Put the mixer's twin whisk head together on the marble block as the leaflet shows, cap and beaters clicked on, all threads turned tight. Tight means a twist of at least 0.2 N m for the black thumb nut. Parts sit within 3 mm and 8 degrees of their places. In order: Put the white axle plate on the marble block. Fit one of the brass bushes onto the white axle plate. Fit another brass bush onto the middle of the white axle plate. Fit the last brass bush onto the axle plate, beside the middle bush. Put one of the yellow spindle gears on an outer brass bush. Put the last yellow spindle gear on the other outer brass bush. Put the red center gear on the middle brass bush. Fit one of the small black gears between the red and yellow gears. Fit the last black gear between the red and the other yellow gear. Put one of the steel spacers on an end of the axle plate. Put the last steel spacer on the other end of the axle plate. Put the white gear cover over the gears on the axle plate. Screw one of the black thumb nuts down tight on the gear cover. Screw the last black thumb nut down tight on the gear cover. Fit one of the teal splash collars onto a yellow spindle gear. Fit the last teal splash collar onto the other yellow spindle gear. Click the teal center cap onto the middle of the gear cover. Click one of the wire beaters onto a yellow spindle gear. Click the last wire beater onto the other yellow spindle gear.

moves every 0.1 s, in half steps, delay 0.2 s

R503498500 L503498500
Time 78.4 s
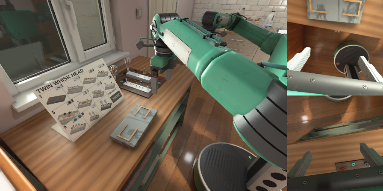C537 R592587467501600500447500415110e660545530 L517576369500600500553500585110e549536282

hold
L502504504499500504500
L499512510496500507500e490504513
L496520516496502510500e485510519
L494528524495502514500e481518520
L494536530496504519500e477522528
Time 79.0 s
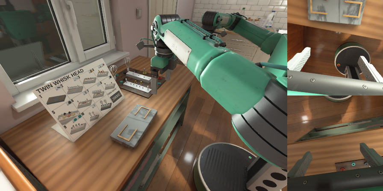C537 R592587467501600500447500415110e660545530 L516578370498600499553502585110e549536283

L494542536496504521500e475526529
L494544541498506526500e473534532
L496544551501508528500e471542533
L499544557505508527500e471546536
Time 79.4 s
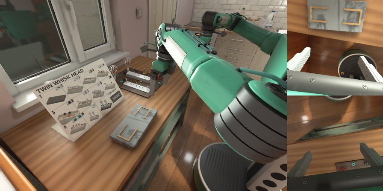C537 R592587467501600500447500415110e660545530 L514586376485599496554512583110e544541288

L503544561509508528500e473554538
L510542565514510529500e476558535
L516536567516510526500e478560532
L520528566521510525500e483560530
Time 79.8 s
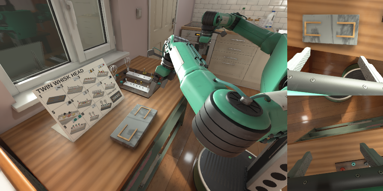C537 R592587468501600500447500415110e660545530 L513596388464593500555521580110e538551296

L523524563523508522500e485568527
L527516559526508519500e489566523
Re497508500 L528512552526508516500e493560519
L527506544523506513500e496554516
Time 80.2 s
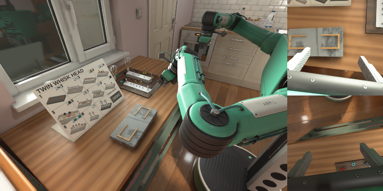C537 R592587468501600500447500415110e660545530 L517603403448584516557520580110e534564302

L525500537522504512500e499548518
L522500529519504509500e500542508
L519498521514504505500e502532507
L513498512510502504500e502524504
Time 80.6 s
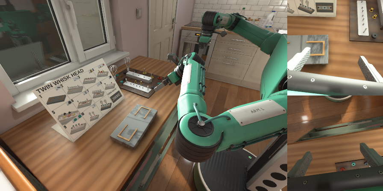C537 R592587468501600500447500415110e660546530 L523605413441574532558512580110e533576306

L507496507
hold
hold
hold
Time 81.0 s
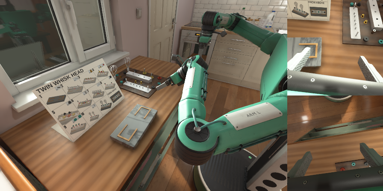C537 R592587468501600500447500415110e660546530 L525605416439569539559508580110e534581307

hold
hold
L503498497
hold
hold
L503498500
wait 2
B502500504
B506500514
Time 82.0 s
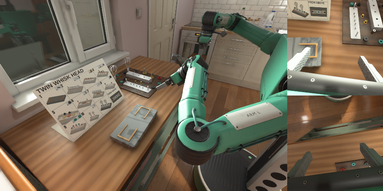C537 R592587468501600500447500415110e660546530 L525605416439569539559508580110e534581307

B511501526
B516502536
B521502546
B525502555
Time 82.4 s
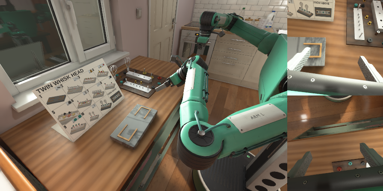C537 R586587465501600500450500413110e651546530 L522605411437569536556508582110e535581302

B528503563
B531504570
B533504574
B534504576
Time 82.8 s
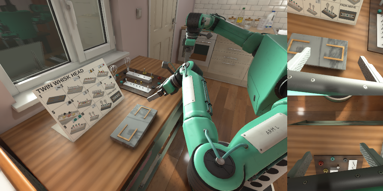C537 R563587454501600500465500406110e617546528 L509605390432569525542508590110e539581284

B534504578
B534504577
B533504575
B531504570
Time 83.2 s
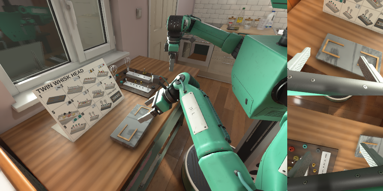C537 R532587428501600500491500400110e559546511 L495605352428569507517508598110e554581255

B528504564
B525503557
R504498501 B521502548
B517501537
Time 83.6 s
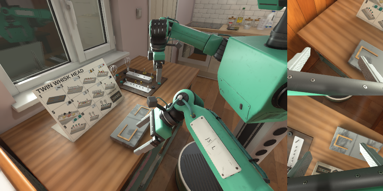C537 R514587404501600500509500400110e530546495 L492605323428569494499508600110e566581241

B512501527
B507501516
hold
hold
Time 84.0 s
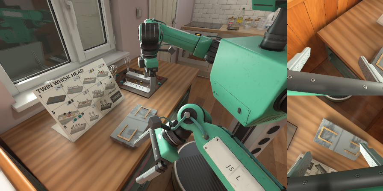C537 R505587388501600501521500402110e511546480 L493605305429569485487508599110e576580232

hold
hold
hold
hold
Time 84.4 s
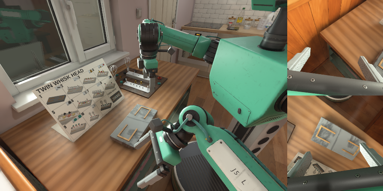C537 R505587387501600501522500402110e509546479 L494605303429569485486508599110e577581231

hold
R501496517500508500500
R497496533500518497500
R496492548500528494500
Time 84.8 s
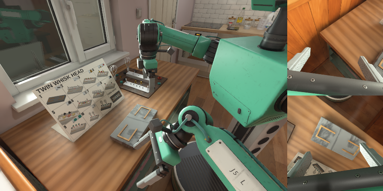C537 R504587387501600501522500402110e509546479 L493605303430569485486508599110e576581231

R496486557500532494500
R495482561498534496500
R495482561500536494500
R495480561500536494500e531498546
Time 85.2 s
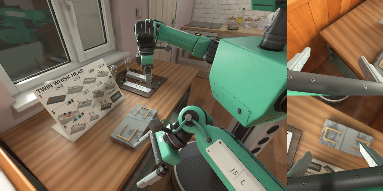C537 R503586396504600500503500400110e513547487 L493605303430569485486508599110e577581231

R493480560500536494500e534494546
R495480558498536496500e534502546
R495478558498536496500e532506541
R495478558498536496500e532506539
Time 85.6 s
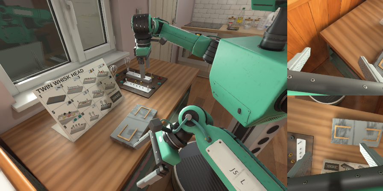C537 R501582409508600498476500403110e520546499 L493605303430569485486508599110e577581231

R493478557498536496500e534504537
R493478557497536494500
R493480557497534494500
R492478558498536496500
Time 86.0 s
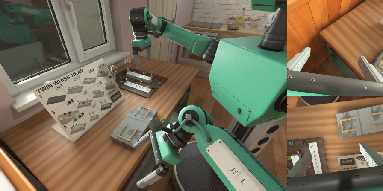C537 R499577422510599494450500413110e528548508 L493605304430569485486508599110e577581231

R493478557497536497500
R496478557497534497500
R495478558496536496500
R493478557496536496500
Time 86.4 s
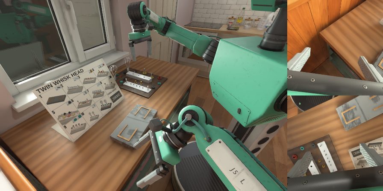C537 R497573434511599489429500430110e536550516 L493605304430569485486508599110e576581231

R490480557497536497500e536502526
R490480557496536499500e533506523
R493480557496536499500e532510522
R493482557496536499500
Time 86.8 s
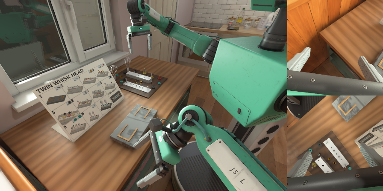C537 R495568449509598482411500455110e547552524 L493605304430569485486508599110e576581232

R492480555496534499500
R490482557496534499500
R492482558496536499500
R492482558494536500500
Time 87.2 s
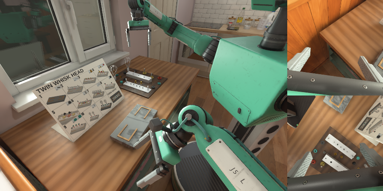C537 R493564460506597477403500477110e552554527 L493605304430569485486508599110e576581231

R492484558494536500500
R490486560496536502500
R489486558496536502500
R490486560496536502500
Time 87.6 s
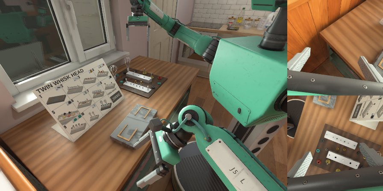C537 R490561473499596472400501505110e558557531 L493605304430569485486508599110e576581231

R492488558496536502500
R490490560496536502500
R490492557496534502500
R493494545497526503500
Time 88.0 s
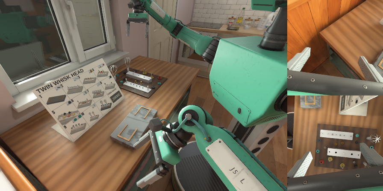C537 R487559486490595470405500532110e563560533 L493605304430569485486508599110e576581232

R495496531499520501500
R499498518499512501500
R500498508500506500500
hold
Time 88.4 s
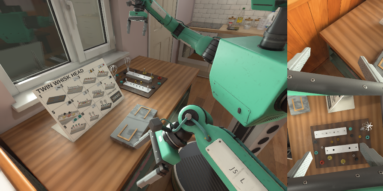C537 R485558497483594470414501551110e567561534 L493605304430569484486508599110e576581232

hold
hold
hold
hold
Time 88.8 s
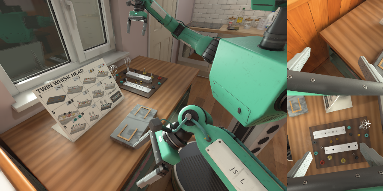C537 R485558498482594471415501553110e567561535 L493605304430569484486508599110e576581232

R504496498
R506494497
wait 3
R502512489501492501500
R504528479504482498500
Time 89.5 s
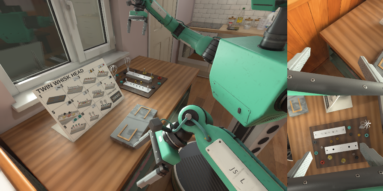C537 R485557498482594471415501553110e567561535 L493605304430569484486508599110e576581232

R504544476506472497500
R504556476507466498500
R506564476507464498500
R505564477507464498500
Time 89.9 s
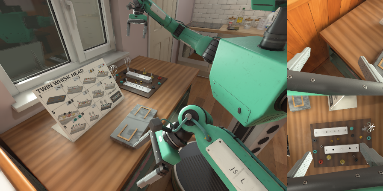C537 R485563495487595471409500542110e567562535 L493605304430569484486508599110e576581232

R505564480508464497500
R505564480508464500500
R504564479508462500500
R504564481508464500460
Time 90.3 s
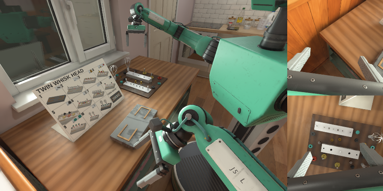C537 R486578490496597474401500516110e567564535 L493605304430569484486508599110e576581232

R504564481510464501460
R502564480509464503461
R502564480509464503500
R502564483509464503500
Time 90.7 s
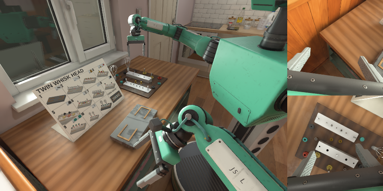C537 R486595486503598482401500484071e566565535 L493605304430569484486508599110e576581232

R502564483507464504500e487496496 Le497500500
R501564482507462504500
R501562482507462504500
R501564482507464504500
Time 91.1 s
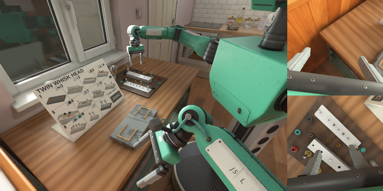C537 R486608482505599488408500461063e565565534 L493605304430569484486508599110e576580232

R501564482506464505500
R501564482507464507500
R499564480507464507500
R499560480506466505500
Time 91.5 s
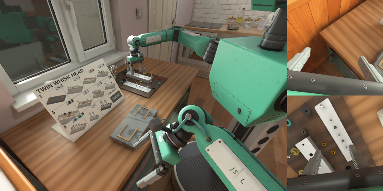C537 R486623478505600494423500436063e562566533 L493605304430569484486508599110e576580231

R499548483503472506500
R501534487502480504500
R503520491503488503500
R503508494501492501500
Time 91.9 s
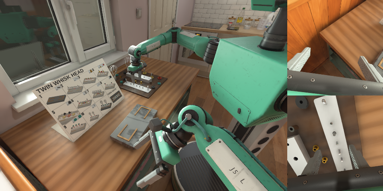C537 R485636475502600499441500419063e558567532 L493605304430569484486508599110e576580231

R501502499
hold
hold
hold
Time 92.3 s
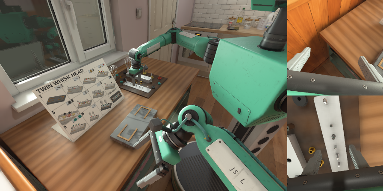C537 R485639474501600500447500415063e558568531 L493605304430569484486508599110e576580231

R503518497
R501538496
R500538497
R501526499
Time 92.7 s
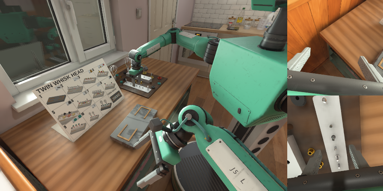C537 R486642473501600500447500415063e557568531 L493605304430569484486508599110e576580231

R503512500
hold
hold
R503498500500500500460
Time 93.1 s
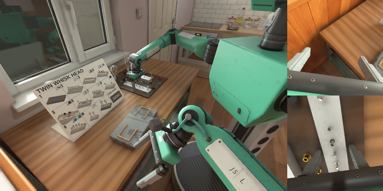C537 R485648473501600500447500415063e556569530 L493605304430569484486508599110e576580231

R501498499500500500460
R501498499501500501460
R501498499501500501490
R503498500500500500490
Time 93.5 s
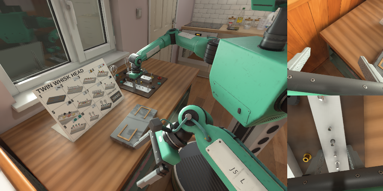C537 R485648473501600500447500415051e556569530 L493605304430569484486508599110e576580231

R503498500499500501490
hold
hold
hold
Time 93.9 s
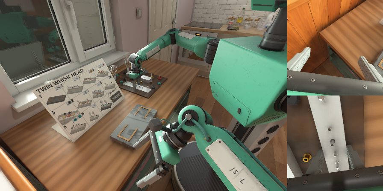C537 R485648473500600499447500415051e556569530 L493605304430569484486508599110e576580231

hold
hold
hold
R500498500
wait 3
R519490482501496501500
R538480462501490501500
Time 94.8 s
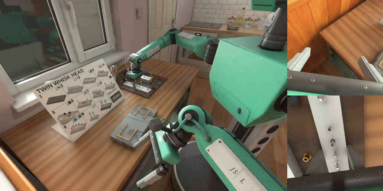C537 R485648473500600499447500415051e556569530 L493605304430569484486508599110e576580231

R549464439500486500500
R550452421500482500500e480488492
R543448411500480500500e463484481 Le499498501
R533450407500482500500e450486475
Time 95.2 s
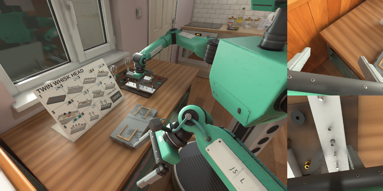C537 R493642464500600500454500411051e557569531 L493605304430569484486508599110e576580231

R525450403499482499500e437486462
R518448399499480499500e425480451
R513450399500480500500e422476446
R505452398500480500500
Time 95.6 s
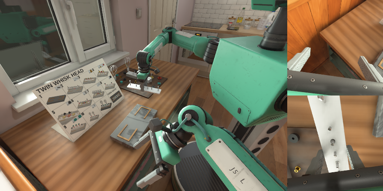C537 R500632443500600500467500405051e547565526 L493605304430569484486508599110e576580231

R498454397500480500500
R493458397500480500500
R488462398500480500500
R481466397500482500500e429476409
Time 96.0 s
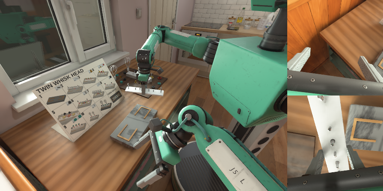C537 R500622421500600500482500402051e530560512 L493605304430569484486508599110e576580231

R474470396499482501500e436476407
R470476403499482501500e446484411
R472486422499484501500e460492426
R479492444499488501500
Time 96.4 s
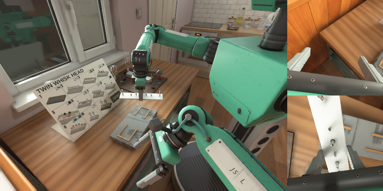C537 R495615399500600500496501400051e514555492 L493605303430569484486508599110e576580231

R486494468
R492496485500496500500
hold
hold
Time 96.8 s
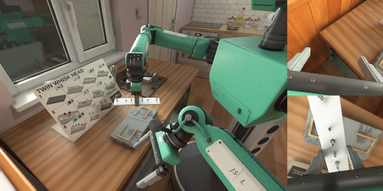C537 R491614387500600500504500400051e508554480 L493605303430569485486508599110e576580231

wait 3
R503498503
hold
hold
R501498501
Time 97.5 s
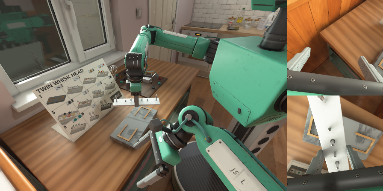C537 R490614387500600500505500400051e507554479 L493605303430569485486508599110e577580231

hold
R501498501500502500500
R501500499500510500500
R501504499499518501500
R500508497499526501500
R500510497499532499500
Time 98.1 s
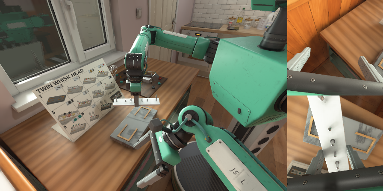C537 R490615387500600500502500400051e507554479 L493605303430569485486508599110e577580231

R501512496499534499500
R501514496500534500500
R503514497500536500500
R503512497500536500500
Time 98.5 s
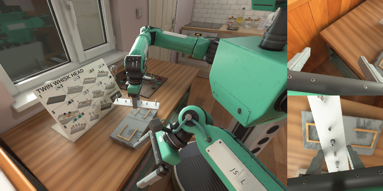C537 R490617386500600500479500402051e507555478 L493605303430569485486508599110e577580231

R501512499500536500500e497500492
R500512497500536500500
R500512497499534501500
R501514499499536501500
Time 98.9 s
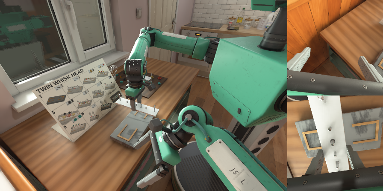C537 R490621386500600500453500412051e506556477 L493605303430569485486508599110e577580231

R501512499500536500500
R500512497500536500500
R501512496500536500500
R503512497500534500500
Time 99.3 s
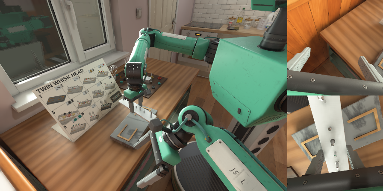C537 R490624385500600500431500428051e506557476 L493605303430569485486508599110e577580231

R501512499500534500500
R501512499500536500500e497502492
R500512497499536501500e497502492
R500512497499536501500e497506492
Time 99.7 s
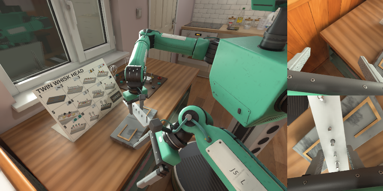C537 R490627384500600500414500449051e505559475 L493605303430569485486508599110e576580231

R501514499500536500500e497508494
R501514499500536500500e497508494
R500512497500536500500e497506494
R500512497500536500500
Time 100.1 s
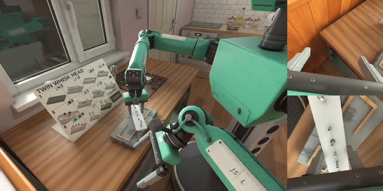C537 R489631383500600500403500475051e505560474 L493605303430569485486508599110e576580231

R503512497500534500500
R503512497499534501500
R501514499499536501500
R500514497500536500500
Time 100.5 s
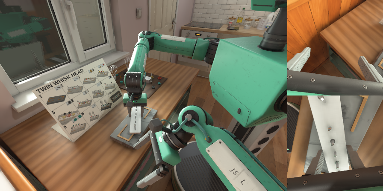C537 R489634382500600500400500502051e504561473 L493605303430569485486508599110e576580231

R500512497500536500500
R500510497500534500500
R501508499500526500500
R501506499500518500500
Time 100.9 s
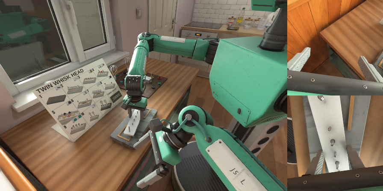C537 R489638382500600500404500529051e504563472 L493605303430569485486508599110e576580231

R501502499499512501500
R503500500499506501500
R501498501500502500500
R501498501
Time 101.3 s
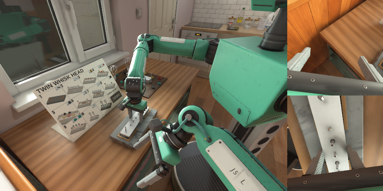C537 R489639381500600500410500544051e504564471 L493605303430569485486508599110e576580231

hold
hold
R500502500500502500500
R499508499
R501508499
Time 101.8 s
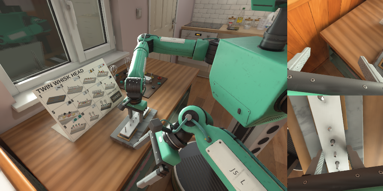C537 R489640381500600500411500545051e504564471 L493605303430569485486508599110e576580231

R503504500
R501508501
R501512501
R501508501
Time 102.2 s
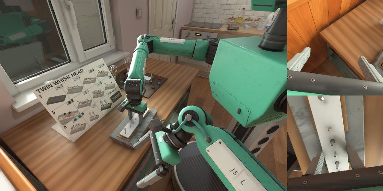C537 R489641381500600500411500546051e503565471 L493605303430569485486508599110e576580231

hold
hold
R501500501500502500511
hold
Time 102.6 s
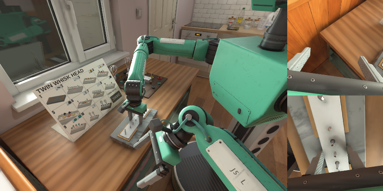C537 R488643381500600500411500546051e503566471 L493605303430569485486508599110e576580231

R501498501
R503492503
R503476514499498501500e505482513
R504458531499496501500
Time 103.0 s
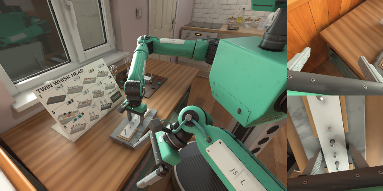C537 R488643381501600500411500546062e503566471 L493605303430569485486508599110e576580231

R506444555500496500500
R506442575500494500500
R507450589500494500500
R509462599501494499500
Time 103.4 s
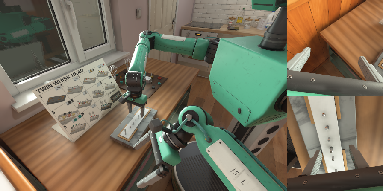C537 R489634389500600500410500544062e506561478 L493605303430569485486508599110e577580231

R507474603501494499500
R507486606500494500462e561500584
R509496604500494500500e565502580
R509500604500494500500e569508576
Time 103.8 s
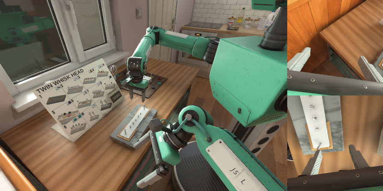C537 R490627411500600500408500540062e517559497 L493605303430569485486508599110e577580231

R509506604501494499500e570514571
R507510606503494500500e571516564
R509514604501494501500e575518560
R509516602500494500500e577518556
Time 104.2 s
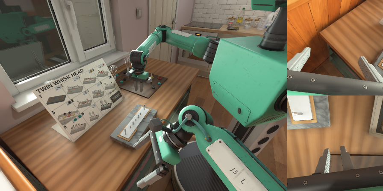C537 R491627434500600499406500535024e533561515 L493605304430569485486508599110e577580231

R507518603501496499500 Le497506503
R507522603503496500500
R509522602500494500500
R507520603500494500500
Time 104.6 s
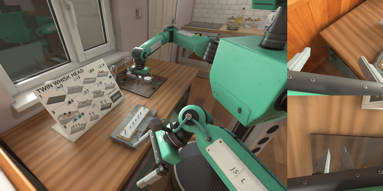C537 R493632457500600500405500531024e550565527 L493605304430569485486508599110e577580231

R509522602501494501500
R509522596501494501500
R507516578
R506510555501498499500
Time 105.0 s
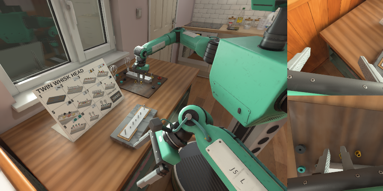C537 R494638482500600499404500526024e570568536 L493605304430569485486508599110e576581232

R505506532501498499500
R502502516
R502498507
hold
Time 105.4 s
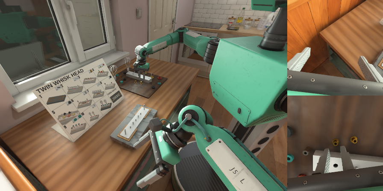C537 R495640490501600499403501525024e574569537 L493605304430569484486508599110e576581232

hold
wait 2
R501496496
R503496494
hold
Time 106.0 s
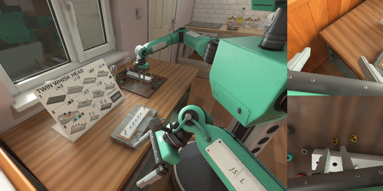C537 R495640491500600500403501525024e575569537 L493605304430569484486508599110e576581232

hold
R501498499
hold
R500500497
R497516489
R495532482
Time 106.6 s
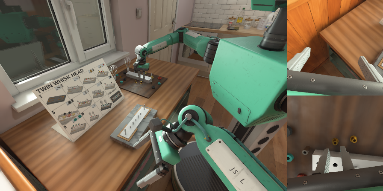C537 R495639490500600500403500525024e574569537 L493605304430569484486508599110e576581232

R497532486
R500524494
R501512499
hold
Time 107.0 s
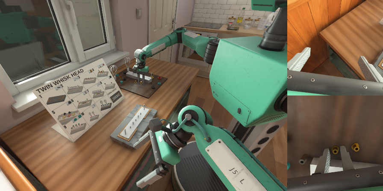C537 R493646487501600500403501525024e571569536 L493605304430569484486508599110e576581232

hold
R501498499500498500476
hold
hold
hold
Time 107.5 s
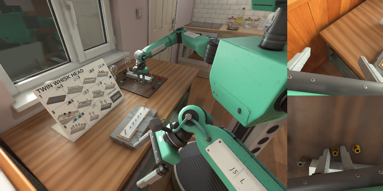C537 R493647488501600500403501524023e570569536 L493605304430569484486508599110e576581232

hold
hold
R502482477501498501500
R503466453501492501500
R503456426500488500500
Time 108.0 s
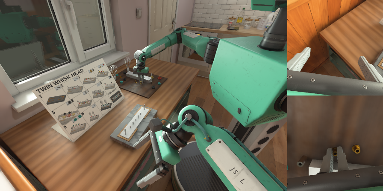C537 R493647487501600500403501524010e570569536 L493605304430569484486508599110e576581232

R503456407500486500500e446486482 Le497500503
R503458395500484500500e434482474
R502462392500482500500e428480468
R505468392499482499500
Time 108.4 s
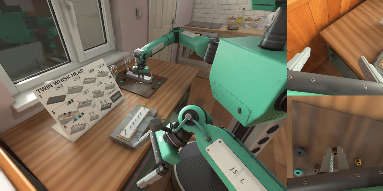C537 R494638470500600500401500515010e563568533 L493605304430569484486508599110e576581232

R502470392500484500500
R504474391500484500500
R504476391499484501500
R504478391497484500500
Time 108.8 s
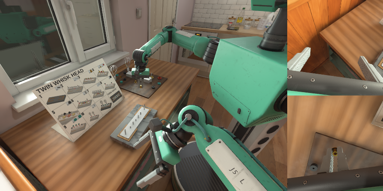C537 R494631447500600501400500502010e547564525 L493605304430569484486508599110e576581232

R502480390499484499500e419478429
R504486388500484500500e418478418
R504488388499484501500e424486412
R502496390499484501500e431492413
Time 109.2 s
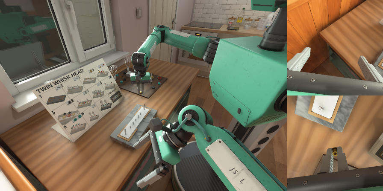C537 R494627423501600500401501490010e529560512 L493605304430569484486508599110e576581232

R504502397500484500500e436496407
R503514423500488500500e455502431
R501520452499492501500e473510456
R502516474499494501500
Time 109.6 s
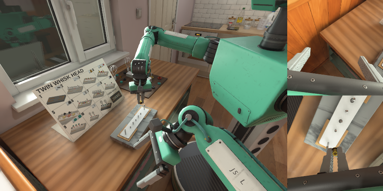C537 R495627399500600501402501478010e514557492 L493605303430569484486508599110e576581232

R502508489
R501504496
R500502497
hold
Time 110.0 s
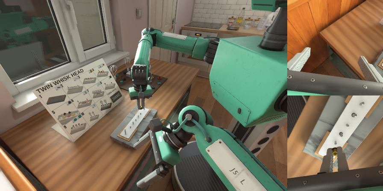C537 R495631394500600500403500475010e510559485 L493605303430569485486508599110e576581232

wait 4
R503500503
hold
hold
R501498501
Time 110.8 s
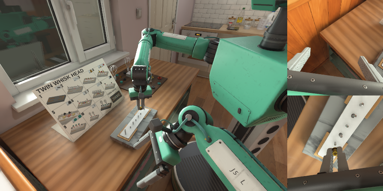C537 R495631394500600500403500475010e509559485 L493605303430569485486508599110e577581232

hold
R501500501
R501510496
R501522493
R501522493
R501518499
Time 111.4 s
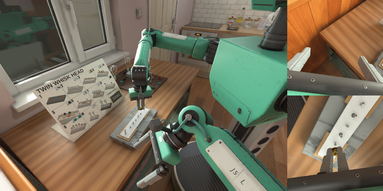C537 R495632394500600500403500475010e509560485 L493605303430569485486508599110e577581232

R503518500
R501518501
R501520501
R501518501
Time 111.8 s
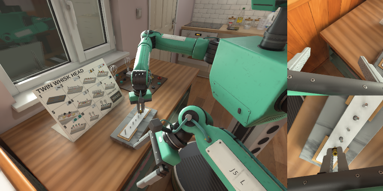C537 R495637393500600500403500475010e509562483 L493605303430569485486508599110e577581232

R501510501
hold
hold
R503500500500500500511
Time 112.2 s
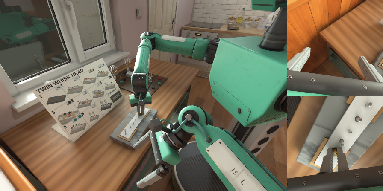C537 R495641393500600500403500475010e508564483 L493605303430569485486508599110e576581232

hold
R501498501
hold
hold
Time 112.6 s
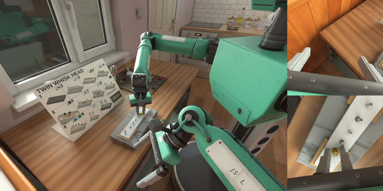C537 R495641393500600500403500475021e508564483 L493605303430569485486508599110e577581232

hold
R502486504
R500464514
R499444530
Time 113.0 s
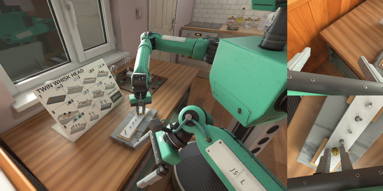C537 R495641393500600500403500475021e508564483 L493605303430569485486508599110e577581232

R497428547e527466544
R493428565500498500500e537466557
R493440581e547476569
R491460591
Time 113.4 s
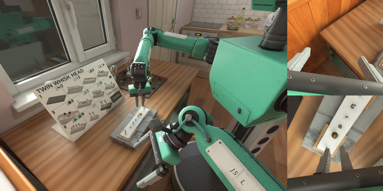C537 R494628401499600500403499474021e512559490 L493605303430569485486508599110e577581232

R490480598
R489496599501500499503
R489508602
R489516599500500500500
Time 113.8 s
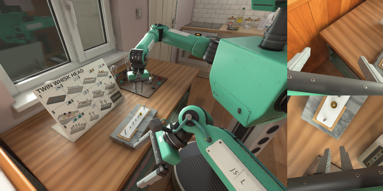C537 R491621421500600500404500474021e524557506 L493605303430569485486508599110e577581232

R489524599
R490528598e558512544
R492530596
R490530595
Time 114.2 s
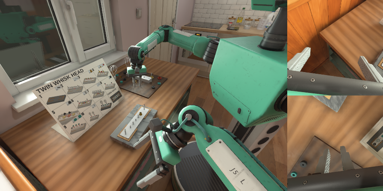C537 R488625443500600499404500474024e538561519 L493605304430569485486508599110e577581232

R490534595
R489532597
R490530598
R490526598
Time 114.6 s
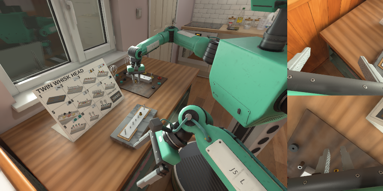C537 R486633464500600499404500473024e551565528 L493605304430569485486508599110e576581232

R490522595501498501500
R491516585
R495508564
R497500541
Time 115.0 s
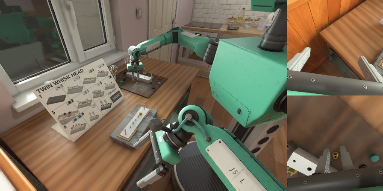C537 R483638485500600499404500473024e561568533 L493605304430569485486508599110e576581232

R498498523
R499498510
hold
hold
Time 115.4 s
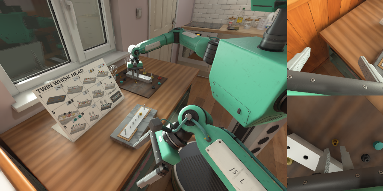C537 R482639494500600500404500473024e565568534 L493605304430569484486508599110e576581232

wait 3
R503496497
hold
R503496497
hold
hold
R502516489e487496496
R504534481e481496493
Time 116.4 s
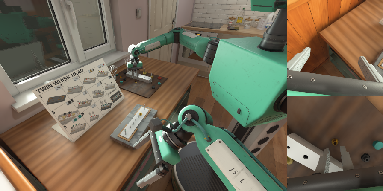C537 R482639494500600500404500473024e565568534 L493605304430569484486508599110e576581232

R504536484e483500495
R503526494500500500500e490502496
R501510499e491500497
R503502500
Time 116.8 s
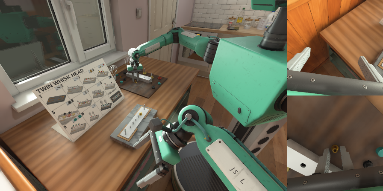C537 R482645491500600500404500473024e563568533 L493605304430569484486508599110e576581232

hold
hold
R501496499500500500476
hold
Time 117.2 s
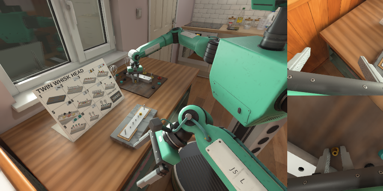C537 R482647491500600500404500473024e563568533 L493605304430569484486508599110e576581232

R501498499
hold
hold
hold
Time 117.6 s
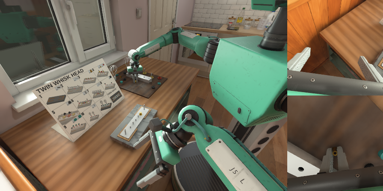C537 R482647491500600500404500473011e562568533 L493605304430569484486508599110e576581232

R505490474
R505480445
R506474418
R506472401
R508474392e444488472
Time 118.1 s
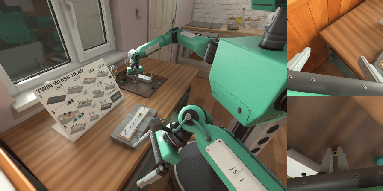C537 R482645483500600500404500473011e561568532 L493605304430569484486508599110e576581232

R509476391e438486466
R509476391e435486461
R507478391
R507478391
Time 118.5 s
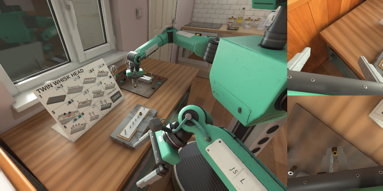C537 R484640460500600500404500473011e549566527 L493605304430569484486508599110e577580232

R508480389500502500500
R509482391
R508482389e429486433
R507484391e430484426
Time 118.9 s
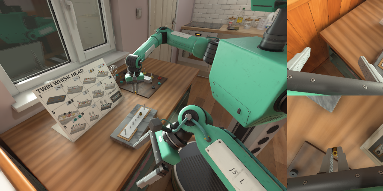C537 R485636436500600501404500474011e535563517 L493605304430569484486508599110e576581232

R507486391e433490420
R509488391e437494416
R509488391e442490413
R508490392
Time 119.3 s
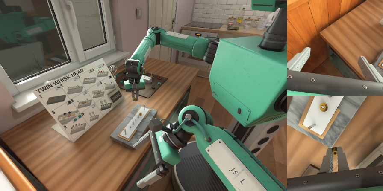C537 R487633412500600501404500474011e519561501 L493605304430569484486508599110e576581232

R508492395
R506494418
R504496443
R503498467
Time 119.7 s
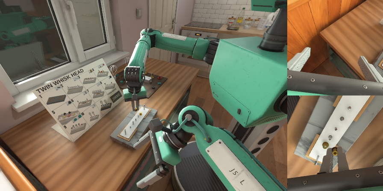C537 R488631389500600501404500474011e508559481 L493605303430569485486508599110e576581232

R504498481
R503498491
hold
hold
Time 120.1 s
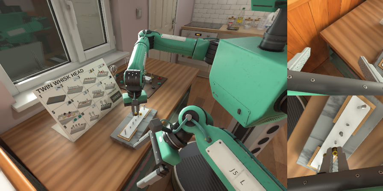C537 R489631382500600500403500474011e505559473 L493605303430569485486508599110e576581232

R501498501
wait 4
R503500503
hold
hold
R501498501
hold
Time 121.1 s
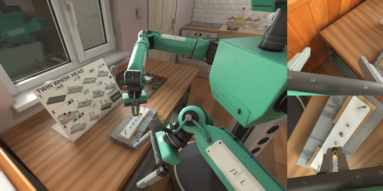C537 R489631382500600500404500474011e504559473 L493605303430569485486508599110e576581232

R501500501
R500510497
R500522492
R501524493
R501520499
R501518501
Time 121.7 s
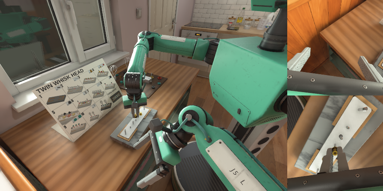C537 R488634381500600500404500474011e504561472 L493605303430569485486508599110e576581232

R501518501
R501518501
R501518501
Re498502496
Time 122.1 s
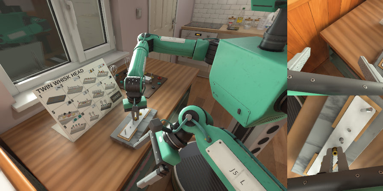C537 R488639381500600500404500474011e504563471 L493605303430569485486508599110e576581232

hold
hold
hold
R501500501500500500510
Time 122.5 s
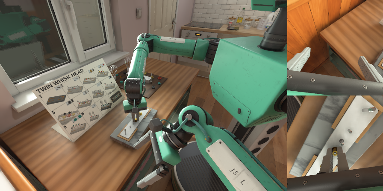C537 R488641381500600500404500474011e503564471 L493605303430569485486508599110e576581232

R501498501
hold
R503492503
R503472508499502501500
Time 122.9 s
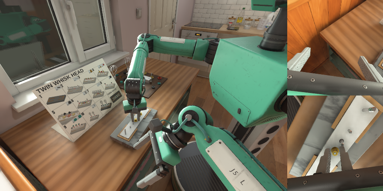C537 R488641381500600500404500474021e503564471 L493605303430569485486508599110e576581232

R502452518497506500500
R502448551499516499500
R503454585497526500500
R500472605496530499500e548488598
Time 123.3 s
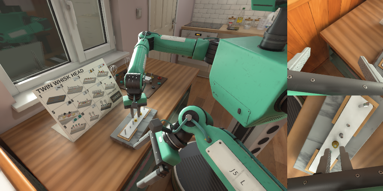C537 R488634384500600499403500477021e505561474 L493605303430569485486508599110e576581232

R498486610496530499500
R495496611496530499500
R495500608497530500500
R493504609497530500500
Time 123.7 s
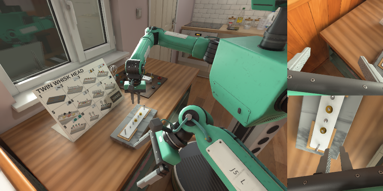C537 R488629406500600496400500499021e515559494 L493605304430569485486508599110e577581232

R492506611497530500503
R488508609497530500500e568510564
R485510609497530500500e568510559
R482510607496530502500e565510548
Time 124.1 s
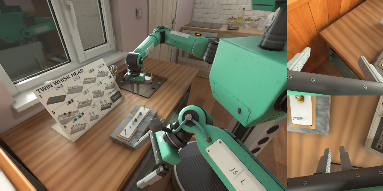C537 R485630430499600493402500522021e530562513 L493605304430569485486508599110e577581231

R481512608497530503500e564508543
R478512605497530503500
R475510605497530503500
R472512606499530501500
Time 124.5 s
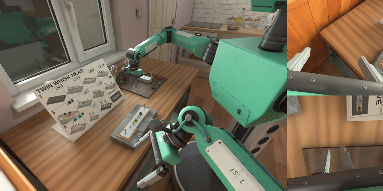C537 R481633454496600491410500544024e546564525 L493605304430569485486508599110e576582232

R469510603499530501500
R463510603497530503500
R462510602497530503500
R458510597497530503500
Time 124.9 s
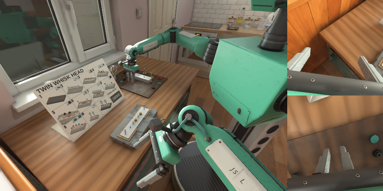C537 R474636477493599490422501563024e556567530 L493605304430569485486508599110e576581232

R451508596499530504500e494498495
R443506592499530504500e477496489
R442502585499528504500e470496485
R450500565500522503500
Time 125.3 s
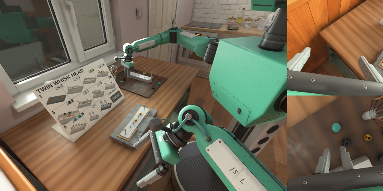C537 R463638499488599490439501579024e558567532 L493605304430569484486508599110e576581232

R460496545500518503500
R475496523500510503500
R489496512500504503500
R496498504501502501500
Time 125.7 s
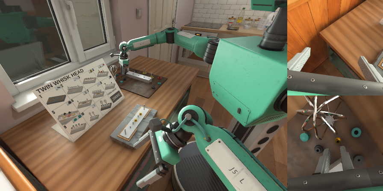C537 R453639512486599491452501588024e553567529 L493605304430569484486508599110e576581232

hold
hold
hold
hold
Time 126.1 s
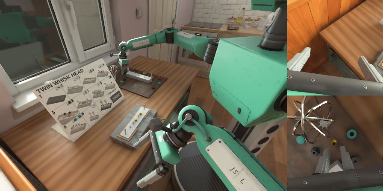C537 R451639513485598492453501588024e552567528 L493605304430569484486508599110e577581232

R503496497
R503494494
hold
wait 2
R491516495
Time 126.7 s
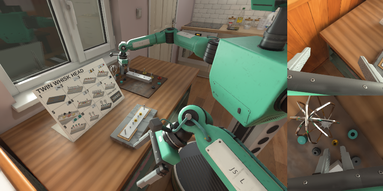C537 R451639513485598492453500588024e552567528 L493605304430569484486508599110e576581232

R483534489
R487534490
R497522497
R503510500
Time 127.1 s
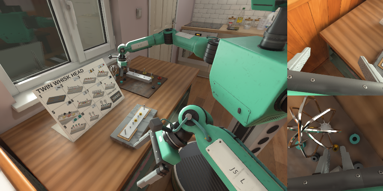C537 R449644511485599491453501588024e549568527 L493605304430569484486508599110e577581232

hold
hold
R501498499500500500476
hold
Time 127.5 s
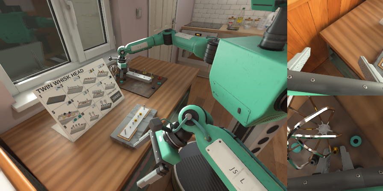C537 R449646512485598492453500588024e548569526 L493605304430569484486508599110e576581232

hold
hold
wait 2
R517478485
R532458472
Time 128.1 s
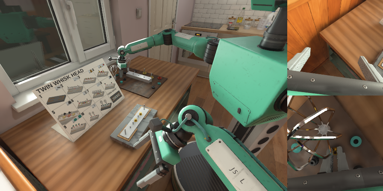C537 R449647512485599491453501588010e548569526 L493605304430569484486508599110e577581232

R544444453
R552444436
R553448421500500500500
R551456414
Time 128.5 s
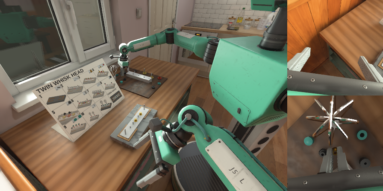C537 R454640506485598492453500588010e553567529 L493605304430569484486508599110e577581232

R550464407
R545472402e494490497 Le497500503
R541480398
R538484396
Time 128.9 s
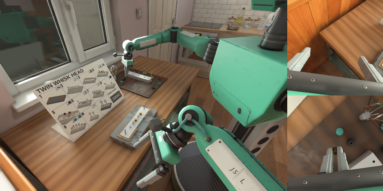C537 R465630488484598492453500589010e559567532 L493605304430569484486508599110e576581232

R536490394
R532492396
R529494396e450488472
R528498394e442482465
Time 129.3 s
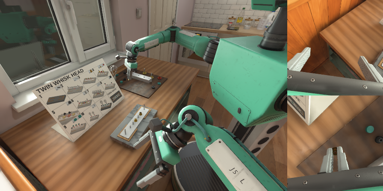C537 R473627466485598492454500589010e554565530 L493605304430569484486508599110e576581232

R525500395
R524500393
R522502392
R521506393
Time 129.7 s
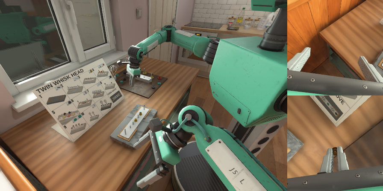C537 R479627443485599492454500589010e543562523 L493605304430569484486508599110e576581232

R517506395
R514504392500502500500e426488422
R511504392
R510504394499500501500
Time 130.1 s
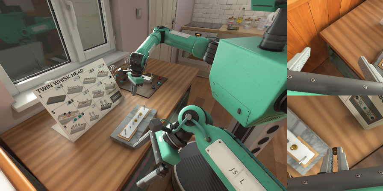C537 R483628420485599492453500589010e527561510 L493605304430569484486508599110e576581232

R508506392
R505504395e445498404
R504504394e450494401
R500502398
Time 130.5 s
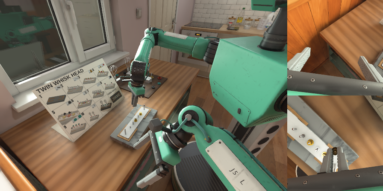C537 R485630396485599492454500589010e513560491 L493605303430569484486508599110e576581232

R499500419
R498498443
R499498469
R499498483
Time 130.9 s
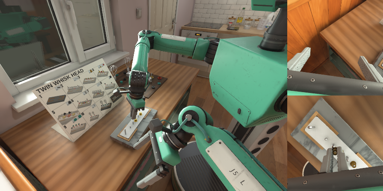C537 R485631375485599493454500589010e504559471 L493605303430569485486508599110e576581232

R500498492
hold
hold
hold
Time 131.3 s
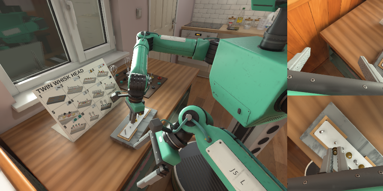C537 R485631369485598492454500589010e502560466 L493605303430569485486508599110e576581232

hold
hold
R502500504
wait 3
R491512497
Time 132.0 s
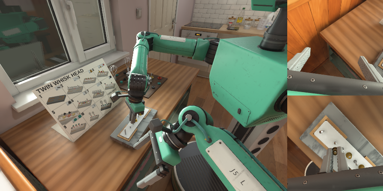C537 R485631370485598492454500589010e502560466 L493605303430569485486508599110e576581232

R481524493
R484524496
R494516500
R501516501
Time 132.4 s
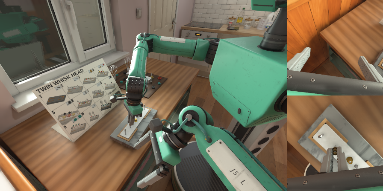C537 R482635369485599492454500589010e502562464 L493605303430569485486508599110e576581232

R503520503
R501522501
R500518500
R501508501
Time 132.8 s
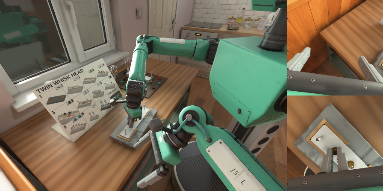C537 R482639369485598492454500589010e501564464 L493605303430569485486508599110e576581232

hold
hold
R503500503500500500511
hold
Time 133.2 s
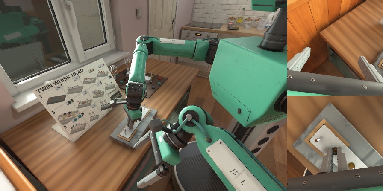C537 R482640369484598492454500589010e501565464 L493605303430569485486508599110e576581232

R501498501
R501492501
R503472503
R506452511
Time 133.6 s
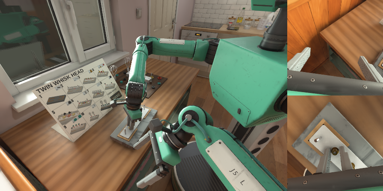C537 R482640369484598492454500589021e501565464 L493605303430569485486508599110e576581232

R513446545501502499500e514468543
R522456579501502496500e525472573
R526466598
R529476604501502496500
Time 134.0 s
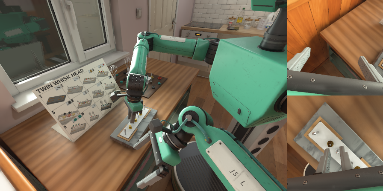C537 R483631375485599492455500589021e503561469 L493605303430569485486508599110e576581232

R530484605
R529488604503502497500
R529490604504502496500e558500587
R529490604503502494500e565500586
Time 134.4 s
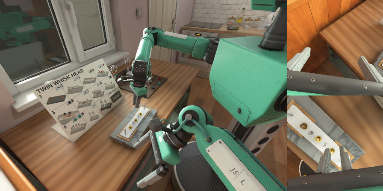C537 R489627397487599493456501590021e512558490 L493605303430569485486508599110e577581232

R527492605501502496500e572504581
R529494607503502497505e577510578
R530496605503502497500e581512571
R530496605501502496500
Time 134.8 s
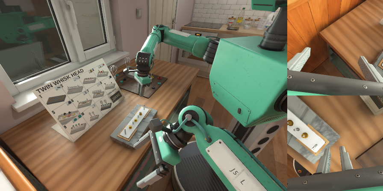C537 R495625420490599494457501590021e527559509 L493605304430569485486508599110e577581232

R529498604501502496500
R529498604504502496500
R528498601504502496500
R529500604503502497500
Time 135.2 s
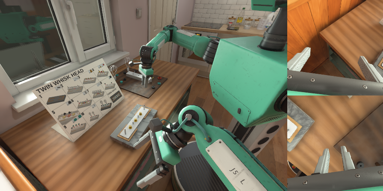C537 R501624444492600496458501591026e548562526 L493605304430569485486508599110e576581232

R529502604503502497500
R530502605503502497500
R527504602503502497500
R528506601503504494500
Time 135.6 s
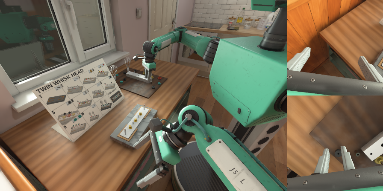C537 R507625466495600497460500591026e570568536 L493605304430569485486508599110e576581232

R530508602e585524509
R530508602503502497500e577528503
R528514601503502497500
R527520597503502497500
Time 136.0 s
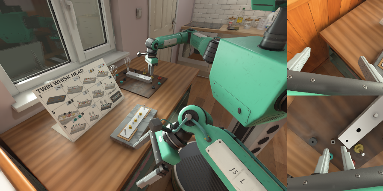C537 R512626489497600498462501592026e591572540 L493605304430569485486508599110e576581232

R521522574503502497500
R514522546
R509516525
R505506513
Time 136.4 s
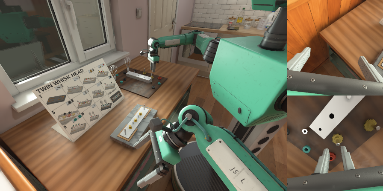C537 R517631508500600499463501593026e605575539 L493605304430569484486508599110e576581232

R503502506
hold
hold
hold
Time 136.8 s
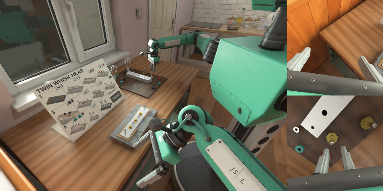C537 R518633511500600500463500593026e607575539 L493605304430569484486508599110e576581232

hold
R503496497
R503496494
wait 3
R490522490
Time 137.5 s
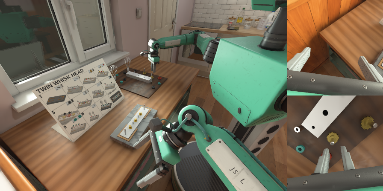C537 R518633510500600500463500593026e607575539 L493605304430569484486508599110e576581232

R481546482e460494501
R485550486e469498501
R494540495500500500500e483502501
R501528499e492500500
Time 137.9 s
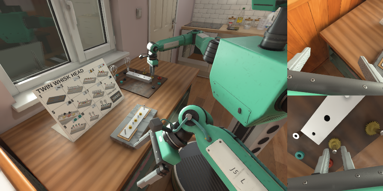C537 R515640508500600500463500593026e603574540 L493605304430569484486508599110e576581232

R504518498
R503508500
hold
R501500499500500500474
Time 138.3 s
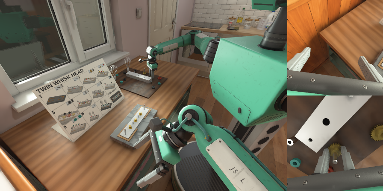C537 R515646508500600500463500593026e601574540 L493605304430569484486508599110e576581232

hold
hold
hold
hold
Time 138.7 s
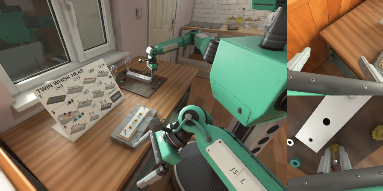C537 R515646508501600500463501593018e601574540 L493605304430569484486508599110e576581232

hold
R500476492
R499452477
R496438449501498501500
R491434422500496500500
R489438407
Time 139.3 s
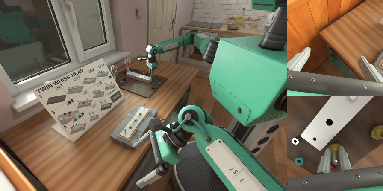C537 R514641506500600500463500593018e601574540 L493605304430569484486508599110e576581232

R487446403500496500500
R487450400500496500500
R487452397
R487458397500496500500
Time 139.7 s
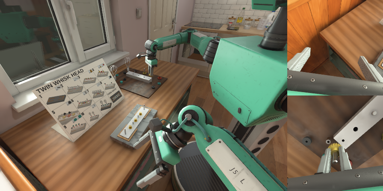C537 R512628487500600500460500592018e589571539 L493605304430569484486508599110e576581232

R487460397
R487462394497496500500
R487466394497496500500e396466459 Le499500499
R487470394500496500500
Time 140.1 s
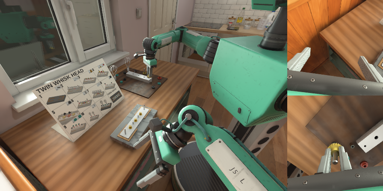C537 R508619465500600501458499591018e569567536 L493605304430569484486508599110e576581232

R485472393500496500500
R487480391
R485484393499496501500
R485490390499496501500e407470418
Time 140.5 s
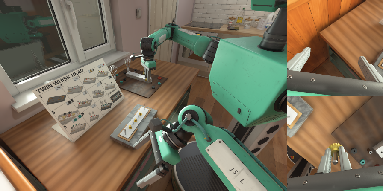C537 R505613441500600500455500590018e547559525 L493605304430569484486508599110e576581232

R485498390499496501500e412472412
R485510393499496501500e421482412
R487526397
R489548410500496500500
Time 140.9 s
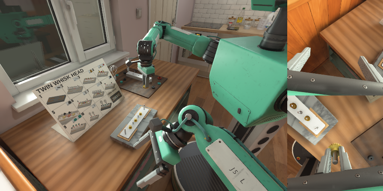C537 R502611418500600500453500588018e526552508 L493605304430569484486508599110e576581232

R491566428
R494564456499498501500
R497552483499498501500
R500532497
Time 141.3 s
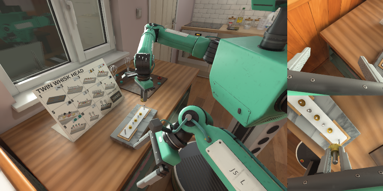C537 R499621398501600501451499587018e512554489 L493605303430569485486508599110e576581231

R501520501
R501510501
R501504501
hold
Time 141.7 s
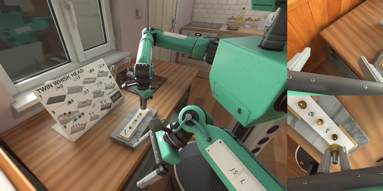C537 R498629395500600500450500587018e510558486 L493605304430569485486508599110e577580231

hold
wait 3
R503500503
R502500504
hold
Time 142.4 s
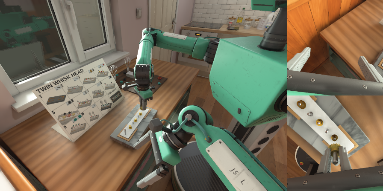C537 R498630395500600500450500587018e510559486 L493605303430569485486508599110e577581231

hold
hold
R490510493493500510500
R478522488486500520500e503508503
R486524492485500524500e508510515
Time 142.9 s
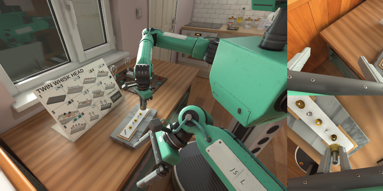C537 R498630396500600500450500587018e511559487 L493605303430569485486508599110e577581231

R496514499487500523500
R501510501492500514500
R503506500
R499504499
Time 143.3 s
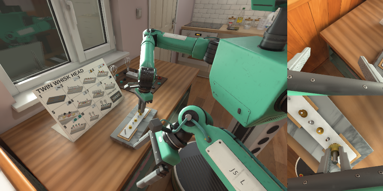C537 R495635394484598491450500587018e512561490 L493605303430569485486508599110e576580231

R499502499
R499500499501500499500
R499498499501500496500
R499498499507500487500
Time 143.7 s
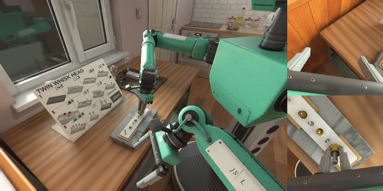C537 R495636393482598490450500587018e512562490 L493605303430569485486508599110e577581231

R500500500512500478500
R500502500515500478500
R501502499511500483500
R503500500505500491500
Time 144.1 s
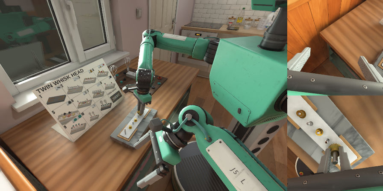C537 R494637393492600495450501587018e510562487 L493605304430569485486508599110e576581231

hold
hold
hold
R501506501
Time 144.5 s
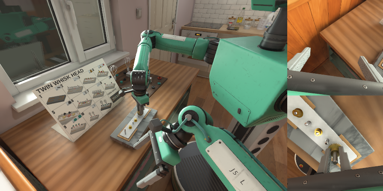C537 R494637393500600500450500587018e509562483 L493605303430569485486508599110e576581231

R501512501
R501510501
R500502500500500500510
R503498500500500500509
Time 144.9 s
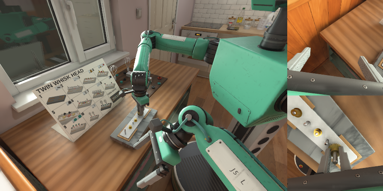C537 R494639393500600500450500587018e509563483 L493605303430569485486508599110e577581231

R503498500
hold
hold
hold
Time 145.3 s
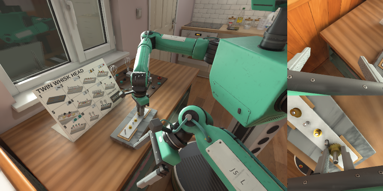C537 R494639393500600500450500587027e508563483 L493605303430569485486508599110e577581231

R501494501
R501470501
R503444503
R503432514e510464512
R505434532
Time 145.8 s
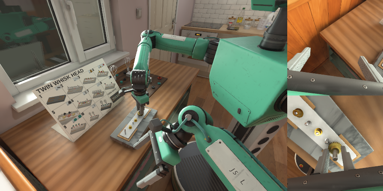C537 R494635393500600500450500587027e509562484 L493605303430569485486508599110e577581231

R506450563
R507468592
R507480606
R509488607
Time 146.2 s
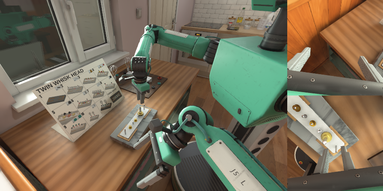C537 R495623403500600500450500587027e514555492 L493605303430569485486508599110e576581231

R509492604500502500500e572506579
R509494604
R509496604
R507496606
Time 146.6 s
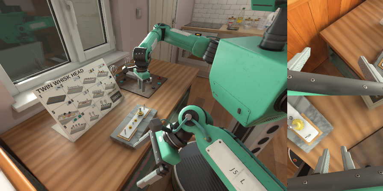C537 R496620427500600499451501587027e529557511 L493605304430569485486508599110e577581231

R507498606
R510502606
R509502604503502500500
R507502606
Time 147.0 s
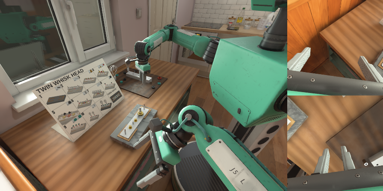C537 R497620450500600499451501587027e548562526 L493605304430569485486508599110e576581231

R509504604500502500500
R509506604
R509506604
R509508604
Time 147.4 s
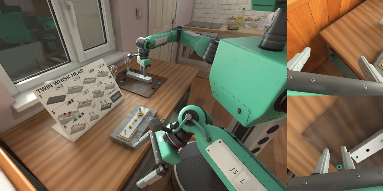C537 R499621473500600499452501588027e567567535 L493605304430569485486508599110e576581231

R509508604
R510510603503502500500e553518508 Le499498501
R510514603e547520506
R507516603
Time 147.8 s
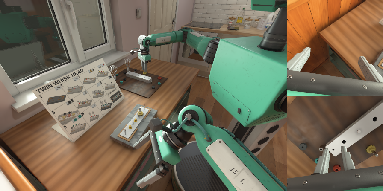C537 R500623496500600499452501588027e582570539 L493605304430569485486508599110e576581231

R509520602500502500500
R509522596
R508524573
R504524545
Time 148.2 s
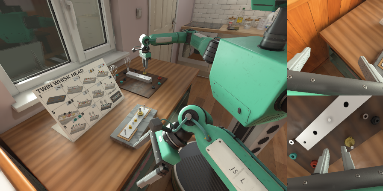C537 R502628519501600499453501588027e592573540 L493605304430569484486508599110e576580231

R502518524
R502510513
hold
hold
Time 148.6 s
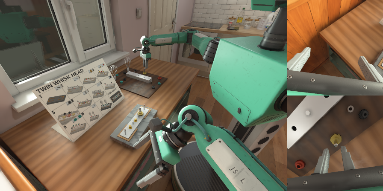C537 R502633529500600499453501588027e595573540 L493605304430569484486508599110e576580231

hold
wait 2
R501496496
Re496510499
R503496497
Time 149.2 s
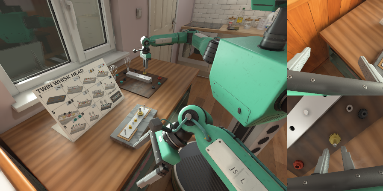C537 R502633529500600500453500589027e595573540 L493605304430569484486508599110e576580231

hold
hold
R493522496
R486546495
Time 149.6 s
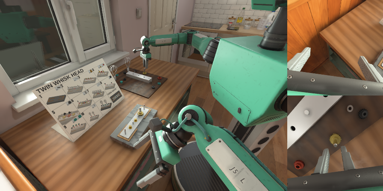C537 R502633529500600500453500589027e595574540 L493605304430569484486508599110e576580231

R490550496
R500540497
R504526498
R503518500
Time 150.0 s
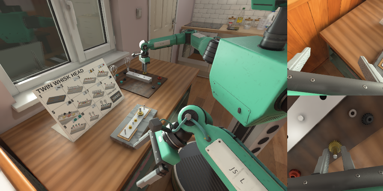C537 R500642528501600500453501588027e592573540 L493605304430569484486508599110e576580231

R501510499
hold
hold
R501500499500500500473
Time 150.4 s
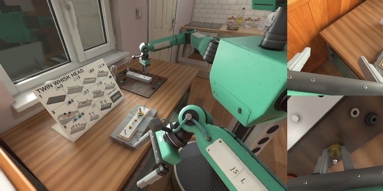C537 R500646528500600500454500589027e591572540 L493605304430569484486508599110e576580231

hold
hold
hold
hold
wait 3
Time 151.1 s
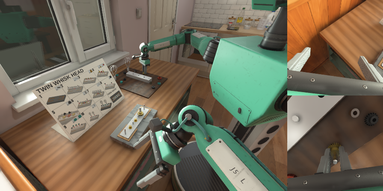C537 R500646528500600500454500589018e591572540 L493605304430569484486508599110e576580231

R501480482
R499460460
R497444439
R495438421
R493442408
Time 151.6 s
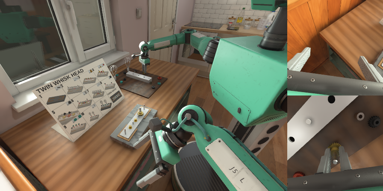C537 R499641523500600500454500589018e591572540 L493605304430569484486508599110e576580231

R493450403
R494456401
R494460398
R493464397
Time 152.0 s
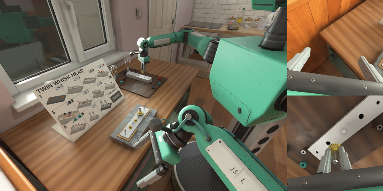C537 R498629503500600500454500589018e585571539 L493605304430569484486508599110e576580231

R493468394
R491472393
R491476393
R491480393e420474468
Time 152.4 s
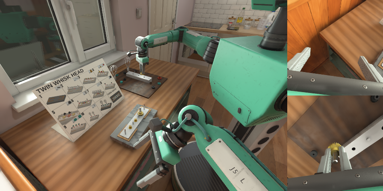C537 R496622480500600500454500589018e573568537 L493605304430569484486508599110e576580231

R494482393e417470463
R491482393e415468456
R491486393
R491488393
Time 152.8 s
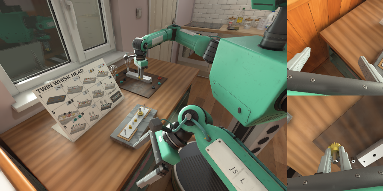C537 R494618457500600500454500589018e555562530 L493605304430569484486508599110e576580232

R494494393
R494496393499502501500
R493498391
R491502393
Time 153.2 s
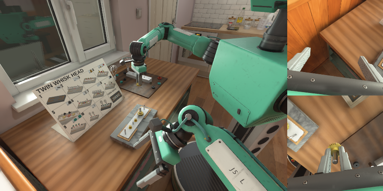C537 R492617433501600500454500589018e537557518 L493605304430569484486508599110e576581231

R491504393e428484416
R491506393e432486409
R493510394e438494406
R493516394e445500407
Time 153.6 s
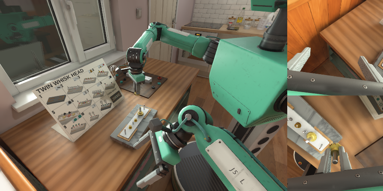C537 R489618410500600500454500589018e520553501 L493605304430569484486508599110e576581231

R491520396
R493528400
R493534405
R494532428
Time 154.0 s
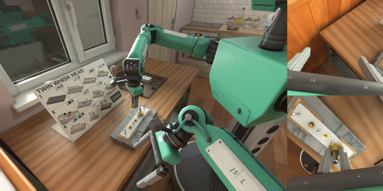C537 R487622386500600500454500589018e508553480 L493605303430569484486508599110e576580231

R497526453
R501518476
R500510489
R500504494
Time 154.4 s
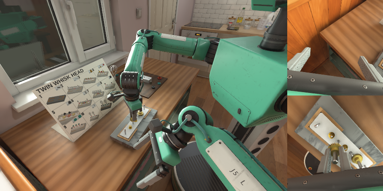C537 R486629372500600500454500589018e502556464 L493605303430569485486508599110e576580231

hold
hold
R501498501
hold
hold
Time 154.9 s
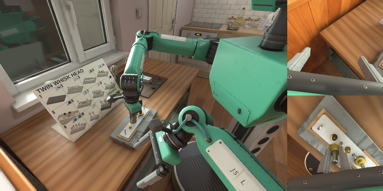C537 R486630371500600500454500589018e501557462 L493605303430569485486508599110e577580231

hold
hold
R502500504
hold
R502500504
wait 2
R484510491505500489500
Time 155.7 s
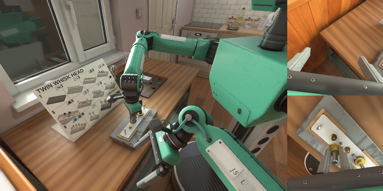C537 R486630371500600500454500589018e501558462 L493605303430569485486508599110e577580231

R467522483509500479500
R473524485512500476500
R491518495512500478500
R501510501507500487500
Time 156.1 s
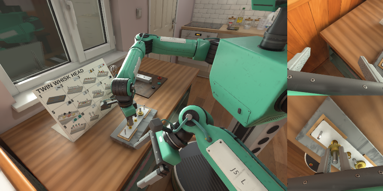C537 R481634369511599505454501589018e500560456 L493605303430569485486508599110e577580231

R504506504
R504502504
R506502503
R506500503500500503500
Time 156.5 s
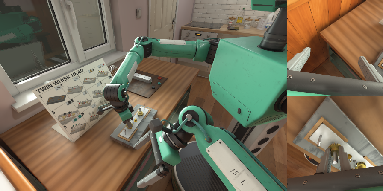C537 R481636368519598509454500589018e499563451 L493605303430569485486508599110e576580231

R504500504497500506500
R503498503492500514500
R503498503489500523500
R503500503489500523500e505488527
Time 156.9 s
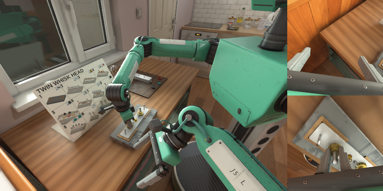C537 R482637369515598508454500589018e499563452 L493605303430569485486508599110e577580231

R501502501491500519500
hold
R501498501
hold
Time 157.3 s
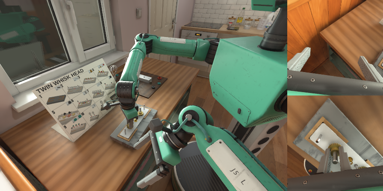C537 R482637369500600500454500589018e500561458 L493605303430569485486508599110e577580231

hold
R501506501
R501512501
R501510501499500501500
R501502501499500501510
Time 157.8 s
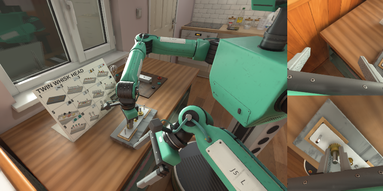C537 R482638369500600500454500589018e500561458 L493605303430569485486508599110e576580231

R503498503500500500509
hold
hold
hold
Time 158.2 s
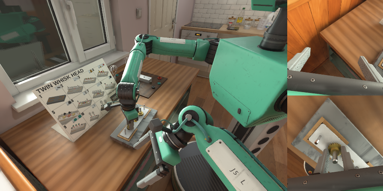C537 R482639369500600500454500589027e500562458 L493605303430569485486508599110e576580231

hold
R501494501
R501474501
R503450506
R511430524
R520424546500502500500
R530438570
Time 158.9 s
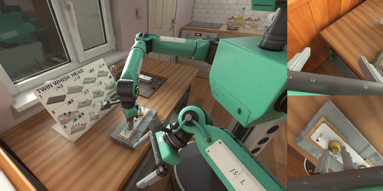C537 R482634369500600500454500589027e501559459 L493605303430569485486508599110e576580231

R537460587e529480583
R537478595499502499500e537488592
R537488598e542496592
R538496599500502500500e548504595
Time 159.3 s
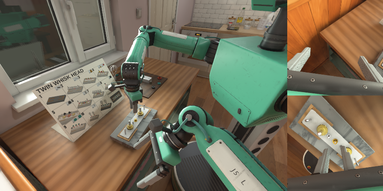C537 R487621383500600500455500589027e506553474 L493605303430569485486508599110e577580231

R541502599e554506592
R541506599501502499500
R540508598
R538510596501502499500
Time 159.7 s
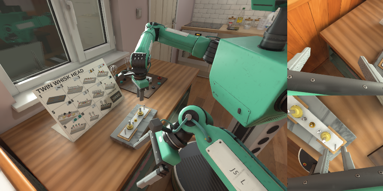C537 R495620404499600499456500590027e517552495 L493605303430569485486508599110e577580231

R538514599
R540514598501502499500
R540514595
R540516595501502501500
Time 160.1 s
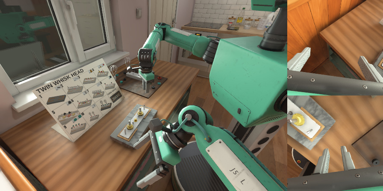C537 R503622426500600499458500591027e533557515 L493605304430569485486508599110e576580231

R538518596
R538518596500502500500
R538518596501502499500
R540518595501502499500
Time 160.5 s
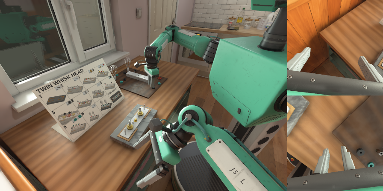C537 R512626447499600499459500591027e555564530 L493605304430569485486508599110e576580231

R538518594
R538518594501502501500e615528518
R540520595e615532509
R538518594501502499500e609530504
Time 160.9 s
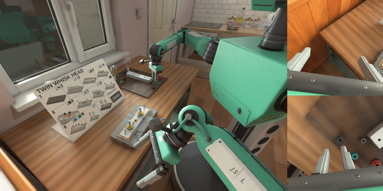C537 R519630468500600499460501592027e581570538 L493605304430569485486508599110e576580231

R538518594501502499500
R538518594
R537516589500502500500
R530512573e566512488
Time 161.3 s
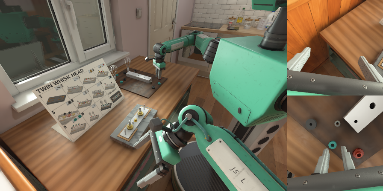C537 R528635489500600499461501592027e606576539 L493605304430569485486508599110e576580231

R523508552503502500500
R514504529503502500500
R508500515
hold
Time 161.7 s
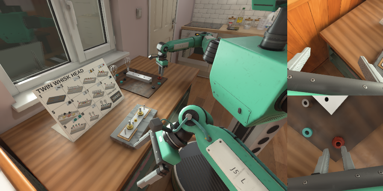C537 R534638506500600500463500593027e623578536 L493605304430569484486508599110e576580232

hold
hold
hold
hold
R503498497
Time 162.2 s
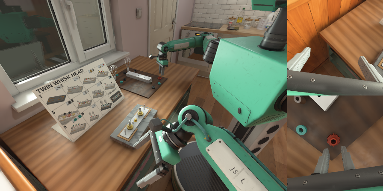C537 R535638507500600500463500593027e623578536 L493605304430569484486508599110e576580232

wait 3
R488518492
R478536488
R486536492
R497524497e490502502
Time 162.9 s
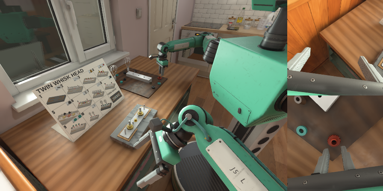C537 R534640506500600500463500593027e621578537 L493605304430569484486508599110e576580231

R503512497e497506500
hold
hold
R501500499500500500473
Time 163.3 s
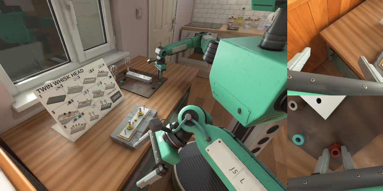C537 R531646505500600500463500593027e618578538 L493605304430569485486508599110e576580232

hold
hold
hold
hold
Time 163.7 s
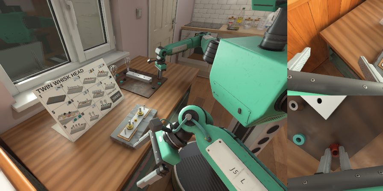C537 R531646505500600500463500593018e618578538 L493605304430569484486508599110e576580232

hold
R495488479
R487474455
R480462434
R476456417500502500500e427496508
R473456409
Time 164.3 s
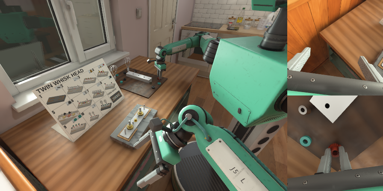C537 R530643501500600500463500593018e615577538 L493605304430569484486508599110e576581231

R472460405
R470462403
R470462403499502501500
R472464402
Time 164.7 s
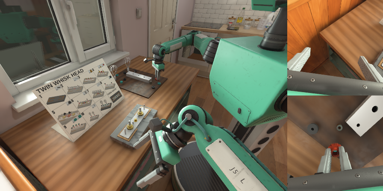C537 R524635482500600501464500593018e597574540 L493605304430569484486508599110e576580232

R472466402
R472468402
R470470403499502499500e383460455
R470472400e384456448
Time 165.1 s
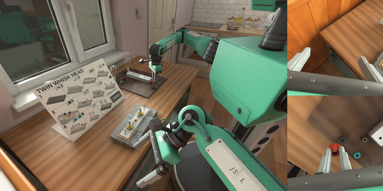C537 R517627461500600500465500594018e571568536 L493605304430569484486508599110e576580232

R472472402e389460437
R473476400499500501500e398464434
R470478400499502501500e403466425
R469480399e407468418
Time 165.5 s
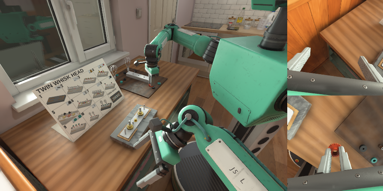C537 R510621439501600500466500594018e546559525 L493605304430569484486508599110e576580232

R469484399e414472413
R470488400
R470492400499502501500
R470500400
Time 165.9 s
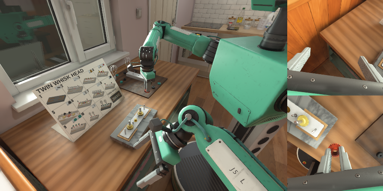C537 R503618417501600500467500594018e526552507 L493605304430569484486508599110e576580231

R470510400
R472526407e449504405
R476542420
R486546448499502501500
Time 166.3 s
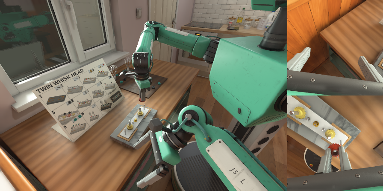C537 R496618395501600500468500595018e512550487 L493605303430569484486508599110e576580231

R494542478
R497530494
R500518500
R500508500
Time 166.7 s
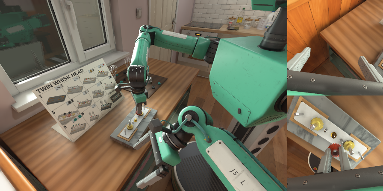C537 R493627382500600500468500595018e505554474 L493605303430569485486508599110e576580231

hold
hold
hold
hold
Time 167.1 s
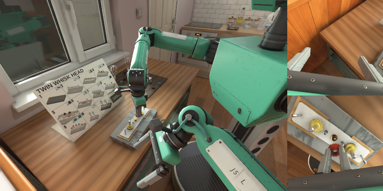C537 R492630382500600500468500595018e505555473 L493605303430569485486508599110e577580231

hold
R501500501
R503500503
hold
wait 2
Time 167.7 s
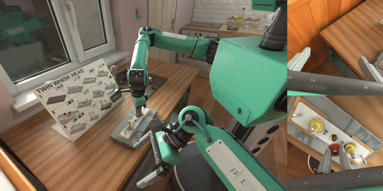C537 R493630382500600500468500595018e505555473 L493605303430569485486508599110e577580231

R487510496498500511500
R476522494494500521500
R484522496491500527500
R497514500492500526500
R501510501493500516500
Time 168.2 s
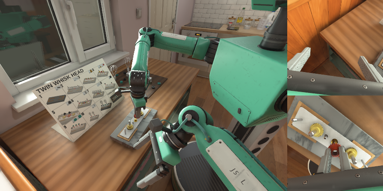C537 R490633381492600498468500595018e505556473 L493605303430569485486508599110e577580231

R501506501497500506500
R500504500
R499502499
R496500499500500497500
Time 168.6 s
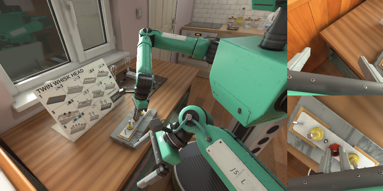C537 R489636381480598493468500595018e505558475 L493605303430569485486508599110e577580231

R497498500503500494500
R499500501505500486500e495494485
R500500500508500477500
R500500500508500477500
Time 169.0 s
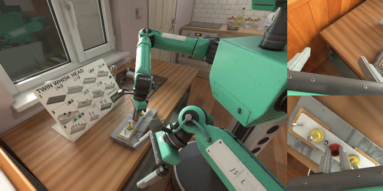C537 R488636381483598494468500595018e505558474 L493605303430569485486508599110e577580231

R501502501507500481500
R501500501
R501498501500500497500
hold
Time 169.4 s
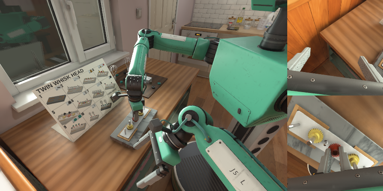C537 R488637381499600500468500595018e504558471 L493605303430569485486508599110e576580231

hold
R501508501
R501514501
R501510501
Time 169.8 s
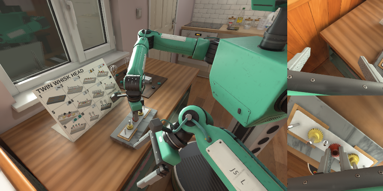C537 R488637381500600500468500595018e504558471 L493605303430569485486508599110e576580231

R501502501500500500510
R503498500500500500509
hold
R501496501
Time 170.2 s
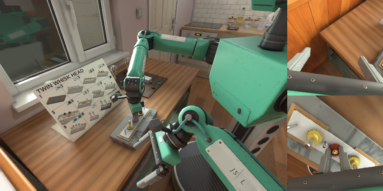C537 R488639381500600500468500595021e504559470 L493605303430569485486508599110e576580231

hold
hold
R503494503
R500476511
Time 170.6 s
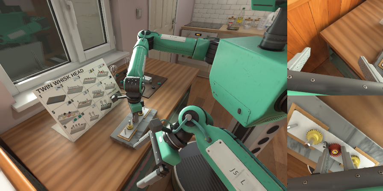C537 R488639381500600500468500595027e504559470 L493605303430569485486508599110e576580231

R496458524
R490454557500498500500
R486458585500496500500
R482466601500496500500
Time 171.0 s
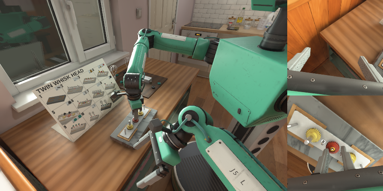C537 R487634383500600500468500595027e505557473 L493605303430569485486508599110e576580231

R479476604500496500500e545490581
R479482604
R481484605501496501500
R479486607501496501500
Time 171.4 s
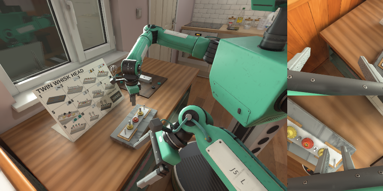C537 R483627404500600499465501594027e514554491 L493605304430569485486508599110e577580231

R479490607501496499500
R479494607501496499500
R479496604500496500500e548504548
R479498607501496501500
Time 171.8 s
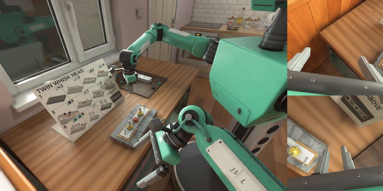C537 R478624427500600500463500593027e525556507 L493605304430569485486508599110e577580231

R479498607501496501500
R482502607
R481506605500496500500
R479510604
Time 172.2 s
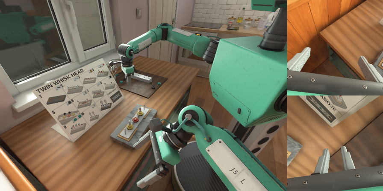C537 R473624450500600500460500592027e537558518 L493605304430569485486508599110e577580231

R479512604501496501500
R479514604501496501500e526506516
R480520602500496500500e517504511
R480528600500496500500
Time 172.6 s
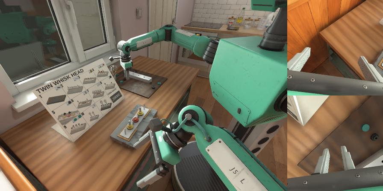C537 R468626473500600499457501590027e546562525 L493605304430569485486508599110e576580231

R484536592503496500500
R488536571
R491530547501498501500
R495518526
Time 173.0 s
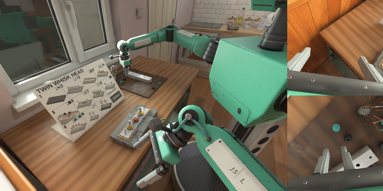C537 R463633495501600499454501589027e550564527 L493605304430569484486508599110e576580231

R499508513
R502502504
hold
hold
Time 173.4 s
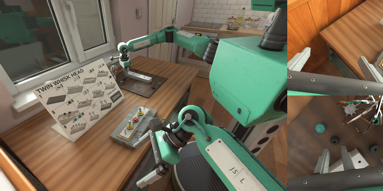C537 R462638503500600500453500589027e550565528 L493605304430569484486508599110e576580231

hold
hold
R501496496
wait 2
R503496497
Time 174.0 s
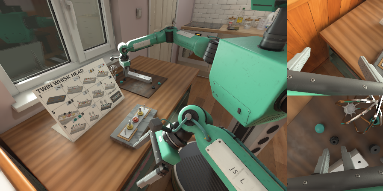C537 R461638503500600500454500589027e550565528 L493605304430569484486508599110e576580231

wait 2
R491516495
R484532491
R488534492
R497524497
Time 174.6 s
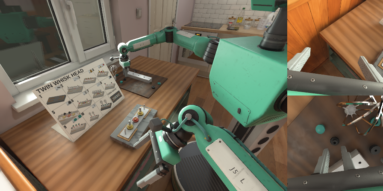C537 R461639502500600500454500589027e549565527 L493605304430569484486508599110e576580231

R501512499
hold
hold
R501496499500500500473
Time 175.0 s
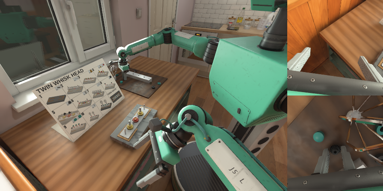C537 R459646501500600500454500589027e546566525 L493605304430569484486508599110e576580231

hold
hold
hold
hold
hold
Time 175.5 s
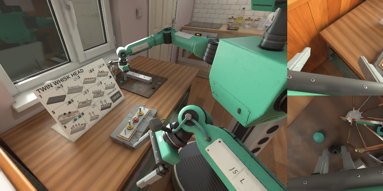C537 R459646501500600500454500589027e546566525 L493605304430569484486508599110e576580231

hold
hold
R509478481500498500500
R514458461500494500500
R519440439500492500500e503482500
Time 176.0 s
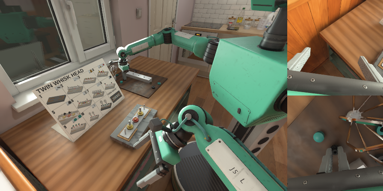C537 R459645501501600500453500589013e547566526 L493605304430569484486508599110e576580231

R525432424500492500500e497478497
R527432416500492500500
R527434413500490500500
R528438411500490500500
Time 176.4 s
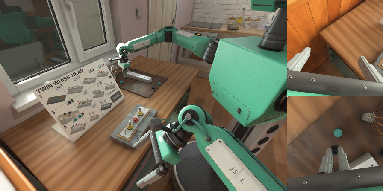C537 R462634489500600500449500586013e548563526 L493605304430569484486508599110e577580231

R528440409499490499500
R530444407499490499500
R531448406500492500500e468474475
R531450403500492500500e462472470
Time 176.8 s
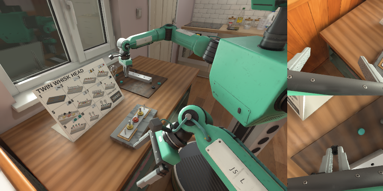C537 R468621470500600500443500582013e545560524 L493605304430569484486508599110e576580231

R531450403499490499500e459470464
R531456403499490499500
R531460400500490500500
R532466399500490500500
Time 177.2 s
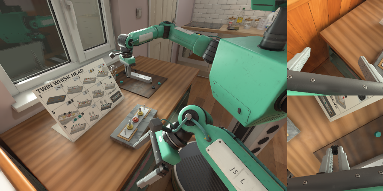C537 R475610450500600500437500578013e538554519 L493605304430569484486508599110e576580231

R534470397500490500500
R534476397500490500500e450472442
R532486396499490499500e450472436
R532500396499492499500e448480429
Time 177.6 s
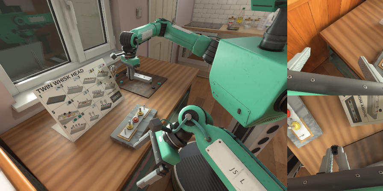C537 R481603427500600501432500573013e528549508 L493605304430569484486508599110e576581231

R534514397500492500500e448490424
R530534404499490501500e453502428
R526556417499490501500e457514435
R521576437497490500500e463528443
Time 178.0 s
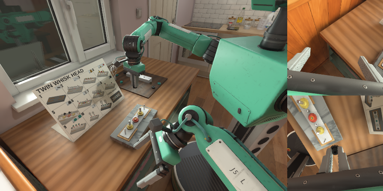C537 R489604402500600501426500567013e515544489 L493605303430569484486508599110e576580231

R514588459497490500500
R508576480500494500500
R504554493500496500500
R503534497
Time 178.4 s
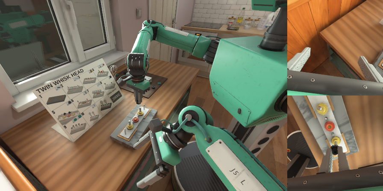C537 R493619390500600500422500562013e509549481 L493605303430569485486508599110e576580231

R503518500499498501500
R501508501
R501504501
hold
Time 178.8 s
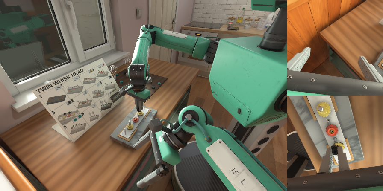C537 R493627389500600500420500561013e508553479 L493605303430569485486508599110e576580231

hold
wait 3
R502500504
hold
hold
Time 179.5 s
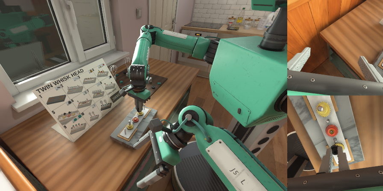C537 R493628389500600500420500560013e508554479 L493605303430569485486508599110e577580231

hold
R496510493
R490522488
R493524490
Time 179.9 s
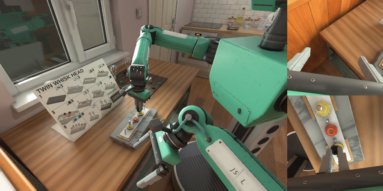C537 R493628389500600500420500560013e508554480 L493605303430569485486508599110e576580231

R498518496
R501516501
R501514501
R501508501
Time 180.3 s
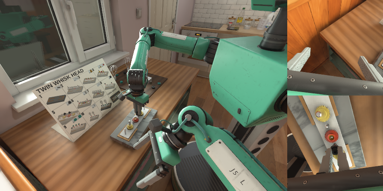C537 R491634387500600500420500560013e506557477 L493605303430569485486508599110e576580231

hold
hold
hold
R501510501
R501522501
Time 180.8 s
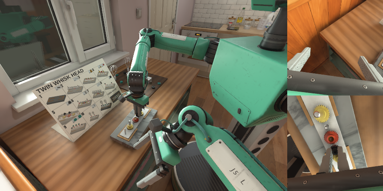C537 R491635387500600500420500560013e506558477 L493605303430569485486508599110e576580231

R501518501
R501504501500500500510
hold
hold
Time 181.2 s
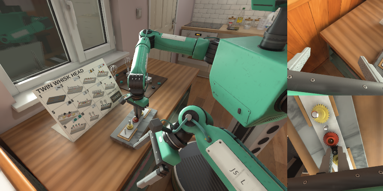C537 R491639387500600500420500560013e506559477 L493605303430569485486508599110e576580231

hold
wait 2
R501494501e500490497
R501472501
R502448504
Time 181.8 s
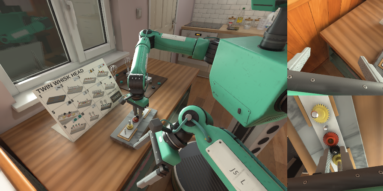C537 R491639387500600500420500560023e506559477 L493605303430569485486508599110e576580231

R502430527500508500500
R500426552500514500500
R497442579500518500500
R496464598500520500500
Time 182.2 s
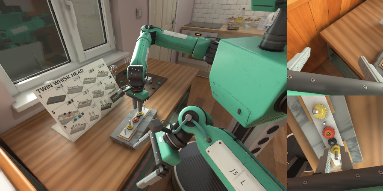C537 R491627391500600500423500564023e508554480 L493605303430569485486508599110e576580231

R496484606500522500500e553502583
R496496606501522499500e556506580
R496502606501520499500e559510575
R496506606500520500500
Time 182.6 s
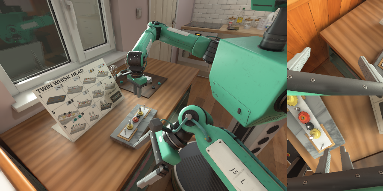C537 R490620412500600500434500575023e519552498 L493605304430569485486508599110e576580231

R495510608500520500500
R495514608501520499503
R496514606503522500500
R495516605501522501500
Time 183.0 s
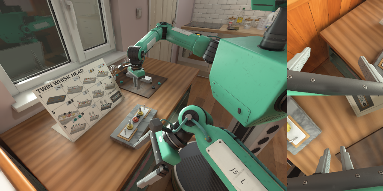C537 R488622436500600499446501584023e533556515 L493605304430569485486508599110e577580231

R495516605500520500500
R497516605500520500500
R497518605500520500500
R496518603501520501500
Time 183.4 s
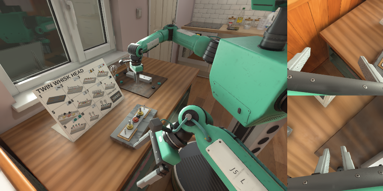C537 R487626459500600499460501592026e548561526 L493605304430569485486508599110e577580231

R495518602501522501500
R496518603501522499500
R496516603501520499500
R495516605501520501500
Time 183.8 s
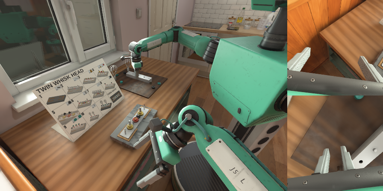C537 R485631482500600499475501597026e562566533 L493605304430569485486508599110e577580231

R496516603501520501500
R497516605501522501500
R496512603501522501500
R495512605500520500500
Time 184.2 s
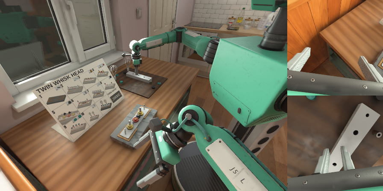C537 R484635505500600499490501600026e571568536 L493605304430569485486508599110e576580231

R495510605500520500500
R496508601501520501500
R497502579501516501500
R500498555501510501500
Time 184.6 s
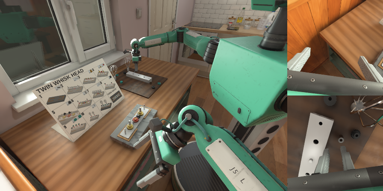C537 R482638528500600499506501600026e574569537 L493605304430569484486508599110e576580231

R500496533503506500500
R501496517501504499500
R500498506500502500500
hold
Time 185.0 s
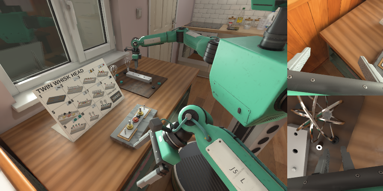C537 R482638540500600500514500599026e574569537 L493605304430569484486508599110e577580231

hold
hold
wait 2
R501494496
hold
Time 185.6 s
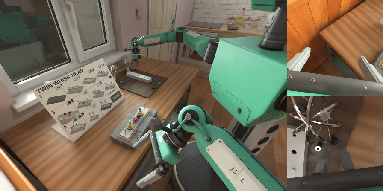C537 R481638540500600500514500599026e574569537 L493605304430569484486508599110e577580231

hold
hold
R490516499
R480534498
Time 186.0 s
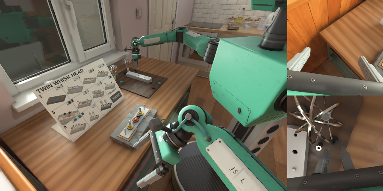C537 R481638540500600500514500599026e574569537 L493605304430569484486508599110e577580231

R486534498
R497524500
R503510500
R504500498
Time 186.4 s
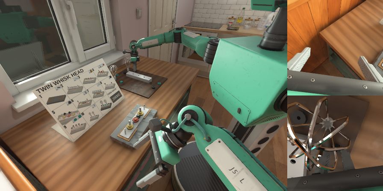C537 R478645540501600499514500599026e570569536 L493605304430569484486508599110e577580231

hold
R501498499501500501474
hold
R503498500500500500500
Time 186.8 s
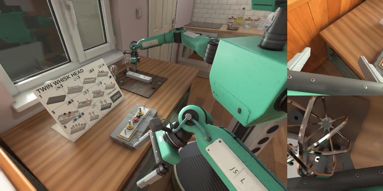C537 R478646540500600500514500599026e570569536 L493605304430569484486508599110e577580231

hold
hold
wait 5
R503474491
R504450479500496500500
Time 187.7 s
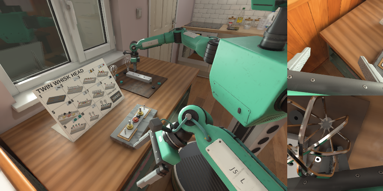C537 R478646540500600500514500599012e570569536 L493605304430569484486508599110e577580231

R506438450500490500500
R506440421500486500500
R507450402500482500500
R508460395500482500500
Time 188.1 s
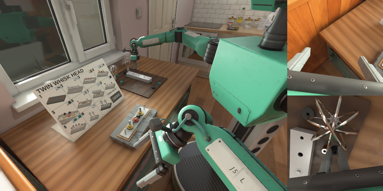C537 R479638535500600500511500599012e572568536 L493605304430569484486508599110e577580231

R507468391499482499500
R507474391499482499500
R508480389500482500500
R508480389500482500500
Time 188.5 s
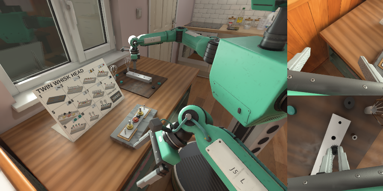C537 R480629512500600500498500600012e571568536 L493605304430569484486508599110e576580231

R508482389499482499500
R507484391499482499500e451488482 Le497500503
R507488391500482500500e447484478
R507488388499482501500
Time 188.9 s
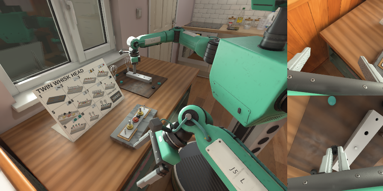C537 R481625489500600500484500599012e563567534 L493605304430569484486508599110e576580231

R508490389499482501500
R508492389500482500500
R508494389500482500500
R508494387499482499500e425484448
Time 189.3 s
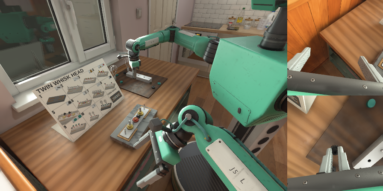C537 R483623462500600500469500595012e548564526 L493605304430569484486508599110e576580231

R508496389499482499500
R508496389500482500500
R508500389499482501500
R508500389499482501500
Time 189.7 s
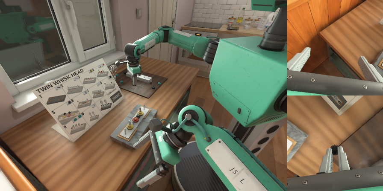C537 R484622440501600500458500591012e536562518 L493605304430569484486508599110e576580231

R508502389499482501500e431492421
R508504389500482500500e434490416
R507506391500482500500
R507510391499482501500
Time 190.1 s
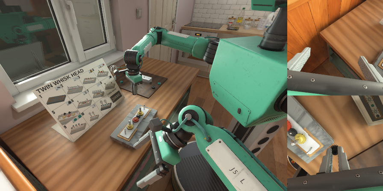C537 R485623416500600500445500584012e521561502 L493605304430569484486508599110e576580231

R507512391499482501500
R508514398500484500500
R507514419500486500500
R504514446499490501500
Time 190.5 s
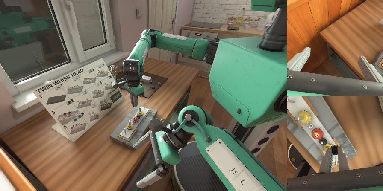C537 R487625389500600500433500574012e506561477 L493605303430569484486508599110e576580231

R503508470
R504504484497498500500e494500480
R501500493
R501500496500498500500
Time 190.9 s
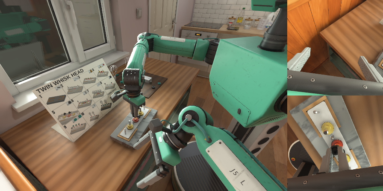C537 R488628378500600500429500570012e503563470 L493605303430569485486508599110e576580231

hold
hold
hold
hold
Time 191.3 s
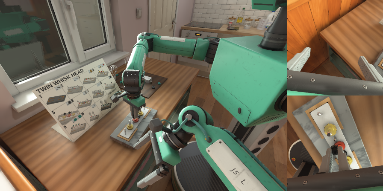C537 R488629377500600500428500570012e503562469 L493605303430569485486508599110e577580231

hold
R502498504
hold
hold
hold
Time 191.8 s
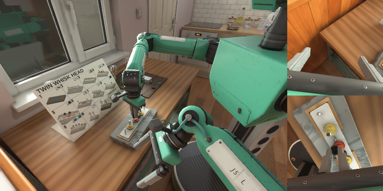C537 R488629377500600500428500570012e503562469 L493605303430569485486508599110e577580231

R493512490
R484526482
R487526488
R494518497
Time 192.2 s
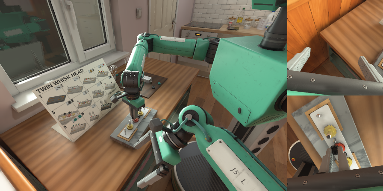C537 R486630376500600500428500570012e503563468 L493605303430569485486508599110e577580231

R501514501
R504514501
hold
hold
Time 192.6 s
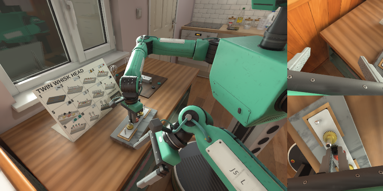C537 R485635375500600500428500570012e502565466 L493605303430569485486508599110e577580231

R501498501
hold
R501500501
R501510501
R501520501
R501516501
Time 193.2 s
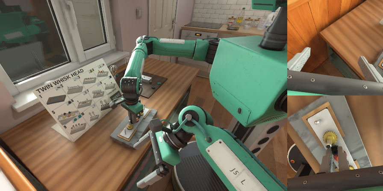C537 R485636375500600500428500570012e502567466 L493605303430569485486508599110e577580231

R501506501500500500510
R501500501
hold
hold
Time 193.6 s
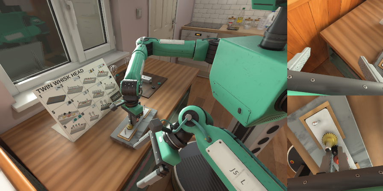C537 R485639375500600500428500570016e502568466 L493605303430569485486508599110e577580231

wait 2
R503494503500502500500
R506476517500508500500
R511456532500516500500
R519442556500524500500
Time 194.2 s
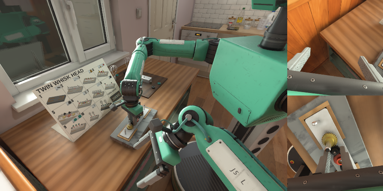C537 R485639375500600500429500570022e502568466 L493605303430569485486508599110e577580231

R522438576500528500500
R527446591500532500500e538470585
R530460600500534500500
R531472604500532500500
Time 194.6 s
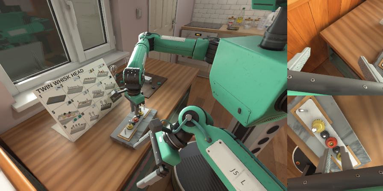C537 R488628386500600500441500581022e506562478 L493605303430569485486508599110e577580231

R530482605500532500503
R531492607500532497500
R531498607500532497500
R530502605501532499500e579504583
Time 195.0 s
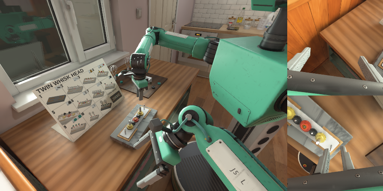C537 R494621408499600499463500593025e518560499 L493605303430569485486508599110e577580231

R530508605501534499500
R531512604500534500500
R533518605500532500500
R531520604501532499500
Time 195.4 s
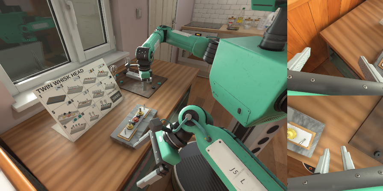C537 R500622431500600499487501599025e536561518 L493605304430569485486508599110e577580231

R530522602503532500500
R530526600503532500500
R530528600500532500500
R530532600500532500500
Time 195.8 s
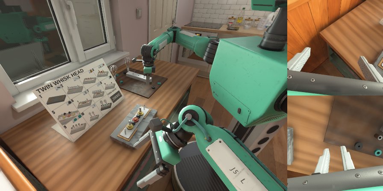C537 R508627457500600500515500599025e565567534 L493605304430569485486508599110e576580231

R530534594500530500500
R523530574500526500500
R517524552503518500500
R511514529503510500500
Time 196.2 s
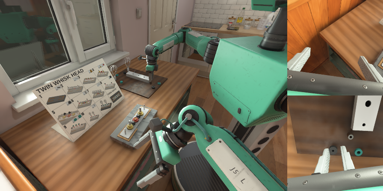C537 R513634476500600499535501594025e582569539 L493605304430569485486508599110e576580231

R505506515500506500500e511506500
R503500506e504508498
hold
hold
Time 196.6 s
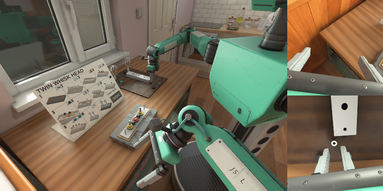C537 R515638484500600499544500590025e589570539 L493605304430569484486508599110e576581231

hold
hold
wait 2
R501498496
hold
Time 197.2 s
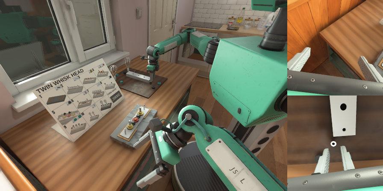C537 R515638484500600499544500590025e590570540 L493605304430569484486508599110e576580231

R501498499
hold
hold
R493516504
R483532509
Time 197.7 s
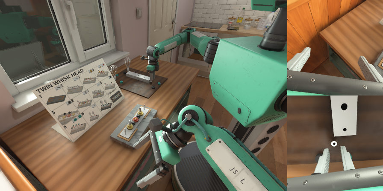C537 R515638484500600499544500590025e589570539 L493605304430569484486508599110e576580232

R487532505
R497524500
R501512499
hold
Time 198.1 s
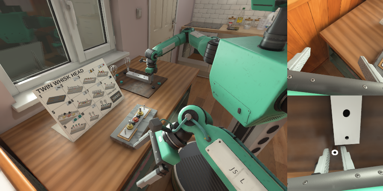C537 R512644485500600499544500590025e587570539 L493605304430569484486508599110e576580231

hold
R503498500500500500474
hold
hold
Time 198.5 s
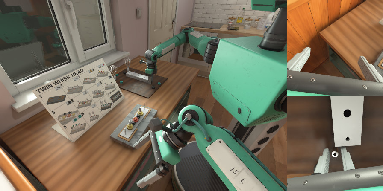C537 R512645485500600499544500590025e586569539 L493605304430569484486508599110e576580231

hold
R501498499
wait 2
R499480477
R496462455
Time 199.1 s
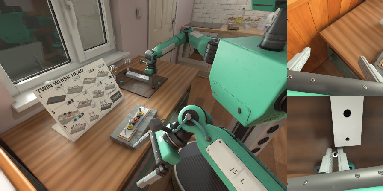C537 R512645485500600499544500590012e586569539 L493605304430569484486508599110e576580231

R491452428
R489452410
R487454400
R487460397500502500500
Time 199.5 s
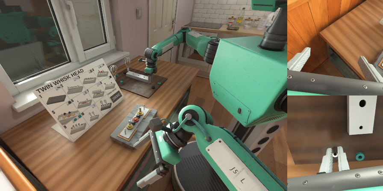C537 R511637473500600499544500590012e580569538 L493605304430569484486508599110e576580232

R487466394e394482461 Le500502500
R485470393e391474449
R485472390e389476440
R487476391
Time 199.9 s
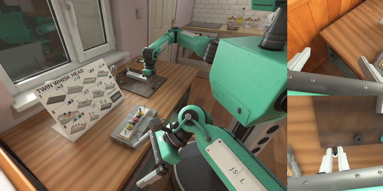C537 R508630451500600500545500589012e559567532 L493605304430569484486508599110e576581232

R485478390
R487482391
R487486391
R487490394499502501500
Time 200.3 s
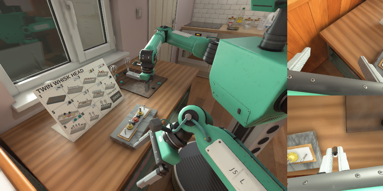C537 R504625427500600500545500589012e536562517 L493605304430569484486508599110e576581232

R490492417
R494496442
R496496466e476494467
R498498482e487492479
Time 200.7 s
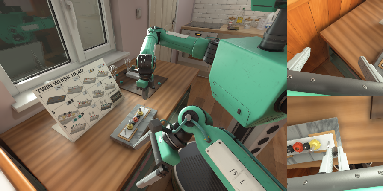C537 R501623407500600500546500589012e519560500 L493605303430569485486508599110e576581232

R500498492
R501498496
hold
hold
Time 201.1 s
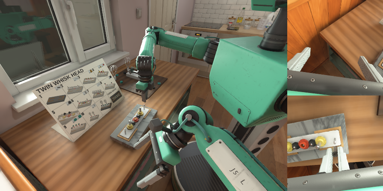C537 R501623403500600500546500589012e515559495 L493605303430569485486508599110e576581231

hold
hold
hold
R503500503
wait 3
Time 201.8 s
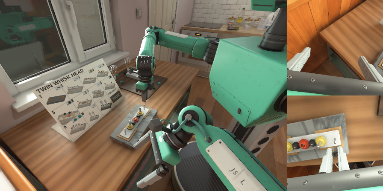C537 R501623403500600500546500589012e515559495 L493605303430569485486508599110e576581231

R497512503
R493524504
R496524504
R499518501
R503516500
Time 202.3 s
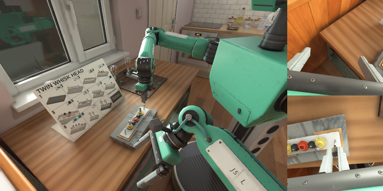C537 R500626403500600500546500589012e515560495 L493605303430569485486508599110e576581231

R503514500
R501508501
hold
hold
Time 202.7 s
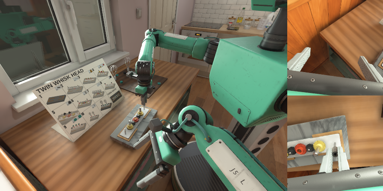C537 R500630403500600500546500589012e515562495 L493605303430569485486508599110e576581231

R503520500
R503542500
R500542500
R500530500
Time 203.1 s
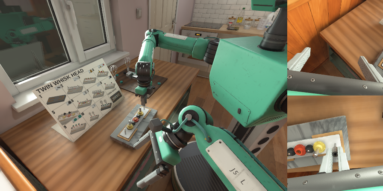C537 R500632403500600500546500589012e515563495 L493605303430569485486508599110e576581231

R501512501
R501502501500500500511
hold
hold
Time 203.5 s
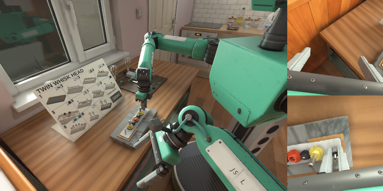C537 R500639403500600500546500589012e515566494 L493605303430569485486508599110e576581231

hold
hold
hold
R503492500
R503470500
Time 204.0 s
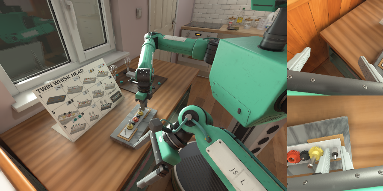C537 R500639403500600500546500589023e514567494 L493605303430569485486508599110e576581231

R500444503e503472503
R500432514e510464512
R500434533
R493454565
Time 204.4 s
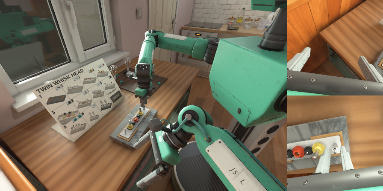C537 R499631404500600500546500589023e515564495 L493605303430569485486508599110e576581232

R487476592500502500500
R488494606
R488500606500502500500
R488504606
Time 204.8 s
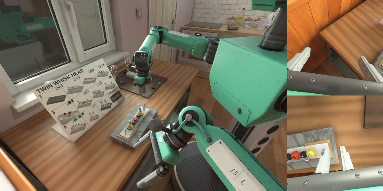C537 R497623419500600500546500589023e524560506 L493605303430569485486508599110e577581231

R486508605500502500503e571508556
R486510605501504501500
R488510606
R489510605501502499500
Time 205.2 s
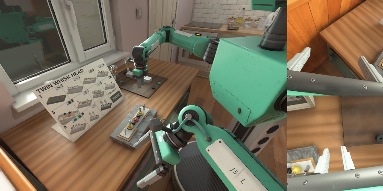C537 R494625443500600499548501588026e541563521 L493605304430569485486508599110e577580231

R486512605501502499500
R486514602
R488514604501502501500
R488514604501504501500
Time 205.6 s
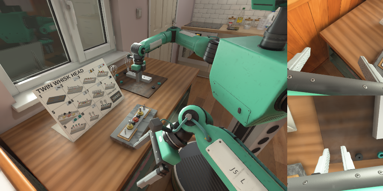C537 R490628466501600499549500587026e556566530 L493605304430569485486508599110e577580231

R488514604
R488514604
R488516604500502500500
R488516604
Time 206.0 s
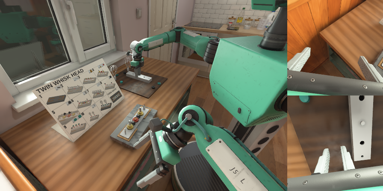C537 R487631489500600500551500586026e567568535 L493605304430569485486508599110e577580231

R487514601501502501500
R486516602501504501500
R487514598
R491510579
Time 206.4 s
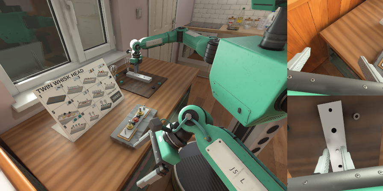C537 R484635512500600499552500585026e573568537 L493605304430569485486508599110e576580232

R495506555
R497502533
R501500517501502501500
hold
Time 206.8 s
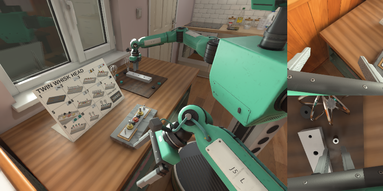C537 R481638528500600499553501585026e574568537 L493605304430569484486508599110e577580231

hold
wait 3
R500496497
hold
R503496497
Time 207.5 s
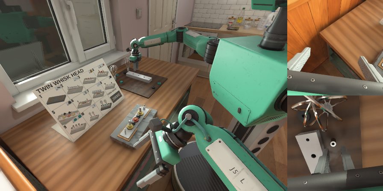C537 R481638529500600500554500584026e574568537 L493605304430569484486508599110e577580231

hold
hold
R492514503
R482530508
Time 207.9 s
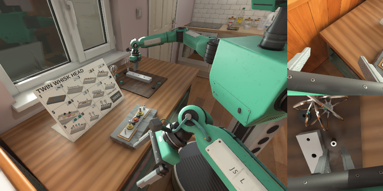C537 R481638529500600500554500584026e574568537 L493605304430569484486508599110e577580231

R486532506
R497524500
R504512498
hold
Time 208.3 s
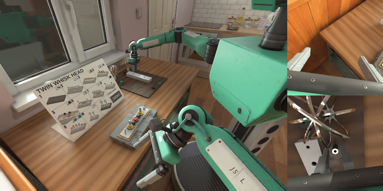C537 R478643530500600499553500584026e570569536 L493605304430569484486508599110e577580231

hold
R501496499500500500474
hold
R501498499
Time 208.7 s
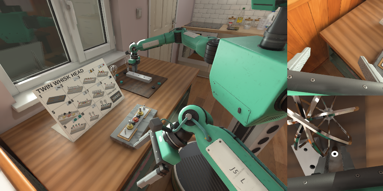C537 R479645530500600499554500584026e570569536 L493605304430569484486508599110e577580231

R501498499
hold
hold
R503474491
R502450480
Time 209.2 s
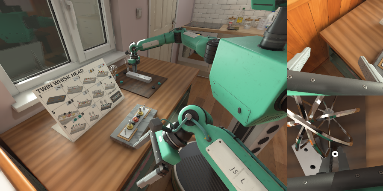C537 R478645530500600499554500584012e570569536 L493605304430569484486508599110e577580231

R501438452
R502440422
R501452405
R501462397
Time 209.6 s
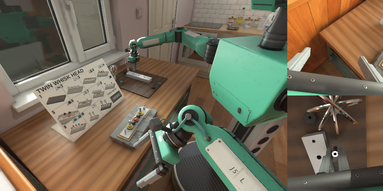C537 R478635523500600500554500584012e570568536 L493605304430569484486508599110e577580231

R500470395
R501474391
R502478392
R502482392e451494482
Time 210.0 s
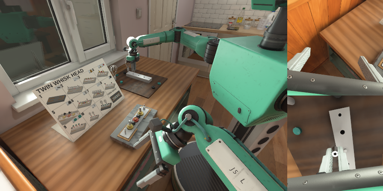C537 R478629503500600500554500584012e567568535 L493605304430569484486508599110e577580231

R501484391e446492476 Le499496501
R500484392e443496471
R501486391500502500500e438496466
R501488391
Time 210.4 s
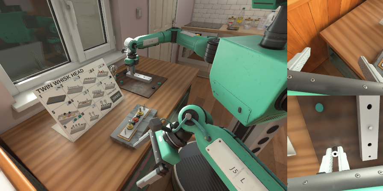C537 R478625480500600500554500584012e557567531 L493605304430569484486508599110e576580232

R501490391
R501490391
R502490392
R502492392e432492444
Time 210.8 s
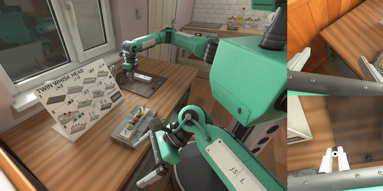C537 R478623456500600500554500584012e543566523 L493605304430569484486508599110e576580231

R501494391e430492437
R501494391e433496434
R501494391e434494427
R501496391
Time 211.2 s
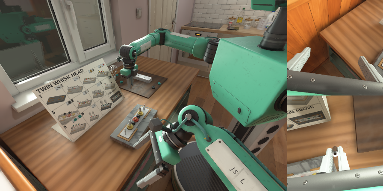C537 R478621432500600500554500584012e528565511 L493605304430569484486508599110e576580231

R501496391
R501498394
R501498394
R501500394
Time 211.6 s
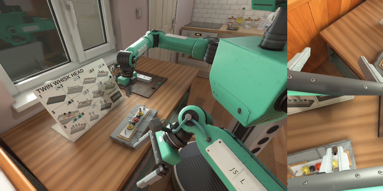C537 R478621408500600500554499584012e515564494 L493605304430569484486508599110e576580231

R502500392499502501500
R502502392e464496401
R501502394
R501502400
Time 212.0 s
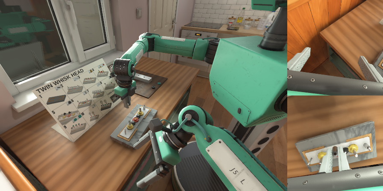C537 R478621382500600500555500583012e503564469 L493605303430569484486508599110e576580231

R502504419
R501504446
R502502469
R502500483
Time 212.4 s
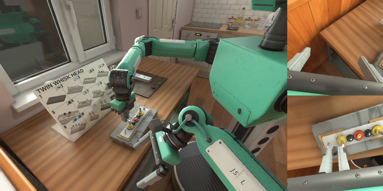C537 R478622363500600500555500583012e500564455 L493605303430569485486508599110e576580231

R501498493
R500498497
hold
hold
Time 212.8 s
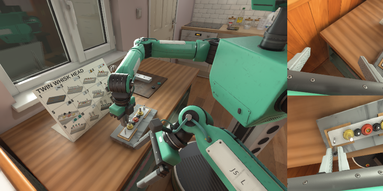C537 R478623358500600500555500583012e499564449 L493605303430569485486508599110e577580231

hold
hold
hold
R503500506
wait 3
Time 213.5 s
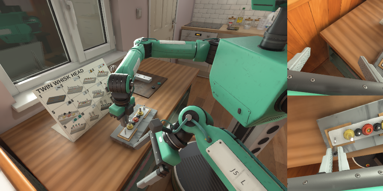C537 R478623358500600500555500583012e499565450 L493605303430569485486508599110e577580231

R497512503
R493524504
R496524504
R500516503
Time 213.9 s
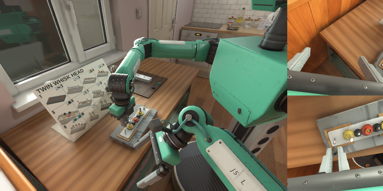C537 R478624358500600500555500583012e499565450 L493605303430569485486508599110e577580231

R501514501
R501514501
R501510501
hold
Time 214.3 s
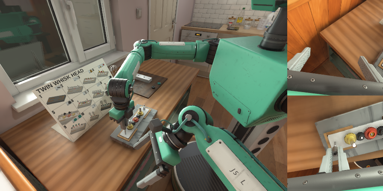C537 R477629359500600500555500583012e499568450 L493605303430569485486508599110e577580231

hold
hold
R501520501
R501540501
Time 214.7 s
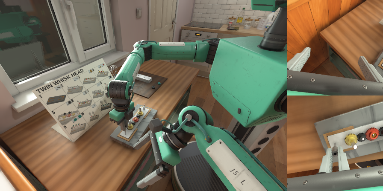C537 R477630359500600500555500583012e499569450 L493605303430569485486508599110e577580231

R501540501
R501528501
R502514504
R502504504500500500511
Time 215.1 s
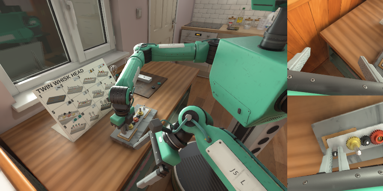C537 R477638359500600500555500584012e499572449 L493605303430569485486508599110e577580231

R501500501
hold
hold
hold
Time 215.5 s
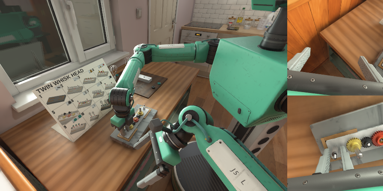C537 R477639359500600500555500584023e499573449 L493605303430569485486508599110e577580231

hold
R501492501
R502472504
R502448507
R505430527
R507424551
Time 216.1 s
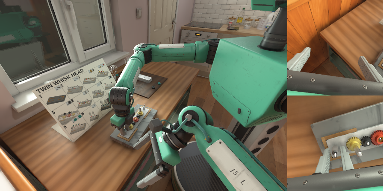C537 R477637359500600500555500584023e499572450 L493605303430569485486508599110e577580231

R508438576
R510460594
R509476604
R510488606e531492592
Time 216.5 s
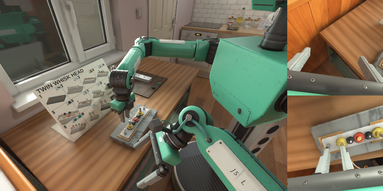C537 R478622369500600500555500584023e500565460 L493605303429569485486508599110e577580231

R510496606e537492592
R510498606500498500500
R510504606
R510508606501500499538
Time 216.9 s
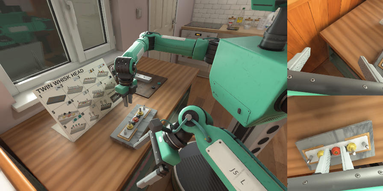C537 R479619391500600500555501583023e507563481 L493605303430569485486508599110e577580231

R510510606501500499500
R512510604
R512512604
R510512603
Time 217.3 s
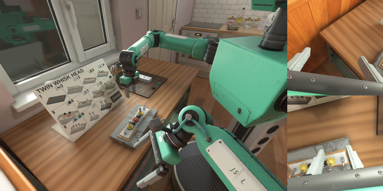C537 R481621415500600499554500584059e519565501 L493605304430569485486508599110e577580231

R509514604
R510516603e568502556
R510516603500498500500e569500552
R510516603e568504547
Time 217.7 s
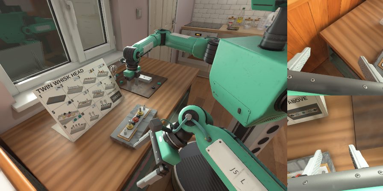C537 R483624438500600499554500584061e534567516 L493605304430569485486508599110e577580231

R512518604e568506542
R510516603
R510518603
R510518603
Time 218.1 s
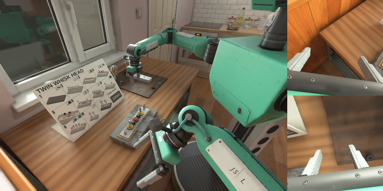C537 R485629463500600499553501585061e554568529 L493605304430569485486508599110e577580231

R510518600
R512516602
R512516602
R510516597501498501500
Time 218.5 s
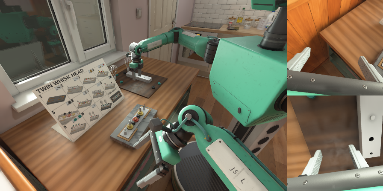C537 R486632483500600499553501585061e565568534 L493605304430569485486508599110e577580231

R508512576
R506506555
R504502534
R503500517
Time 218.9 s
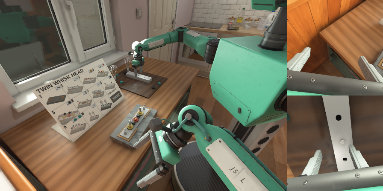C537 R488636505500600499553501585061e576568537 L493605304430569484486508599110e577580231

R503498506
hold
hold
hold
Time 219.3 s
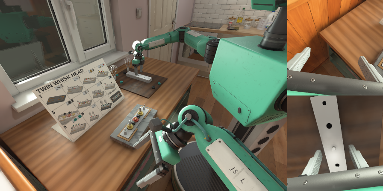C537 R488637509500600499553501585061e577568537 L493605304430569484486508599110e577580231

hold
R503496497
R503496494
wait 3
R500520497
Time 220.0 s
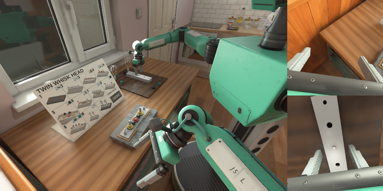C537 R488637508500600500553500585061e577568537 L493605304430569484486508599110e576580231

R497542494
R497540497
R501526499
R501512499
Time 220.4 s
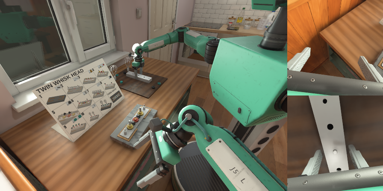C537 R487644508500600500553500585061e574568537 L493605304430569484486508599110e576580231

hold
hold
R503496500500500500460
R503496500500500500460
R501498499500500500460
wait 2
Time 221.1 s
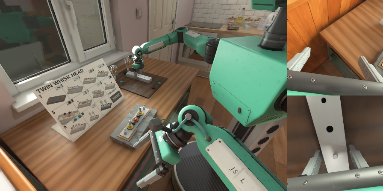C537 R488646508500600499553500585061e574568537 L493605304430569484486508599110e577580231

hold
R504496498500500500460
R504496498500500500490
R501496499500500500490
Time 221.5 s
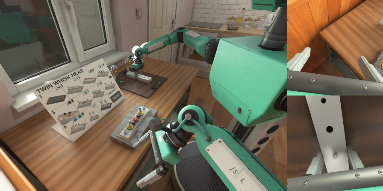C537 R488646508500600499553500585049e574568537 L493605304430569484486508599110e577580231

R501496499500500500490
hold
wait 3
R504486479501492501500
R506472453501484501500
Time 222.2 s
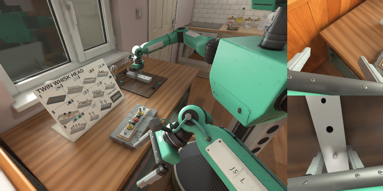C537 R488646508500600499553500585049e574568537 L493605304430569484486508599110e577580231

R508462430500474500500
R509458415500468500500
R510460405500466500500
R508462401500464500500
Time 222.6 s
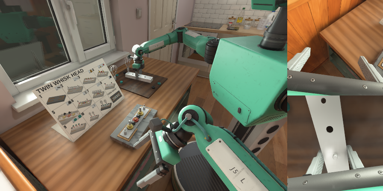C537 R489640497500600500540500592049e573568537 L493605304430569484486508599110e577580231

R508466401500464500500
R508468401500464500500e444494480 Le497500503
R511470398499464499500
R510468399500464500500
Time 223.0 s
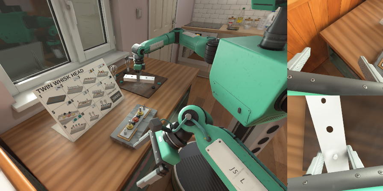C537 R490633475500600500514500599049e565569534 L493605304430569484486508599110e576580231

R511474398500464500500
R510474399500464500500
R510476399500466500500e427490456 Le497500503
R511478398500464500500e425488451
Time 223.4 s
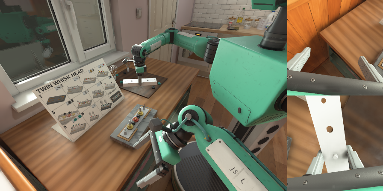C537 R492627453500600500486500599049e551568528 L493605304430569484486508599110e577580231

R511480398500464500500e426490447
R511482398499464499500e425494437
R511484398499466499500e427494434
R510486396499466501500e427492423
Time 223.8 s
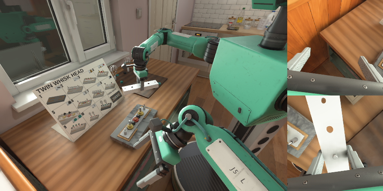C537 R494623431500600500460500592049e535566518 L493605304430569484486508599110e577580231

R510488396499464501500e431494421
R510490399500464500500e435494414
R510494396500464500500e438496408
R510498396499464501500e445502410
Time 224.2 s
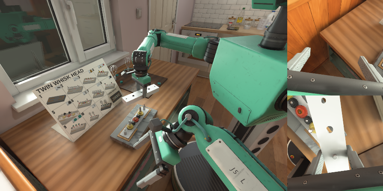C537 R496620409500600500437500577049e520564502 L493605304430569484486508599110e577580231

R510504399499466501500e452502411
R511510406500468500500
R509512426500474500500
R506512450499480501500
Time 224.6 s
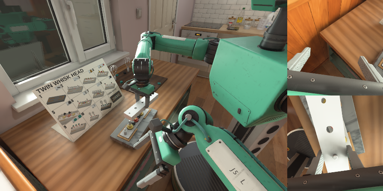C537 R498621384500600500417500555049e506564477 L493605303430569485486508599110e576581231

R505508472499488501500
R504502484497494500500
R501500493
R501500499
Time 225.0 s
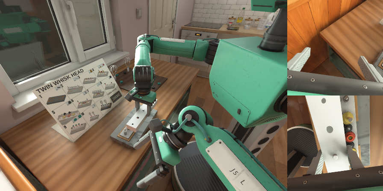C537 R499623376500600500412500547049e503565470 L493605303430569485486508599110e576580231

hold
hold
R501498501
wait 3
R503498503
R502500504
hold
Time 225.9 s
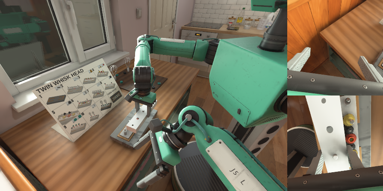C537 R499624375500600499411501546049e503565469 L493605303430569485486508599110e576580231

R503498503
hold
hold
R478500512501498501500
R455504524
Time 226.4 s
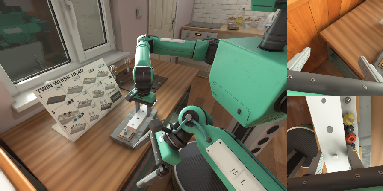C537 R499624376500600499411501546049e503565470 L493605303430569485486508599110e576580231

R451506528
R461508524
R479520513500500500500
R494534503
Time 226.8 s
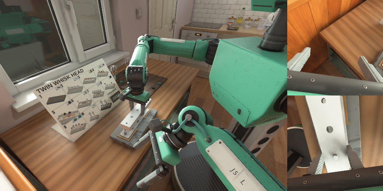C537 R490625380500600500411500546049e504566472 L493605303430569485486508599110e576580231

R500534500
R503528500
R503526500
R501526501
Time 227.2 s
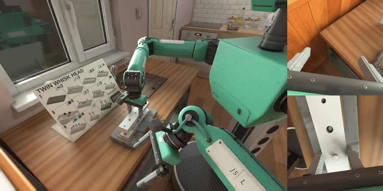C537 R488632381500600500411500545049e504569473 L493605303430569485486508599110e576580231

R501522501
R501516501e500502500
R501512501
R503508500
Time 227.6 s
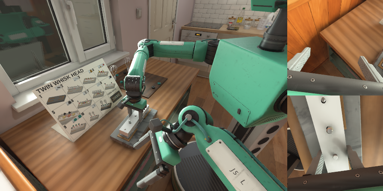C537 R488638381500600500411500546049e504573473 L493605303430569485486508599110e576580231

R503504500
R501502501
hold
hold
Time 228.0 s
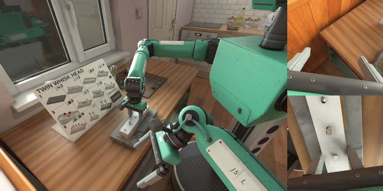C537 R488639381500600500411500546049e504572472 L493605303430569485486508599110e577580231

R501500501500500500511
hold
R501498501
R503492500
R504472501
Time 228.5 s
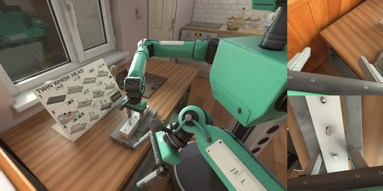C537 R488639381500600500411500546060e504573473 L493605303430569485486508599110e577580231

R506454508500498500500
R512446534500488500500
R519452562500476500500
R524468580500468500500
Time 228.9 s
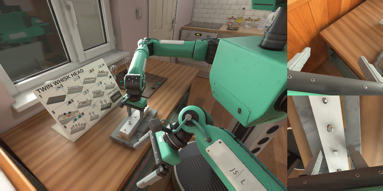C537 R489634381500600500411500545060e504570473 L493605303430569485486508599110e577580231

R528480587500466500500
R530490588500466500500
R530494588500464500477
R530498588501464499500
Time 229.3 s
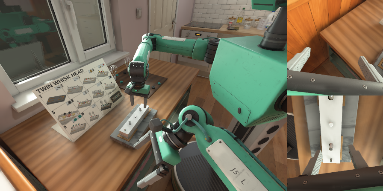C537 R494626399500600499402500521060e514567494 L493605304430569485486508599110e577580231

R530502588501466499500e560498573
R528504590501466499500e567494574
R528506590500464500500
R528508587501464501500
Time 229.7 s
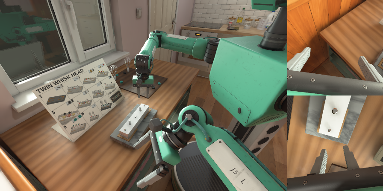C537 R499626416500600499400500498037e524567507 L493605303430569485486508599110e577580231

R528510587503464500500
R528512587501466499500
R528514587500466500500
R529516585500464500500
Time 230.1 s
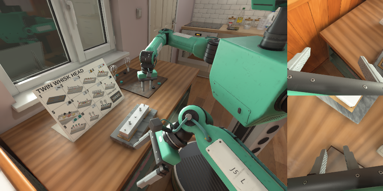C537 R506629438500600500405500468037e546568525 L493605304430569485486508599110e577580231

R529518585503464500500
R527522583503466500500
R525526578500468500500
R522524562500472500500
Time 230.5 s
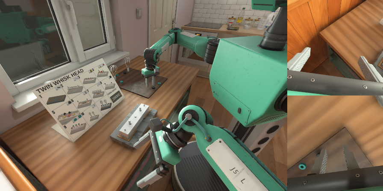C537 R511632455500600499416500446037e562568533 L493605304430569485486508599110e577580231

R517520543501480501500
R509512525501488501500
R505506513501494499500
hold
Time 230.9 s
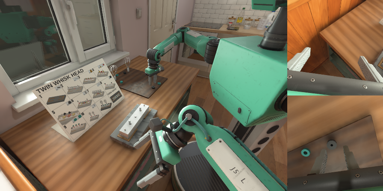C537 R515638469500600499428499430037e577568538 L493605304430569484486508599110e577580231

R503498500
hold
hold
hold
hold
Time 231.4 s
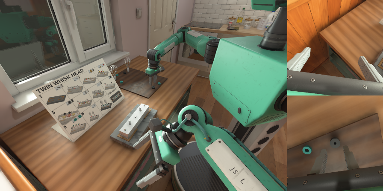C537 R515639471500600500430500428037e578568538 L493605304430569485486508599110e576580231

R501498499
hold
R503498497
hold
R501498499
hold
R504508496
R510526490
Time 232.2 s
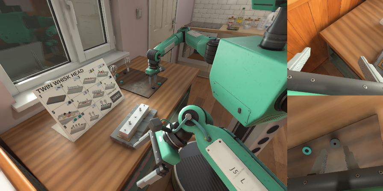C537 R515639470500600500430500428037e578568538 L493605304430569484486508599110e576580231

R511534488
R507530493
R504518498
R503506500
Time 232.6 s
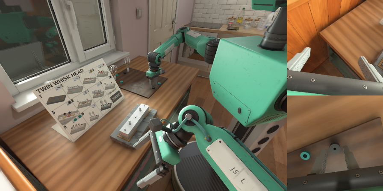C537 R517643469501600500430500428037e577568537 L493605304430569484486508599110e576580231

hold
R501498499500500500463
hold
hold
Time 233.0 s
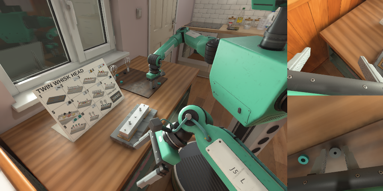C537 R517646469500600500430500428037e576568537 L493605304430569484486508599110e576580231

hold
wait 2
R497488480499490501500
R489476459499480501500
R484466438501472501500
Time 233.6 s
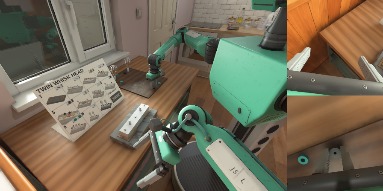C537 R517646469501600500430500428024e576568537 L493605304430569484486508599110e576580231

R479462426501466501500
R478460419500464500500e408498466
R479462417500462500500e407492459
R478464416500462500500
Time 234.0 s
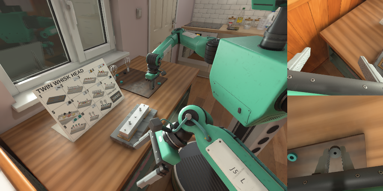C537 R513640457500600500446500416024e564570534 L493605304430569484486508599110e576580231

R479466417500464500500
R478468416500462500500
R478470413500462500500
R478472413500462500500e420488433 Le499500501
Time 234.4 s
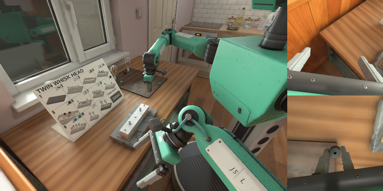C537 R508632439500600500471500404024e544568524 L493605304430569484486508599110e576580231

R478474413499462501500e424488429
R476480414499464501500e430488426 Le499498501
R479484417500464500500
R482488434500472500500
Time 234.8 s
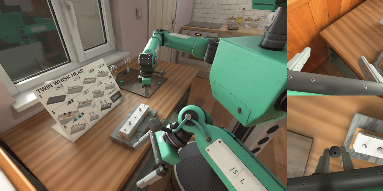C537 R503627420500600500501500400024e527566510 L493605304430569484486508599110e576580231

R489492454499480501500
R495496473499488501500
R498498484500494500500
R498498493500496500500
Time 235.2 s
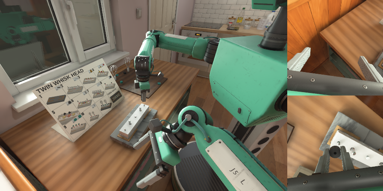C537 R498624405500600500522500402024e516565497 L493605303430569485486508599110e577580231

R500498497
R501498499
hold
hold
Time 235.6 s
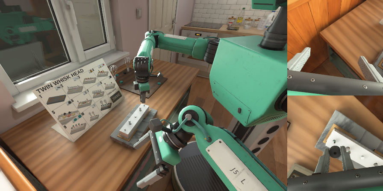C537 R498624403500600500526500403024e515565494 L493605303430569485486508599110e577580231

hold
hold
R503500503
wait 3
R509512503
R516524504
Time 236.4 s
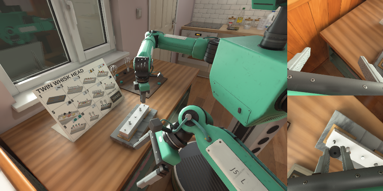C537 R498624403500600500525500403024e515565495 L493605303430569485486508599110e577580231

R513524504
R504518501
R501520501
R501522501
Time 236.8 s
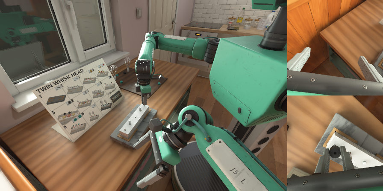C537 R500628403500600500526500403024e515567495 L493605303430569485486508599110e577580231

R501512501
R501504501
hold
hold
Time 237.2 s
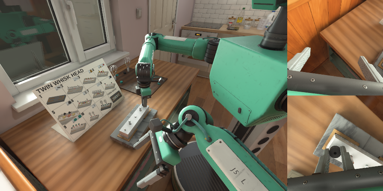C537 R500632403500600500526500403024e515568495 L493605303429569485486508599110e577579231

R501504501500544500500
R501504501499588499500e499498499
R501504501497604500500
R501504501499604501500
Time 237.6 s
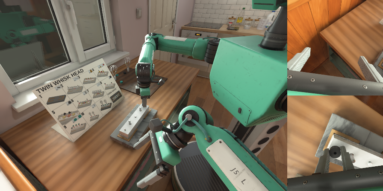C537 R500632403500600500504500400024e515569495 L493605303430569485486508599110e577580231

R501504501497604500500
R501502501497606500500
R501502501497606500500e500504497
R501502501497606500500
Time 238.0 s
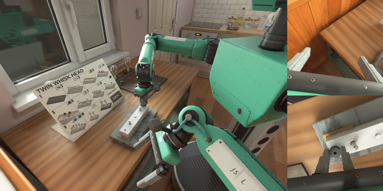C537 R500632403500600500433500426024e515569495 L493605303430569485486508599110e576580231

R501502501499606501500
R501502501499606501500
R501502501499604501500e500504500
R501502501499606501500
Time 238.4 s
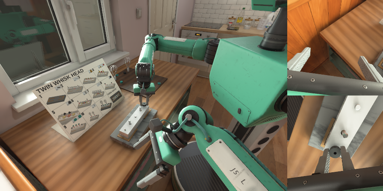C537 R500632403500600500400500496024e515570495 L493605303430569485486508599110e576580231

R501502501499606501500
R501502501500604500500e499502499
R501502501499606499500
R501502501499606501500
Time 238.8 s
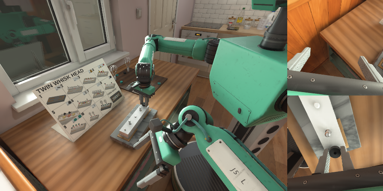C537 R500632403500600500427500568024e515571495 L493605303430569485486508599110e577580231

R501502501500604500500
R501502501499604499500e500506500
R501502501497606500500
R503502500499606501500
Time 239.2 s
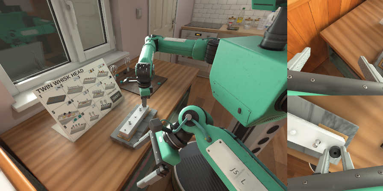C537 R500632403500600500496500600024e515572495 L493605303430569485486508599110e577580231

R501500501499606499500e500504500
R501500501499604499500
R503500500499604501500
R503500500499598501500
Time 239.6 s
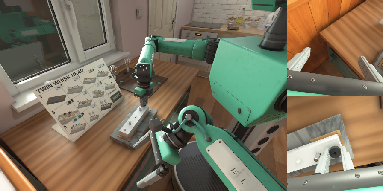C537 R500632403501600500575499567024e515572495 L493605303430569485486508599110e577580231

R501500501497562500500
hold
R501500501499504501500
hold
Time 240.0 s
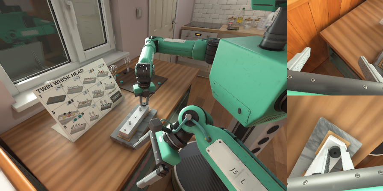C537 R500632403500600500597500526024e515574495 L493605303430569485486508599110e577580231

hold
R501500501500500500510
hold
R501498499499500501500
hold
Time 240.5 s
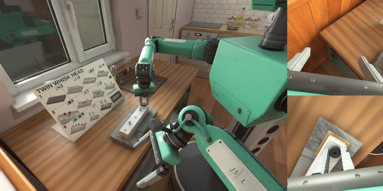C537 R500632403501600500597499525034e515574495 L493605303430569485486508599110e577580231

R503498500500492500500e499494499
R501498501500454500500e499492499
R501498501501412501500
R501498501501394501500
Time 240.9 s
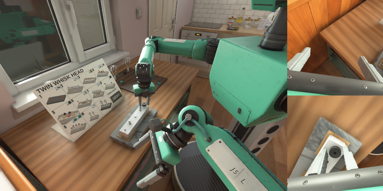C537 R500632403501600500596500528034e515573495 L493605303430569485486508599110e577580231

R501498501500390500500
R501498501500390500500e499490499
R503498500500392500500
R501498499499392501500
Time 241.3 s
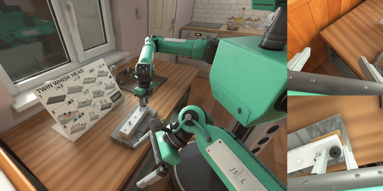C537 R500632403500600500553500585034e515573495 L493605303430569485486508599110e577580231

R501498499499390501500
R501498501501390501500e497494494
R501498501501390501500
R503498500500390500500
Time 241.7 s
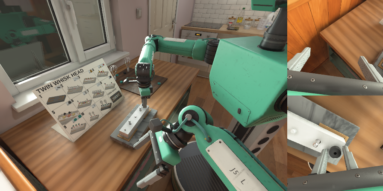C537 R500632403500600499473501596034e515572495 L493605303430569485486508599110e576580231

R503500500500390500500
R501498501500390500500e499494499
R501498501501390501500
R503498500501390501500
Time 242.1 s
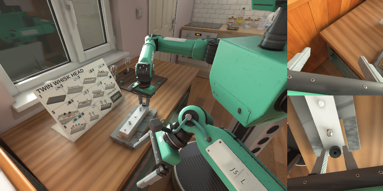C537 R500632403500600500410500544034e515571495 L493605303430569485486508599110e577580231

R503500500500390500500
R501498501500390500500e498494496
R501498501500390500500
R503498500500390500500
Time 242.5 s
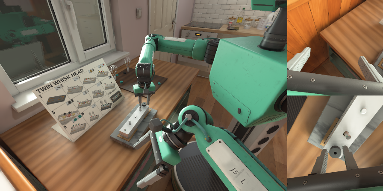C537 R500632403500600500407500463034e515570495 L493605303430569485486508599110e577580231

R503498500500390500500
R501498501501390501500e497492494
R501500501501390501500
R501498499500390500500
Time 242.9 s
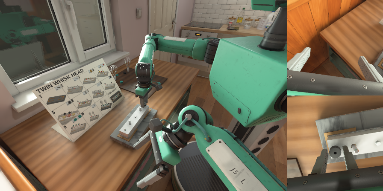C537 R500632403500600499465500406034e515569495 L493605303430569485486508599110e577580231

R501498499500390500500
R501498501501390501500e497494497
R501498501501398501500
R503498500500428500500
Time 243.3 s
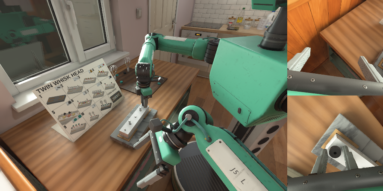C537 R500632403500600500546499411034e515569495 L493605303430569485486508599110e577580231

R503500500500464500500
R501500501500486500500
R501498501500496500500
hold
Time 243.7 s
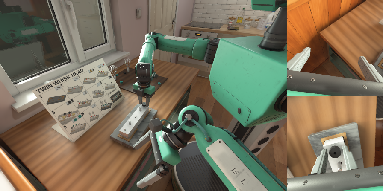C537 R500632403500600500585500448034e515568495 L493605303430569485486508599110e577580231

R503498500500500500466
hold
hold
hold
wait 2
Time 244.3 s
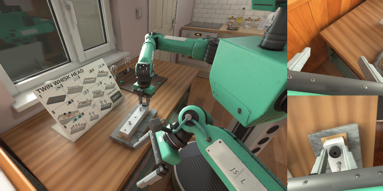C537 R500632403501600500586499450034e515568495 L493605303430569485486508599110e577580231

R501500501500508500500
R501500501500544500500
R501500501500582500500
R501500501500600500500e499500499
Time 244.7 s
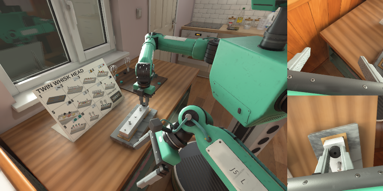C537 R500632403501600500585499448024e515568495 L493605303430569485486508599110e577580231

R500500500500604500500
R500500500500604500500
R501500501500604500500
R501500501500604500500e499500499
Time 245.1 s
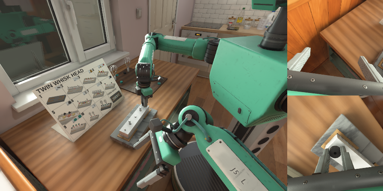C537 R500632403500600500532500405024e515568495 L493605303430569485486508599110e577580231

R501500501499604501500
R501500501499604501500
R501500501499604499500
R501500501497602500500e500502497
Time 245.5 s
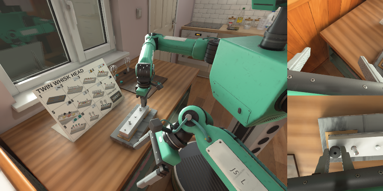C537 R500632403500600500456500410024e515569495 L493605303430569485486508599110e577580231

R501500501499602501500
R501500501499604501500
R501500501499604501500
R501500501499604501500e500504500
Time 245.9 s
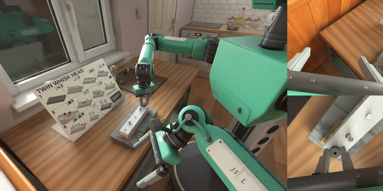C537 R500632403500600500405500468024e515569495 L493605303430569485486508599110e577579231

R501500501499602501500
R501500501499602501500
R501500501499604501500e500502500
R501500501499606501500 Le497510503
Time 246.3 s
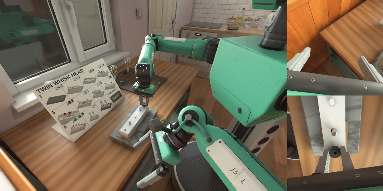C537 R500632403500600500410500544024e515571495 L493605303430569485486508599110e577579231

R501500501500604500500
R501500501500604500500e499502499
R501500501499604501500
R501500501500604500500
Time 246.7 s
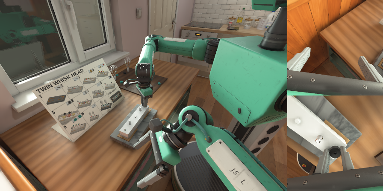C537 R500632403500600500468500595024e515572495 L493605303430569485486508599110e576581232

R501500501499604499500
R501500501497604500500e501504501
R503500500499604501500
R501500501499602501500
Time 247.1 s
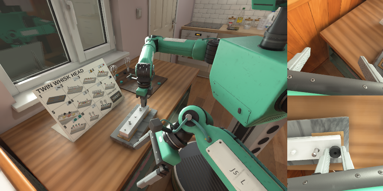C537 R500632403500600500553500585024e515572495 L493605303430569485486508599110e577581232

R501500501497596500500
R501500501497560500500
R501500501499522501500
hold
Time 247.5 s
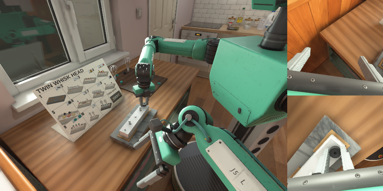C537 R500632403500600500594500534024e515574495 L493605303430569485486508599110e577581232

hold
R501500501500500500511
hold
R501498499
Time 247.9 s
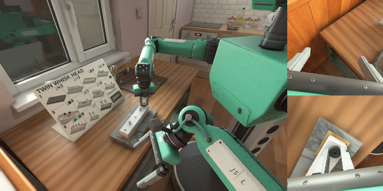C537 R500632403500600500597500525024e516574495 L493605303430569485486508599110e577581232

hold
R503496500499492501500e498492496
R501498501499452501500e500492500
R501498501501412501500
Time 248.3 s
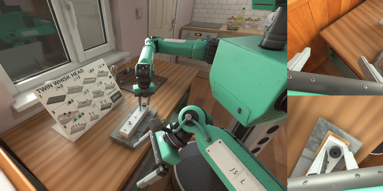C537 R500632403501600500597499525035e515574495 L493605303430569485486508599110e577581232

R501498501501394501500
R503498500500390500500
R503498500500390500500e499492499
R501498501501390501500
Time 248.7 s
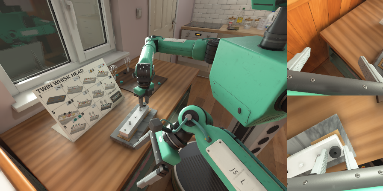C537 R500632403500600500562500579035e515573495 L493605303430569485486508599110e577581232

R500498500501390501500
R503500500500392500500
R503498500500390500500e499496499
R501498501500390500500
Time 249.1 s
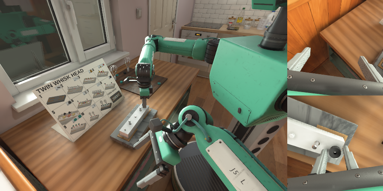C537 R500632403500600500483500599035e515572495 L493605303430569485486508599110e577580232

R500498500500390500500
R501498499500390500500e499494501
R503498500500390500500
R503498500501390501500
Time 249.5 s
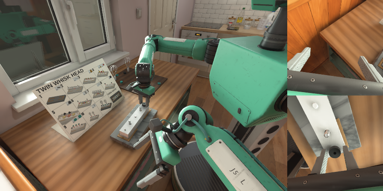C537 R500632403501600500416501554035e515571495 L493605303430569485486508599110e577581231

R501498501501390501500e499496499
R501498501500390500500
R501500501500390500500
R503500500500390500500e499496499
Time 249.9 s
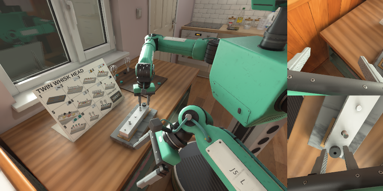C537 R500632403500600500404500473035e515570495 L493605303430569485486508599110e576581232

R503498500500390500500
R503498500500390500500
R501498501501390501500
R501498501501390501500e497494494
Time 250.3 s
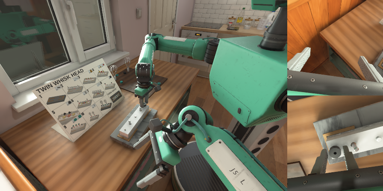C537 R500632403500600500455500411035e515569495 L493605303430569485486508599110e577581231

R503498500500390500500
R501498499500392500500
R500498500501390501500
R501498501501396501500e497494497
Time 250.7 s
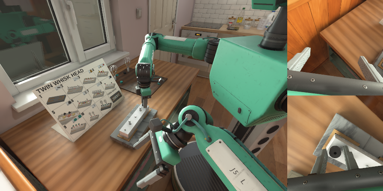C537 R500632403500600500536499407035e515568495 L493605303430569485486508599110e577580232

R503498500500428500500
R503498500500464500500
R501498501500486500500
hold
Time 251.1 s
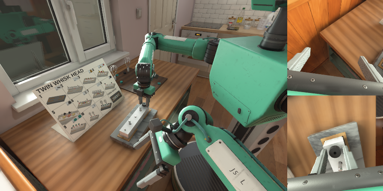C537 R500632403500600500584500446035e515568495 L493605303430569485486508599110e577581231

hold
R503500500500500500465
hold
hold
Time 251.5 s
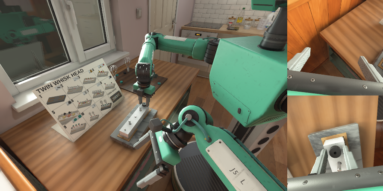C537 R500632403500600500586499449035e515568495 L493605303430569485486508599110e576581232

hold
R501500501500508500500
R501500501500544500500
R501500501500582500500
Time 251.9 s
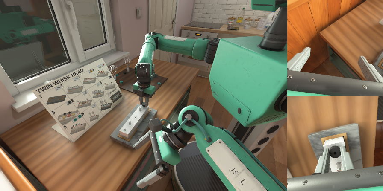C537 R500632403500600500585499447024e515568495 L493605303430569485486508599110e576581232

R501500501500600500500e499502499
R501500501500604500500
R501500501500604500500
R501500501499604499500e498502496
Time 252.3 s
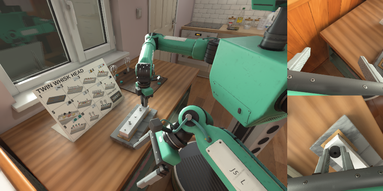C537 R500632403500600500541500409024e515568495 L493605303430569485486508599110e577581231

R501500501499604499500
R503500500500604500500
R503500500499604501500
R501500501497604500500e500502497
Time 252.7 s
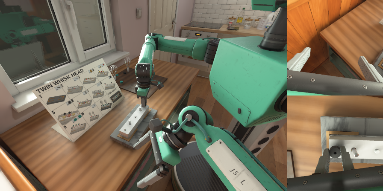C537 R500632403500600500465500406024e515569495 L493605303430569485486508599110e576581232

R501500501497604500500
R501500501497604500500
R501500501499604501500
R501500501499604501500
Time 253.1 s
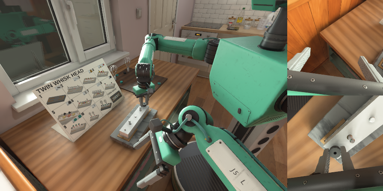C537 R500632403501600500409501459024e515569495 L493605303430569485486508599110e576581232

R501500501499604501500e500502500
R501500501499602501500
R501500501499604501500
R501500501499604501500e500504500
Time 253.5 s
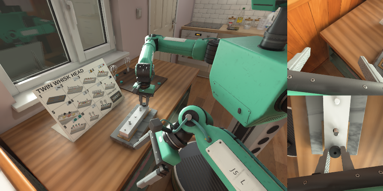C537 R500632403501600500407501536024e515571495 L493605303430569485486508599110e576581232

R501500501500604500500
R501500501500604500500
R501500501500602500500e499502499
R501500501500602500500
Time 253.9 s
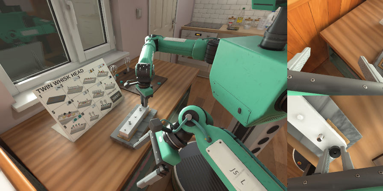C537 R500632403500600500459500591024e515571495 L493605303430569485486508599110e577581232

R501500501500604500500
R501500501497604500500
R501500501497604500500e501504501
R501500501500604500500
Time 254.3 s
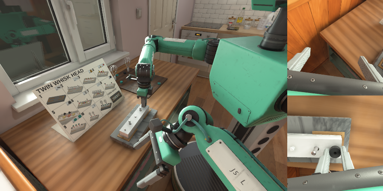C537 R500633403500600500535500594024e515572495 L493605303430569485486508599110e576581232

R501500501500604500500
R501500501497598500500
R501500501499558501500
R501500501499520501500
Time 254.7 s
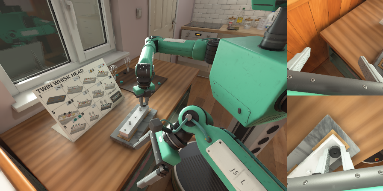C537 R500633403500600500591500541024e515573495 L493605303430569485486508599110e576581232

hold
hold
R501500501500500500511
hold
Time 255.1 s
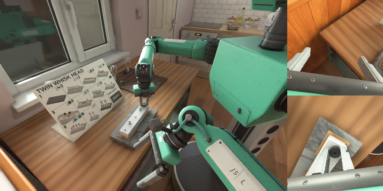C537 R500633403500600500597500525024e515574495 L493605303430569485486508599110e576581232

hold
R501496499
R501496499499492501500
R503498500499454501500e498492496
R501498501500412500500
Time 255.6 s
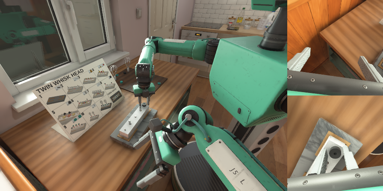C537 R500633403501600500597499525035e515574495 L493605304430569485486508599110e576581232

R501498501501394501500
R501498501501390501500
R503498500501388501500e497490497
R503498500500390500500
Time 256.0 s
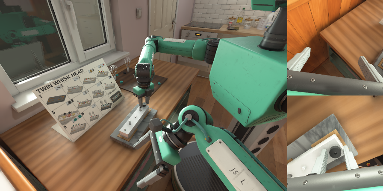C537 R500633403500600500570500571035e515573495 L493605303430569485486508599110e576581232

R503498500500390500500
R501498501500390500500
R500498500500390500500
R500500500501390501500e497490497
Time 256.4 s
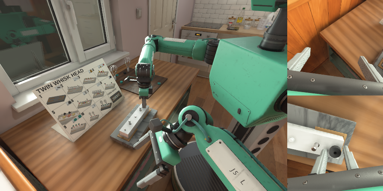C537 R500633403500600500483500599035e515572495 L493605303430569485486508599110e576581232

R503500500501390501500
R503498500500390500500
R503498500500390500500
R501498501500390500500
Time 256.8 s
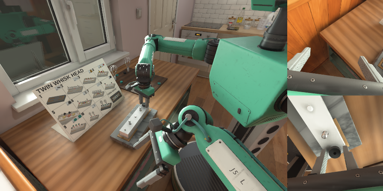C537 R500633403500600500422500562035e515570495 L493605303430569485486508599110e576581232

R501498501500390500500e498494496
R501498501500390500500
R503498500500390500500
R503500500500390500500
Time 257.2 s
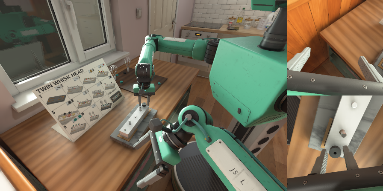C537 R500633403500600500401500484035e515570495 L493605303430569485486508599110e577580232

R500498500500390500500e499494501
R501498501501388501500
R503498500501390501500
R501496499500390500500e499494501
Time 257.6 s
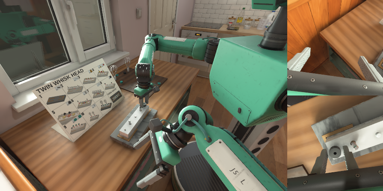C537 R500633403501600500446500416035e515569495 L493605303430569485486508599110e577581232

R501498501500390500500
R501498501500390500500
R503500500501390501500
R503500500501396501500e497494497
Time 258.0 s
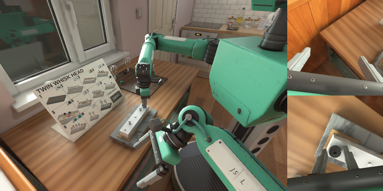C537 R500632403500600500526500403035e515568495 L493605303430569485486508599110e576581232

R503498500500428500500
R501498501500464500500
R501500501500486500500
hold
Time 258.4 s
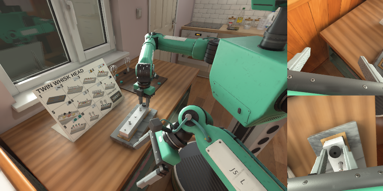C537 R500633403500600500583500444035e515568495 L493605303430569485486508599110e576581232

hold
R503498500500500500465
hold
hold
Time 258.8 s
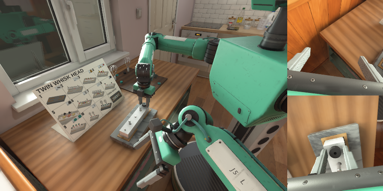C537 R500633403500600500586499449035e515568495 L493605303430569485486508599110e576581232

hold
R501498501501508501500
R501498501500544500500
R501498501500582500500
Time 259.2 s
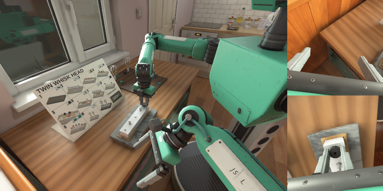C537 R500633403501600499586499450024e515568495 L493605303430569485486508599110e576581232

R501498501500602500500e499502499
R501498501500604500500
R501498501500604500500
R501498501500604500500e499502499
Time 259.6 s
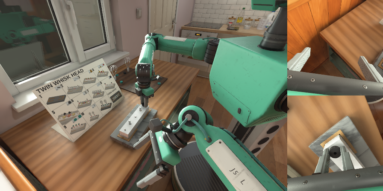C537 R500633403500600500550500413024e515568495 L493605303430569485486508599110e577581231

R501498501500604500500
R501498501500604500500
R501498501497604500500e500502497
R501498501497604500500
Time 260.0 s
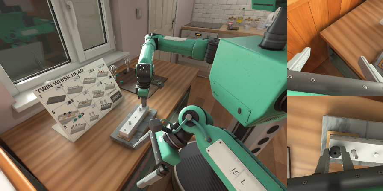C537 R500633403500600500474500404024e515569495 L493605303430569485486508599110e577581231

R501500501499604501500
R501500501499604501500
R501498501497604500500e501504501
R501498501497602500500
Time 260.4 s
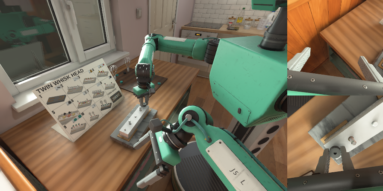C537 R500633403500600500413501450024e515570495 L493605303430569485486508599110e577581231

R501500501499604501500
R501500501499604501500e500502500
R501500501500602500500
R501500501500604500500
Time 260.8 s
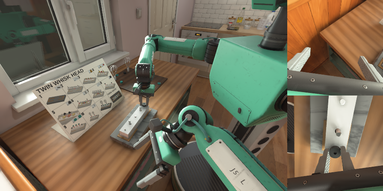C537 R500633403501600500404501526024e515571495 L493605303430569485486508599110e577580232

R501500501500604500500
R501500501500604500500e499502499
R501500501500602500500
R501500501500602500500
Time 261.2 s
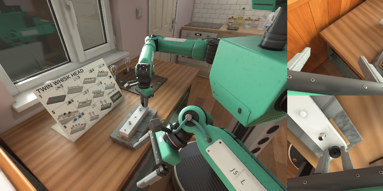C537 R500633403500600500451500587024e515572495 L493605303430569485486508599110e577581232

R501500501500604500500
R501500501497604500500e501504501
R501500501497604500500
R501500501500604500500
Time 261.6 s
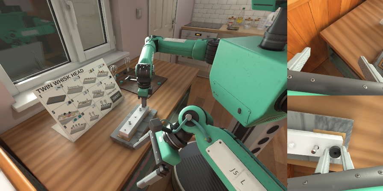C537 R500633403500600500526500596024e515573495 L493605303430569485486508599110e576581232

R501500501499604501500
R501500501497596500500e501504501
R501500501497560500500
R501500501499522501500
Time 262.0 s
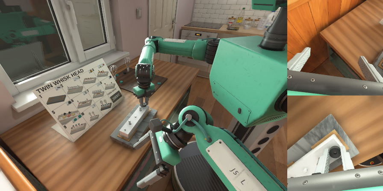C537 R500633403500600500587500550024e515574495 L493605303430569485486508599110e577581232

hold
hold
R501500501500500500511
R501498501
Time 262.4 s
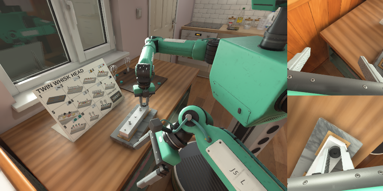C537 R500633403500600500597500525024e515574495 L493605303430569485486508599110e576581232

hold
hold
R501498499499492501500
R501498499499452501500
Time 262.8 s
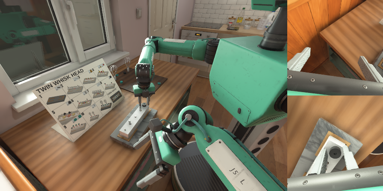C537 R500633403501600500597499524035e516574495 L493605304430569485486508599110e576581232

R503498500501412501500
R501498501501394501500e497490497
R501498501501390501500
R501498501500390500500
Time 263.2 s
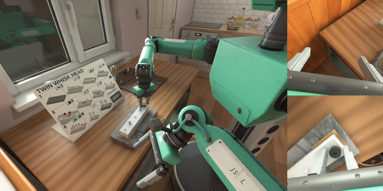C537 R500633403500600500570500572035e515573495 L493605303430569485486508599110e576581232

R503498500500390500500
R503498500501390501500e497494494
R501498499501390501500
R501498499500390500500
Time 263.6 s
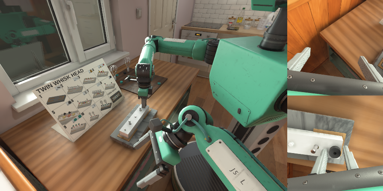C537 R500633403500600500504500600035e515573495 L493605303430569485486508599110e576581232

R501500501500392500500
R501498501500392500500e499494499
R503498500500390500500
R503498500500390500500
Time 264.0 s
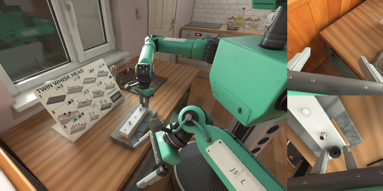C537 R500633403500600500429500570035e515572495 L493605303430569485486508599110e577580231

R501498501500390500500e499492499
R501498501501390501500
R501498501500390503500
R503500500500390500500
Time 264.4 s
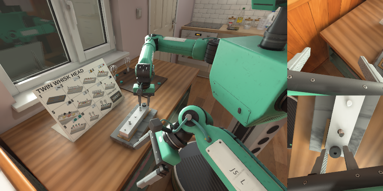C537 R500633403500600500401500484035e515570495 L493605303430569485486508599110e577581232

R501498501500390500500
R500498500500390500500e499494499
R503498500501390501500
R503498500501390501500
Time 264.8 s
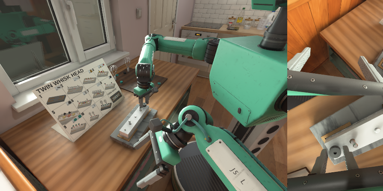C537 R500633403500600499437500422035e515570495 L493605303430569485486508599110e577581232

R503498500500390500500
R501498501500390500500e499492499
R501498501501390501500
R500498500501392501500
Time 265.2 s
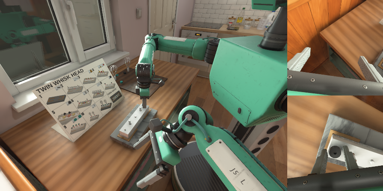C537 R500633403500600499516499401035e515569495 L493605303430569485486508599110e577580232

R503500500501396501500
R503500500500428500500
R501498501500464500500
R501498501500486500500
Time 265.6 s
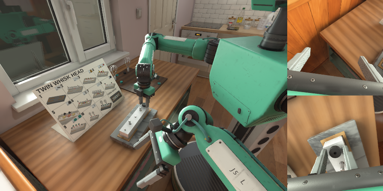C537 R500633403500600499581500441035e515568495 L493605303430569485486508599110e576581232

hold
hold
R503498500501500501465
hold
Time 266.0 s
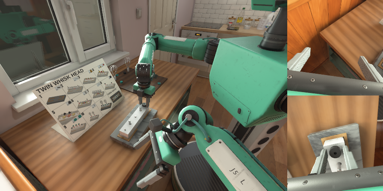C537 R500633403500600499586499449035e515568495 L493605303430569485486508599110e576581232

hold
hold
R501500501500508500500
R501500501500544500500e497494497
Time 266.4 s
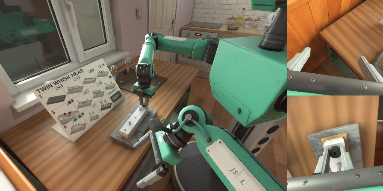C537 R500633403500600500586500450024e515568495 L493605303430569485486508599110e576581232

R501500501499584499500
R500500500499600499500
R501500501499602499500
R501500501499602499500
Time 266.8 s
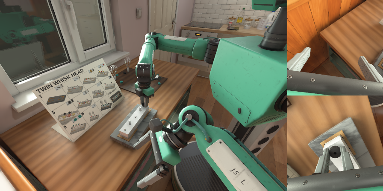C537 R500633403500600500558500418024e515568495 L493605303430569485486508599110e576581232

R503500500499604501500e498502496
R503500500499606501500
R500500500497604500500
R501500501497602500500
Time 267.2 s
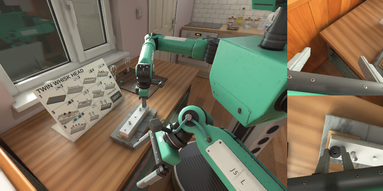C537 R500633403500600501483501401024e515569495 L493605303430569485486508599110e577581232

R501500501497604500500e501504501
R501500501497604500500
R501500501499602501500
R501500501499604501500e500502500
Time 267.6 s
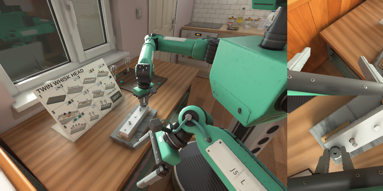C537 R500633403501600501419501442024e515570495 L493605303430569485486508599110e577580231

R501500501499604501500
R501500501499604501500
R501500501499604501500
R501500501499602501500
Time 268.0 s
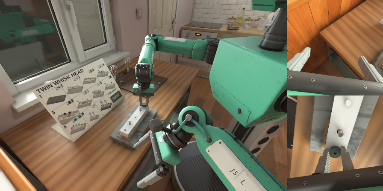C537 R500633403501600500401501517024e515570495 L493605303430569485486508599110e576581232

R501500501499602501500e500498500
R501500501500604500500
R501500501500604500500
R501500501500604500500
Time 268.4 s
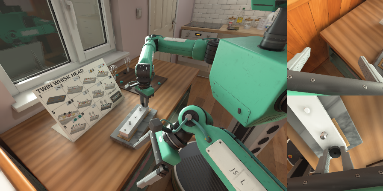C537 R500633403500600499442501581024e515571495 L493605303430569485486508599110e576581232

R501500501500604500500
R501500501500604500500
R501500501500604500500e499500499
R501500501500606500500
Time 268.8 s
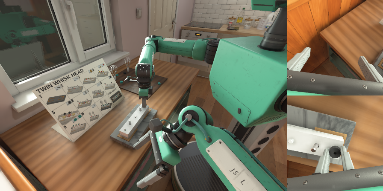C537 R500633403500600500516500599024e515573495 L493605303430569485486508599110e576581232

R501500501500606500500
R501500501499606499500
R501500501499598499500
R501500501500564500500e499498499
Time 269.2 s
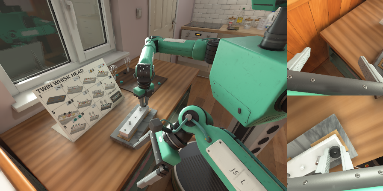C537 R500633403500600500586500551023e515574495 L493605303430569485486508599110e577581232

hold
R500500500
hold
R500500500499506501511
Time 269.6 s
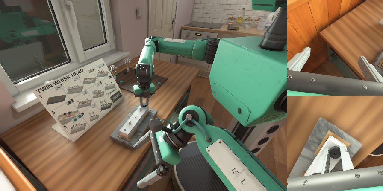C537 R500633403501600500596499527024e515573495 L493605303430569485486508599110e576581232

hold
R500498500
hold
hold
hold
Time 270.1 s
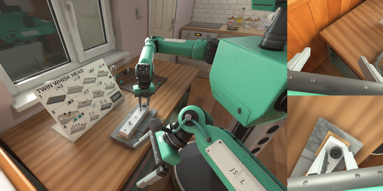C537 R500633403500600499597500525035e516574496 L493605303430569485486508599110e576581232

R501494501
R500474506
R498456514500502500500
R487452543500512500500
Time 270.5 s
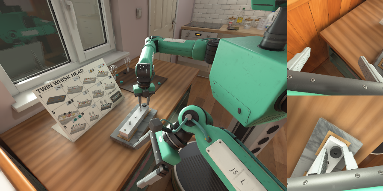C537 R500632403500600499597500525035e516573496 L493605303430569485486508599110e576581232

R477460574500520500500
R470478593500522500500
R468492599500522500500
R466502600500522500500
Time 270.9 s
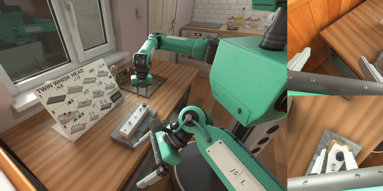C537 R496623415500600499599500515035e521570503 L493605303430569485486508599110e577581231

R465508599500522500500
R466512597500524500500e549496541
R467514596501524501503
R467514596501522501500
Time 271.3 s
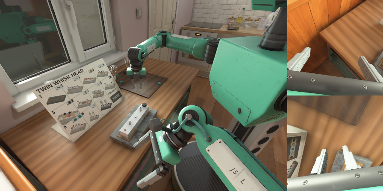C537 R488624436500600499600500498035e534570516 L493605304430569485486508599110e577581232

R467516596500522500500
R467516596500524500500
R467516596501524501500
R469518594503522500500
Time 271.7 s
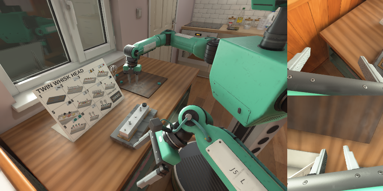C537 R480628458500600499598499480038e545570524 L493605304430569485486508599110e577581231

R467518596501522499500
R467516596500522500500
R469516597501524501500
R469516594501524501500e503496503
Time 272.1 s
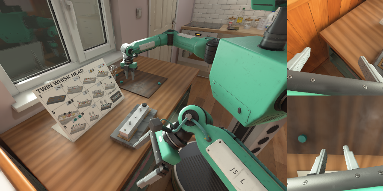C537 R472632479501600499593499463038e551571528 L493605304430569485486508599110e577581231

R467514596501522501500
R466512594501522501500
R467512596501524501500
R467510596501524501500
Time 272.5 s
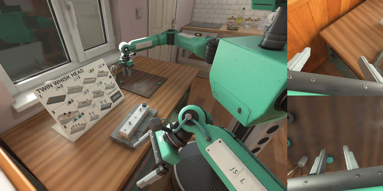C537 R464636500501600499585499448038e553570529 L493605304430569484486508599110e577581232

R469506591501522501500
R475504573501516501500
R483500550501512501500
R490498529501508501500
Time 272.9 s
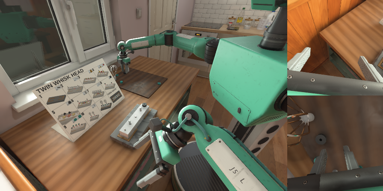C537 R457639521501600500575499434038e550572527 L493605304430569484486508599110e577581232

R495496514
hold
hold
hold
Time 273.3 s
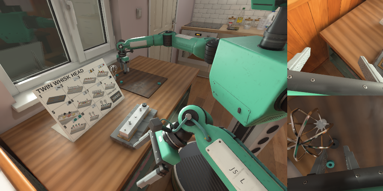C537 R455639527500600500572500431038e548572526 L493605304430569484486508599110e577581231

hold
hold
R503496497
hold
R501496499
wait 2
R507514504
R512530511
R510532510
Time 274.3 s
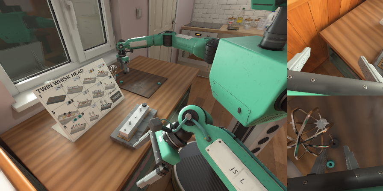C537 R455639527500600500572500431038e548572526 L493605304430569484486508599110e577581231

R506524503
R503512497
hold
hold
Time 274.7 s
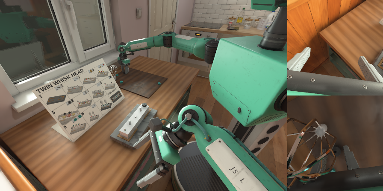C537 R456646529500600500572500431038e548574526 L493605304430569484486508599110e577581232

R501496499500502500462
hold
hold
hold
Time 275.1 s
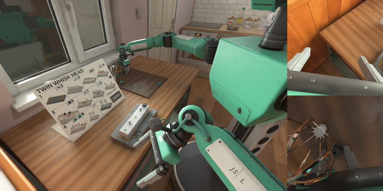C537 R456646528500600500572500430038e548574526 L493605304430569484486508599110e577581231

hold
hold
hold
hold
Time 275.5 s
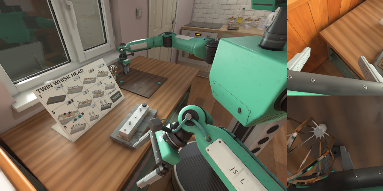C537 R456646528500600500571500430024e548574526 L493605304430569484486508599110e577581231

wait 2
R505482480500490500500
R509468459500480500500
R512458435500472500500
R515452418500466500500e500484503
R513454410500464500500
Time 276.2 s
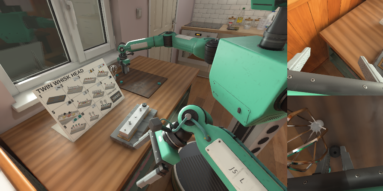C537 R456643524500600500576500435024e549573527 L493605304430569484486508599110e577581231

R514458406500464500500
R516462405499464499500
R516464405499462499500
R514466403500462500500
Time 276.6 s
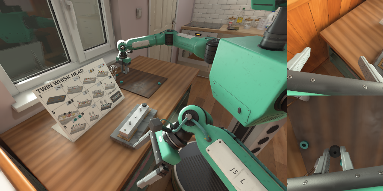C537 R459634506500600500591500457024e550570527 L493605304430569484486508599110e577581231

R515468402500462500500
R517470400499464499500
R515472402499464499500e467492480
R515474402500462500500e462490476
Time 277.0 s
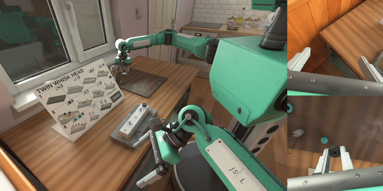C537 R462627485500600500599500485024e547570525 L493605304430569484486508599110e576581232

R515476402499462501500e458492472
R515478402500464500500
R517478400500464500500
R515480399500462500500
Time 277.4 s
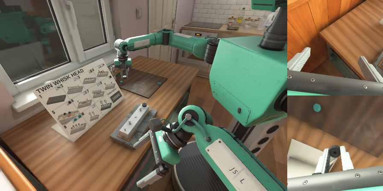C537 R465622463500600500599500513024e540568521 L493605304430569484486508599110e576581232

R515482399500462500500
R515484399500464500500
R515486402499464501500
R515486402499464501500e452492443
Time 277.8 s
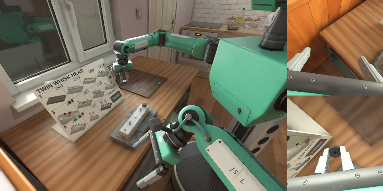C537 R468618442500600500591500541024e530568512 L493605304430569484486508599110e576581232

R517488400500464500500e450490439
R515490399500462500500
R515492399500462500500
R517494400500464500500
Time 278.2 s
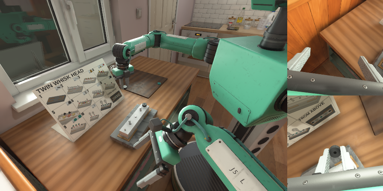C537 R472616420500600500577500564024e519566501 L493605304430569484486508599110e576581232

R517498400500464500500
R514502401497464500500
R515504399497462500500
R515508402499464501500e468500415
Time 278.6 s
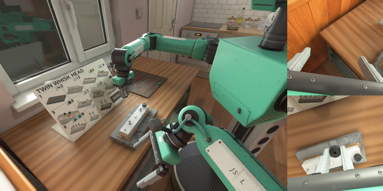C537 R475615398500600501556499583024e509566485 L493605303430569484486508599110e576581232

R517512403501464501500
R516520405500464500500
R516528410499464501500
R511526433499472501500
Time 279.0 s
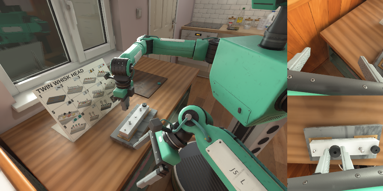C537 R478617376500600500530500595024e502566466 L493605303430569484486508599110e577580232

R507520457499480501500
R505514477499488501500
R504508487500494500500
R503504494
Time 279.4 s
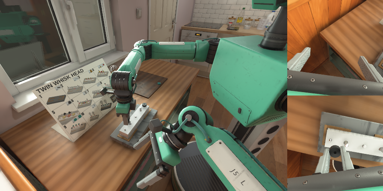C537 R480623360500600500509500600024e499569452 L493605303430569485486508599110e577580232

R503500497500498500500
hold
hold
hold
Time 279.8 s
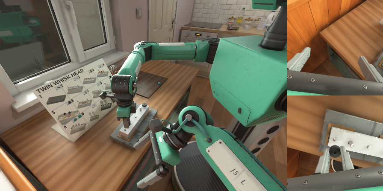C537 R480624358500600500506500600024e499570450 L493605303430569485486508599110e577580231

hold
R502500504
R502500507
hold
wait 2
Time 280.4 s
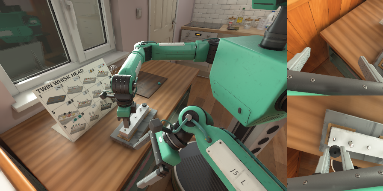C537 R480624359500600500505500600024e499570451 L493605303430569485486508599110e577580231

R489512500
R477524501
R484524502
R496518502
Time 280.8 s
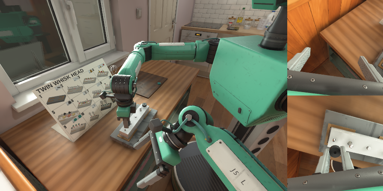C537 R479625359500600500505500600024e499570450 L493605303430569485486508599110e577580231

R501520501
R503522503
R501514501
hold
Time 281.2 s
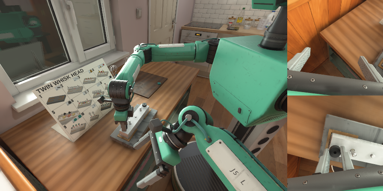C537 R477631359500600500505500600024e499574450 L493605303430569485486508599110e577580231

hold
hold
R501502501500538500500
R501502501500574500500
R501502501499588501500
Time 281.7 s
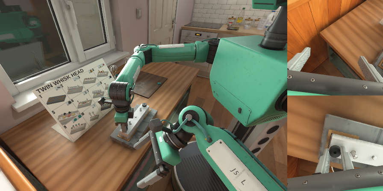C537 R477632359500600500505500600024e499574450 L493605303430569485486508599110e577580231

R501502501497590500500
R501500501499588499500e500502500
R503500503499590499500
R503500503500590500500
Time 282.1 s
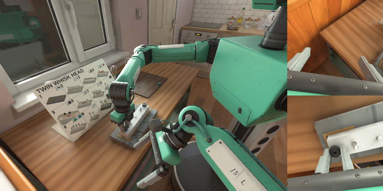C537 R477632358500600500561500579024e499575450 L493605303430569485486508599110e577580231

R502500504500584500500
R503500503500552500500
R503500503500518500500
hold
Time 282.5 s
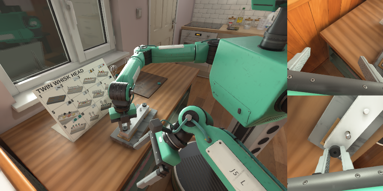C537 R477632358500600500597500526024e499575450 L493605303430569485486508599110e577581231

hold
R502498504500500500511
R500498503500494500500
R500498503500454500500
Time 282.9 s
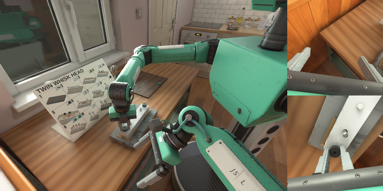C537 R477632358500600500598500518024e499575449 L493605303430569485486508599110e577581231

R500498503500412500500
R500498503500394500500
R501498501500390500500
R501496501499390501500
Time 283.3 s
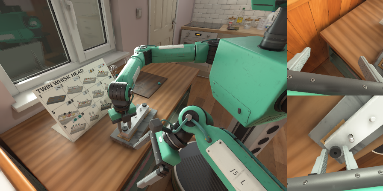C537 R477632359500600500581500558035e499575450 L493605303430569485486508599110e577581231

R501496501499390501500
R501498501501390501500
R501500501501390501500
R501498501500392500500
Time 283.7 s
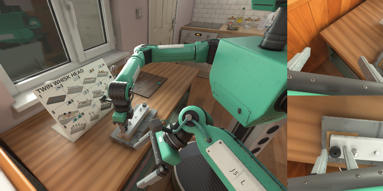C537 R477632359500600500511500599035e499574450 L493605303430569485486508599110e577581231

R503498503500390500500
R503498503500390500500
R501498501500390500500
R501498501500390500500e500492500
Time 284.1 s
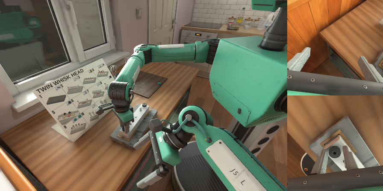C537 R477632359500600500434500575035e499573450 L493605303430569485486508599110e577581231

R501498501500390500500
R501498501500390500500
R501498501500390500500
R501498501500390500500
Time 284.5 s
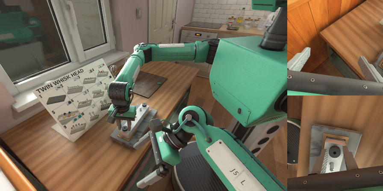C537 R477632359500600500400500501035e499572450 L493605303430569485486508599110e577581231

R501498501499390501500
R501498501499390501500
R502498504501390501500
R501498501501392501500
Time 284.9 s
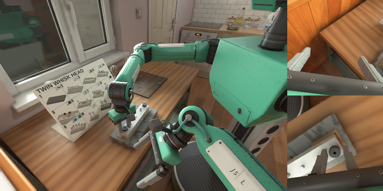C537 R477632359500600499432500427035e499572450 L493605303430569485486508599110e577581231

R503498500500390500500
R501498501500390500500
R500498503501390501500
R501498501501392501500
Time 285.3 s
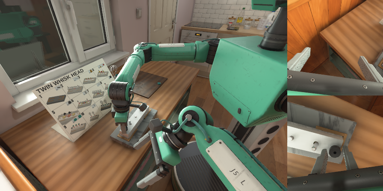C537 R477632359500600500509500400035e499571450 L493605303430569485486508599110e577581231

R504498501500396500500
R503498503500426500500
R500498503500464500500
R501498501500486500500
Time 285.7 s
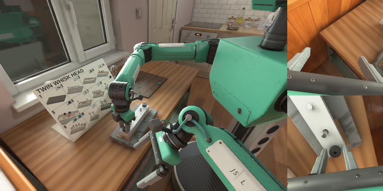C537 R477632359500600500576500435035e499571450 L493605303430569485486508599110e577581231

hold
hold
R501500501500500500465
hold
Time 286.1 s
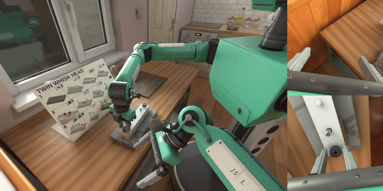C537 R477632359500600500582500443035e499571450 L493605303430569485486508599110e577581231

hold
hold
R501498501500508500500
R501498501500544500500e500498497
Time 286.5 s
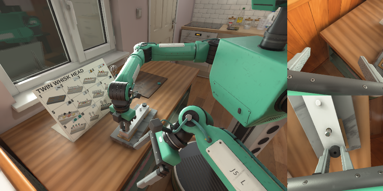C537 R477632359500600500583500443024e499571450 L493605303430569485486508599110e577581231

R501498501500584500500
R501498501500600500500
R501498501500602500500
R501498501500604500500
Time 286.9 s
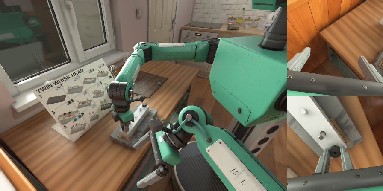C537 R477632359500600500552500415024e499571450 L493605303430569485486508599110e577580231

R501498501499604501500
R501500501497604500500
R501500501499604499500e500498500
R501500501499604499500
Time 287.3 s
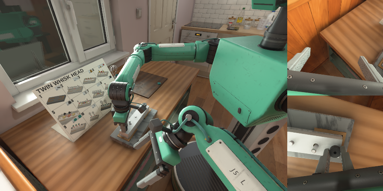C537 R477632359500600500477500403024e499571450 L493605303430569485486508599110e577580231

R501500501499604501500
R501500501499604501500
R501500501497604500500
R501500501497604500500
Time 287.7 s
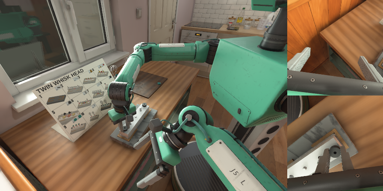C537 R477632359500600500415500448023e499571450 L493605303430569485486508599110e577581231

R501500501499604501500
R501500501500604500500
R501500501500604500500
R501500501499604501500
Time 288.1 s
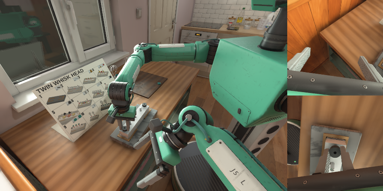C537 R477632359500600500403500523023e499572450 L493605303430569485486508599110e577581231

R501500501499604501500
R501500501500604500500
R501500501500602500500
R501500501500604500500
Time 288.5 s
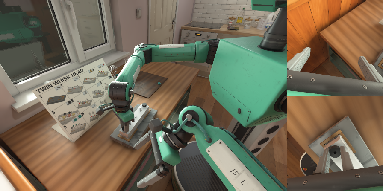C537 R477632359500600500457500590023e499573450 L493605303430569485486508599110e577581231

R501500501499604499500
R501500501499604499500
R501500501500604500500e500498497
R500500503499604501500
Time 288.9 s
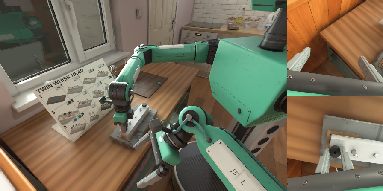C537 R477632359500600500524500597023e499574450 L493605303430569485486508599110e576581231

R500500503499604501500
R500500503499604499500
R501500501497596500500
R501500501499560501500
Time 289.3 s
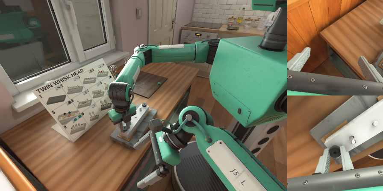C537 R477632359500600500585500552023e499574450 L493605303430569485486508599110e577581231

R502500504500522500500
hold
hold
R503500503500500500511
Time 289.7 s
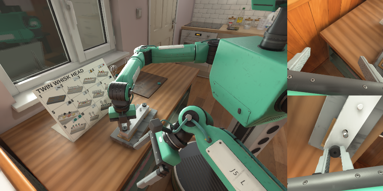C537 R477632359501600500598499518023e499575450 L493605303430569485486508599110e577581231

R501498501
hold
hold
R503498503499474501500
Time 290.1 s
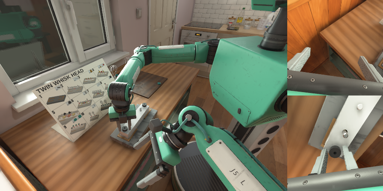C537 R477632359501600500598499517034e499576450 L493605303430569485486508599110e577581231

R503498503500430503500
R500498503501400501500
R501498501500390500500
R501498501500390500500
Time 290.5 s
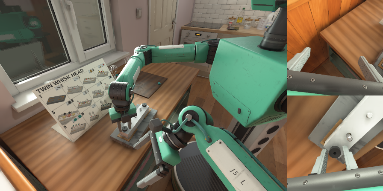C537 R477632359500600500587500550034e499575450 L493605303430569485486508599110e577581231

R501498501501390501500
R501498501501390501500
R501498501500390500500
R501498501500390500500
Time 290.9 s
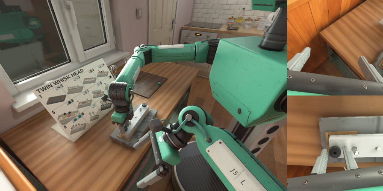C537 R477632359500600500522500598034e499574450 L493605303430569485486508599110e577581231

R501498501500390500500
R501498501500390500500
R501498501500390500500
R503498503500390500500
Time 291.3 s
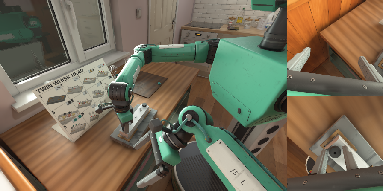C537 R477632359500600500442500582034e499574450 L493605303430569485486508599110e577581231

R503498503500392500500
R501498501500390500500e500490500
R501498501500390500500
R501498501500390500500
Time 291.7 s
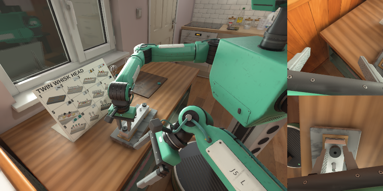C537 R477632359500600500401500512034e499573450 L493605303430569485486508599110e577581231

R501498501500390500500
R501498501499390501500
R501498501499390501500
R501498501501390501500
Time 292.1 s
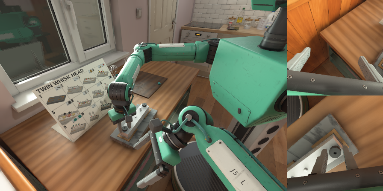C537 R477632359500600500424500435034e499571450 L493605303430569485486508599110e577581231

R501498501501390501500
R501498501500390500500
R503498503500390500500
R503498503501390501500
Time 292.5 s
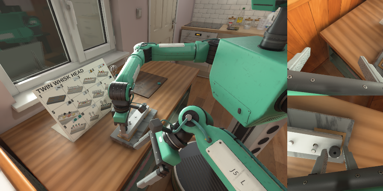C537 R477632359500600500498500400034e499571450 L493605303430569485486508599110e577581231

R501498501501390501500
R501498501500410500500
R501498501500446500500
R503498503500476500500
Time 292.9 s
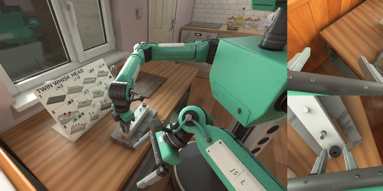C537 R477632359500600500571500430034e499571450 L493605303430569485486508599110e577581231

hold
hold
R501500501500500500466
hold
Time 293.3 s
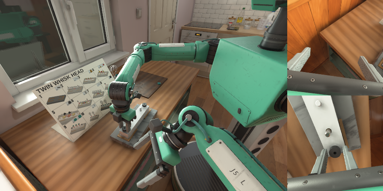C537 R477632359500600500582500443034e499571450 L493605303430569485486508599110e577581231

hold
hold
R501498501500508500500
R501498501500544500500
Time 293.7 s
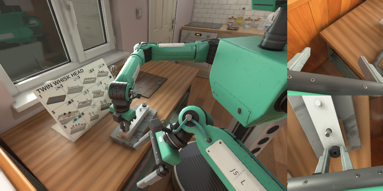C537 R477632359500600500582500443023e499571450 L493605303430569485486508599110e577581231

R501498501500582500500
R501498501500600500500e500498497
R501500501500604500500
R501500501500604500500
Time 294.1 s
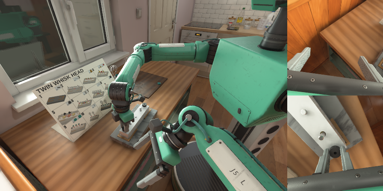C537 R477632359500600500552500415023e499571450 L493605303430569485486508599110e577581231

R501500501497602500500
R501500501497604500500
R501500501499604499500
R501500501499604499500
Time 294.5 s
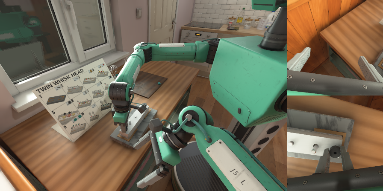C537 R477632359500600500477500403023e499571450 L493605303430569485486508599110e577581232

R501500501499604501500
R501500501499604501500
R501500501497604500500e500500500
R501500501497602500500
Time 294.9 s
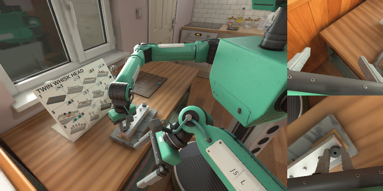C537 R477632359500600500414500448023e499572449 L493605303430569485486508599110e577581231

R500500503499604501500
R500500503500604500500
R501500501500604500500
R501500501500604500500
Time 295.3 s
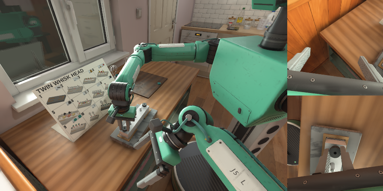C537 R477632359500600500403500524023e499572450 L493605303430569485486508599110e577580231

R501500501499604501500
R503500503499604501500
R503500503499602499500
R503500503499602499500
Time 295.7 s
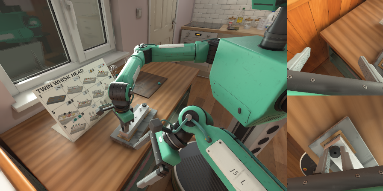C537 R477632359500600500449500586023e499573450 L493605303430569485486508599110e577580231

R501500501499604499500
R501500501499604499500
R501500501499604499500e500504497
R501500501499602499500
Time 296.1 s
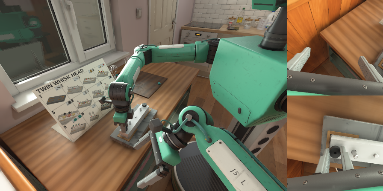C537 R477632359500600500524500597023e499574450 L493605303430569485486508599110e577580231

R501500501499602499500
R501500501499604501500
R501500501499598501500
R501500501499560501500
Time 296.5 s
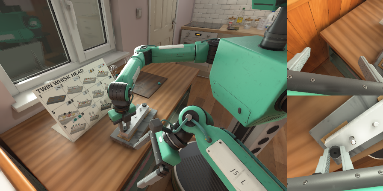C537 R477632359500600500585500552023e499575450 L493605303430569485486508599110e577580231

R501500501499520501500
hold
hold
R501500501499500501512
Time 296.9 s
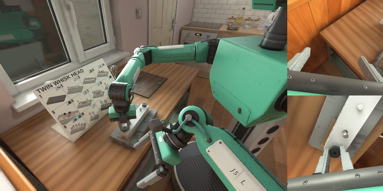C537 R477632359500600500598500518023e499576450 L493605303430569485486508599110e577580231

hold
R501498501
hold
R501496501500492500500
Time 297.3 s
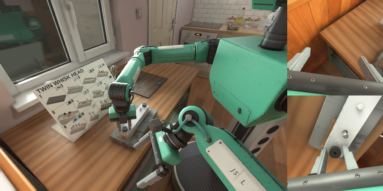C537 R477633359500600500599500517035e499576450 L493605303430569485486508599110e577580231

R501498501500452500500
R501498501500412500500
R501498501500394500500
R501498501500390500500
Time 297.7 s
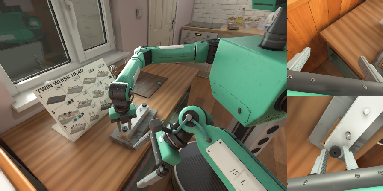C537 R477633359500600500591500541035e499576450 L493605303430569485486508599110e577580231

R503498503500390500500
R503498503501390501500
R501498501501392501500
R501498501500390500500e498488496
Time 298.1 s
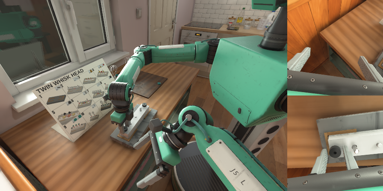C537 R477632359501600500532500595035e499575450 L493605303430569485486508599110e577580231

R501498501500388500500
R501498501499390501500
R501498501500390500500
R500498503500390500500
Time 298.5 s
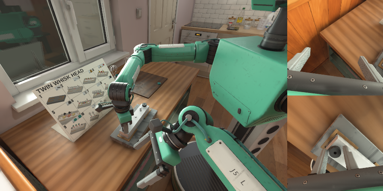C537 R477632359500600500451500587035e499573450 L493605303430569485486508599110e577581231

R501498501500390500500
R503498503500390500500
R501498501500390500500
R501498501500390500500
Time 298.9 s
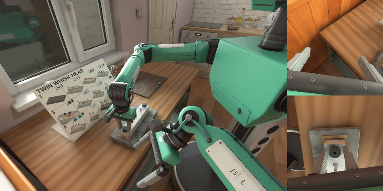C537 R477632359500600500403500522035e499572450 L493605303430569485486508599110e577581231

R501498501499390501500
R501498501499390501500
R501498501501390501500
R501498501501390501500
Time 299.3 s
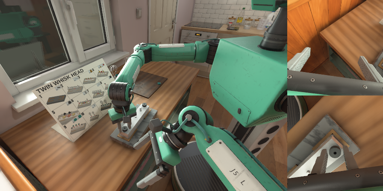C537 R477632359500600499418500443035e499572450 L493605303430569485486508599110e577581231

R501498501500390500500
R503498503500390500500
R501498501501390501500
R501498501501390501500
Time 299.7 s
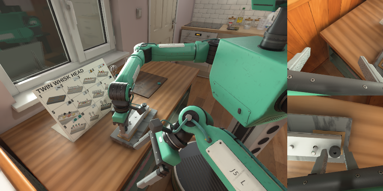C537 R477632359500600500487500401035e499572450 L493605303430569485486508599110e577581231

R501498501500390500500
R501498501500396500500
R501498501500428500500e500496497
R503498503500464500500
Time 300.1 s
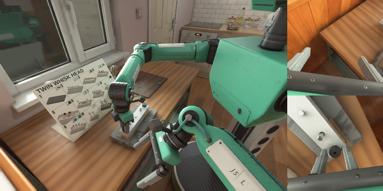C537 R477632359500600500564500424035e499571450 L493605303430569485486508599110e577581231

R503498503500486500500
hold
hold
R501498501500500500465
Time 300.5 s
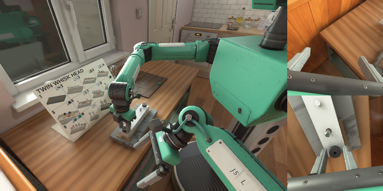C537 R477632359500600500582499443035e499571450 L493605303430569485486508599110e577580231

hold
hold
hold
R501500501500508500500
R501500501500544500500
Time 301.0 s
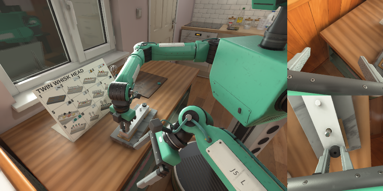C537 R477632359500600500582499443023e499571450 L493605303430569485486508599110e577580231

R501500501500584500500
R501500501500600500500
R501500501500604500500
R501500501500604500500
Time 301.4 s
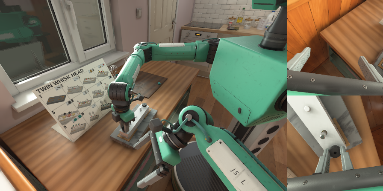C537 R477632359500600500560500420023e499571450 L493605303430569485486508599110e577580231

R501500501500602500500
R501500501500604500500e500500497
R501500501499604501500
R501500501497602500500
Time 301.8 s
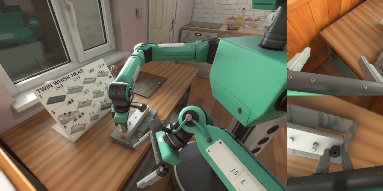C537 R477632359500600500486500401023e499572449 L493605303430569485486508599110e577580231

R501500501497602500500
R501500501497604500500
R501500501497604500500
R501500501499604501500
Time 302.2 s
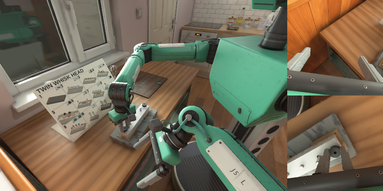C537 R477632359500600500420500440023e499572450 L493605303430569485486508599110e577580231

R501500501499604501500e500500500
R501500501499604501500
R501500501500604500500
R501500501500604500500
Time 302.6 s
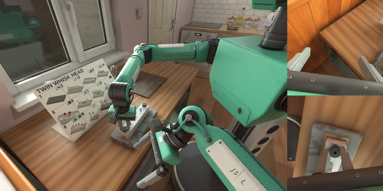C537 R477632359500600500401500514023e499572450 L493605303430569485486508599110e577581231

R501500501499604501500
R501500501499604501500
R501500501499604499500
R501500501499602499500
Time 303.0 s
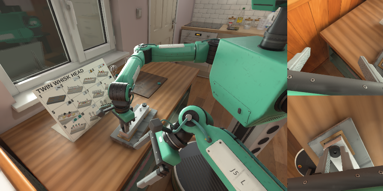C537 R477633359500600500440500580023e499573450 L493605303430569485486508599110e577581231

R501500501500602500500
R501500501499604501500
R501500501497604500500
R500500503497604500500e500502500
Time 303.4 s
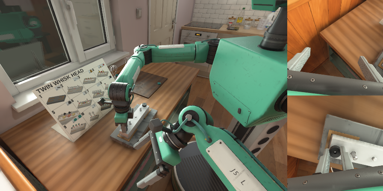C537 R477633359500600500514500599023e499574449 L493605303430569485486508599110e577581231

R500500503497606500500
R500500503497604500500
R501500501497596500500
R501500501500560500500
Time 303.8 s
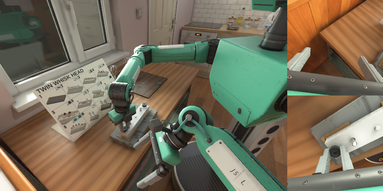C537 R477633359500600500580500560023e499575450 L493605303430569485486508599110e577581231

R501500501500522500500
hold
hold
R501500501500500500512
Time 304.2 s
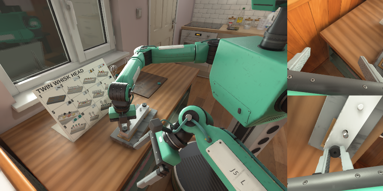C537 R477633359500600500598500518023e499576449 L493605303430569485486508599110e577581231

hold
R501498501
hold
R503496503499492501500
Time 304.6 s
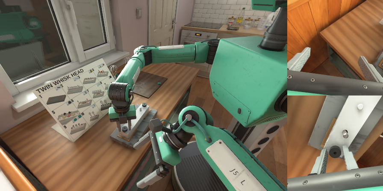C537 R477633359500600500599500517035e499576449 L493605303430569485486508599110e577581231

R503498503499452501500
R501498501500412500500
R501498501500394500500
R501498501500390500500
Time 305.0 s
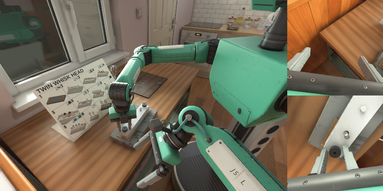C537 R477633359500600500595500532035e499576450 L493605303430569485486508599110e577581231

R501498501501390501500
R501498501501390501500
R501498501500390500500
R500498503500390500500
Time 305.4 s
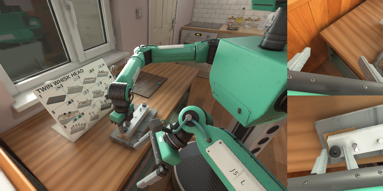C537 R477633359500600500541500591035e499575450 L493605303430569485486508599110e577581231

R500498503499390501500
R501498501499390501500
R501498501500390500500
R503498500501390501500
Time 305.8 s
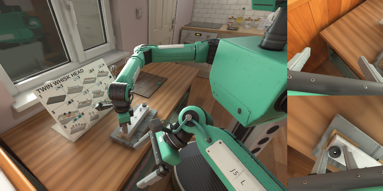C537 R477633359500600500461500592035e499574450 L493605303430569485486508599110e577581231

R503498503501390501500e500490500
R503498503500390500500
R501498501500390500500
R501498501500390500500
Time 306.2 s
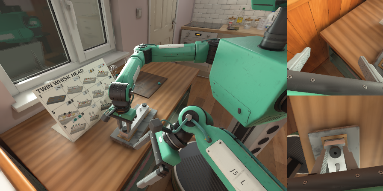C537 R477633359500600500405500532035e499573450 L493605303430569485486508599110e577580232

R501498501500390500500
R501498501500390500500
R501498501501390501500
R501498501501390501500
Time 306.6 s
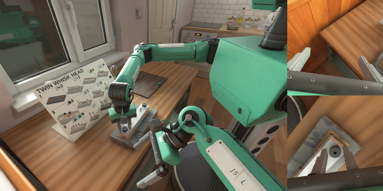C537 R477633359500600500413500451035e499572450 L493605303430569485486508599110e577580231

R501498501500390500500
R501498501500390500500
R500498503500390500500
R503498503500390500500
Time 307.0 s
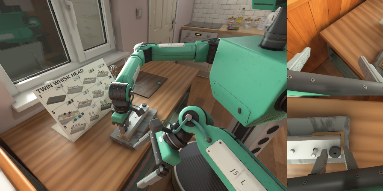C537 R477633358500600500477500403035e499571450 L493605303430569485486508599110e577580231

R503498503501390501500
R501498501501398501500
R501498501500428500500
R501498501500464500500
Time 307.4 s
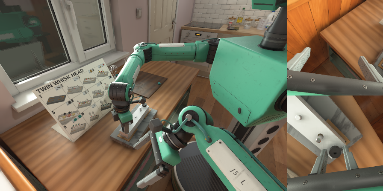C537 R477633359500600500556500417035e499571450 L493605303430569485486508599110e577580231

R501498501500486500500
R501498501500496500500
hold
R503498503500500500465
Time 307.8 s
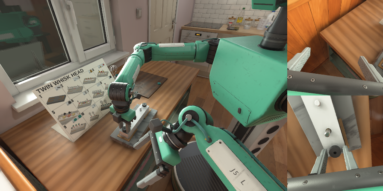C537 R477633359500600500582500443035e499571450 L493605303430569485486508599110e577580231

hold
R501500501
hold
R501500501500508500500
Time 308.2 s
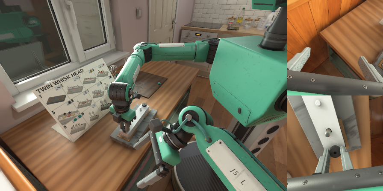C537 R477633359500600500582500443023e499571450 L493605303430569485486508599110e577580231

R501500501500544500500
R501500501499582501500
R501500501499600501500e500498500
R501500501500604500500
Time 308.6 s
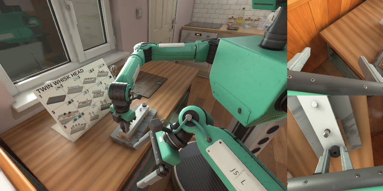C537 R477633359500600500574500432023e499571450 L493605303430569485486508599110e577580231

R501500501500604500500
R501500501499604499500
R501500501497604500500
R501500501499604501500
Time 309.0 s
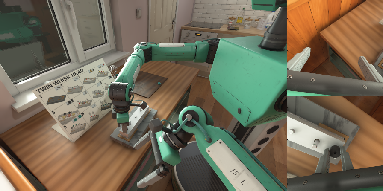C537 R477633359500600500496500400023e499571449 L493605303430569485486508599110e577581231

R501500501497604500500
R501500501497604500500
R501500501497604500500
R501500501497604500500
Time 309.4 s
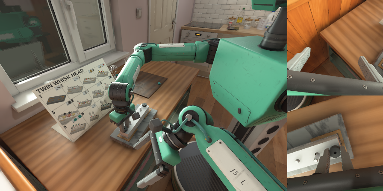C537 R477633359500600500433500426023e499572449 L493605303430569485486508599110e577581231

R501500501499604501500
R501500501499604501500e500500500
R501500501499604501500
R501500501499604501500
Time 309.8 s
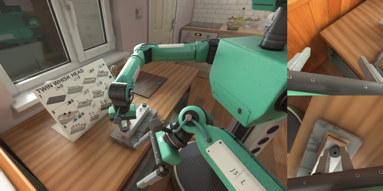C537 R477633359500600500400500494023e499573450 L493605303430569485486508599110e577581231

R501500501499604501500
R501500501499604501500
R501500501499604501500
R501500501499604501500
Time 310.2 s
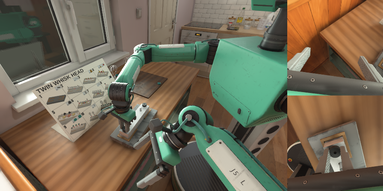C537 R477633359500600500426500567023e499573450 L493605303430569485486508599110e576581231

R501500501500602500500
R501500501499604499500
R501500501497604500500
R501500501499604501500e500500497
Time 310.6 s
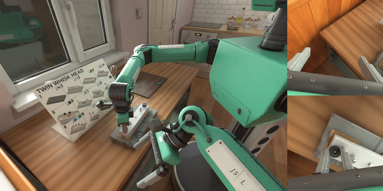C537 R477633359500600500494500600023e499574450 L493605303430569485486508599110e576581231

R500500503499604499500
R500500503497604500500
R501502501499602501500
R501500501499596501500
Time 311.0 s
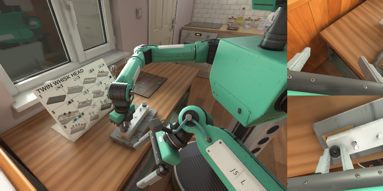C537 R477633359500600500567500574023e499575450 L493605303429569485486508599110e577580231

R501500501497560500500
R501500501499522499500
hold
hold
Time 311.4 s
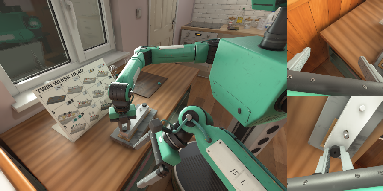C537 R477633359500600500598500519023e499576450 L493605303430569485486508599110e577581231

R501500501500500500512
hold
hold
hold
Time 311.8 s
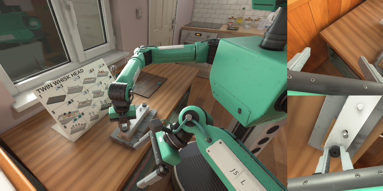C537 R477633359500600500599500517027e499576450 L493605303430569485486508599110e577581232

R503496503499492501500
R503496503499452501500
R501498501500412500500
R501498501500394500500
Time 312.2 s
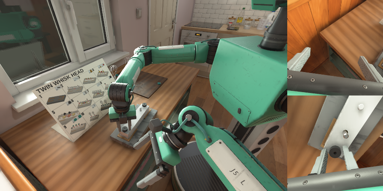C537 R477633359500600500598500519035e499576450 L493605303430569485486508599110e577581231

R501498501501390501500
R501498501501388501500
R501498501500390500500
R501498501500390500500
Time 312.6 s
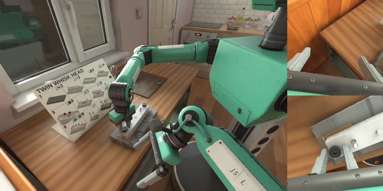C537 R477633359500600500560500580035e499575450 L493605303430569485486508599110e577581231

R500498503499390501500
R501498501499390501500
R501498501501390501500
R501498501501390501500
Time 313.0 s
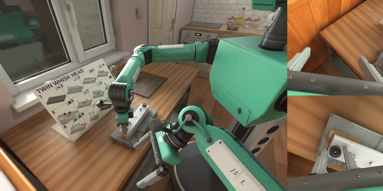C537 R477633359500600500480500598035e499574450 L493605303430569485486508599110e577581231

R501498501500390500500
R503498503500390500500e500494500
R503498503500392500500
R501498501500392500500
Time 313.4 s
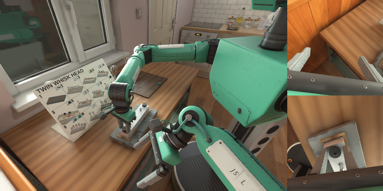C537 R477633359500600500414500551035e499574450 L493605303430569485486508599110e577581231

R501500501500394500500
R501498501500414500500
R501498501500440500500
R501498501500468500500
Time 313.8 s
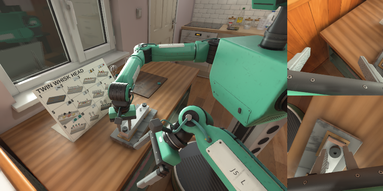C537 R477633359500600500406500465035e499572450 L493605303430569485486508599110e577580231

hold
R501498501500498500500
R501498501499500501465
hold
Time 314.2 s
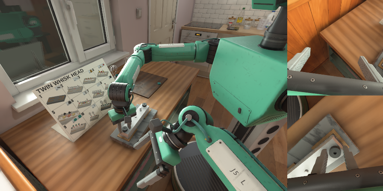C537 R477633359501600500416500446035e499572450 L493605303430569485486508599110e577580231

R502498504500500500500
hold
R500498503500508500500
R501498501500544500500
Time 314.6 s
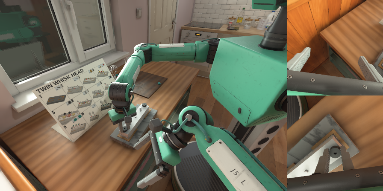C537 R477633358500600500416500446025e499572450 L493605303430569485486508599110e577580231

R501498501500580500500
R501498501500596500500
R503498503500602500500
R503498503500602500500e500500500
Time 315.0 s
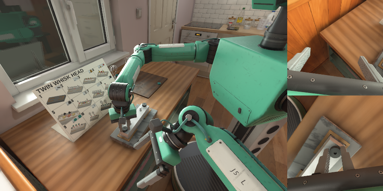C537 R477633359500600500403500475025e499573450 L493605303430569485486508599110e577580231

R503498503499602499500
R501498501499602499500
R500500503499602501500
R501500501499600501500
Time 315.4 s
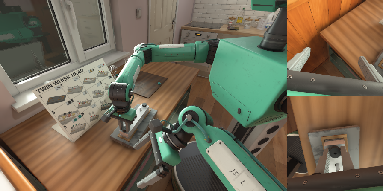C537 R477633359500600500413500549025e499573450 L493605303430569485486508599110e577581231

R503500503497602500500
R503500503497602500500
R501500501499602499500
R501500501499602499500
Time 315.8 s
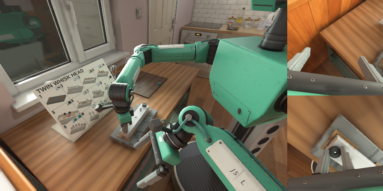C537 R477633359500600500471500596025e499574450 L493605303430569485486508599110e576581231

R501500501497604500500e500500500
R501500501497604500500
R501500501497604500500
R501500501500604500500
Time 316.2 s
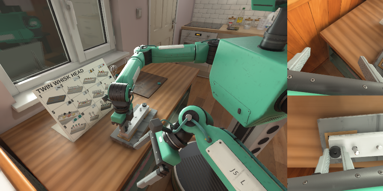C537 R477633359500600500546500589025e499575450 L493605303430569485486508599110e576581232

R501498501500594500500
R501498501500560500500
R501498501500524500500
hold
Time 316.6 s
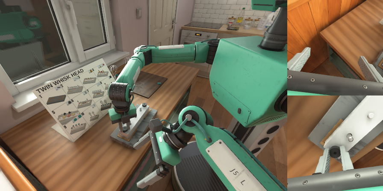C537 R477633359500600500594500535023e499576450 L493605303430569485486508599110e577581231

hold
R501498501500504500512
hold
hold
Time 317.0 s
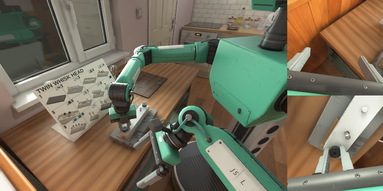C537 R477633359500600500596500526023e499576450 L493605303430569485486508599110e577581231

hold
hold
hold
R503494503
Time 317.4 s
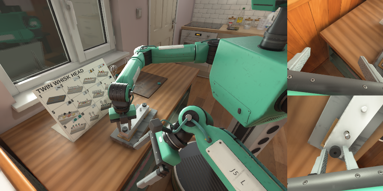C537 R477633359500600500597500525035e499576449 L493605303430569485486508599110e577581231

R504474507
R508452518
R521450547
R535462577497498500500
R542480595499496499500
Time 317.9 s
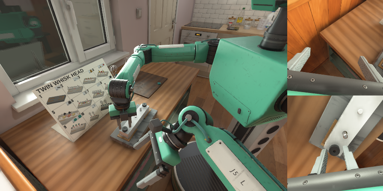C537 R477628360500600500597500525035e499573451 L493605303430569485486508599110e577581231

R544494599500496500500
R544504599
R544510599501498499500
R545514598501496499500
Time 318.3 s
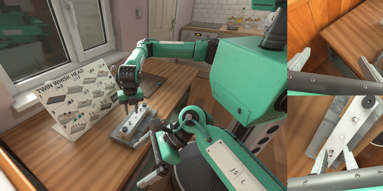C537 R485623379500600499596501527035e503572471 L493605303429569485486508599110e577581231

R545516598
R544518599500496500500e558500593
R544518599
R544518596501498499500
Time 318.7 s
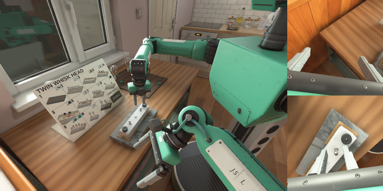C537 R495626400500600500596501529035e513573492 L493605303430569485486508599110e577581231

R544520596501496499500
R542520595
R544520596501498499500
R544518596501498499500
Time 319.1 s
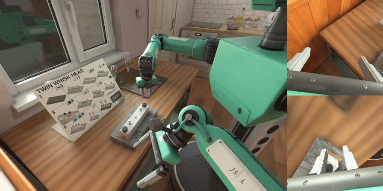C537 R504630421500600499595500531035e529573512 L493605304430569485486508599110e577581231

R543518598500496500500
R544518596500496500500
R544516596
R544514596501498499500
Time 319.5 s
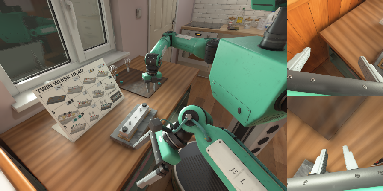C537 R513635443500600499594500533035e551572528 L493605304430569485486508599110e577581232

R544514596500496500500
R544512596
R544508593501498501500e615478515
R536504575503498500500
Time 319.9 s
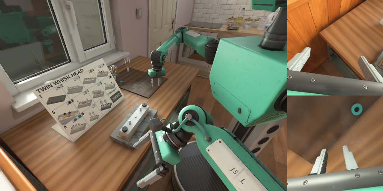C537 R522638464500600499594500535035e578567538 L493605304430569485486508599110e577581232

R524500553
R514500532
R509500517500500500500
hold
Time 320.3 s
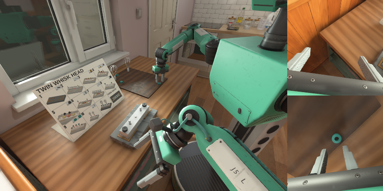C537 R529640481500600500593500537035e598563540 L493605304430569484486508599110e576581232

hold
hold
hold
hold
hold
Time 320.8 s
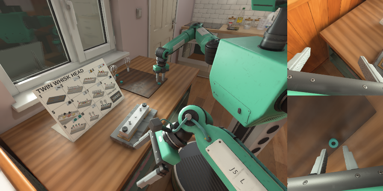C537 R530640483500600500593500537035e601562540 L493605304430569485486508599110e576581232

R501498496
hold
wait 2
R497516509
R493532516
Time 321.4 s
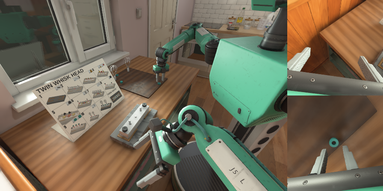C537 R530640483500600500593500537035e601562540 L493605304430569485486508599110e576581232

R495532511
R500524503
R503512500
hold
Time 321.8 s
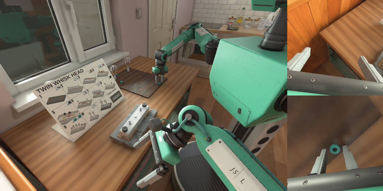C537 R529645485500600499593500537035e599562540 L493605304430569484486508599110e576581232

R501498499
R501498499500498500465
hold
hold
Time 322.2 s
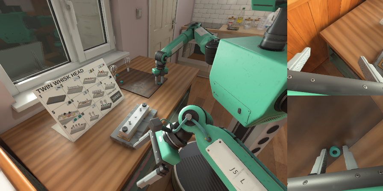C537 R529647485500600500593500537035e599562540 L493605304430569484486508599110e576581232

hold
hold
hold
R495490479500496500500
R487480455500492500500
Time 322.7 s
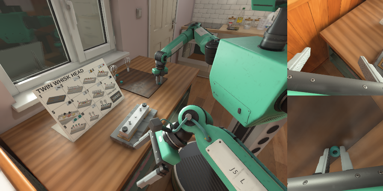C537 R529647485500600499593500538022e598562540 L493605304430569484486508599110e576581232

R478472433500486500500
R473466417500482500500
R470464409500480500500
R472464407500478500500
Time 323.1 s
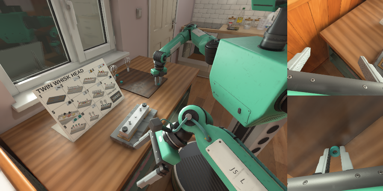C537 R525643474500600499589500545022e590564540 L493605304430569484486508599110e576581232

R470466409500478500500
R469468408500480500500e386516464
R470470406499480501500e387506454
R470468406499480501500e391506447
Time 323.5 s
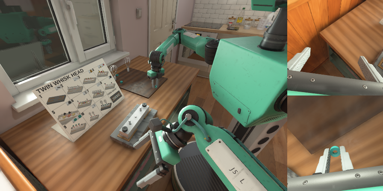C537 R518635454501600500581500559022e568570535 L493605304430569484486508599110e576581232

R470470406500480500500e392506440
R470472406500480500500e398508434
R470474406499480501500e404504426
R470478406499480501500
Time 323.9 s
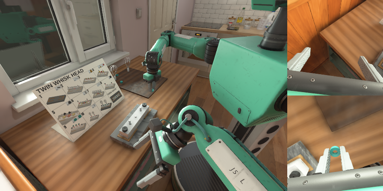C537 R511629434501600500571500570022e544571524 L493605304430569484486508599110e576581232

R469478405500478500500
R469480405500478500500
R470482406499480501500
R472486410499482501500
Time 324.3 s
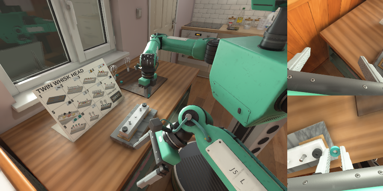C537 R504625413501600500559499581022e524572507 L493605304430569484486508599110e576581232

R478492430499484501500
R484496452499490501500e473496453
R491498472499494501500e483494468
R497498486500496500500
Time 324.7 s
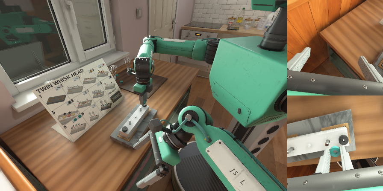C537 R498623394500600500548500588022e510571487 L493605303430569485486508599110e576581232

R498498493
R500496497
R501498499
hold
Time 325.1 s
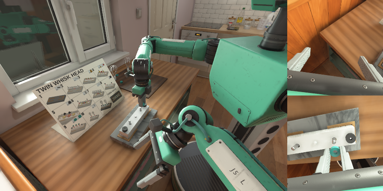C537 R497623392501600500546500589022e509571485 L493605303430569485486508599110e576581232

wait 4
R503498503
hold
R503498503
hold
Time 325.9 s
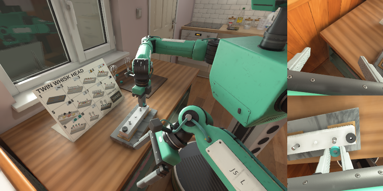C537 R497622392501600500546500589022e509571485 L493605303430569485486508599110e577581231

hold
R492512506
R483524509
R489524506
R497518503
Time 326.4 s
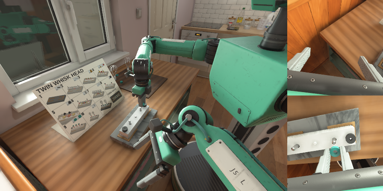C537 R497623393500600500546500589022e509571485 L493605303430569485486508599110e576581232

R501516501
R503514500
R503510500
hold
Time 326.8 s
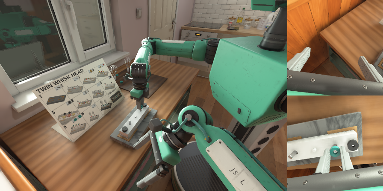C537 R495628393501600500546500589022e510574486 L493605303430569485486508599110e576581232

hold
hold
R501516501
R501532501
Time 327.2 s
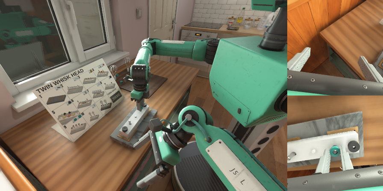C537 R495630393501600500546500589022e510574486 L493605303430569485486508599110e576581232

R501524501
R503506500500500500511
hold
hold
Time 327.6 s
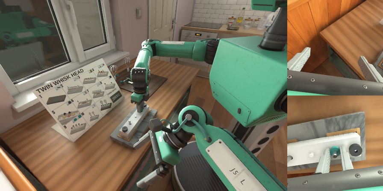C537 R495634393500600500546500589022e510576486 L493605303430569485486508599110e576581232

hold
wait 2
R501494501
R500474506499498501500
R499454518499494501500
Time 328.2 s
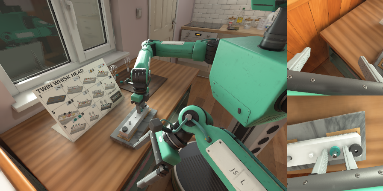C537 R495634393501600500546500589033e510577486 L493605303430569485486508599110e576581232

R496450548501484501500
R490458578501476501500
R486472597500472500500
R483486602500470500500e555486573
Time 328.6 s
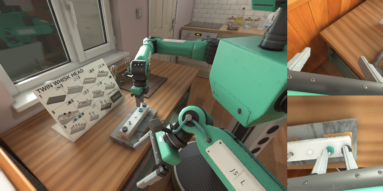C537 R494626400500600500538500592033e512573490 L493605303430569485486508599110e576581232

R483496602501468499500
R482500601501468499500
R480504602500470500500
R478508603500470500500
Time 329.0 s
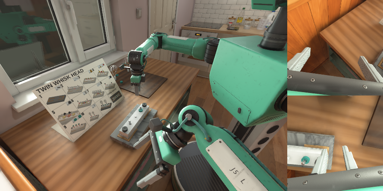C537 R489623425500600500513500599033e528570511 L493605303430569485486508599110e577581231

R478510603501470501500
R476510601501470501500
R475512600501470501500
R473512598500468500500
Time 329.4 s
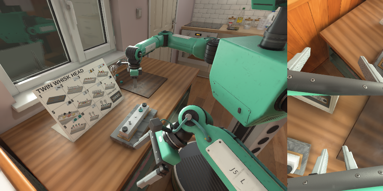C537 R484625445500600500493500600033e538571520 L493605304430569485486508599110e577581231

R472512597500468500500
R469514597501470501500
R467516596501470501500e524496515
R466516594501470501500e514494508
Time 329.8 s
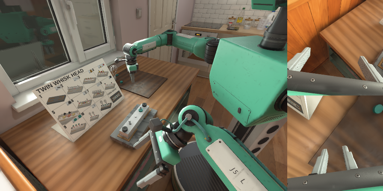C537 R478629467501600499470501595033e549571527 L493605304430569485486508599110e577581232

R462514593501468501500
R459516593501468501500
R457516592501470501500
R453516591501470501500
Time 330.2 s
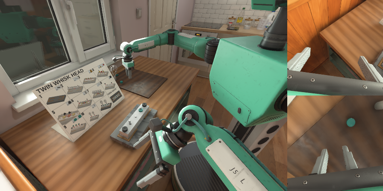C537 R468633490500600499446501584033e553570529 L493605304430569485486508599110e576581232

R447516585501468501500
R443516581501468501500
R439516577501470501500
R436514568501472501500
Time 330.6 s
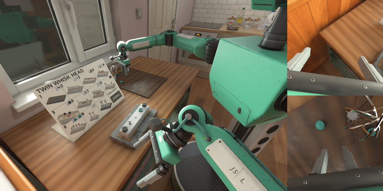C537 R458637507500600499430501571033e550571527 L493605304430569484486508599110e577581232

R442508550501476501500
R456504530501482501500
R474500516501490501500
R486498506501494501500
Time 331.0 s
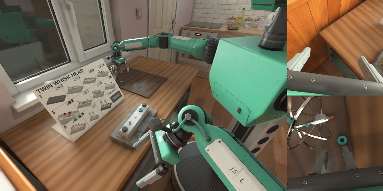C537 R445640521501600499418501557033e539574520 L493605304430569484486508599110e577581232

hold
hold
hold
hold
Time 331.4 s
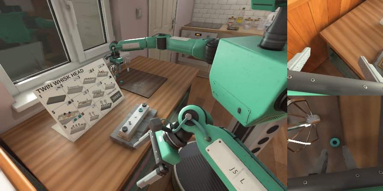C537 R442641523500600499415500553033e535575517 L493605304430569484486508599110e577581231

hold
R501494496
hold
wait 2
R495516490e487500488
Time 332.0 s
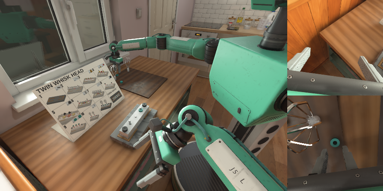C537 R441640522500600500415500553033e535575517 L493605304430569484486508599110e577581231

R490532485
R493530487
R500524494
R503510500
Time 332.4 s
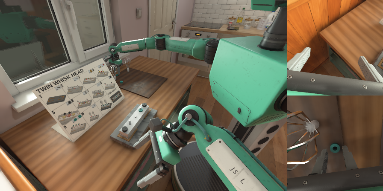C537 R440645520500600500415500553033e533575515 L493605304430569484486508599110e577581231

hold
hold
R503498497500500500467
hold
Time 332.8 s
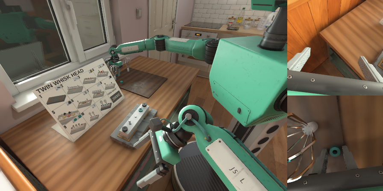C537 R440648521500600500415500553033e532576514 L493605304430569484486508599110e576581232

hold
hold
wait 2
R522484491500504500500
R543468483500506500500
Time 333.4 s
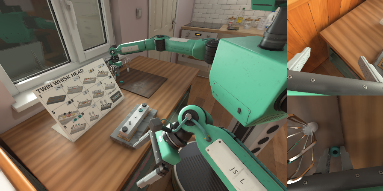C537 R440648520500600500415500553022e532577514 L493605304430569484486508599110e577581231

R564452473500510500500
R577446460500512500500
R579446448500512500500
R577450438499514499500
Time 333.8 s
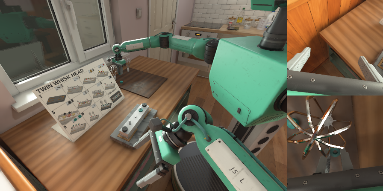C537 R450641516500600500419500558022e541574521 L493605304430569484486508599110e577581231

R571456430499514499500
R570462423499514499500
R564468417499514499500
R560470411499512499500
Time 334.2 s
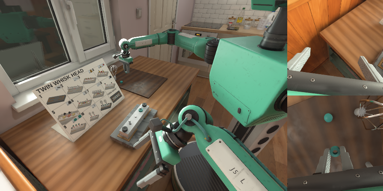C537 R466631503499600500425499566022e554570530 L493605304430569484486508599110e577581231

R555474406499512499500
R549478404499514499500
R544482401499514499500
R541484398500514500500e468498487
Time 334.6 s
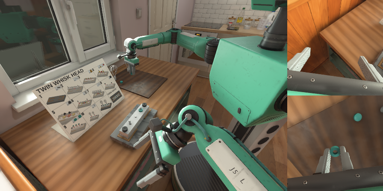C537 R478626484500600500431500573022e559569532 L493605304430569484486508599110e576581232

R537488397500514500500e458492483
R532488396499512499500e451498473
R528490394499512499500e441506466
R525494395500512500500e434506460
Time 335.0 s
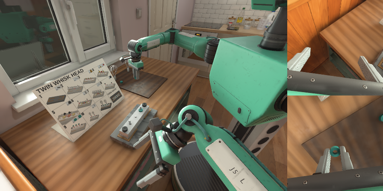C537 R486623462500600500440500580022e553568529 L493605304430569484486508599110e576581232

R521496393500512500500e429504453
R517496392499514501500e426502447
R512498394499514501500e425500437
R508496395499512499500
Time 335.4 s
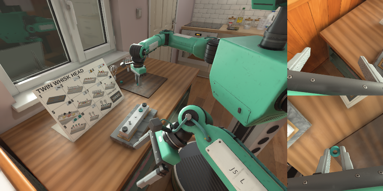C537 R491622439500600500447500585022e540569521 L493605304430569484486508599110e576580232

R505496392499512499500
R502500392499514501500
R497500393499514501500
R493500394500512500500
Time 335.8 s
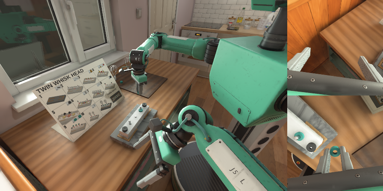C537 R493622415500600500456500590022e524570506 L493605304430569484486508599110e576581232

R490500394500512500500e442500401
R486500396499512501500e450498404
R481498397499514501500e458500405
R479498403499512501500e465504406
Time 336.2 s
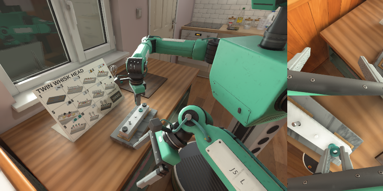C537 R490622392501600500465500594022e510571486 L493605303430569484486508599110e576580232

R482498423499510501500e475498424
R487498449499506501500e486500451
R491498472499504501500
R495498485
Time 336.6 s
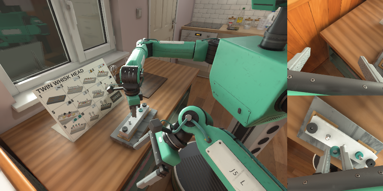C537 R486623373500600500474500596022e502570466 L493605303430569485486508599110e577581232

R498498493
R500498497
hold
hold
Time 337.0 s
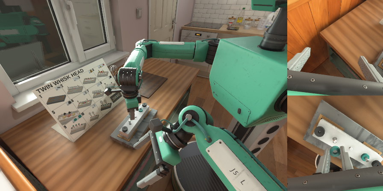C537 R485622369500600500475500597022e501570462 L493605303430569485486508599110e576581232

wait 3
R502500504
hold
R503500503
hold
hold
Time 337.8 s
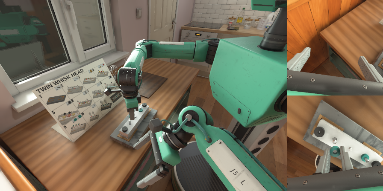C537 R485623369500600500475500597022e501570462 L493605303430569485486508599110e577581231

R492512500
R483524498
R486524498
R494516500500502500500
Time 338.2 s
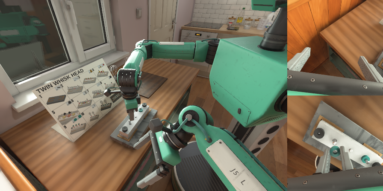C537 R484625369500600500474500597022e501571462 L493605303430569485486508599110e576581231

R501514501
R501514501
R501510501
hold
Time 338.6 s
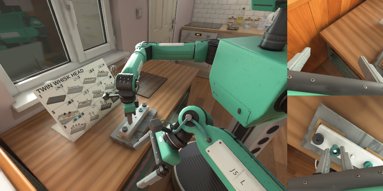C537 R482629369500600500475500597022e501573461 L493605303430569485486508599110e576581231

hold
hold
R501516501
R501532501
R501524501
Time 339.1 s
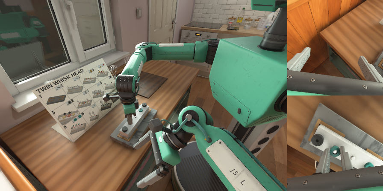C537 R482630369500600500475500597022e501574461 L493605303430569485486508599110e576581231

R501506501500500500511
hold
hold
hold
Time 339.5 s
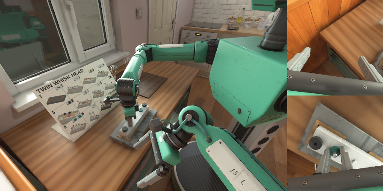C537 R482634369500600500475500597022e501576461 L493605303430569485486508599110e576581232

hold
hold
R503492503
R503472508
R503452520
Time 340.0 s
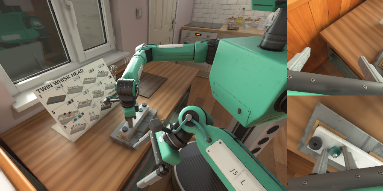C537 R482635369500600500475500597033e501576461 L493605303430569485486508599110e576581231

R506450552500504500500
R510460586500506500500
R509480607500506500500
R506496613500506500500
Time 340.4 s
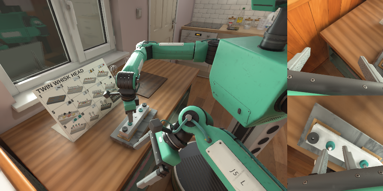C537 R483626377500600500477500597033e504572471 L493605303430569485486508599110e577581231

R502506612500508500500
R500510610500508500500e551500592
R499514609500508500500e555500587
R498516608501506499500e556500580
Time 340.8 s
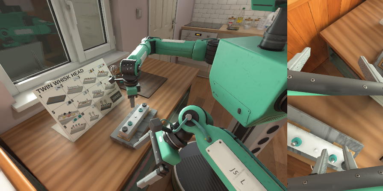C537 R483625398500600500481500598033e511572488 L493605304430569485486508599110e577581231

R496518609501506499500
R492518608500508500500
R488520609500508500500
R486520608500506500500
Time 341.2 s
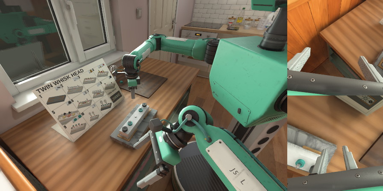C537 R482629421500600499487501599033e523572506 L493605304430569485486508599110e577581231

R482520607501506501500
R478518605503508500500
R473518604501508499500e541494530
R469516603500508500500
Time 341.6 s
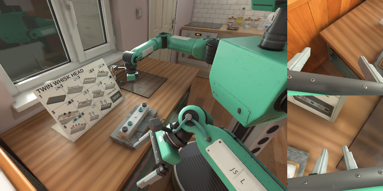C537 R479633445500600499492501600033e537573519 L493605304430569485486508599110e577581231

R463514600501506501500
R459514599501506501500
R452512595500508500500
R446508587500508500500
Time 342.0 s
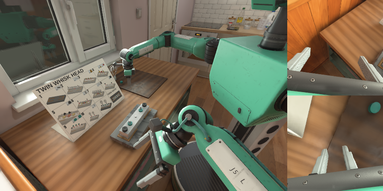C537 R471638468500600500498500600033e545572525 L493605304430569485486508599110e577581232

R452502565501506501500
R463500545
R478498526501502501500
R488496513
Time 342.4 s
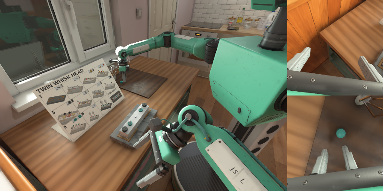C537 R460640487501600499503501600033e545573524 L493605304430569484486508599110e577581232

R496496504
hold
hold
hold
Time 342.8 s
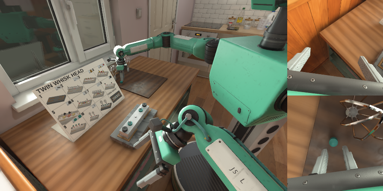C537 R457640491501600500504500600033e544574523 L493605304430569484486508599110e577581232

hold
R501496496
R503496494
hold
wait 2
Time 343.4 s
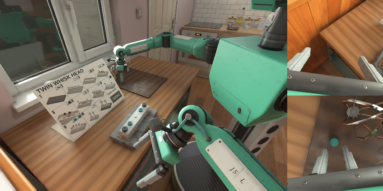C537 R457640490500600500504500600033e544573523 L493605304430569484486508599110e577581232

R489516500
R480532501e477504484
R484534499
R496522499
R503510500
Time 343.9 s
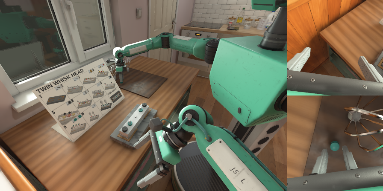C537 R454644490501600500504500600033e541574522 L493605304430569484486508599110e577581232

hold
R503498500
R501498499500500500467
R501498499
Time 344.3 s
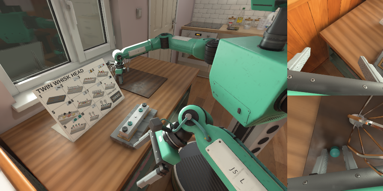C537 R454647491501600500504500600033e540575521 L493605304430569484486508599110e576581232

hold
hold
hold
hold
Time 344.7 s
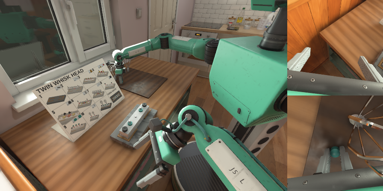C537 R453647490501600500504500600021e540575521 L493605304430569484486508599110e576581232

R524490484
R546482466
R561472444
R567466426
R564464415500502500500
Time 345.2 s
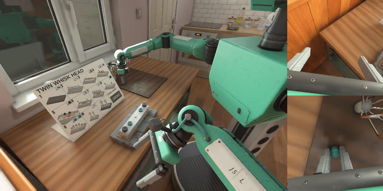C537 R460645486500600500504500600021e543574523 L493605304430569484486508599110e576581232

R558464409
R554466405
R549466404
R547466401e467492480
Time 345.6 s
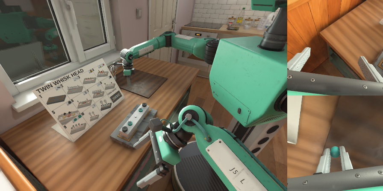C537 R473638467500600500505500600021e547573525 L493605304430569484486508599110e576581232

R544468398
R538468396
R535472396
R532474396
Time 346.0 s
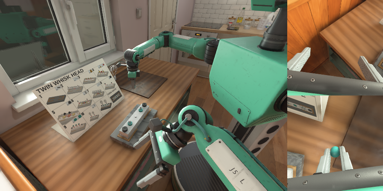C537 R483631446500600500505500600021e540572521 L493605304430569484486508599110e576581232

R531476394
R528478392e433498431
R524482390e434494427
R518486391499502501500e435498417
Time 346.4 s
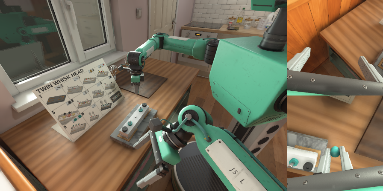C537 R489626423500600500505500600021e528572511 L493605304430569484486508599110e576581232

R514492392e438500408
R508498389e441502403
R501504394499500499500
R496510417
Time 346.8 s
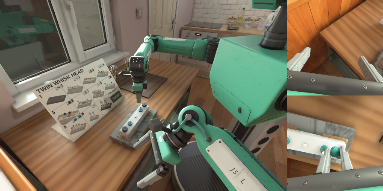C537 R493624399500600500506500600021e514571493 L493605303430569484486508599110e577580232

R493510446
R495508470
R497504483
R500502492
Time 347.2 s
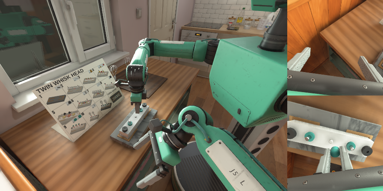C537 R491626382501600500506500600021e505572476 L493605303430569485486508599110e576581232

hold
R500500500
hold
hold
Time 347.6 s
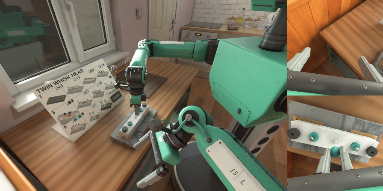C537 R491626381500600500506500600021e504573473 L493605303430569485486508599110e576581232

hold
hold
R503498503
R502498504
R502498504
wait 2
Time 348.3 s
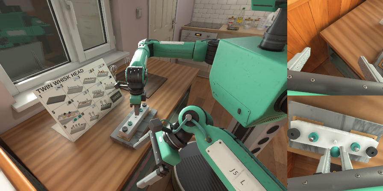C537 R491627381500600500506500600021e504573473 L493605303430569485486508599110e576581232

hold
R493512502
R486524500
R489526500
R497518500
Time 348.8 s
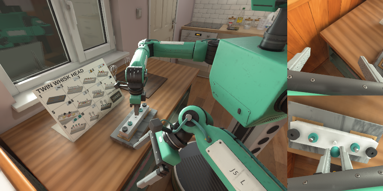C537 R490628381500600500506500600021e504573474 L493605303430569485486508599110e576581232

R501516501
R501518501
R501520501
R503518500
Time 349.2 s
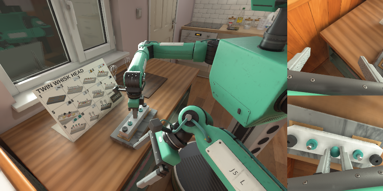C537 R488632381500600500506500600021e504576473 L493605303430569485486508599110e576581232

R503518500
hold
hold
hold
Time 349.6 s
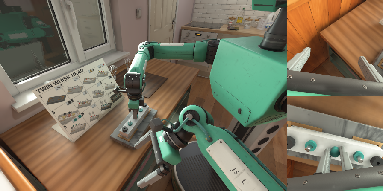C537 R488634381500600500506500600021e505577473 L494605303429569485486508599110e576581232

R503508500
R503500500
R503496500
R503494500
hold
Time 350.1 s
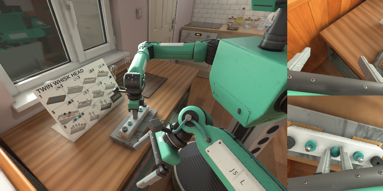C537 R488634381500600500506500600021e504577473 L493605303430569485486508599110e576581232

hold
hold
R501496501
R501498501500500500510
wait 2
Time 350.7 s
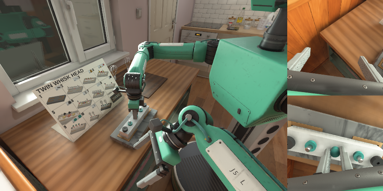C537 R488634381500600500506500600021e505577473 L493605303430569485486508599110e576581231

hold
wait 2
R501494501
R502474504
R498452514
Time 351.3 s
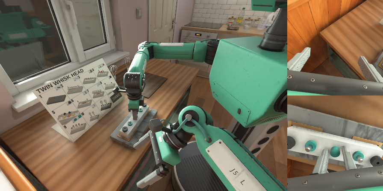C537 R488634381500600500506500600031e504577473 L493605303430569485486508599110e576581232

R488442539500502500500
R479440566
R471448583500502500500e527470564
R469460591500504500500
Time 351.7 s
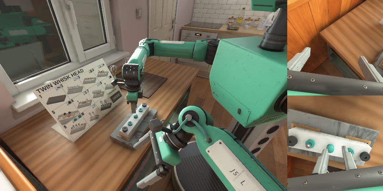C537 R486624387500600500507500600031e506573477 L493605303430569485486508599110e576581232

R467470596
R466476597500502500500
R465478596
R465482599501502501540
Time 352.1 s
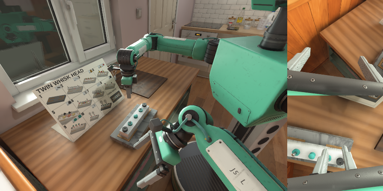C537 R479616406500600500508500600031e513568491 L493605303430569485486508599110e577581231

R465484599501504501540
R466488597500504500539
R466490597
R466492597500502500500e534494534
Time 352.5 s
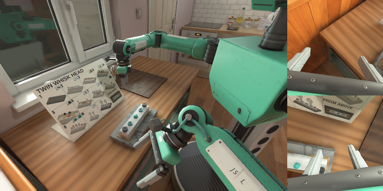C537 R470612428500600500510500599069e522567504 L493605304430569485486508599110e577581231

R466492597e529494530
R466492597501502501500e523498522
R466496597501504501500e519500518
R465496596e519496515
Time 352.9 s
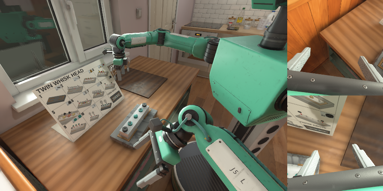C537 R462611449500600499512501599076e530566513 L493605304429569484486508599110e577580231

R466498597501502501500e512498511
R466498597501502501500
R466500597500502500500
R466502594500504500500
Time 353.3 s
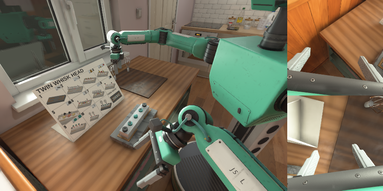C537 R453611474500600499514501599076e535566518 L493605304430569485486508599110e577581231

R466504594
R467504593501502501500
R475504573
R483504550501502501500
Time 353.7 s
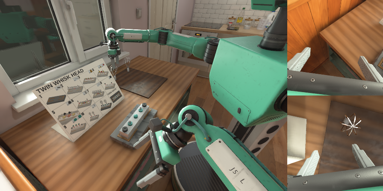C537 R445612495501600499516501599076e536567518 L493605304430569485486508599110e577581231

R490502529
R495500514
R499498504
hold
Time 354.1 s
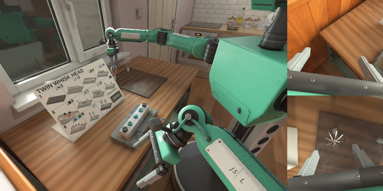C537 R442613502500600499517501599076e535567517 L493605304430569484486508599110e577581231

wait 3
R503496497
R503496494
hold
R503496497
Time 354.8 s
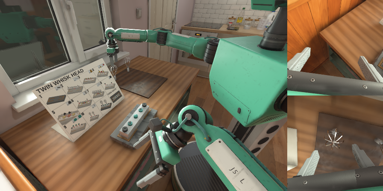C537 R442613503500600499517500599076e534567517 L493605304430569484486508599110e577581231

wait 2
R489532503
R477564504
R483570501
R494556500
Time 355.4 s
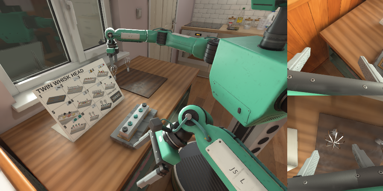C537 R441615503500600499517501599076e533568516 L493605304429569484486508599110e576581232

R503548500
R504544498e496508496
R503538497
R500526497
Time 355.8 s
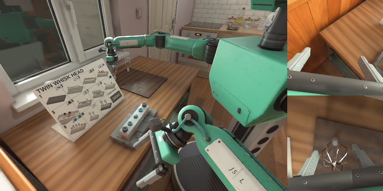C537 R438629503500600499517501599076e532572514 L493605304430569485486508599110e576581232

R501516499
R503508500
R504502498
hold
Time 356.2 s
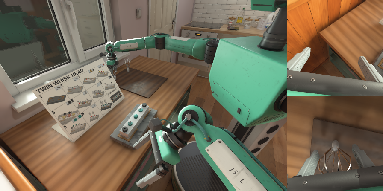C537 R438636503500600499517501599076e531573514 L493605304430569484486508599110e576581232

hold
R501498499500500500460
R501498499500500500460
R501500499500500500460
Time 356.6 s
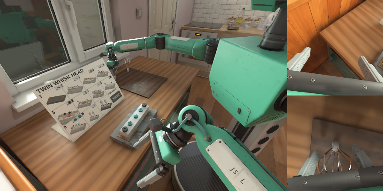C537 R438637503500600499517501599076e531573514 L493605304430569484486508599110e576581232

R503500500501500501460
R503500500501500501490
R503500500500500500490
R503500500500500500490
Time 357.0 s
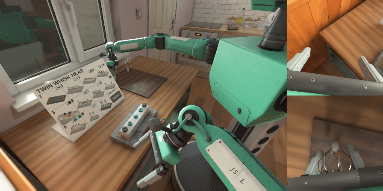C537 R438637503500600500517500599054e531573514 L493605304430569484486508599110e576581232

hold
hold
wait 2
R503476500
R504450496
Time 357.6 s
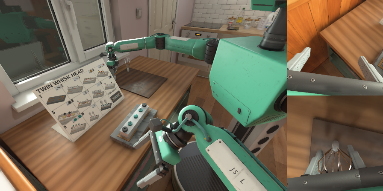C537 R438637503500600499517501599054e531573514 L493605304430569485486508599110e576581232

R515428476
R527422454500498500500
R538434434
R543452419
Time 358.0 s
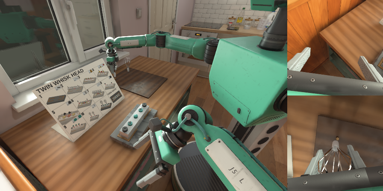C537 R440626500500600500517500599054e533571515 L493605304430569484486508599110e576581232

R547466412
R550472409499498499500
R551478408
R550482407499498499500
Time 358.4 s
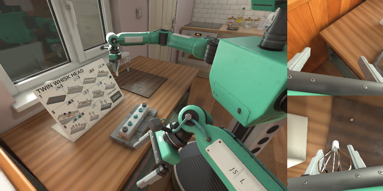C537 R449617482500600500516500599054e536568518 L493605304430569484486508599110e576581232

R550486407e487496493
R550488407500498500500e485494486
R550490407500498500500e480496484
R551492405499498499500e475500480
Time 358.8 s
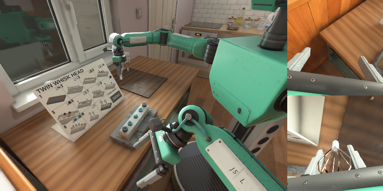C537 R460613463500600500514500599054e536567518 L493605304430569484486508599110e576581232

R551494408499498499500e474496475
R551496408
R550494407500498500500
R550494407
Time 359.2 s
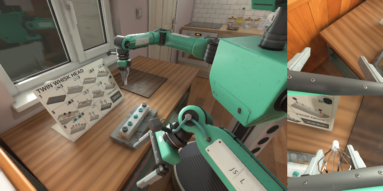C537 R471612443500600500513500599054e532566514 L493605304430569484486508599110e577581232

R551498408499498499500
R550498409499498499500
R550498407
R550498409500498500500e456496442
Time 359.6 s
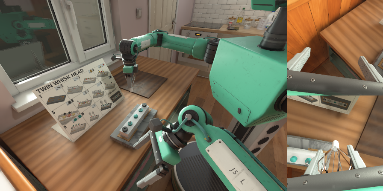C537 R481612422500600500511500599054e524567507 L493605304430569484486508599110e576581232

R551498408500496500500e456490436
R547498412
R538498431
R527498454
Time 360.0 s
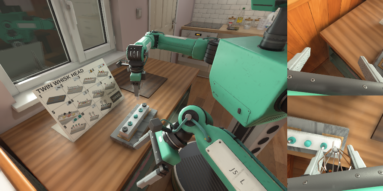C537 R492612402500600500510500600054e515565495 L493605304430569484486508599110e576581232

R518498473
R511498486
R507498493
hold
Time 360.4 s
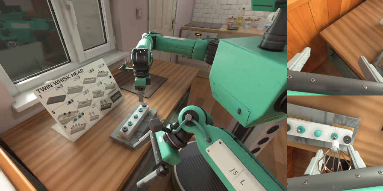C537 R497611393500600500509500600054e509565485 L493605303430569485486508599110e576581232

R503498500500498500500
hold
hold
hold
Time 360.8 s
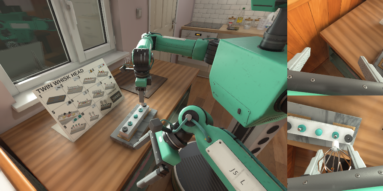C537 R497611392500600500509500600054e509565485 L493605303430569485486508599110e576581232

hold
R502500504
hold
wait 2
R493512502
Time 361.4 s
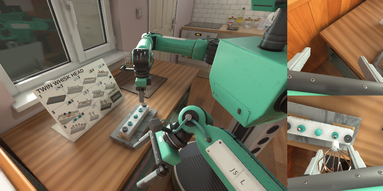C537 R497612393500600500509500600054e509565485 L493605303430569485486508599110e576581232

R486524500
R489524500
R496516502
R501514501
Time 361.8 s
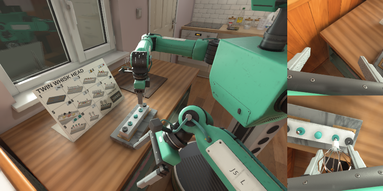C537 R495615393500600500509500600054e509567485 L493605303430569485486508599110e576581232

R503514500
R503510500
hold
hold
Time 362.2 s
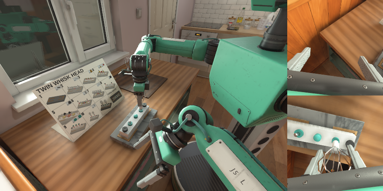C537 R495618393500600500509500600054e509569485 L493605303430569485486508599110e576581232

R501512501
R501522501
R501526501
R503528500
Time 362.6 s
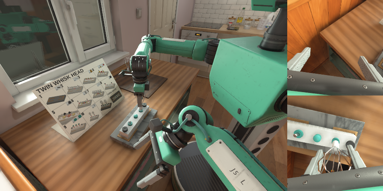C537 R495620393500600500509500600054e509569485 L493605303430569485486508599110e576581232

R503526500
hold
hold
R504510501
R504500501
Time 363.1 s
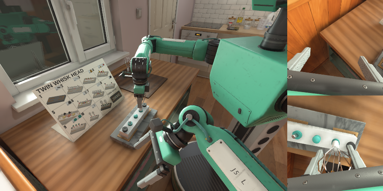C537 R495621393499600500509500600054e509570485 L494605303429569485486508599110e576581232

R504494501
R503490500
hold
hold
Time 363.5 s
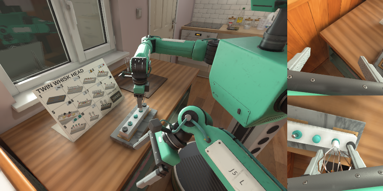C537 R495621393500600500509500600054e509570485 L493605303430569485486508599110e576581232

hold
R501500501
R501504501500500500520
hold
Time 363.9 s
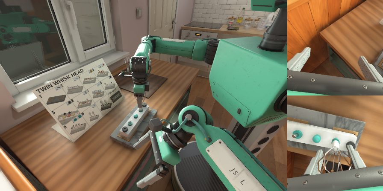C537 R495620393500600500509500600054e509570485 L493605303430569485486508599110e576581231

hold
hold
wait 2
R503494500
R504470501
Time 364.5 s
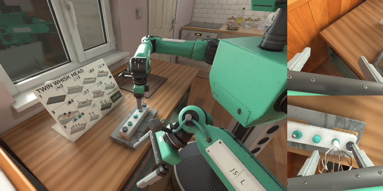C537 R495621393500600500509500600074e509570485 L493605303430569485486508599110e576581232

R503442503
R502424504
R500416508e501458501
R498414528e510460518
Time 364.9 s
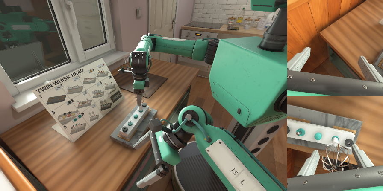C537 R495613393500600500509500600074e509567485 L493605303430569485486508599110e576581232

R493416554500502500500e522466538
R490434578e534476554
R486452594500502500500
R483472602
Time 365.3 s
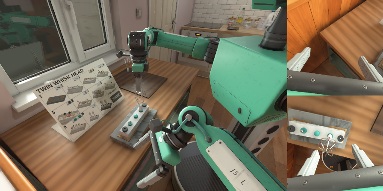C537 R493595401500600500509500600074e512559489 L493605303430569485486508599110e577580231

R483484605500502500500
R483494605
R483502605
R482506607500502500500
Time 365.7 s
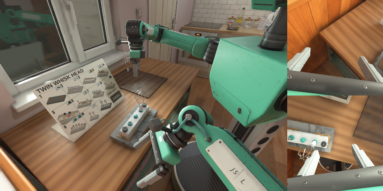C537 R489589423500600499511501599074e523558505 L493605304430569485486508599110e577581231

R481508605
R482512604
R483516602503502500500
R483516602e551506534
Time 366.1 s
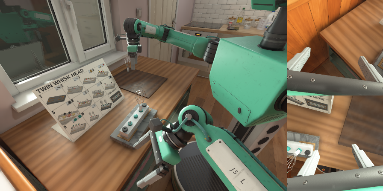C537 R485591446500600499511501599074e536562518 L493605304430569485486508599110e577581231

R483518602e550502531
R483520602500502500500
R483520602
R483522602501502501500
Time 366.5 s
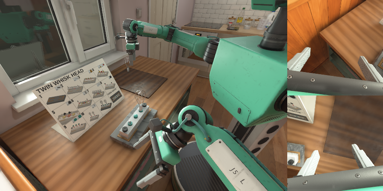C537 R480596469501600500513500599074e549564527 L493605304430569485486508599110e577581231

R483522602
R485522601501502501500
R483522600
R485524601
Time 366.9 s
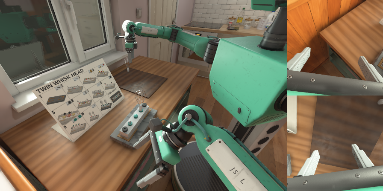C537 R476601492500600499514501599074e558566531 L493605304430569485486508599110e576581232

R483524602501502501500
R483522602
R483522600500502500500
R482520598
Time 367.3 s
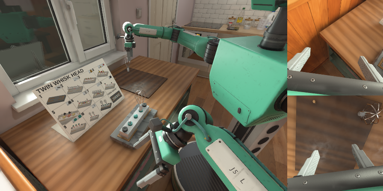C537 R472607515500600499515500599074e562567533 L493605304430569485486508599110e576581232

R484518595501502501500
R488512577
R490508554
R494502530
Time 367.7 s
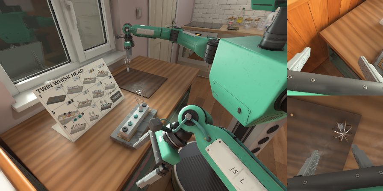C537 R468612536501600499516501599074e561567533 L493605304430569484486508599110e577581231

R498500514
R500498506
hold
hold
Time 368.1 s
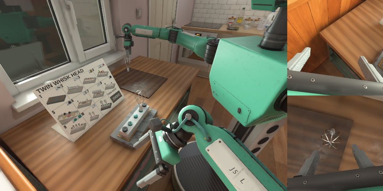C537 R466613543500600499516501599074e559568532 L493605304430569484486508599110e577581231

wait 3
R504494496
hold
R503496497
hold
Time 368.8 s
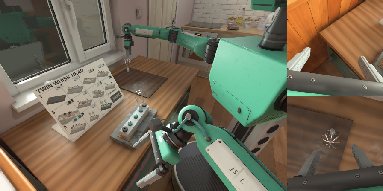C537 R466613543500600500516500599074e559568532 L493605304430569484486508599110e577581231

hold
R484532493e480500492
R470564491e466506487
R477568492e474508489
R493556496
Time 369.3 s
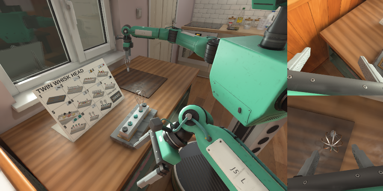C537 R464618542500600499516501599074e558568531 L493604304429569484486508599110e577580231

R503546500
R504544498
R503536497
R501528499
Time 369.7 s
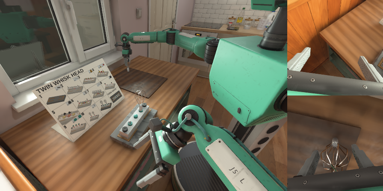C537 R462631542500600500516500599074e555570530 L493605304430569484486508599110e577581231

R501516499
R501508499
hold
hold
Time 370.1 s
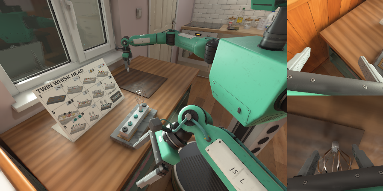C537 R462637541500600499516500599074e555571530 L493605304430569484486508599110e577581231

R504500498500500500460
R504500498500500500460
R501500499500500500460
R501500499500500500490
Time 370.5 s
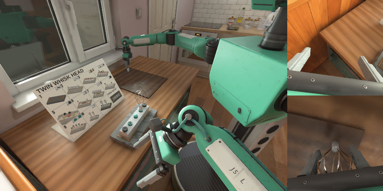C537 R462637541500600499516501599056e554571530 L493605304430569484486508599110e577581232

R501500499500500500490
R501500499501500501490
hold
hold
hold
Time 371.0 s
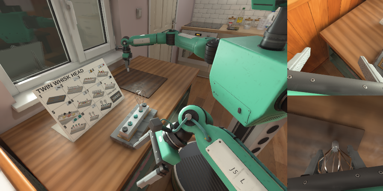C537 R462637541500600500517500599054e554571530 L493605304430569484486508599110e576581232

R503500500500500500500
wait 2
R501476499
R503450491
R502438460
R498442426
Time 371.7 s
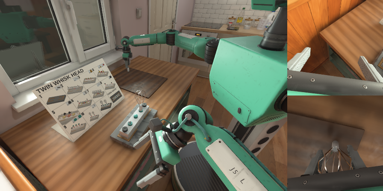C537 R462635541500600500516500599054e555571530 L493605304430569484486508599110e577581232

R497452407500498500500
R497462398
R498470397
R500472395499498499500
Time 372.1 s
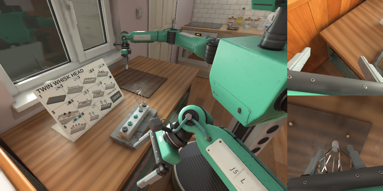C537 R461624528500600500516500599054e555569530 L493605304430569484486508599110e577581231

R498472394
R500476395e470492485
R501478394
R503480395500498500500
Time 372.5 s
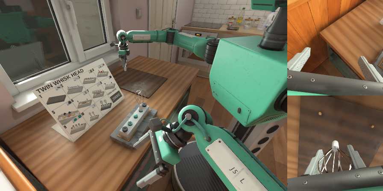C537 R461618505500600500515500599054e551569528 L493605304430569484486508599110e577581231

R504480394
R504480394
R504482394499498501500
R504484394e452492466 Le497500503
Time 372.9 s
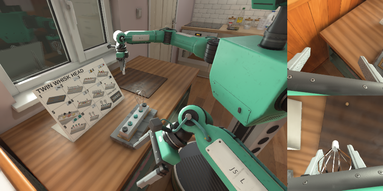C537 R461614482500600500514500599054e544568524 L493605304430569484486508599110e577580232

R507486394499498499500
R508486392
R510486394500498500500
R510488394
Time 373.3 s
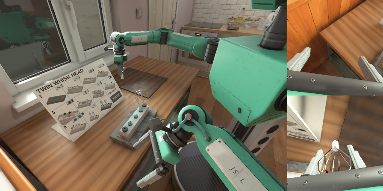C537 R461611459500600500513500599054e535567517 L493605304430569484486508599110e577580232

R511490395
R514490395500498500500e450492442
R515490393e452492441
R517492395e453496436
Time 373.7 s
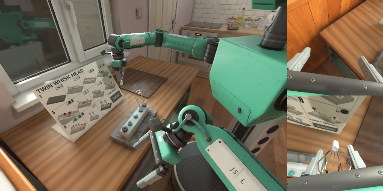C537 R463609436500600500512500599054e524566506 L493605304430569484486508599110e577580232

R518494396499498501500e454498432
R521496396e457494429
R524496396499498499500
R528498397
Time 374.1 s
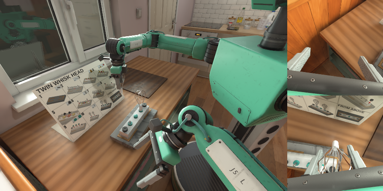C537 R467608413500600500511500599054e514565493 L493605304430569484486508599110e577580232

R532502399
R535506401499498501500
R542510405
R547512412
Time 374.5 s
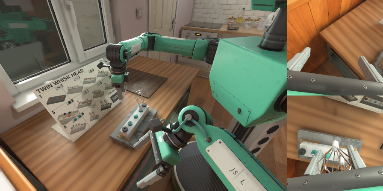C537 R472608390501600500510500600054e506564477 L493605303430569485486508599110e576581232

R542510435
R534508458500498500500
R522504477
R514502488
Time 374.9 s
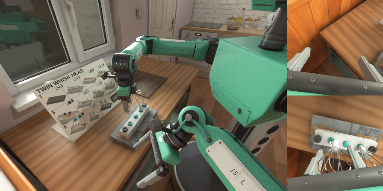C537 R481610372500600500509500600054e501565463 L493605303430569485486508599110e576581232

R507500496
R504500498
R503498500
hold
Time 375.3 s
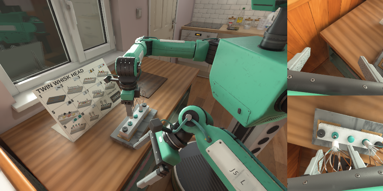C537 R484611368500600500508500600054e500566460 L493605303430569485486508599110e577581231

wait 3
R502500504
hold
hold
R503498503
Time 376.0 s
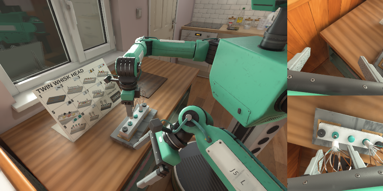C537 R485611368500600500508500600054e500566460 L493605303430569485486508599110e577581231

hold
R500500503
R493510502
R486522500
R490524502
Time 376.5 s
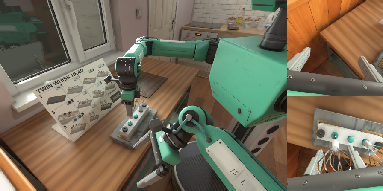C537 R484612368500600500508500600054e501566460 L493605303430569485486508599110e577581231

R497518503
R501514501
R501514501
R501510501
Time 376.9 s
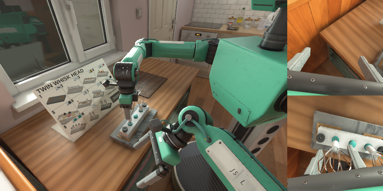C537 R482617368500600500508500600054e500568460 L493605303430569485486508599110e577581231

hold
hold
R503510500
R503522500
R503528503
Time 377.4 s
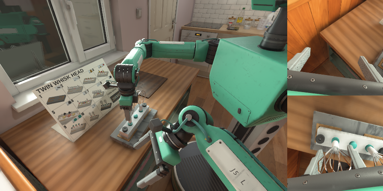C537 R482618368500600500508500600054e500569460 L493605303430569485486508599110e577581231

R503526503
R504526501
hold
hold
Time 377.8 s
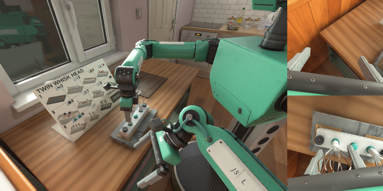C537 R482621368499600500508500600054e501571460 L494605303429569485486508599110e577581231

R501508501
R501500501
R504494501
R504490501
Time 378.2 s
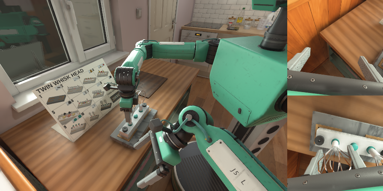C537 R482621368500600500508500600054e500571460 L493605303430569485486508599110e576581232

hold
hold
R501494501
hold
hold
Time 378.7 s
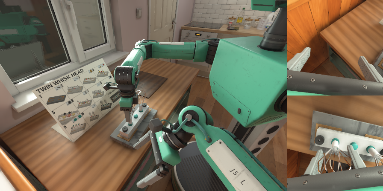C537 R482620368500600500508500600054e501570460 L493605303430569485486508599110e577581231

hold
R503500500
R503504500500500500520
hold
R503500503
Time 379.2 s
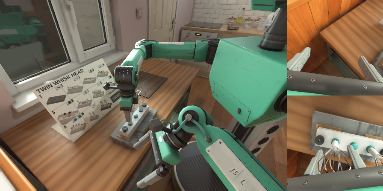C537 R482620368500600500508500600054e500570460 L493605303430569485486508599110e577581231

hold
hold
hold
R501494501
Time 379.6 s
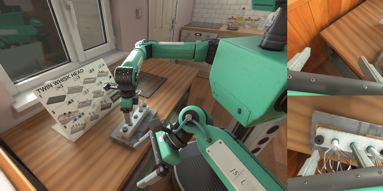C537 R482621368500600500508500600074e501571460 L493605303430569485486508599110e577581231

R501468501
R501442501
R501432501
R504430501
R507422504
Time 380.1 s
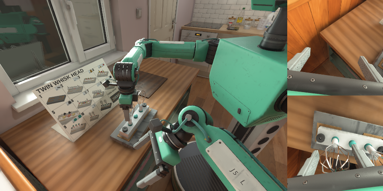C537 R482613368500600500508500600074e500566460 L493605303430569485486508599110e577581231

R516414509
R538418524e509450522
R561434538e517438541
R566458540e518452545
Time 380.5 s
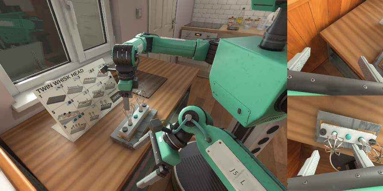C537 R484598369500600500508500600074e501559460 L493605303430569485486508599110e577581231

R558482535
R533496520
R512500508
hold
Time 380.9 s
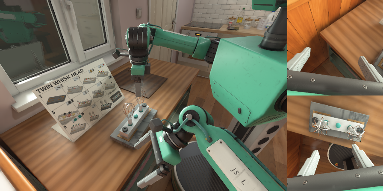C537 R496588377500600500508500600074e504550468 L494605303429569485486508599110e577581231

hold
hold
hold
hold
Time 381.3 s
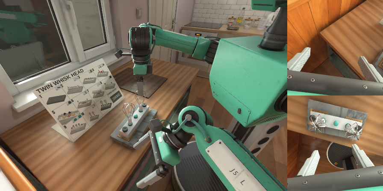C537 R497588378500600500508500600074e504550469 L493605303430569485486508599110e577581231

hold
hold
hold
hold
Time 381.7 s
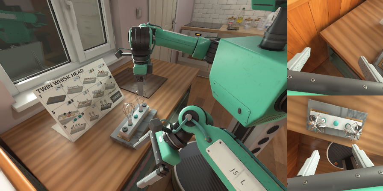C537 R497588378500600500508500600074e504550469 L493605303430569485486508599110e577581231

hold
hold
hold
hold
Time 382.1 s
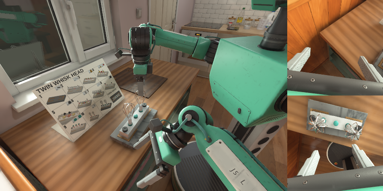C537 R497588378500600500508500600074e504550469 L493605303430569485486508599110e577581231

done
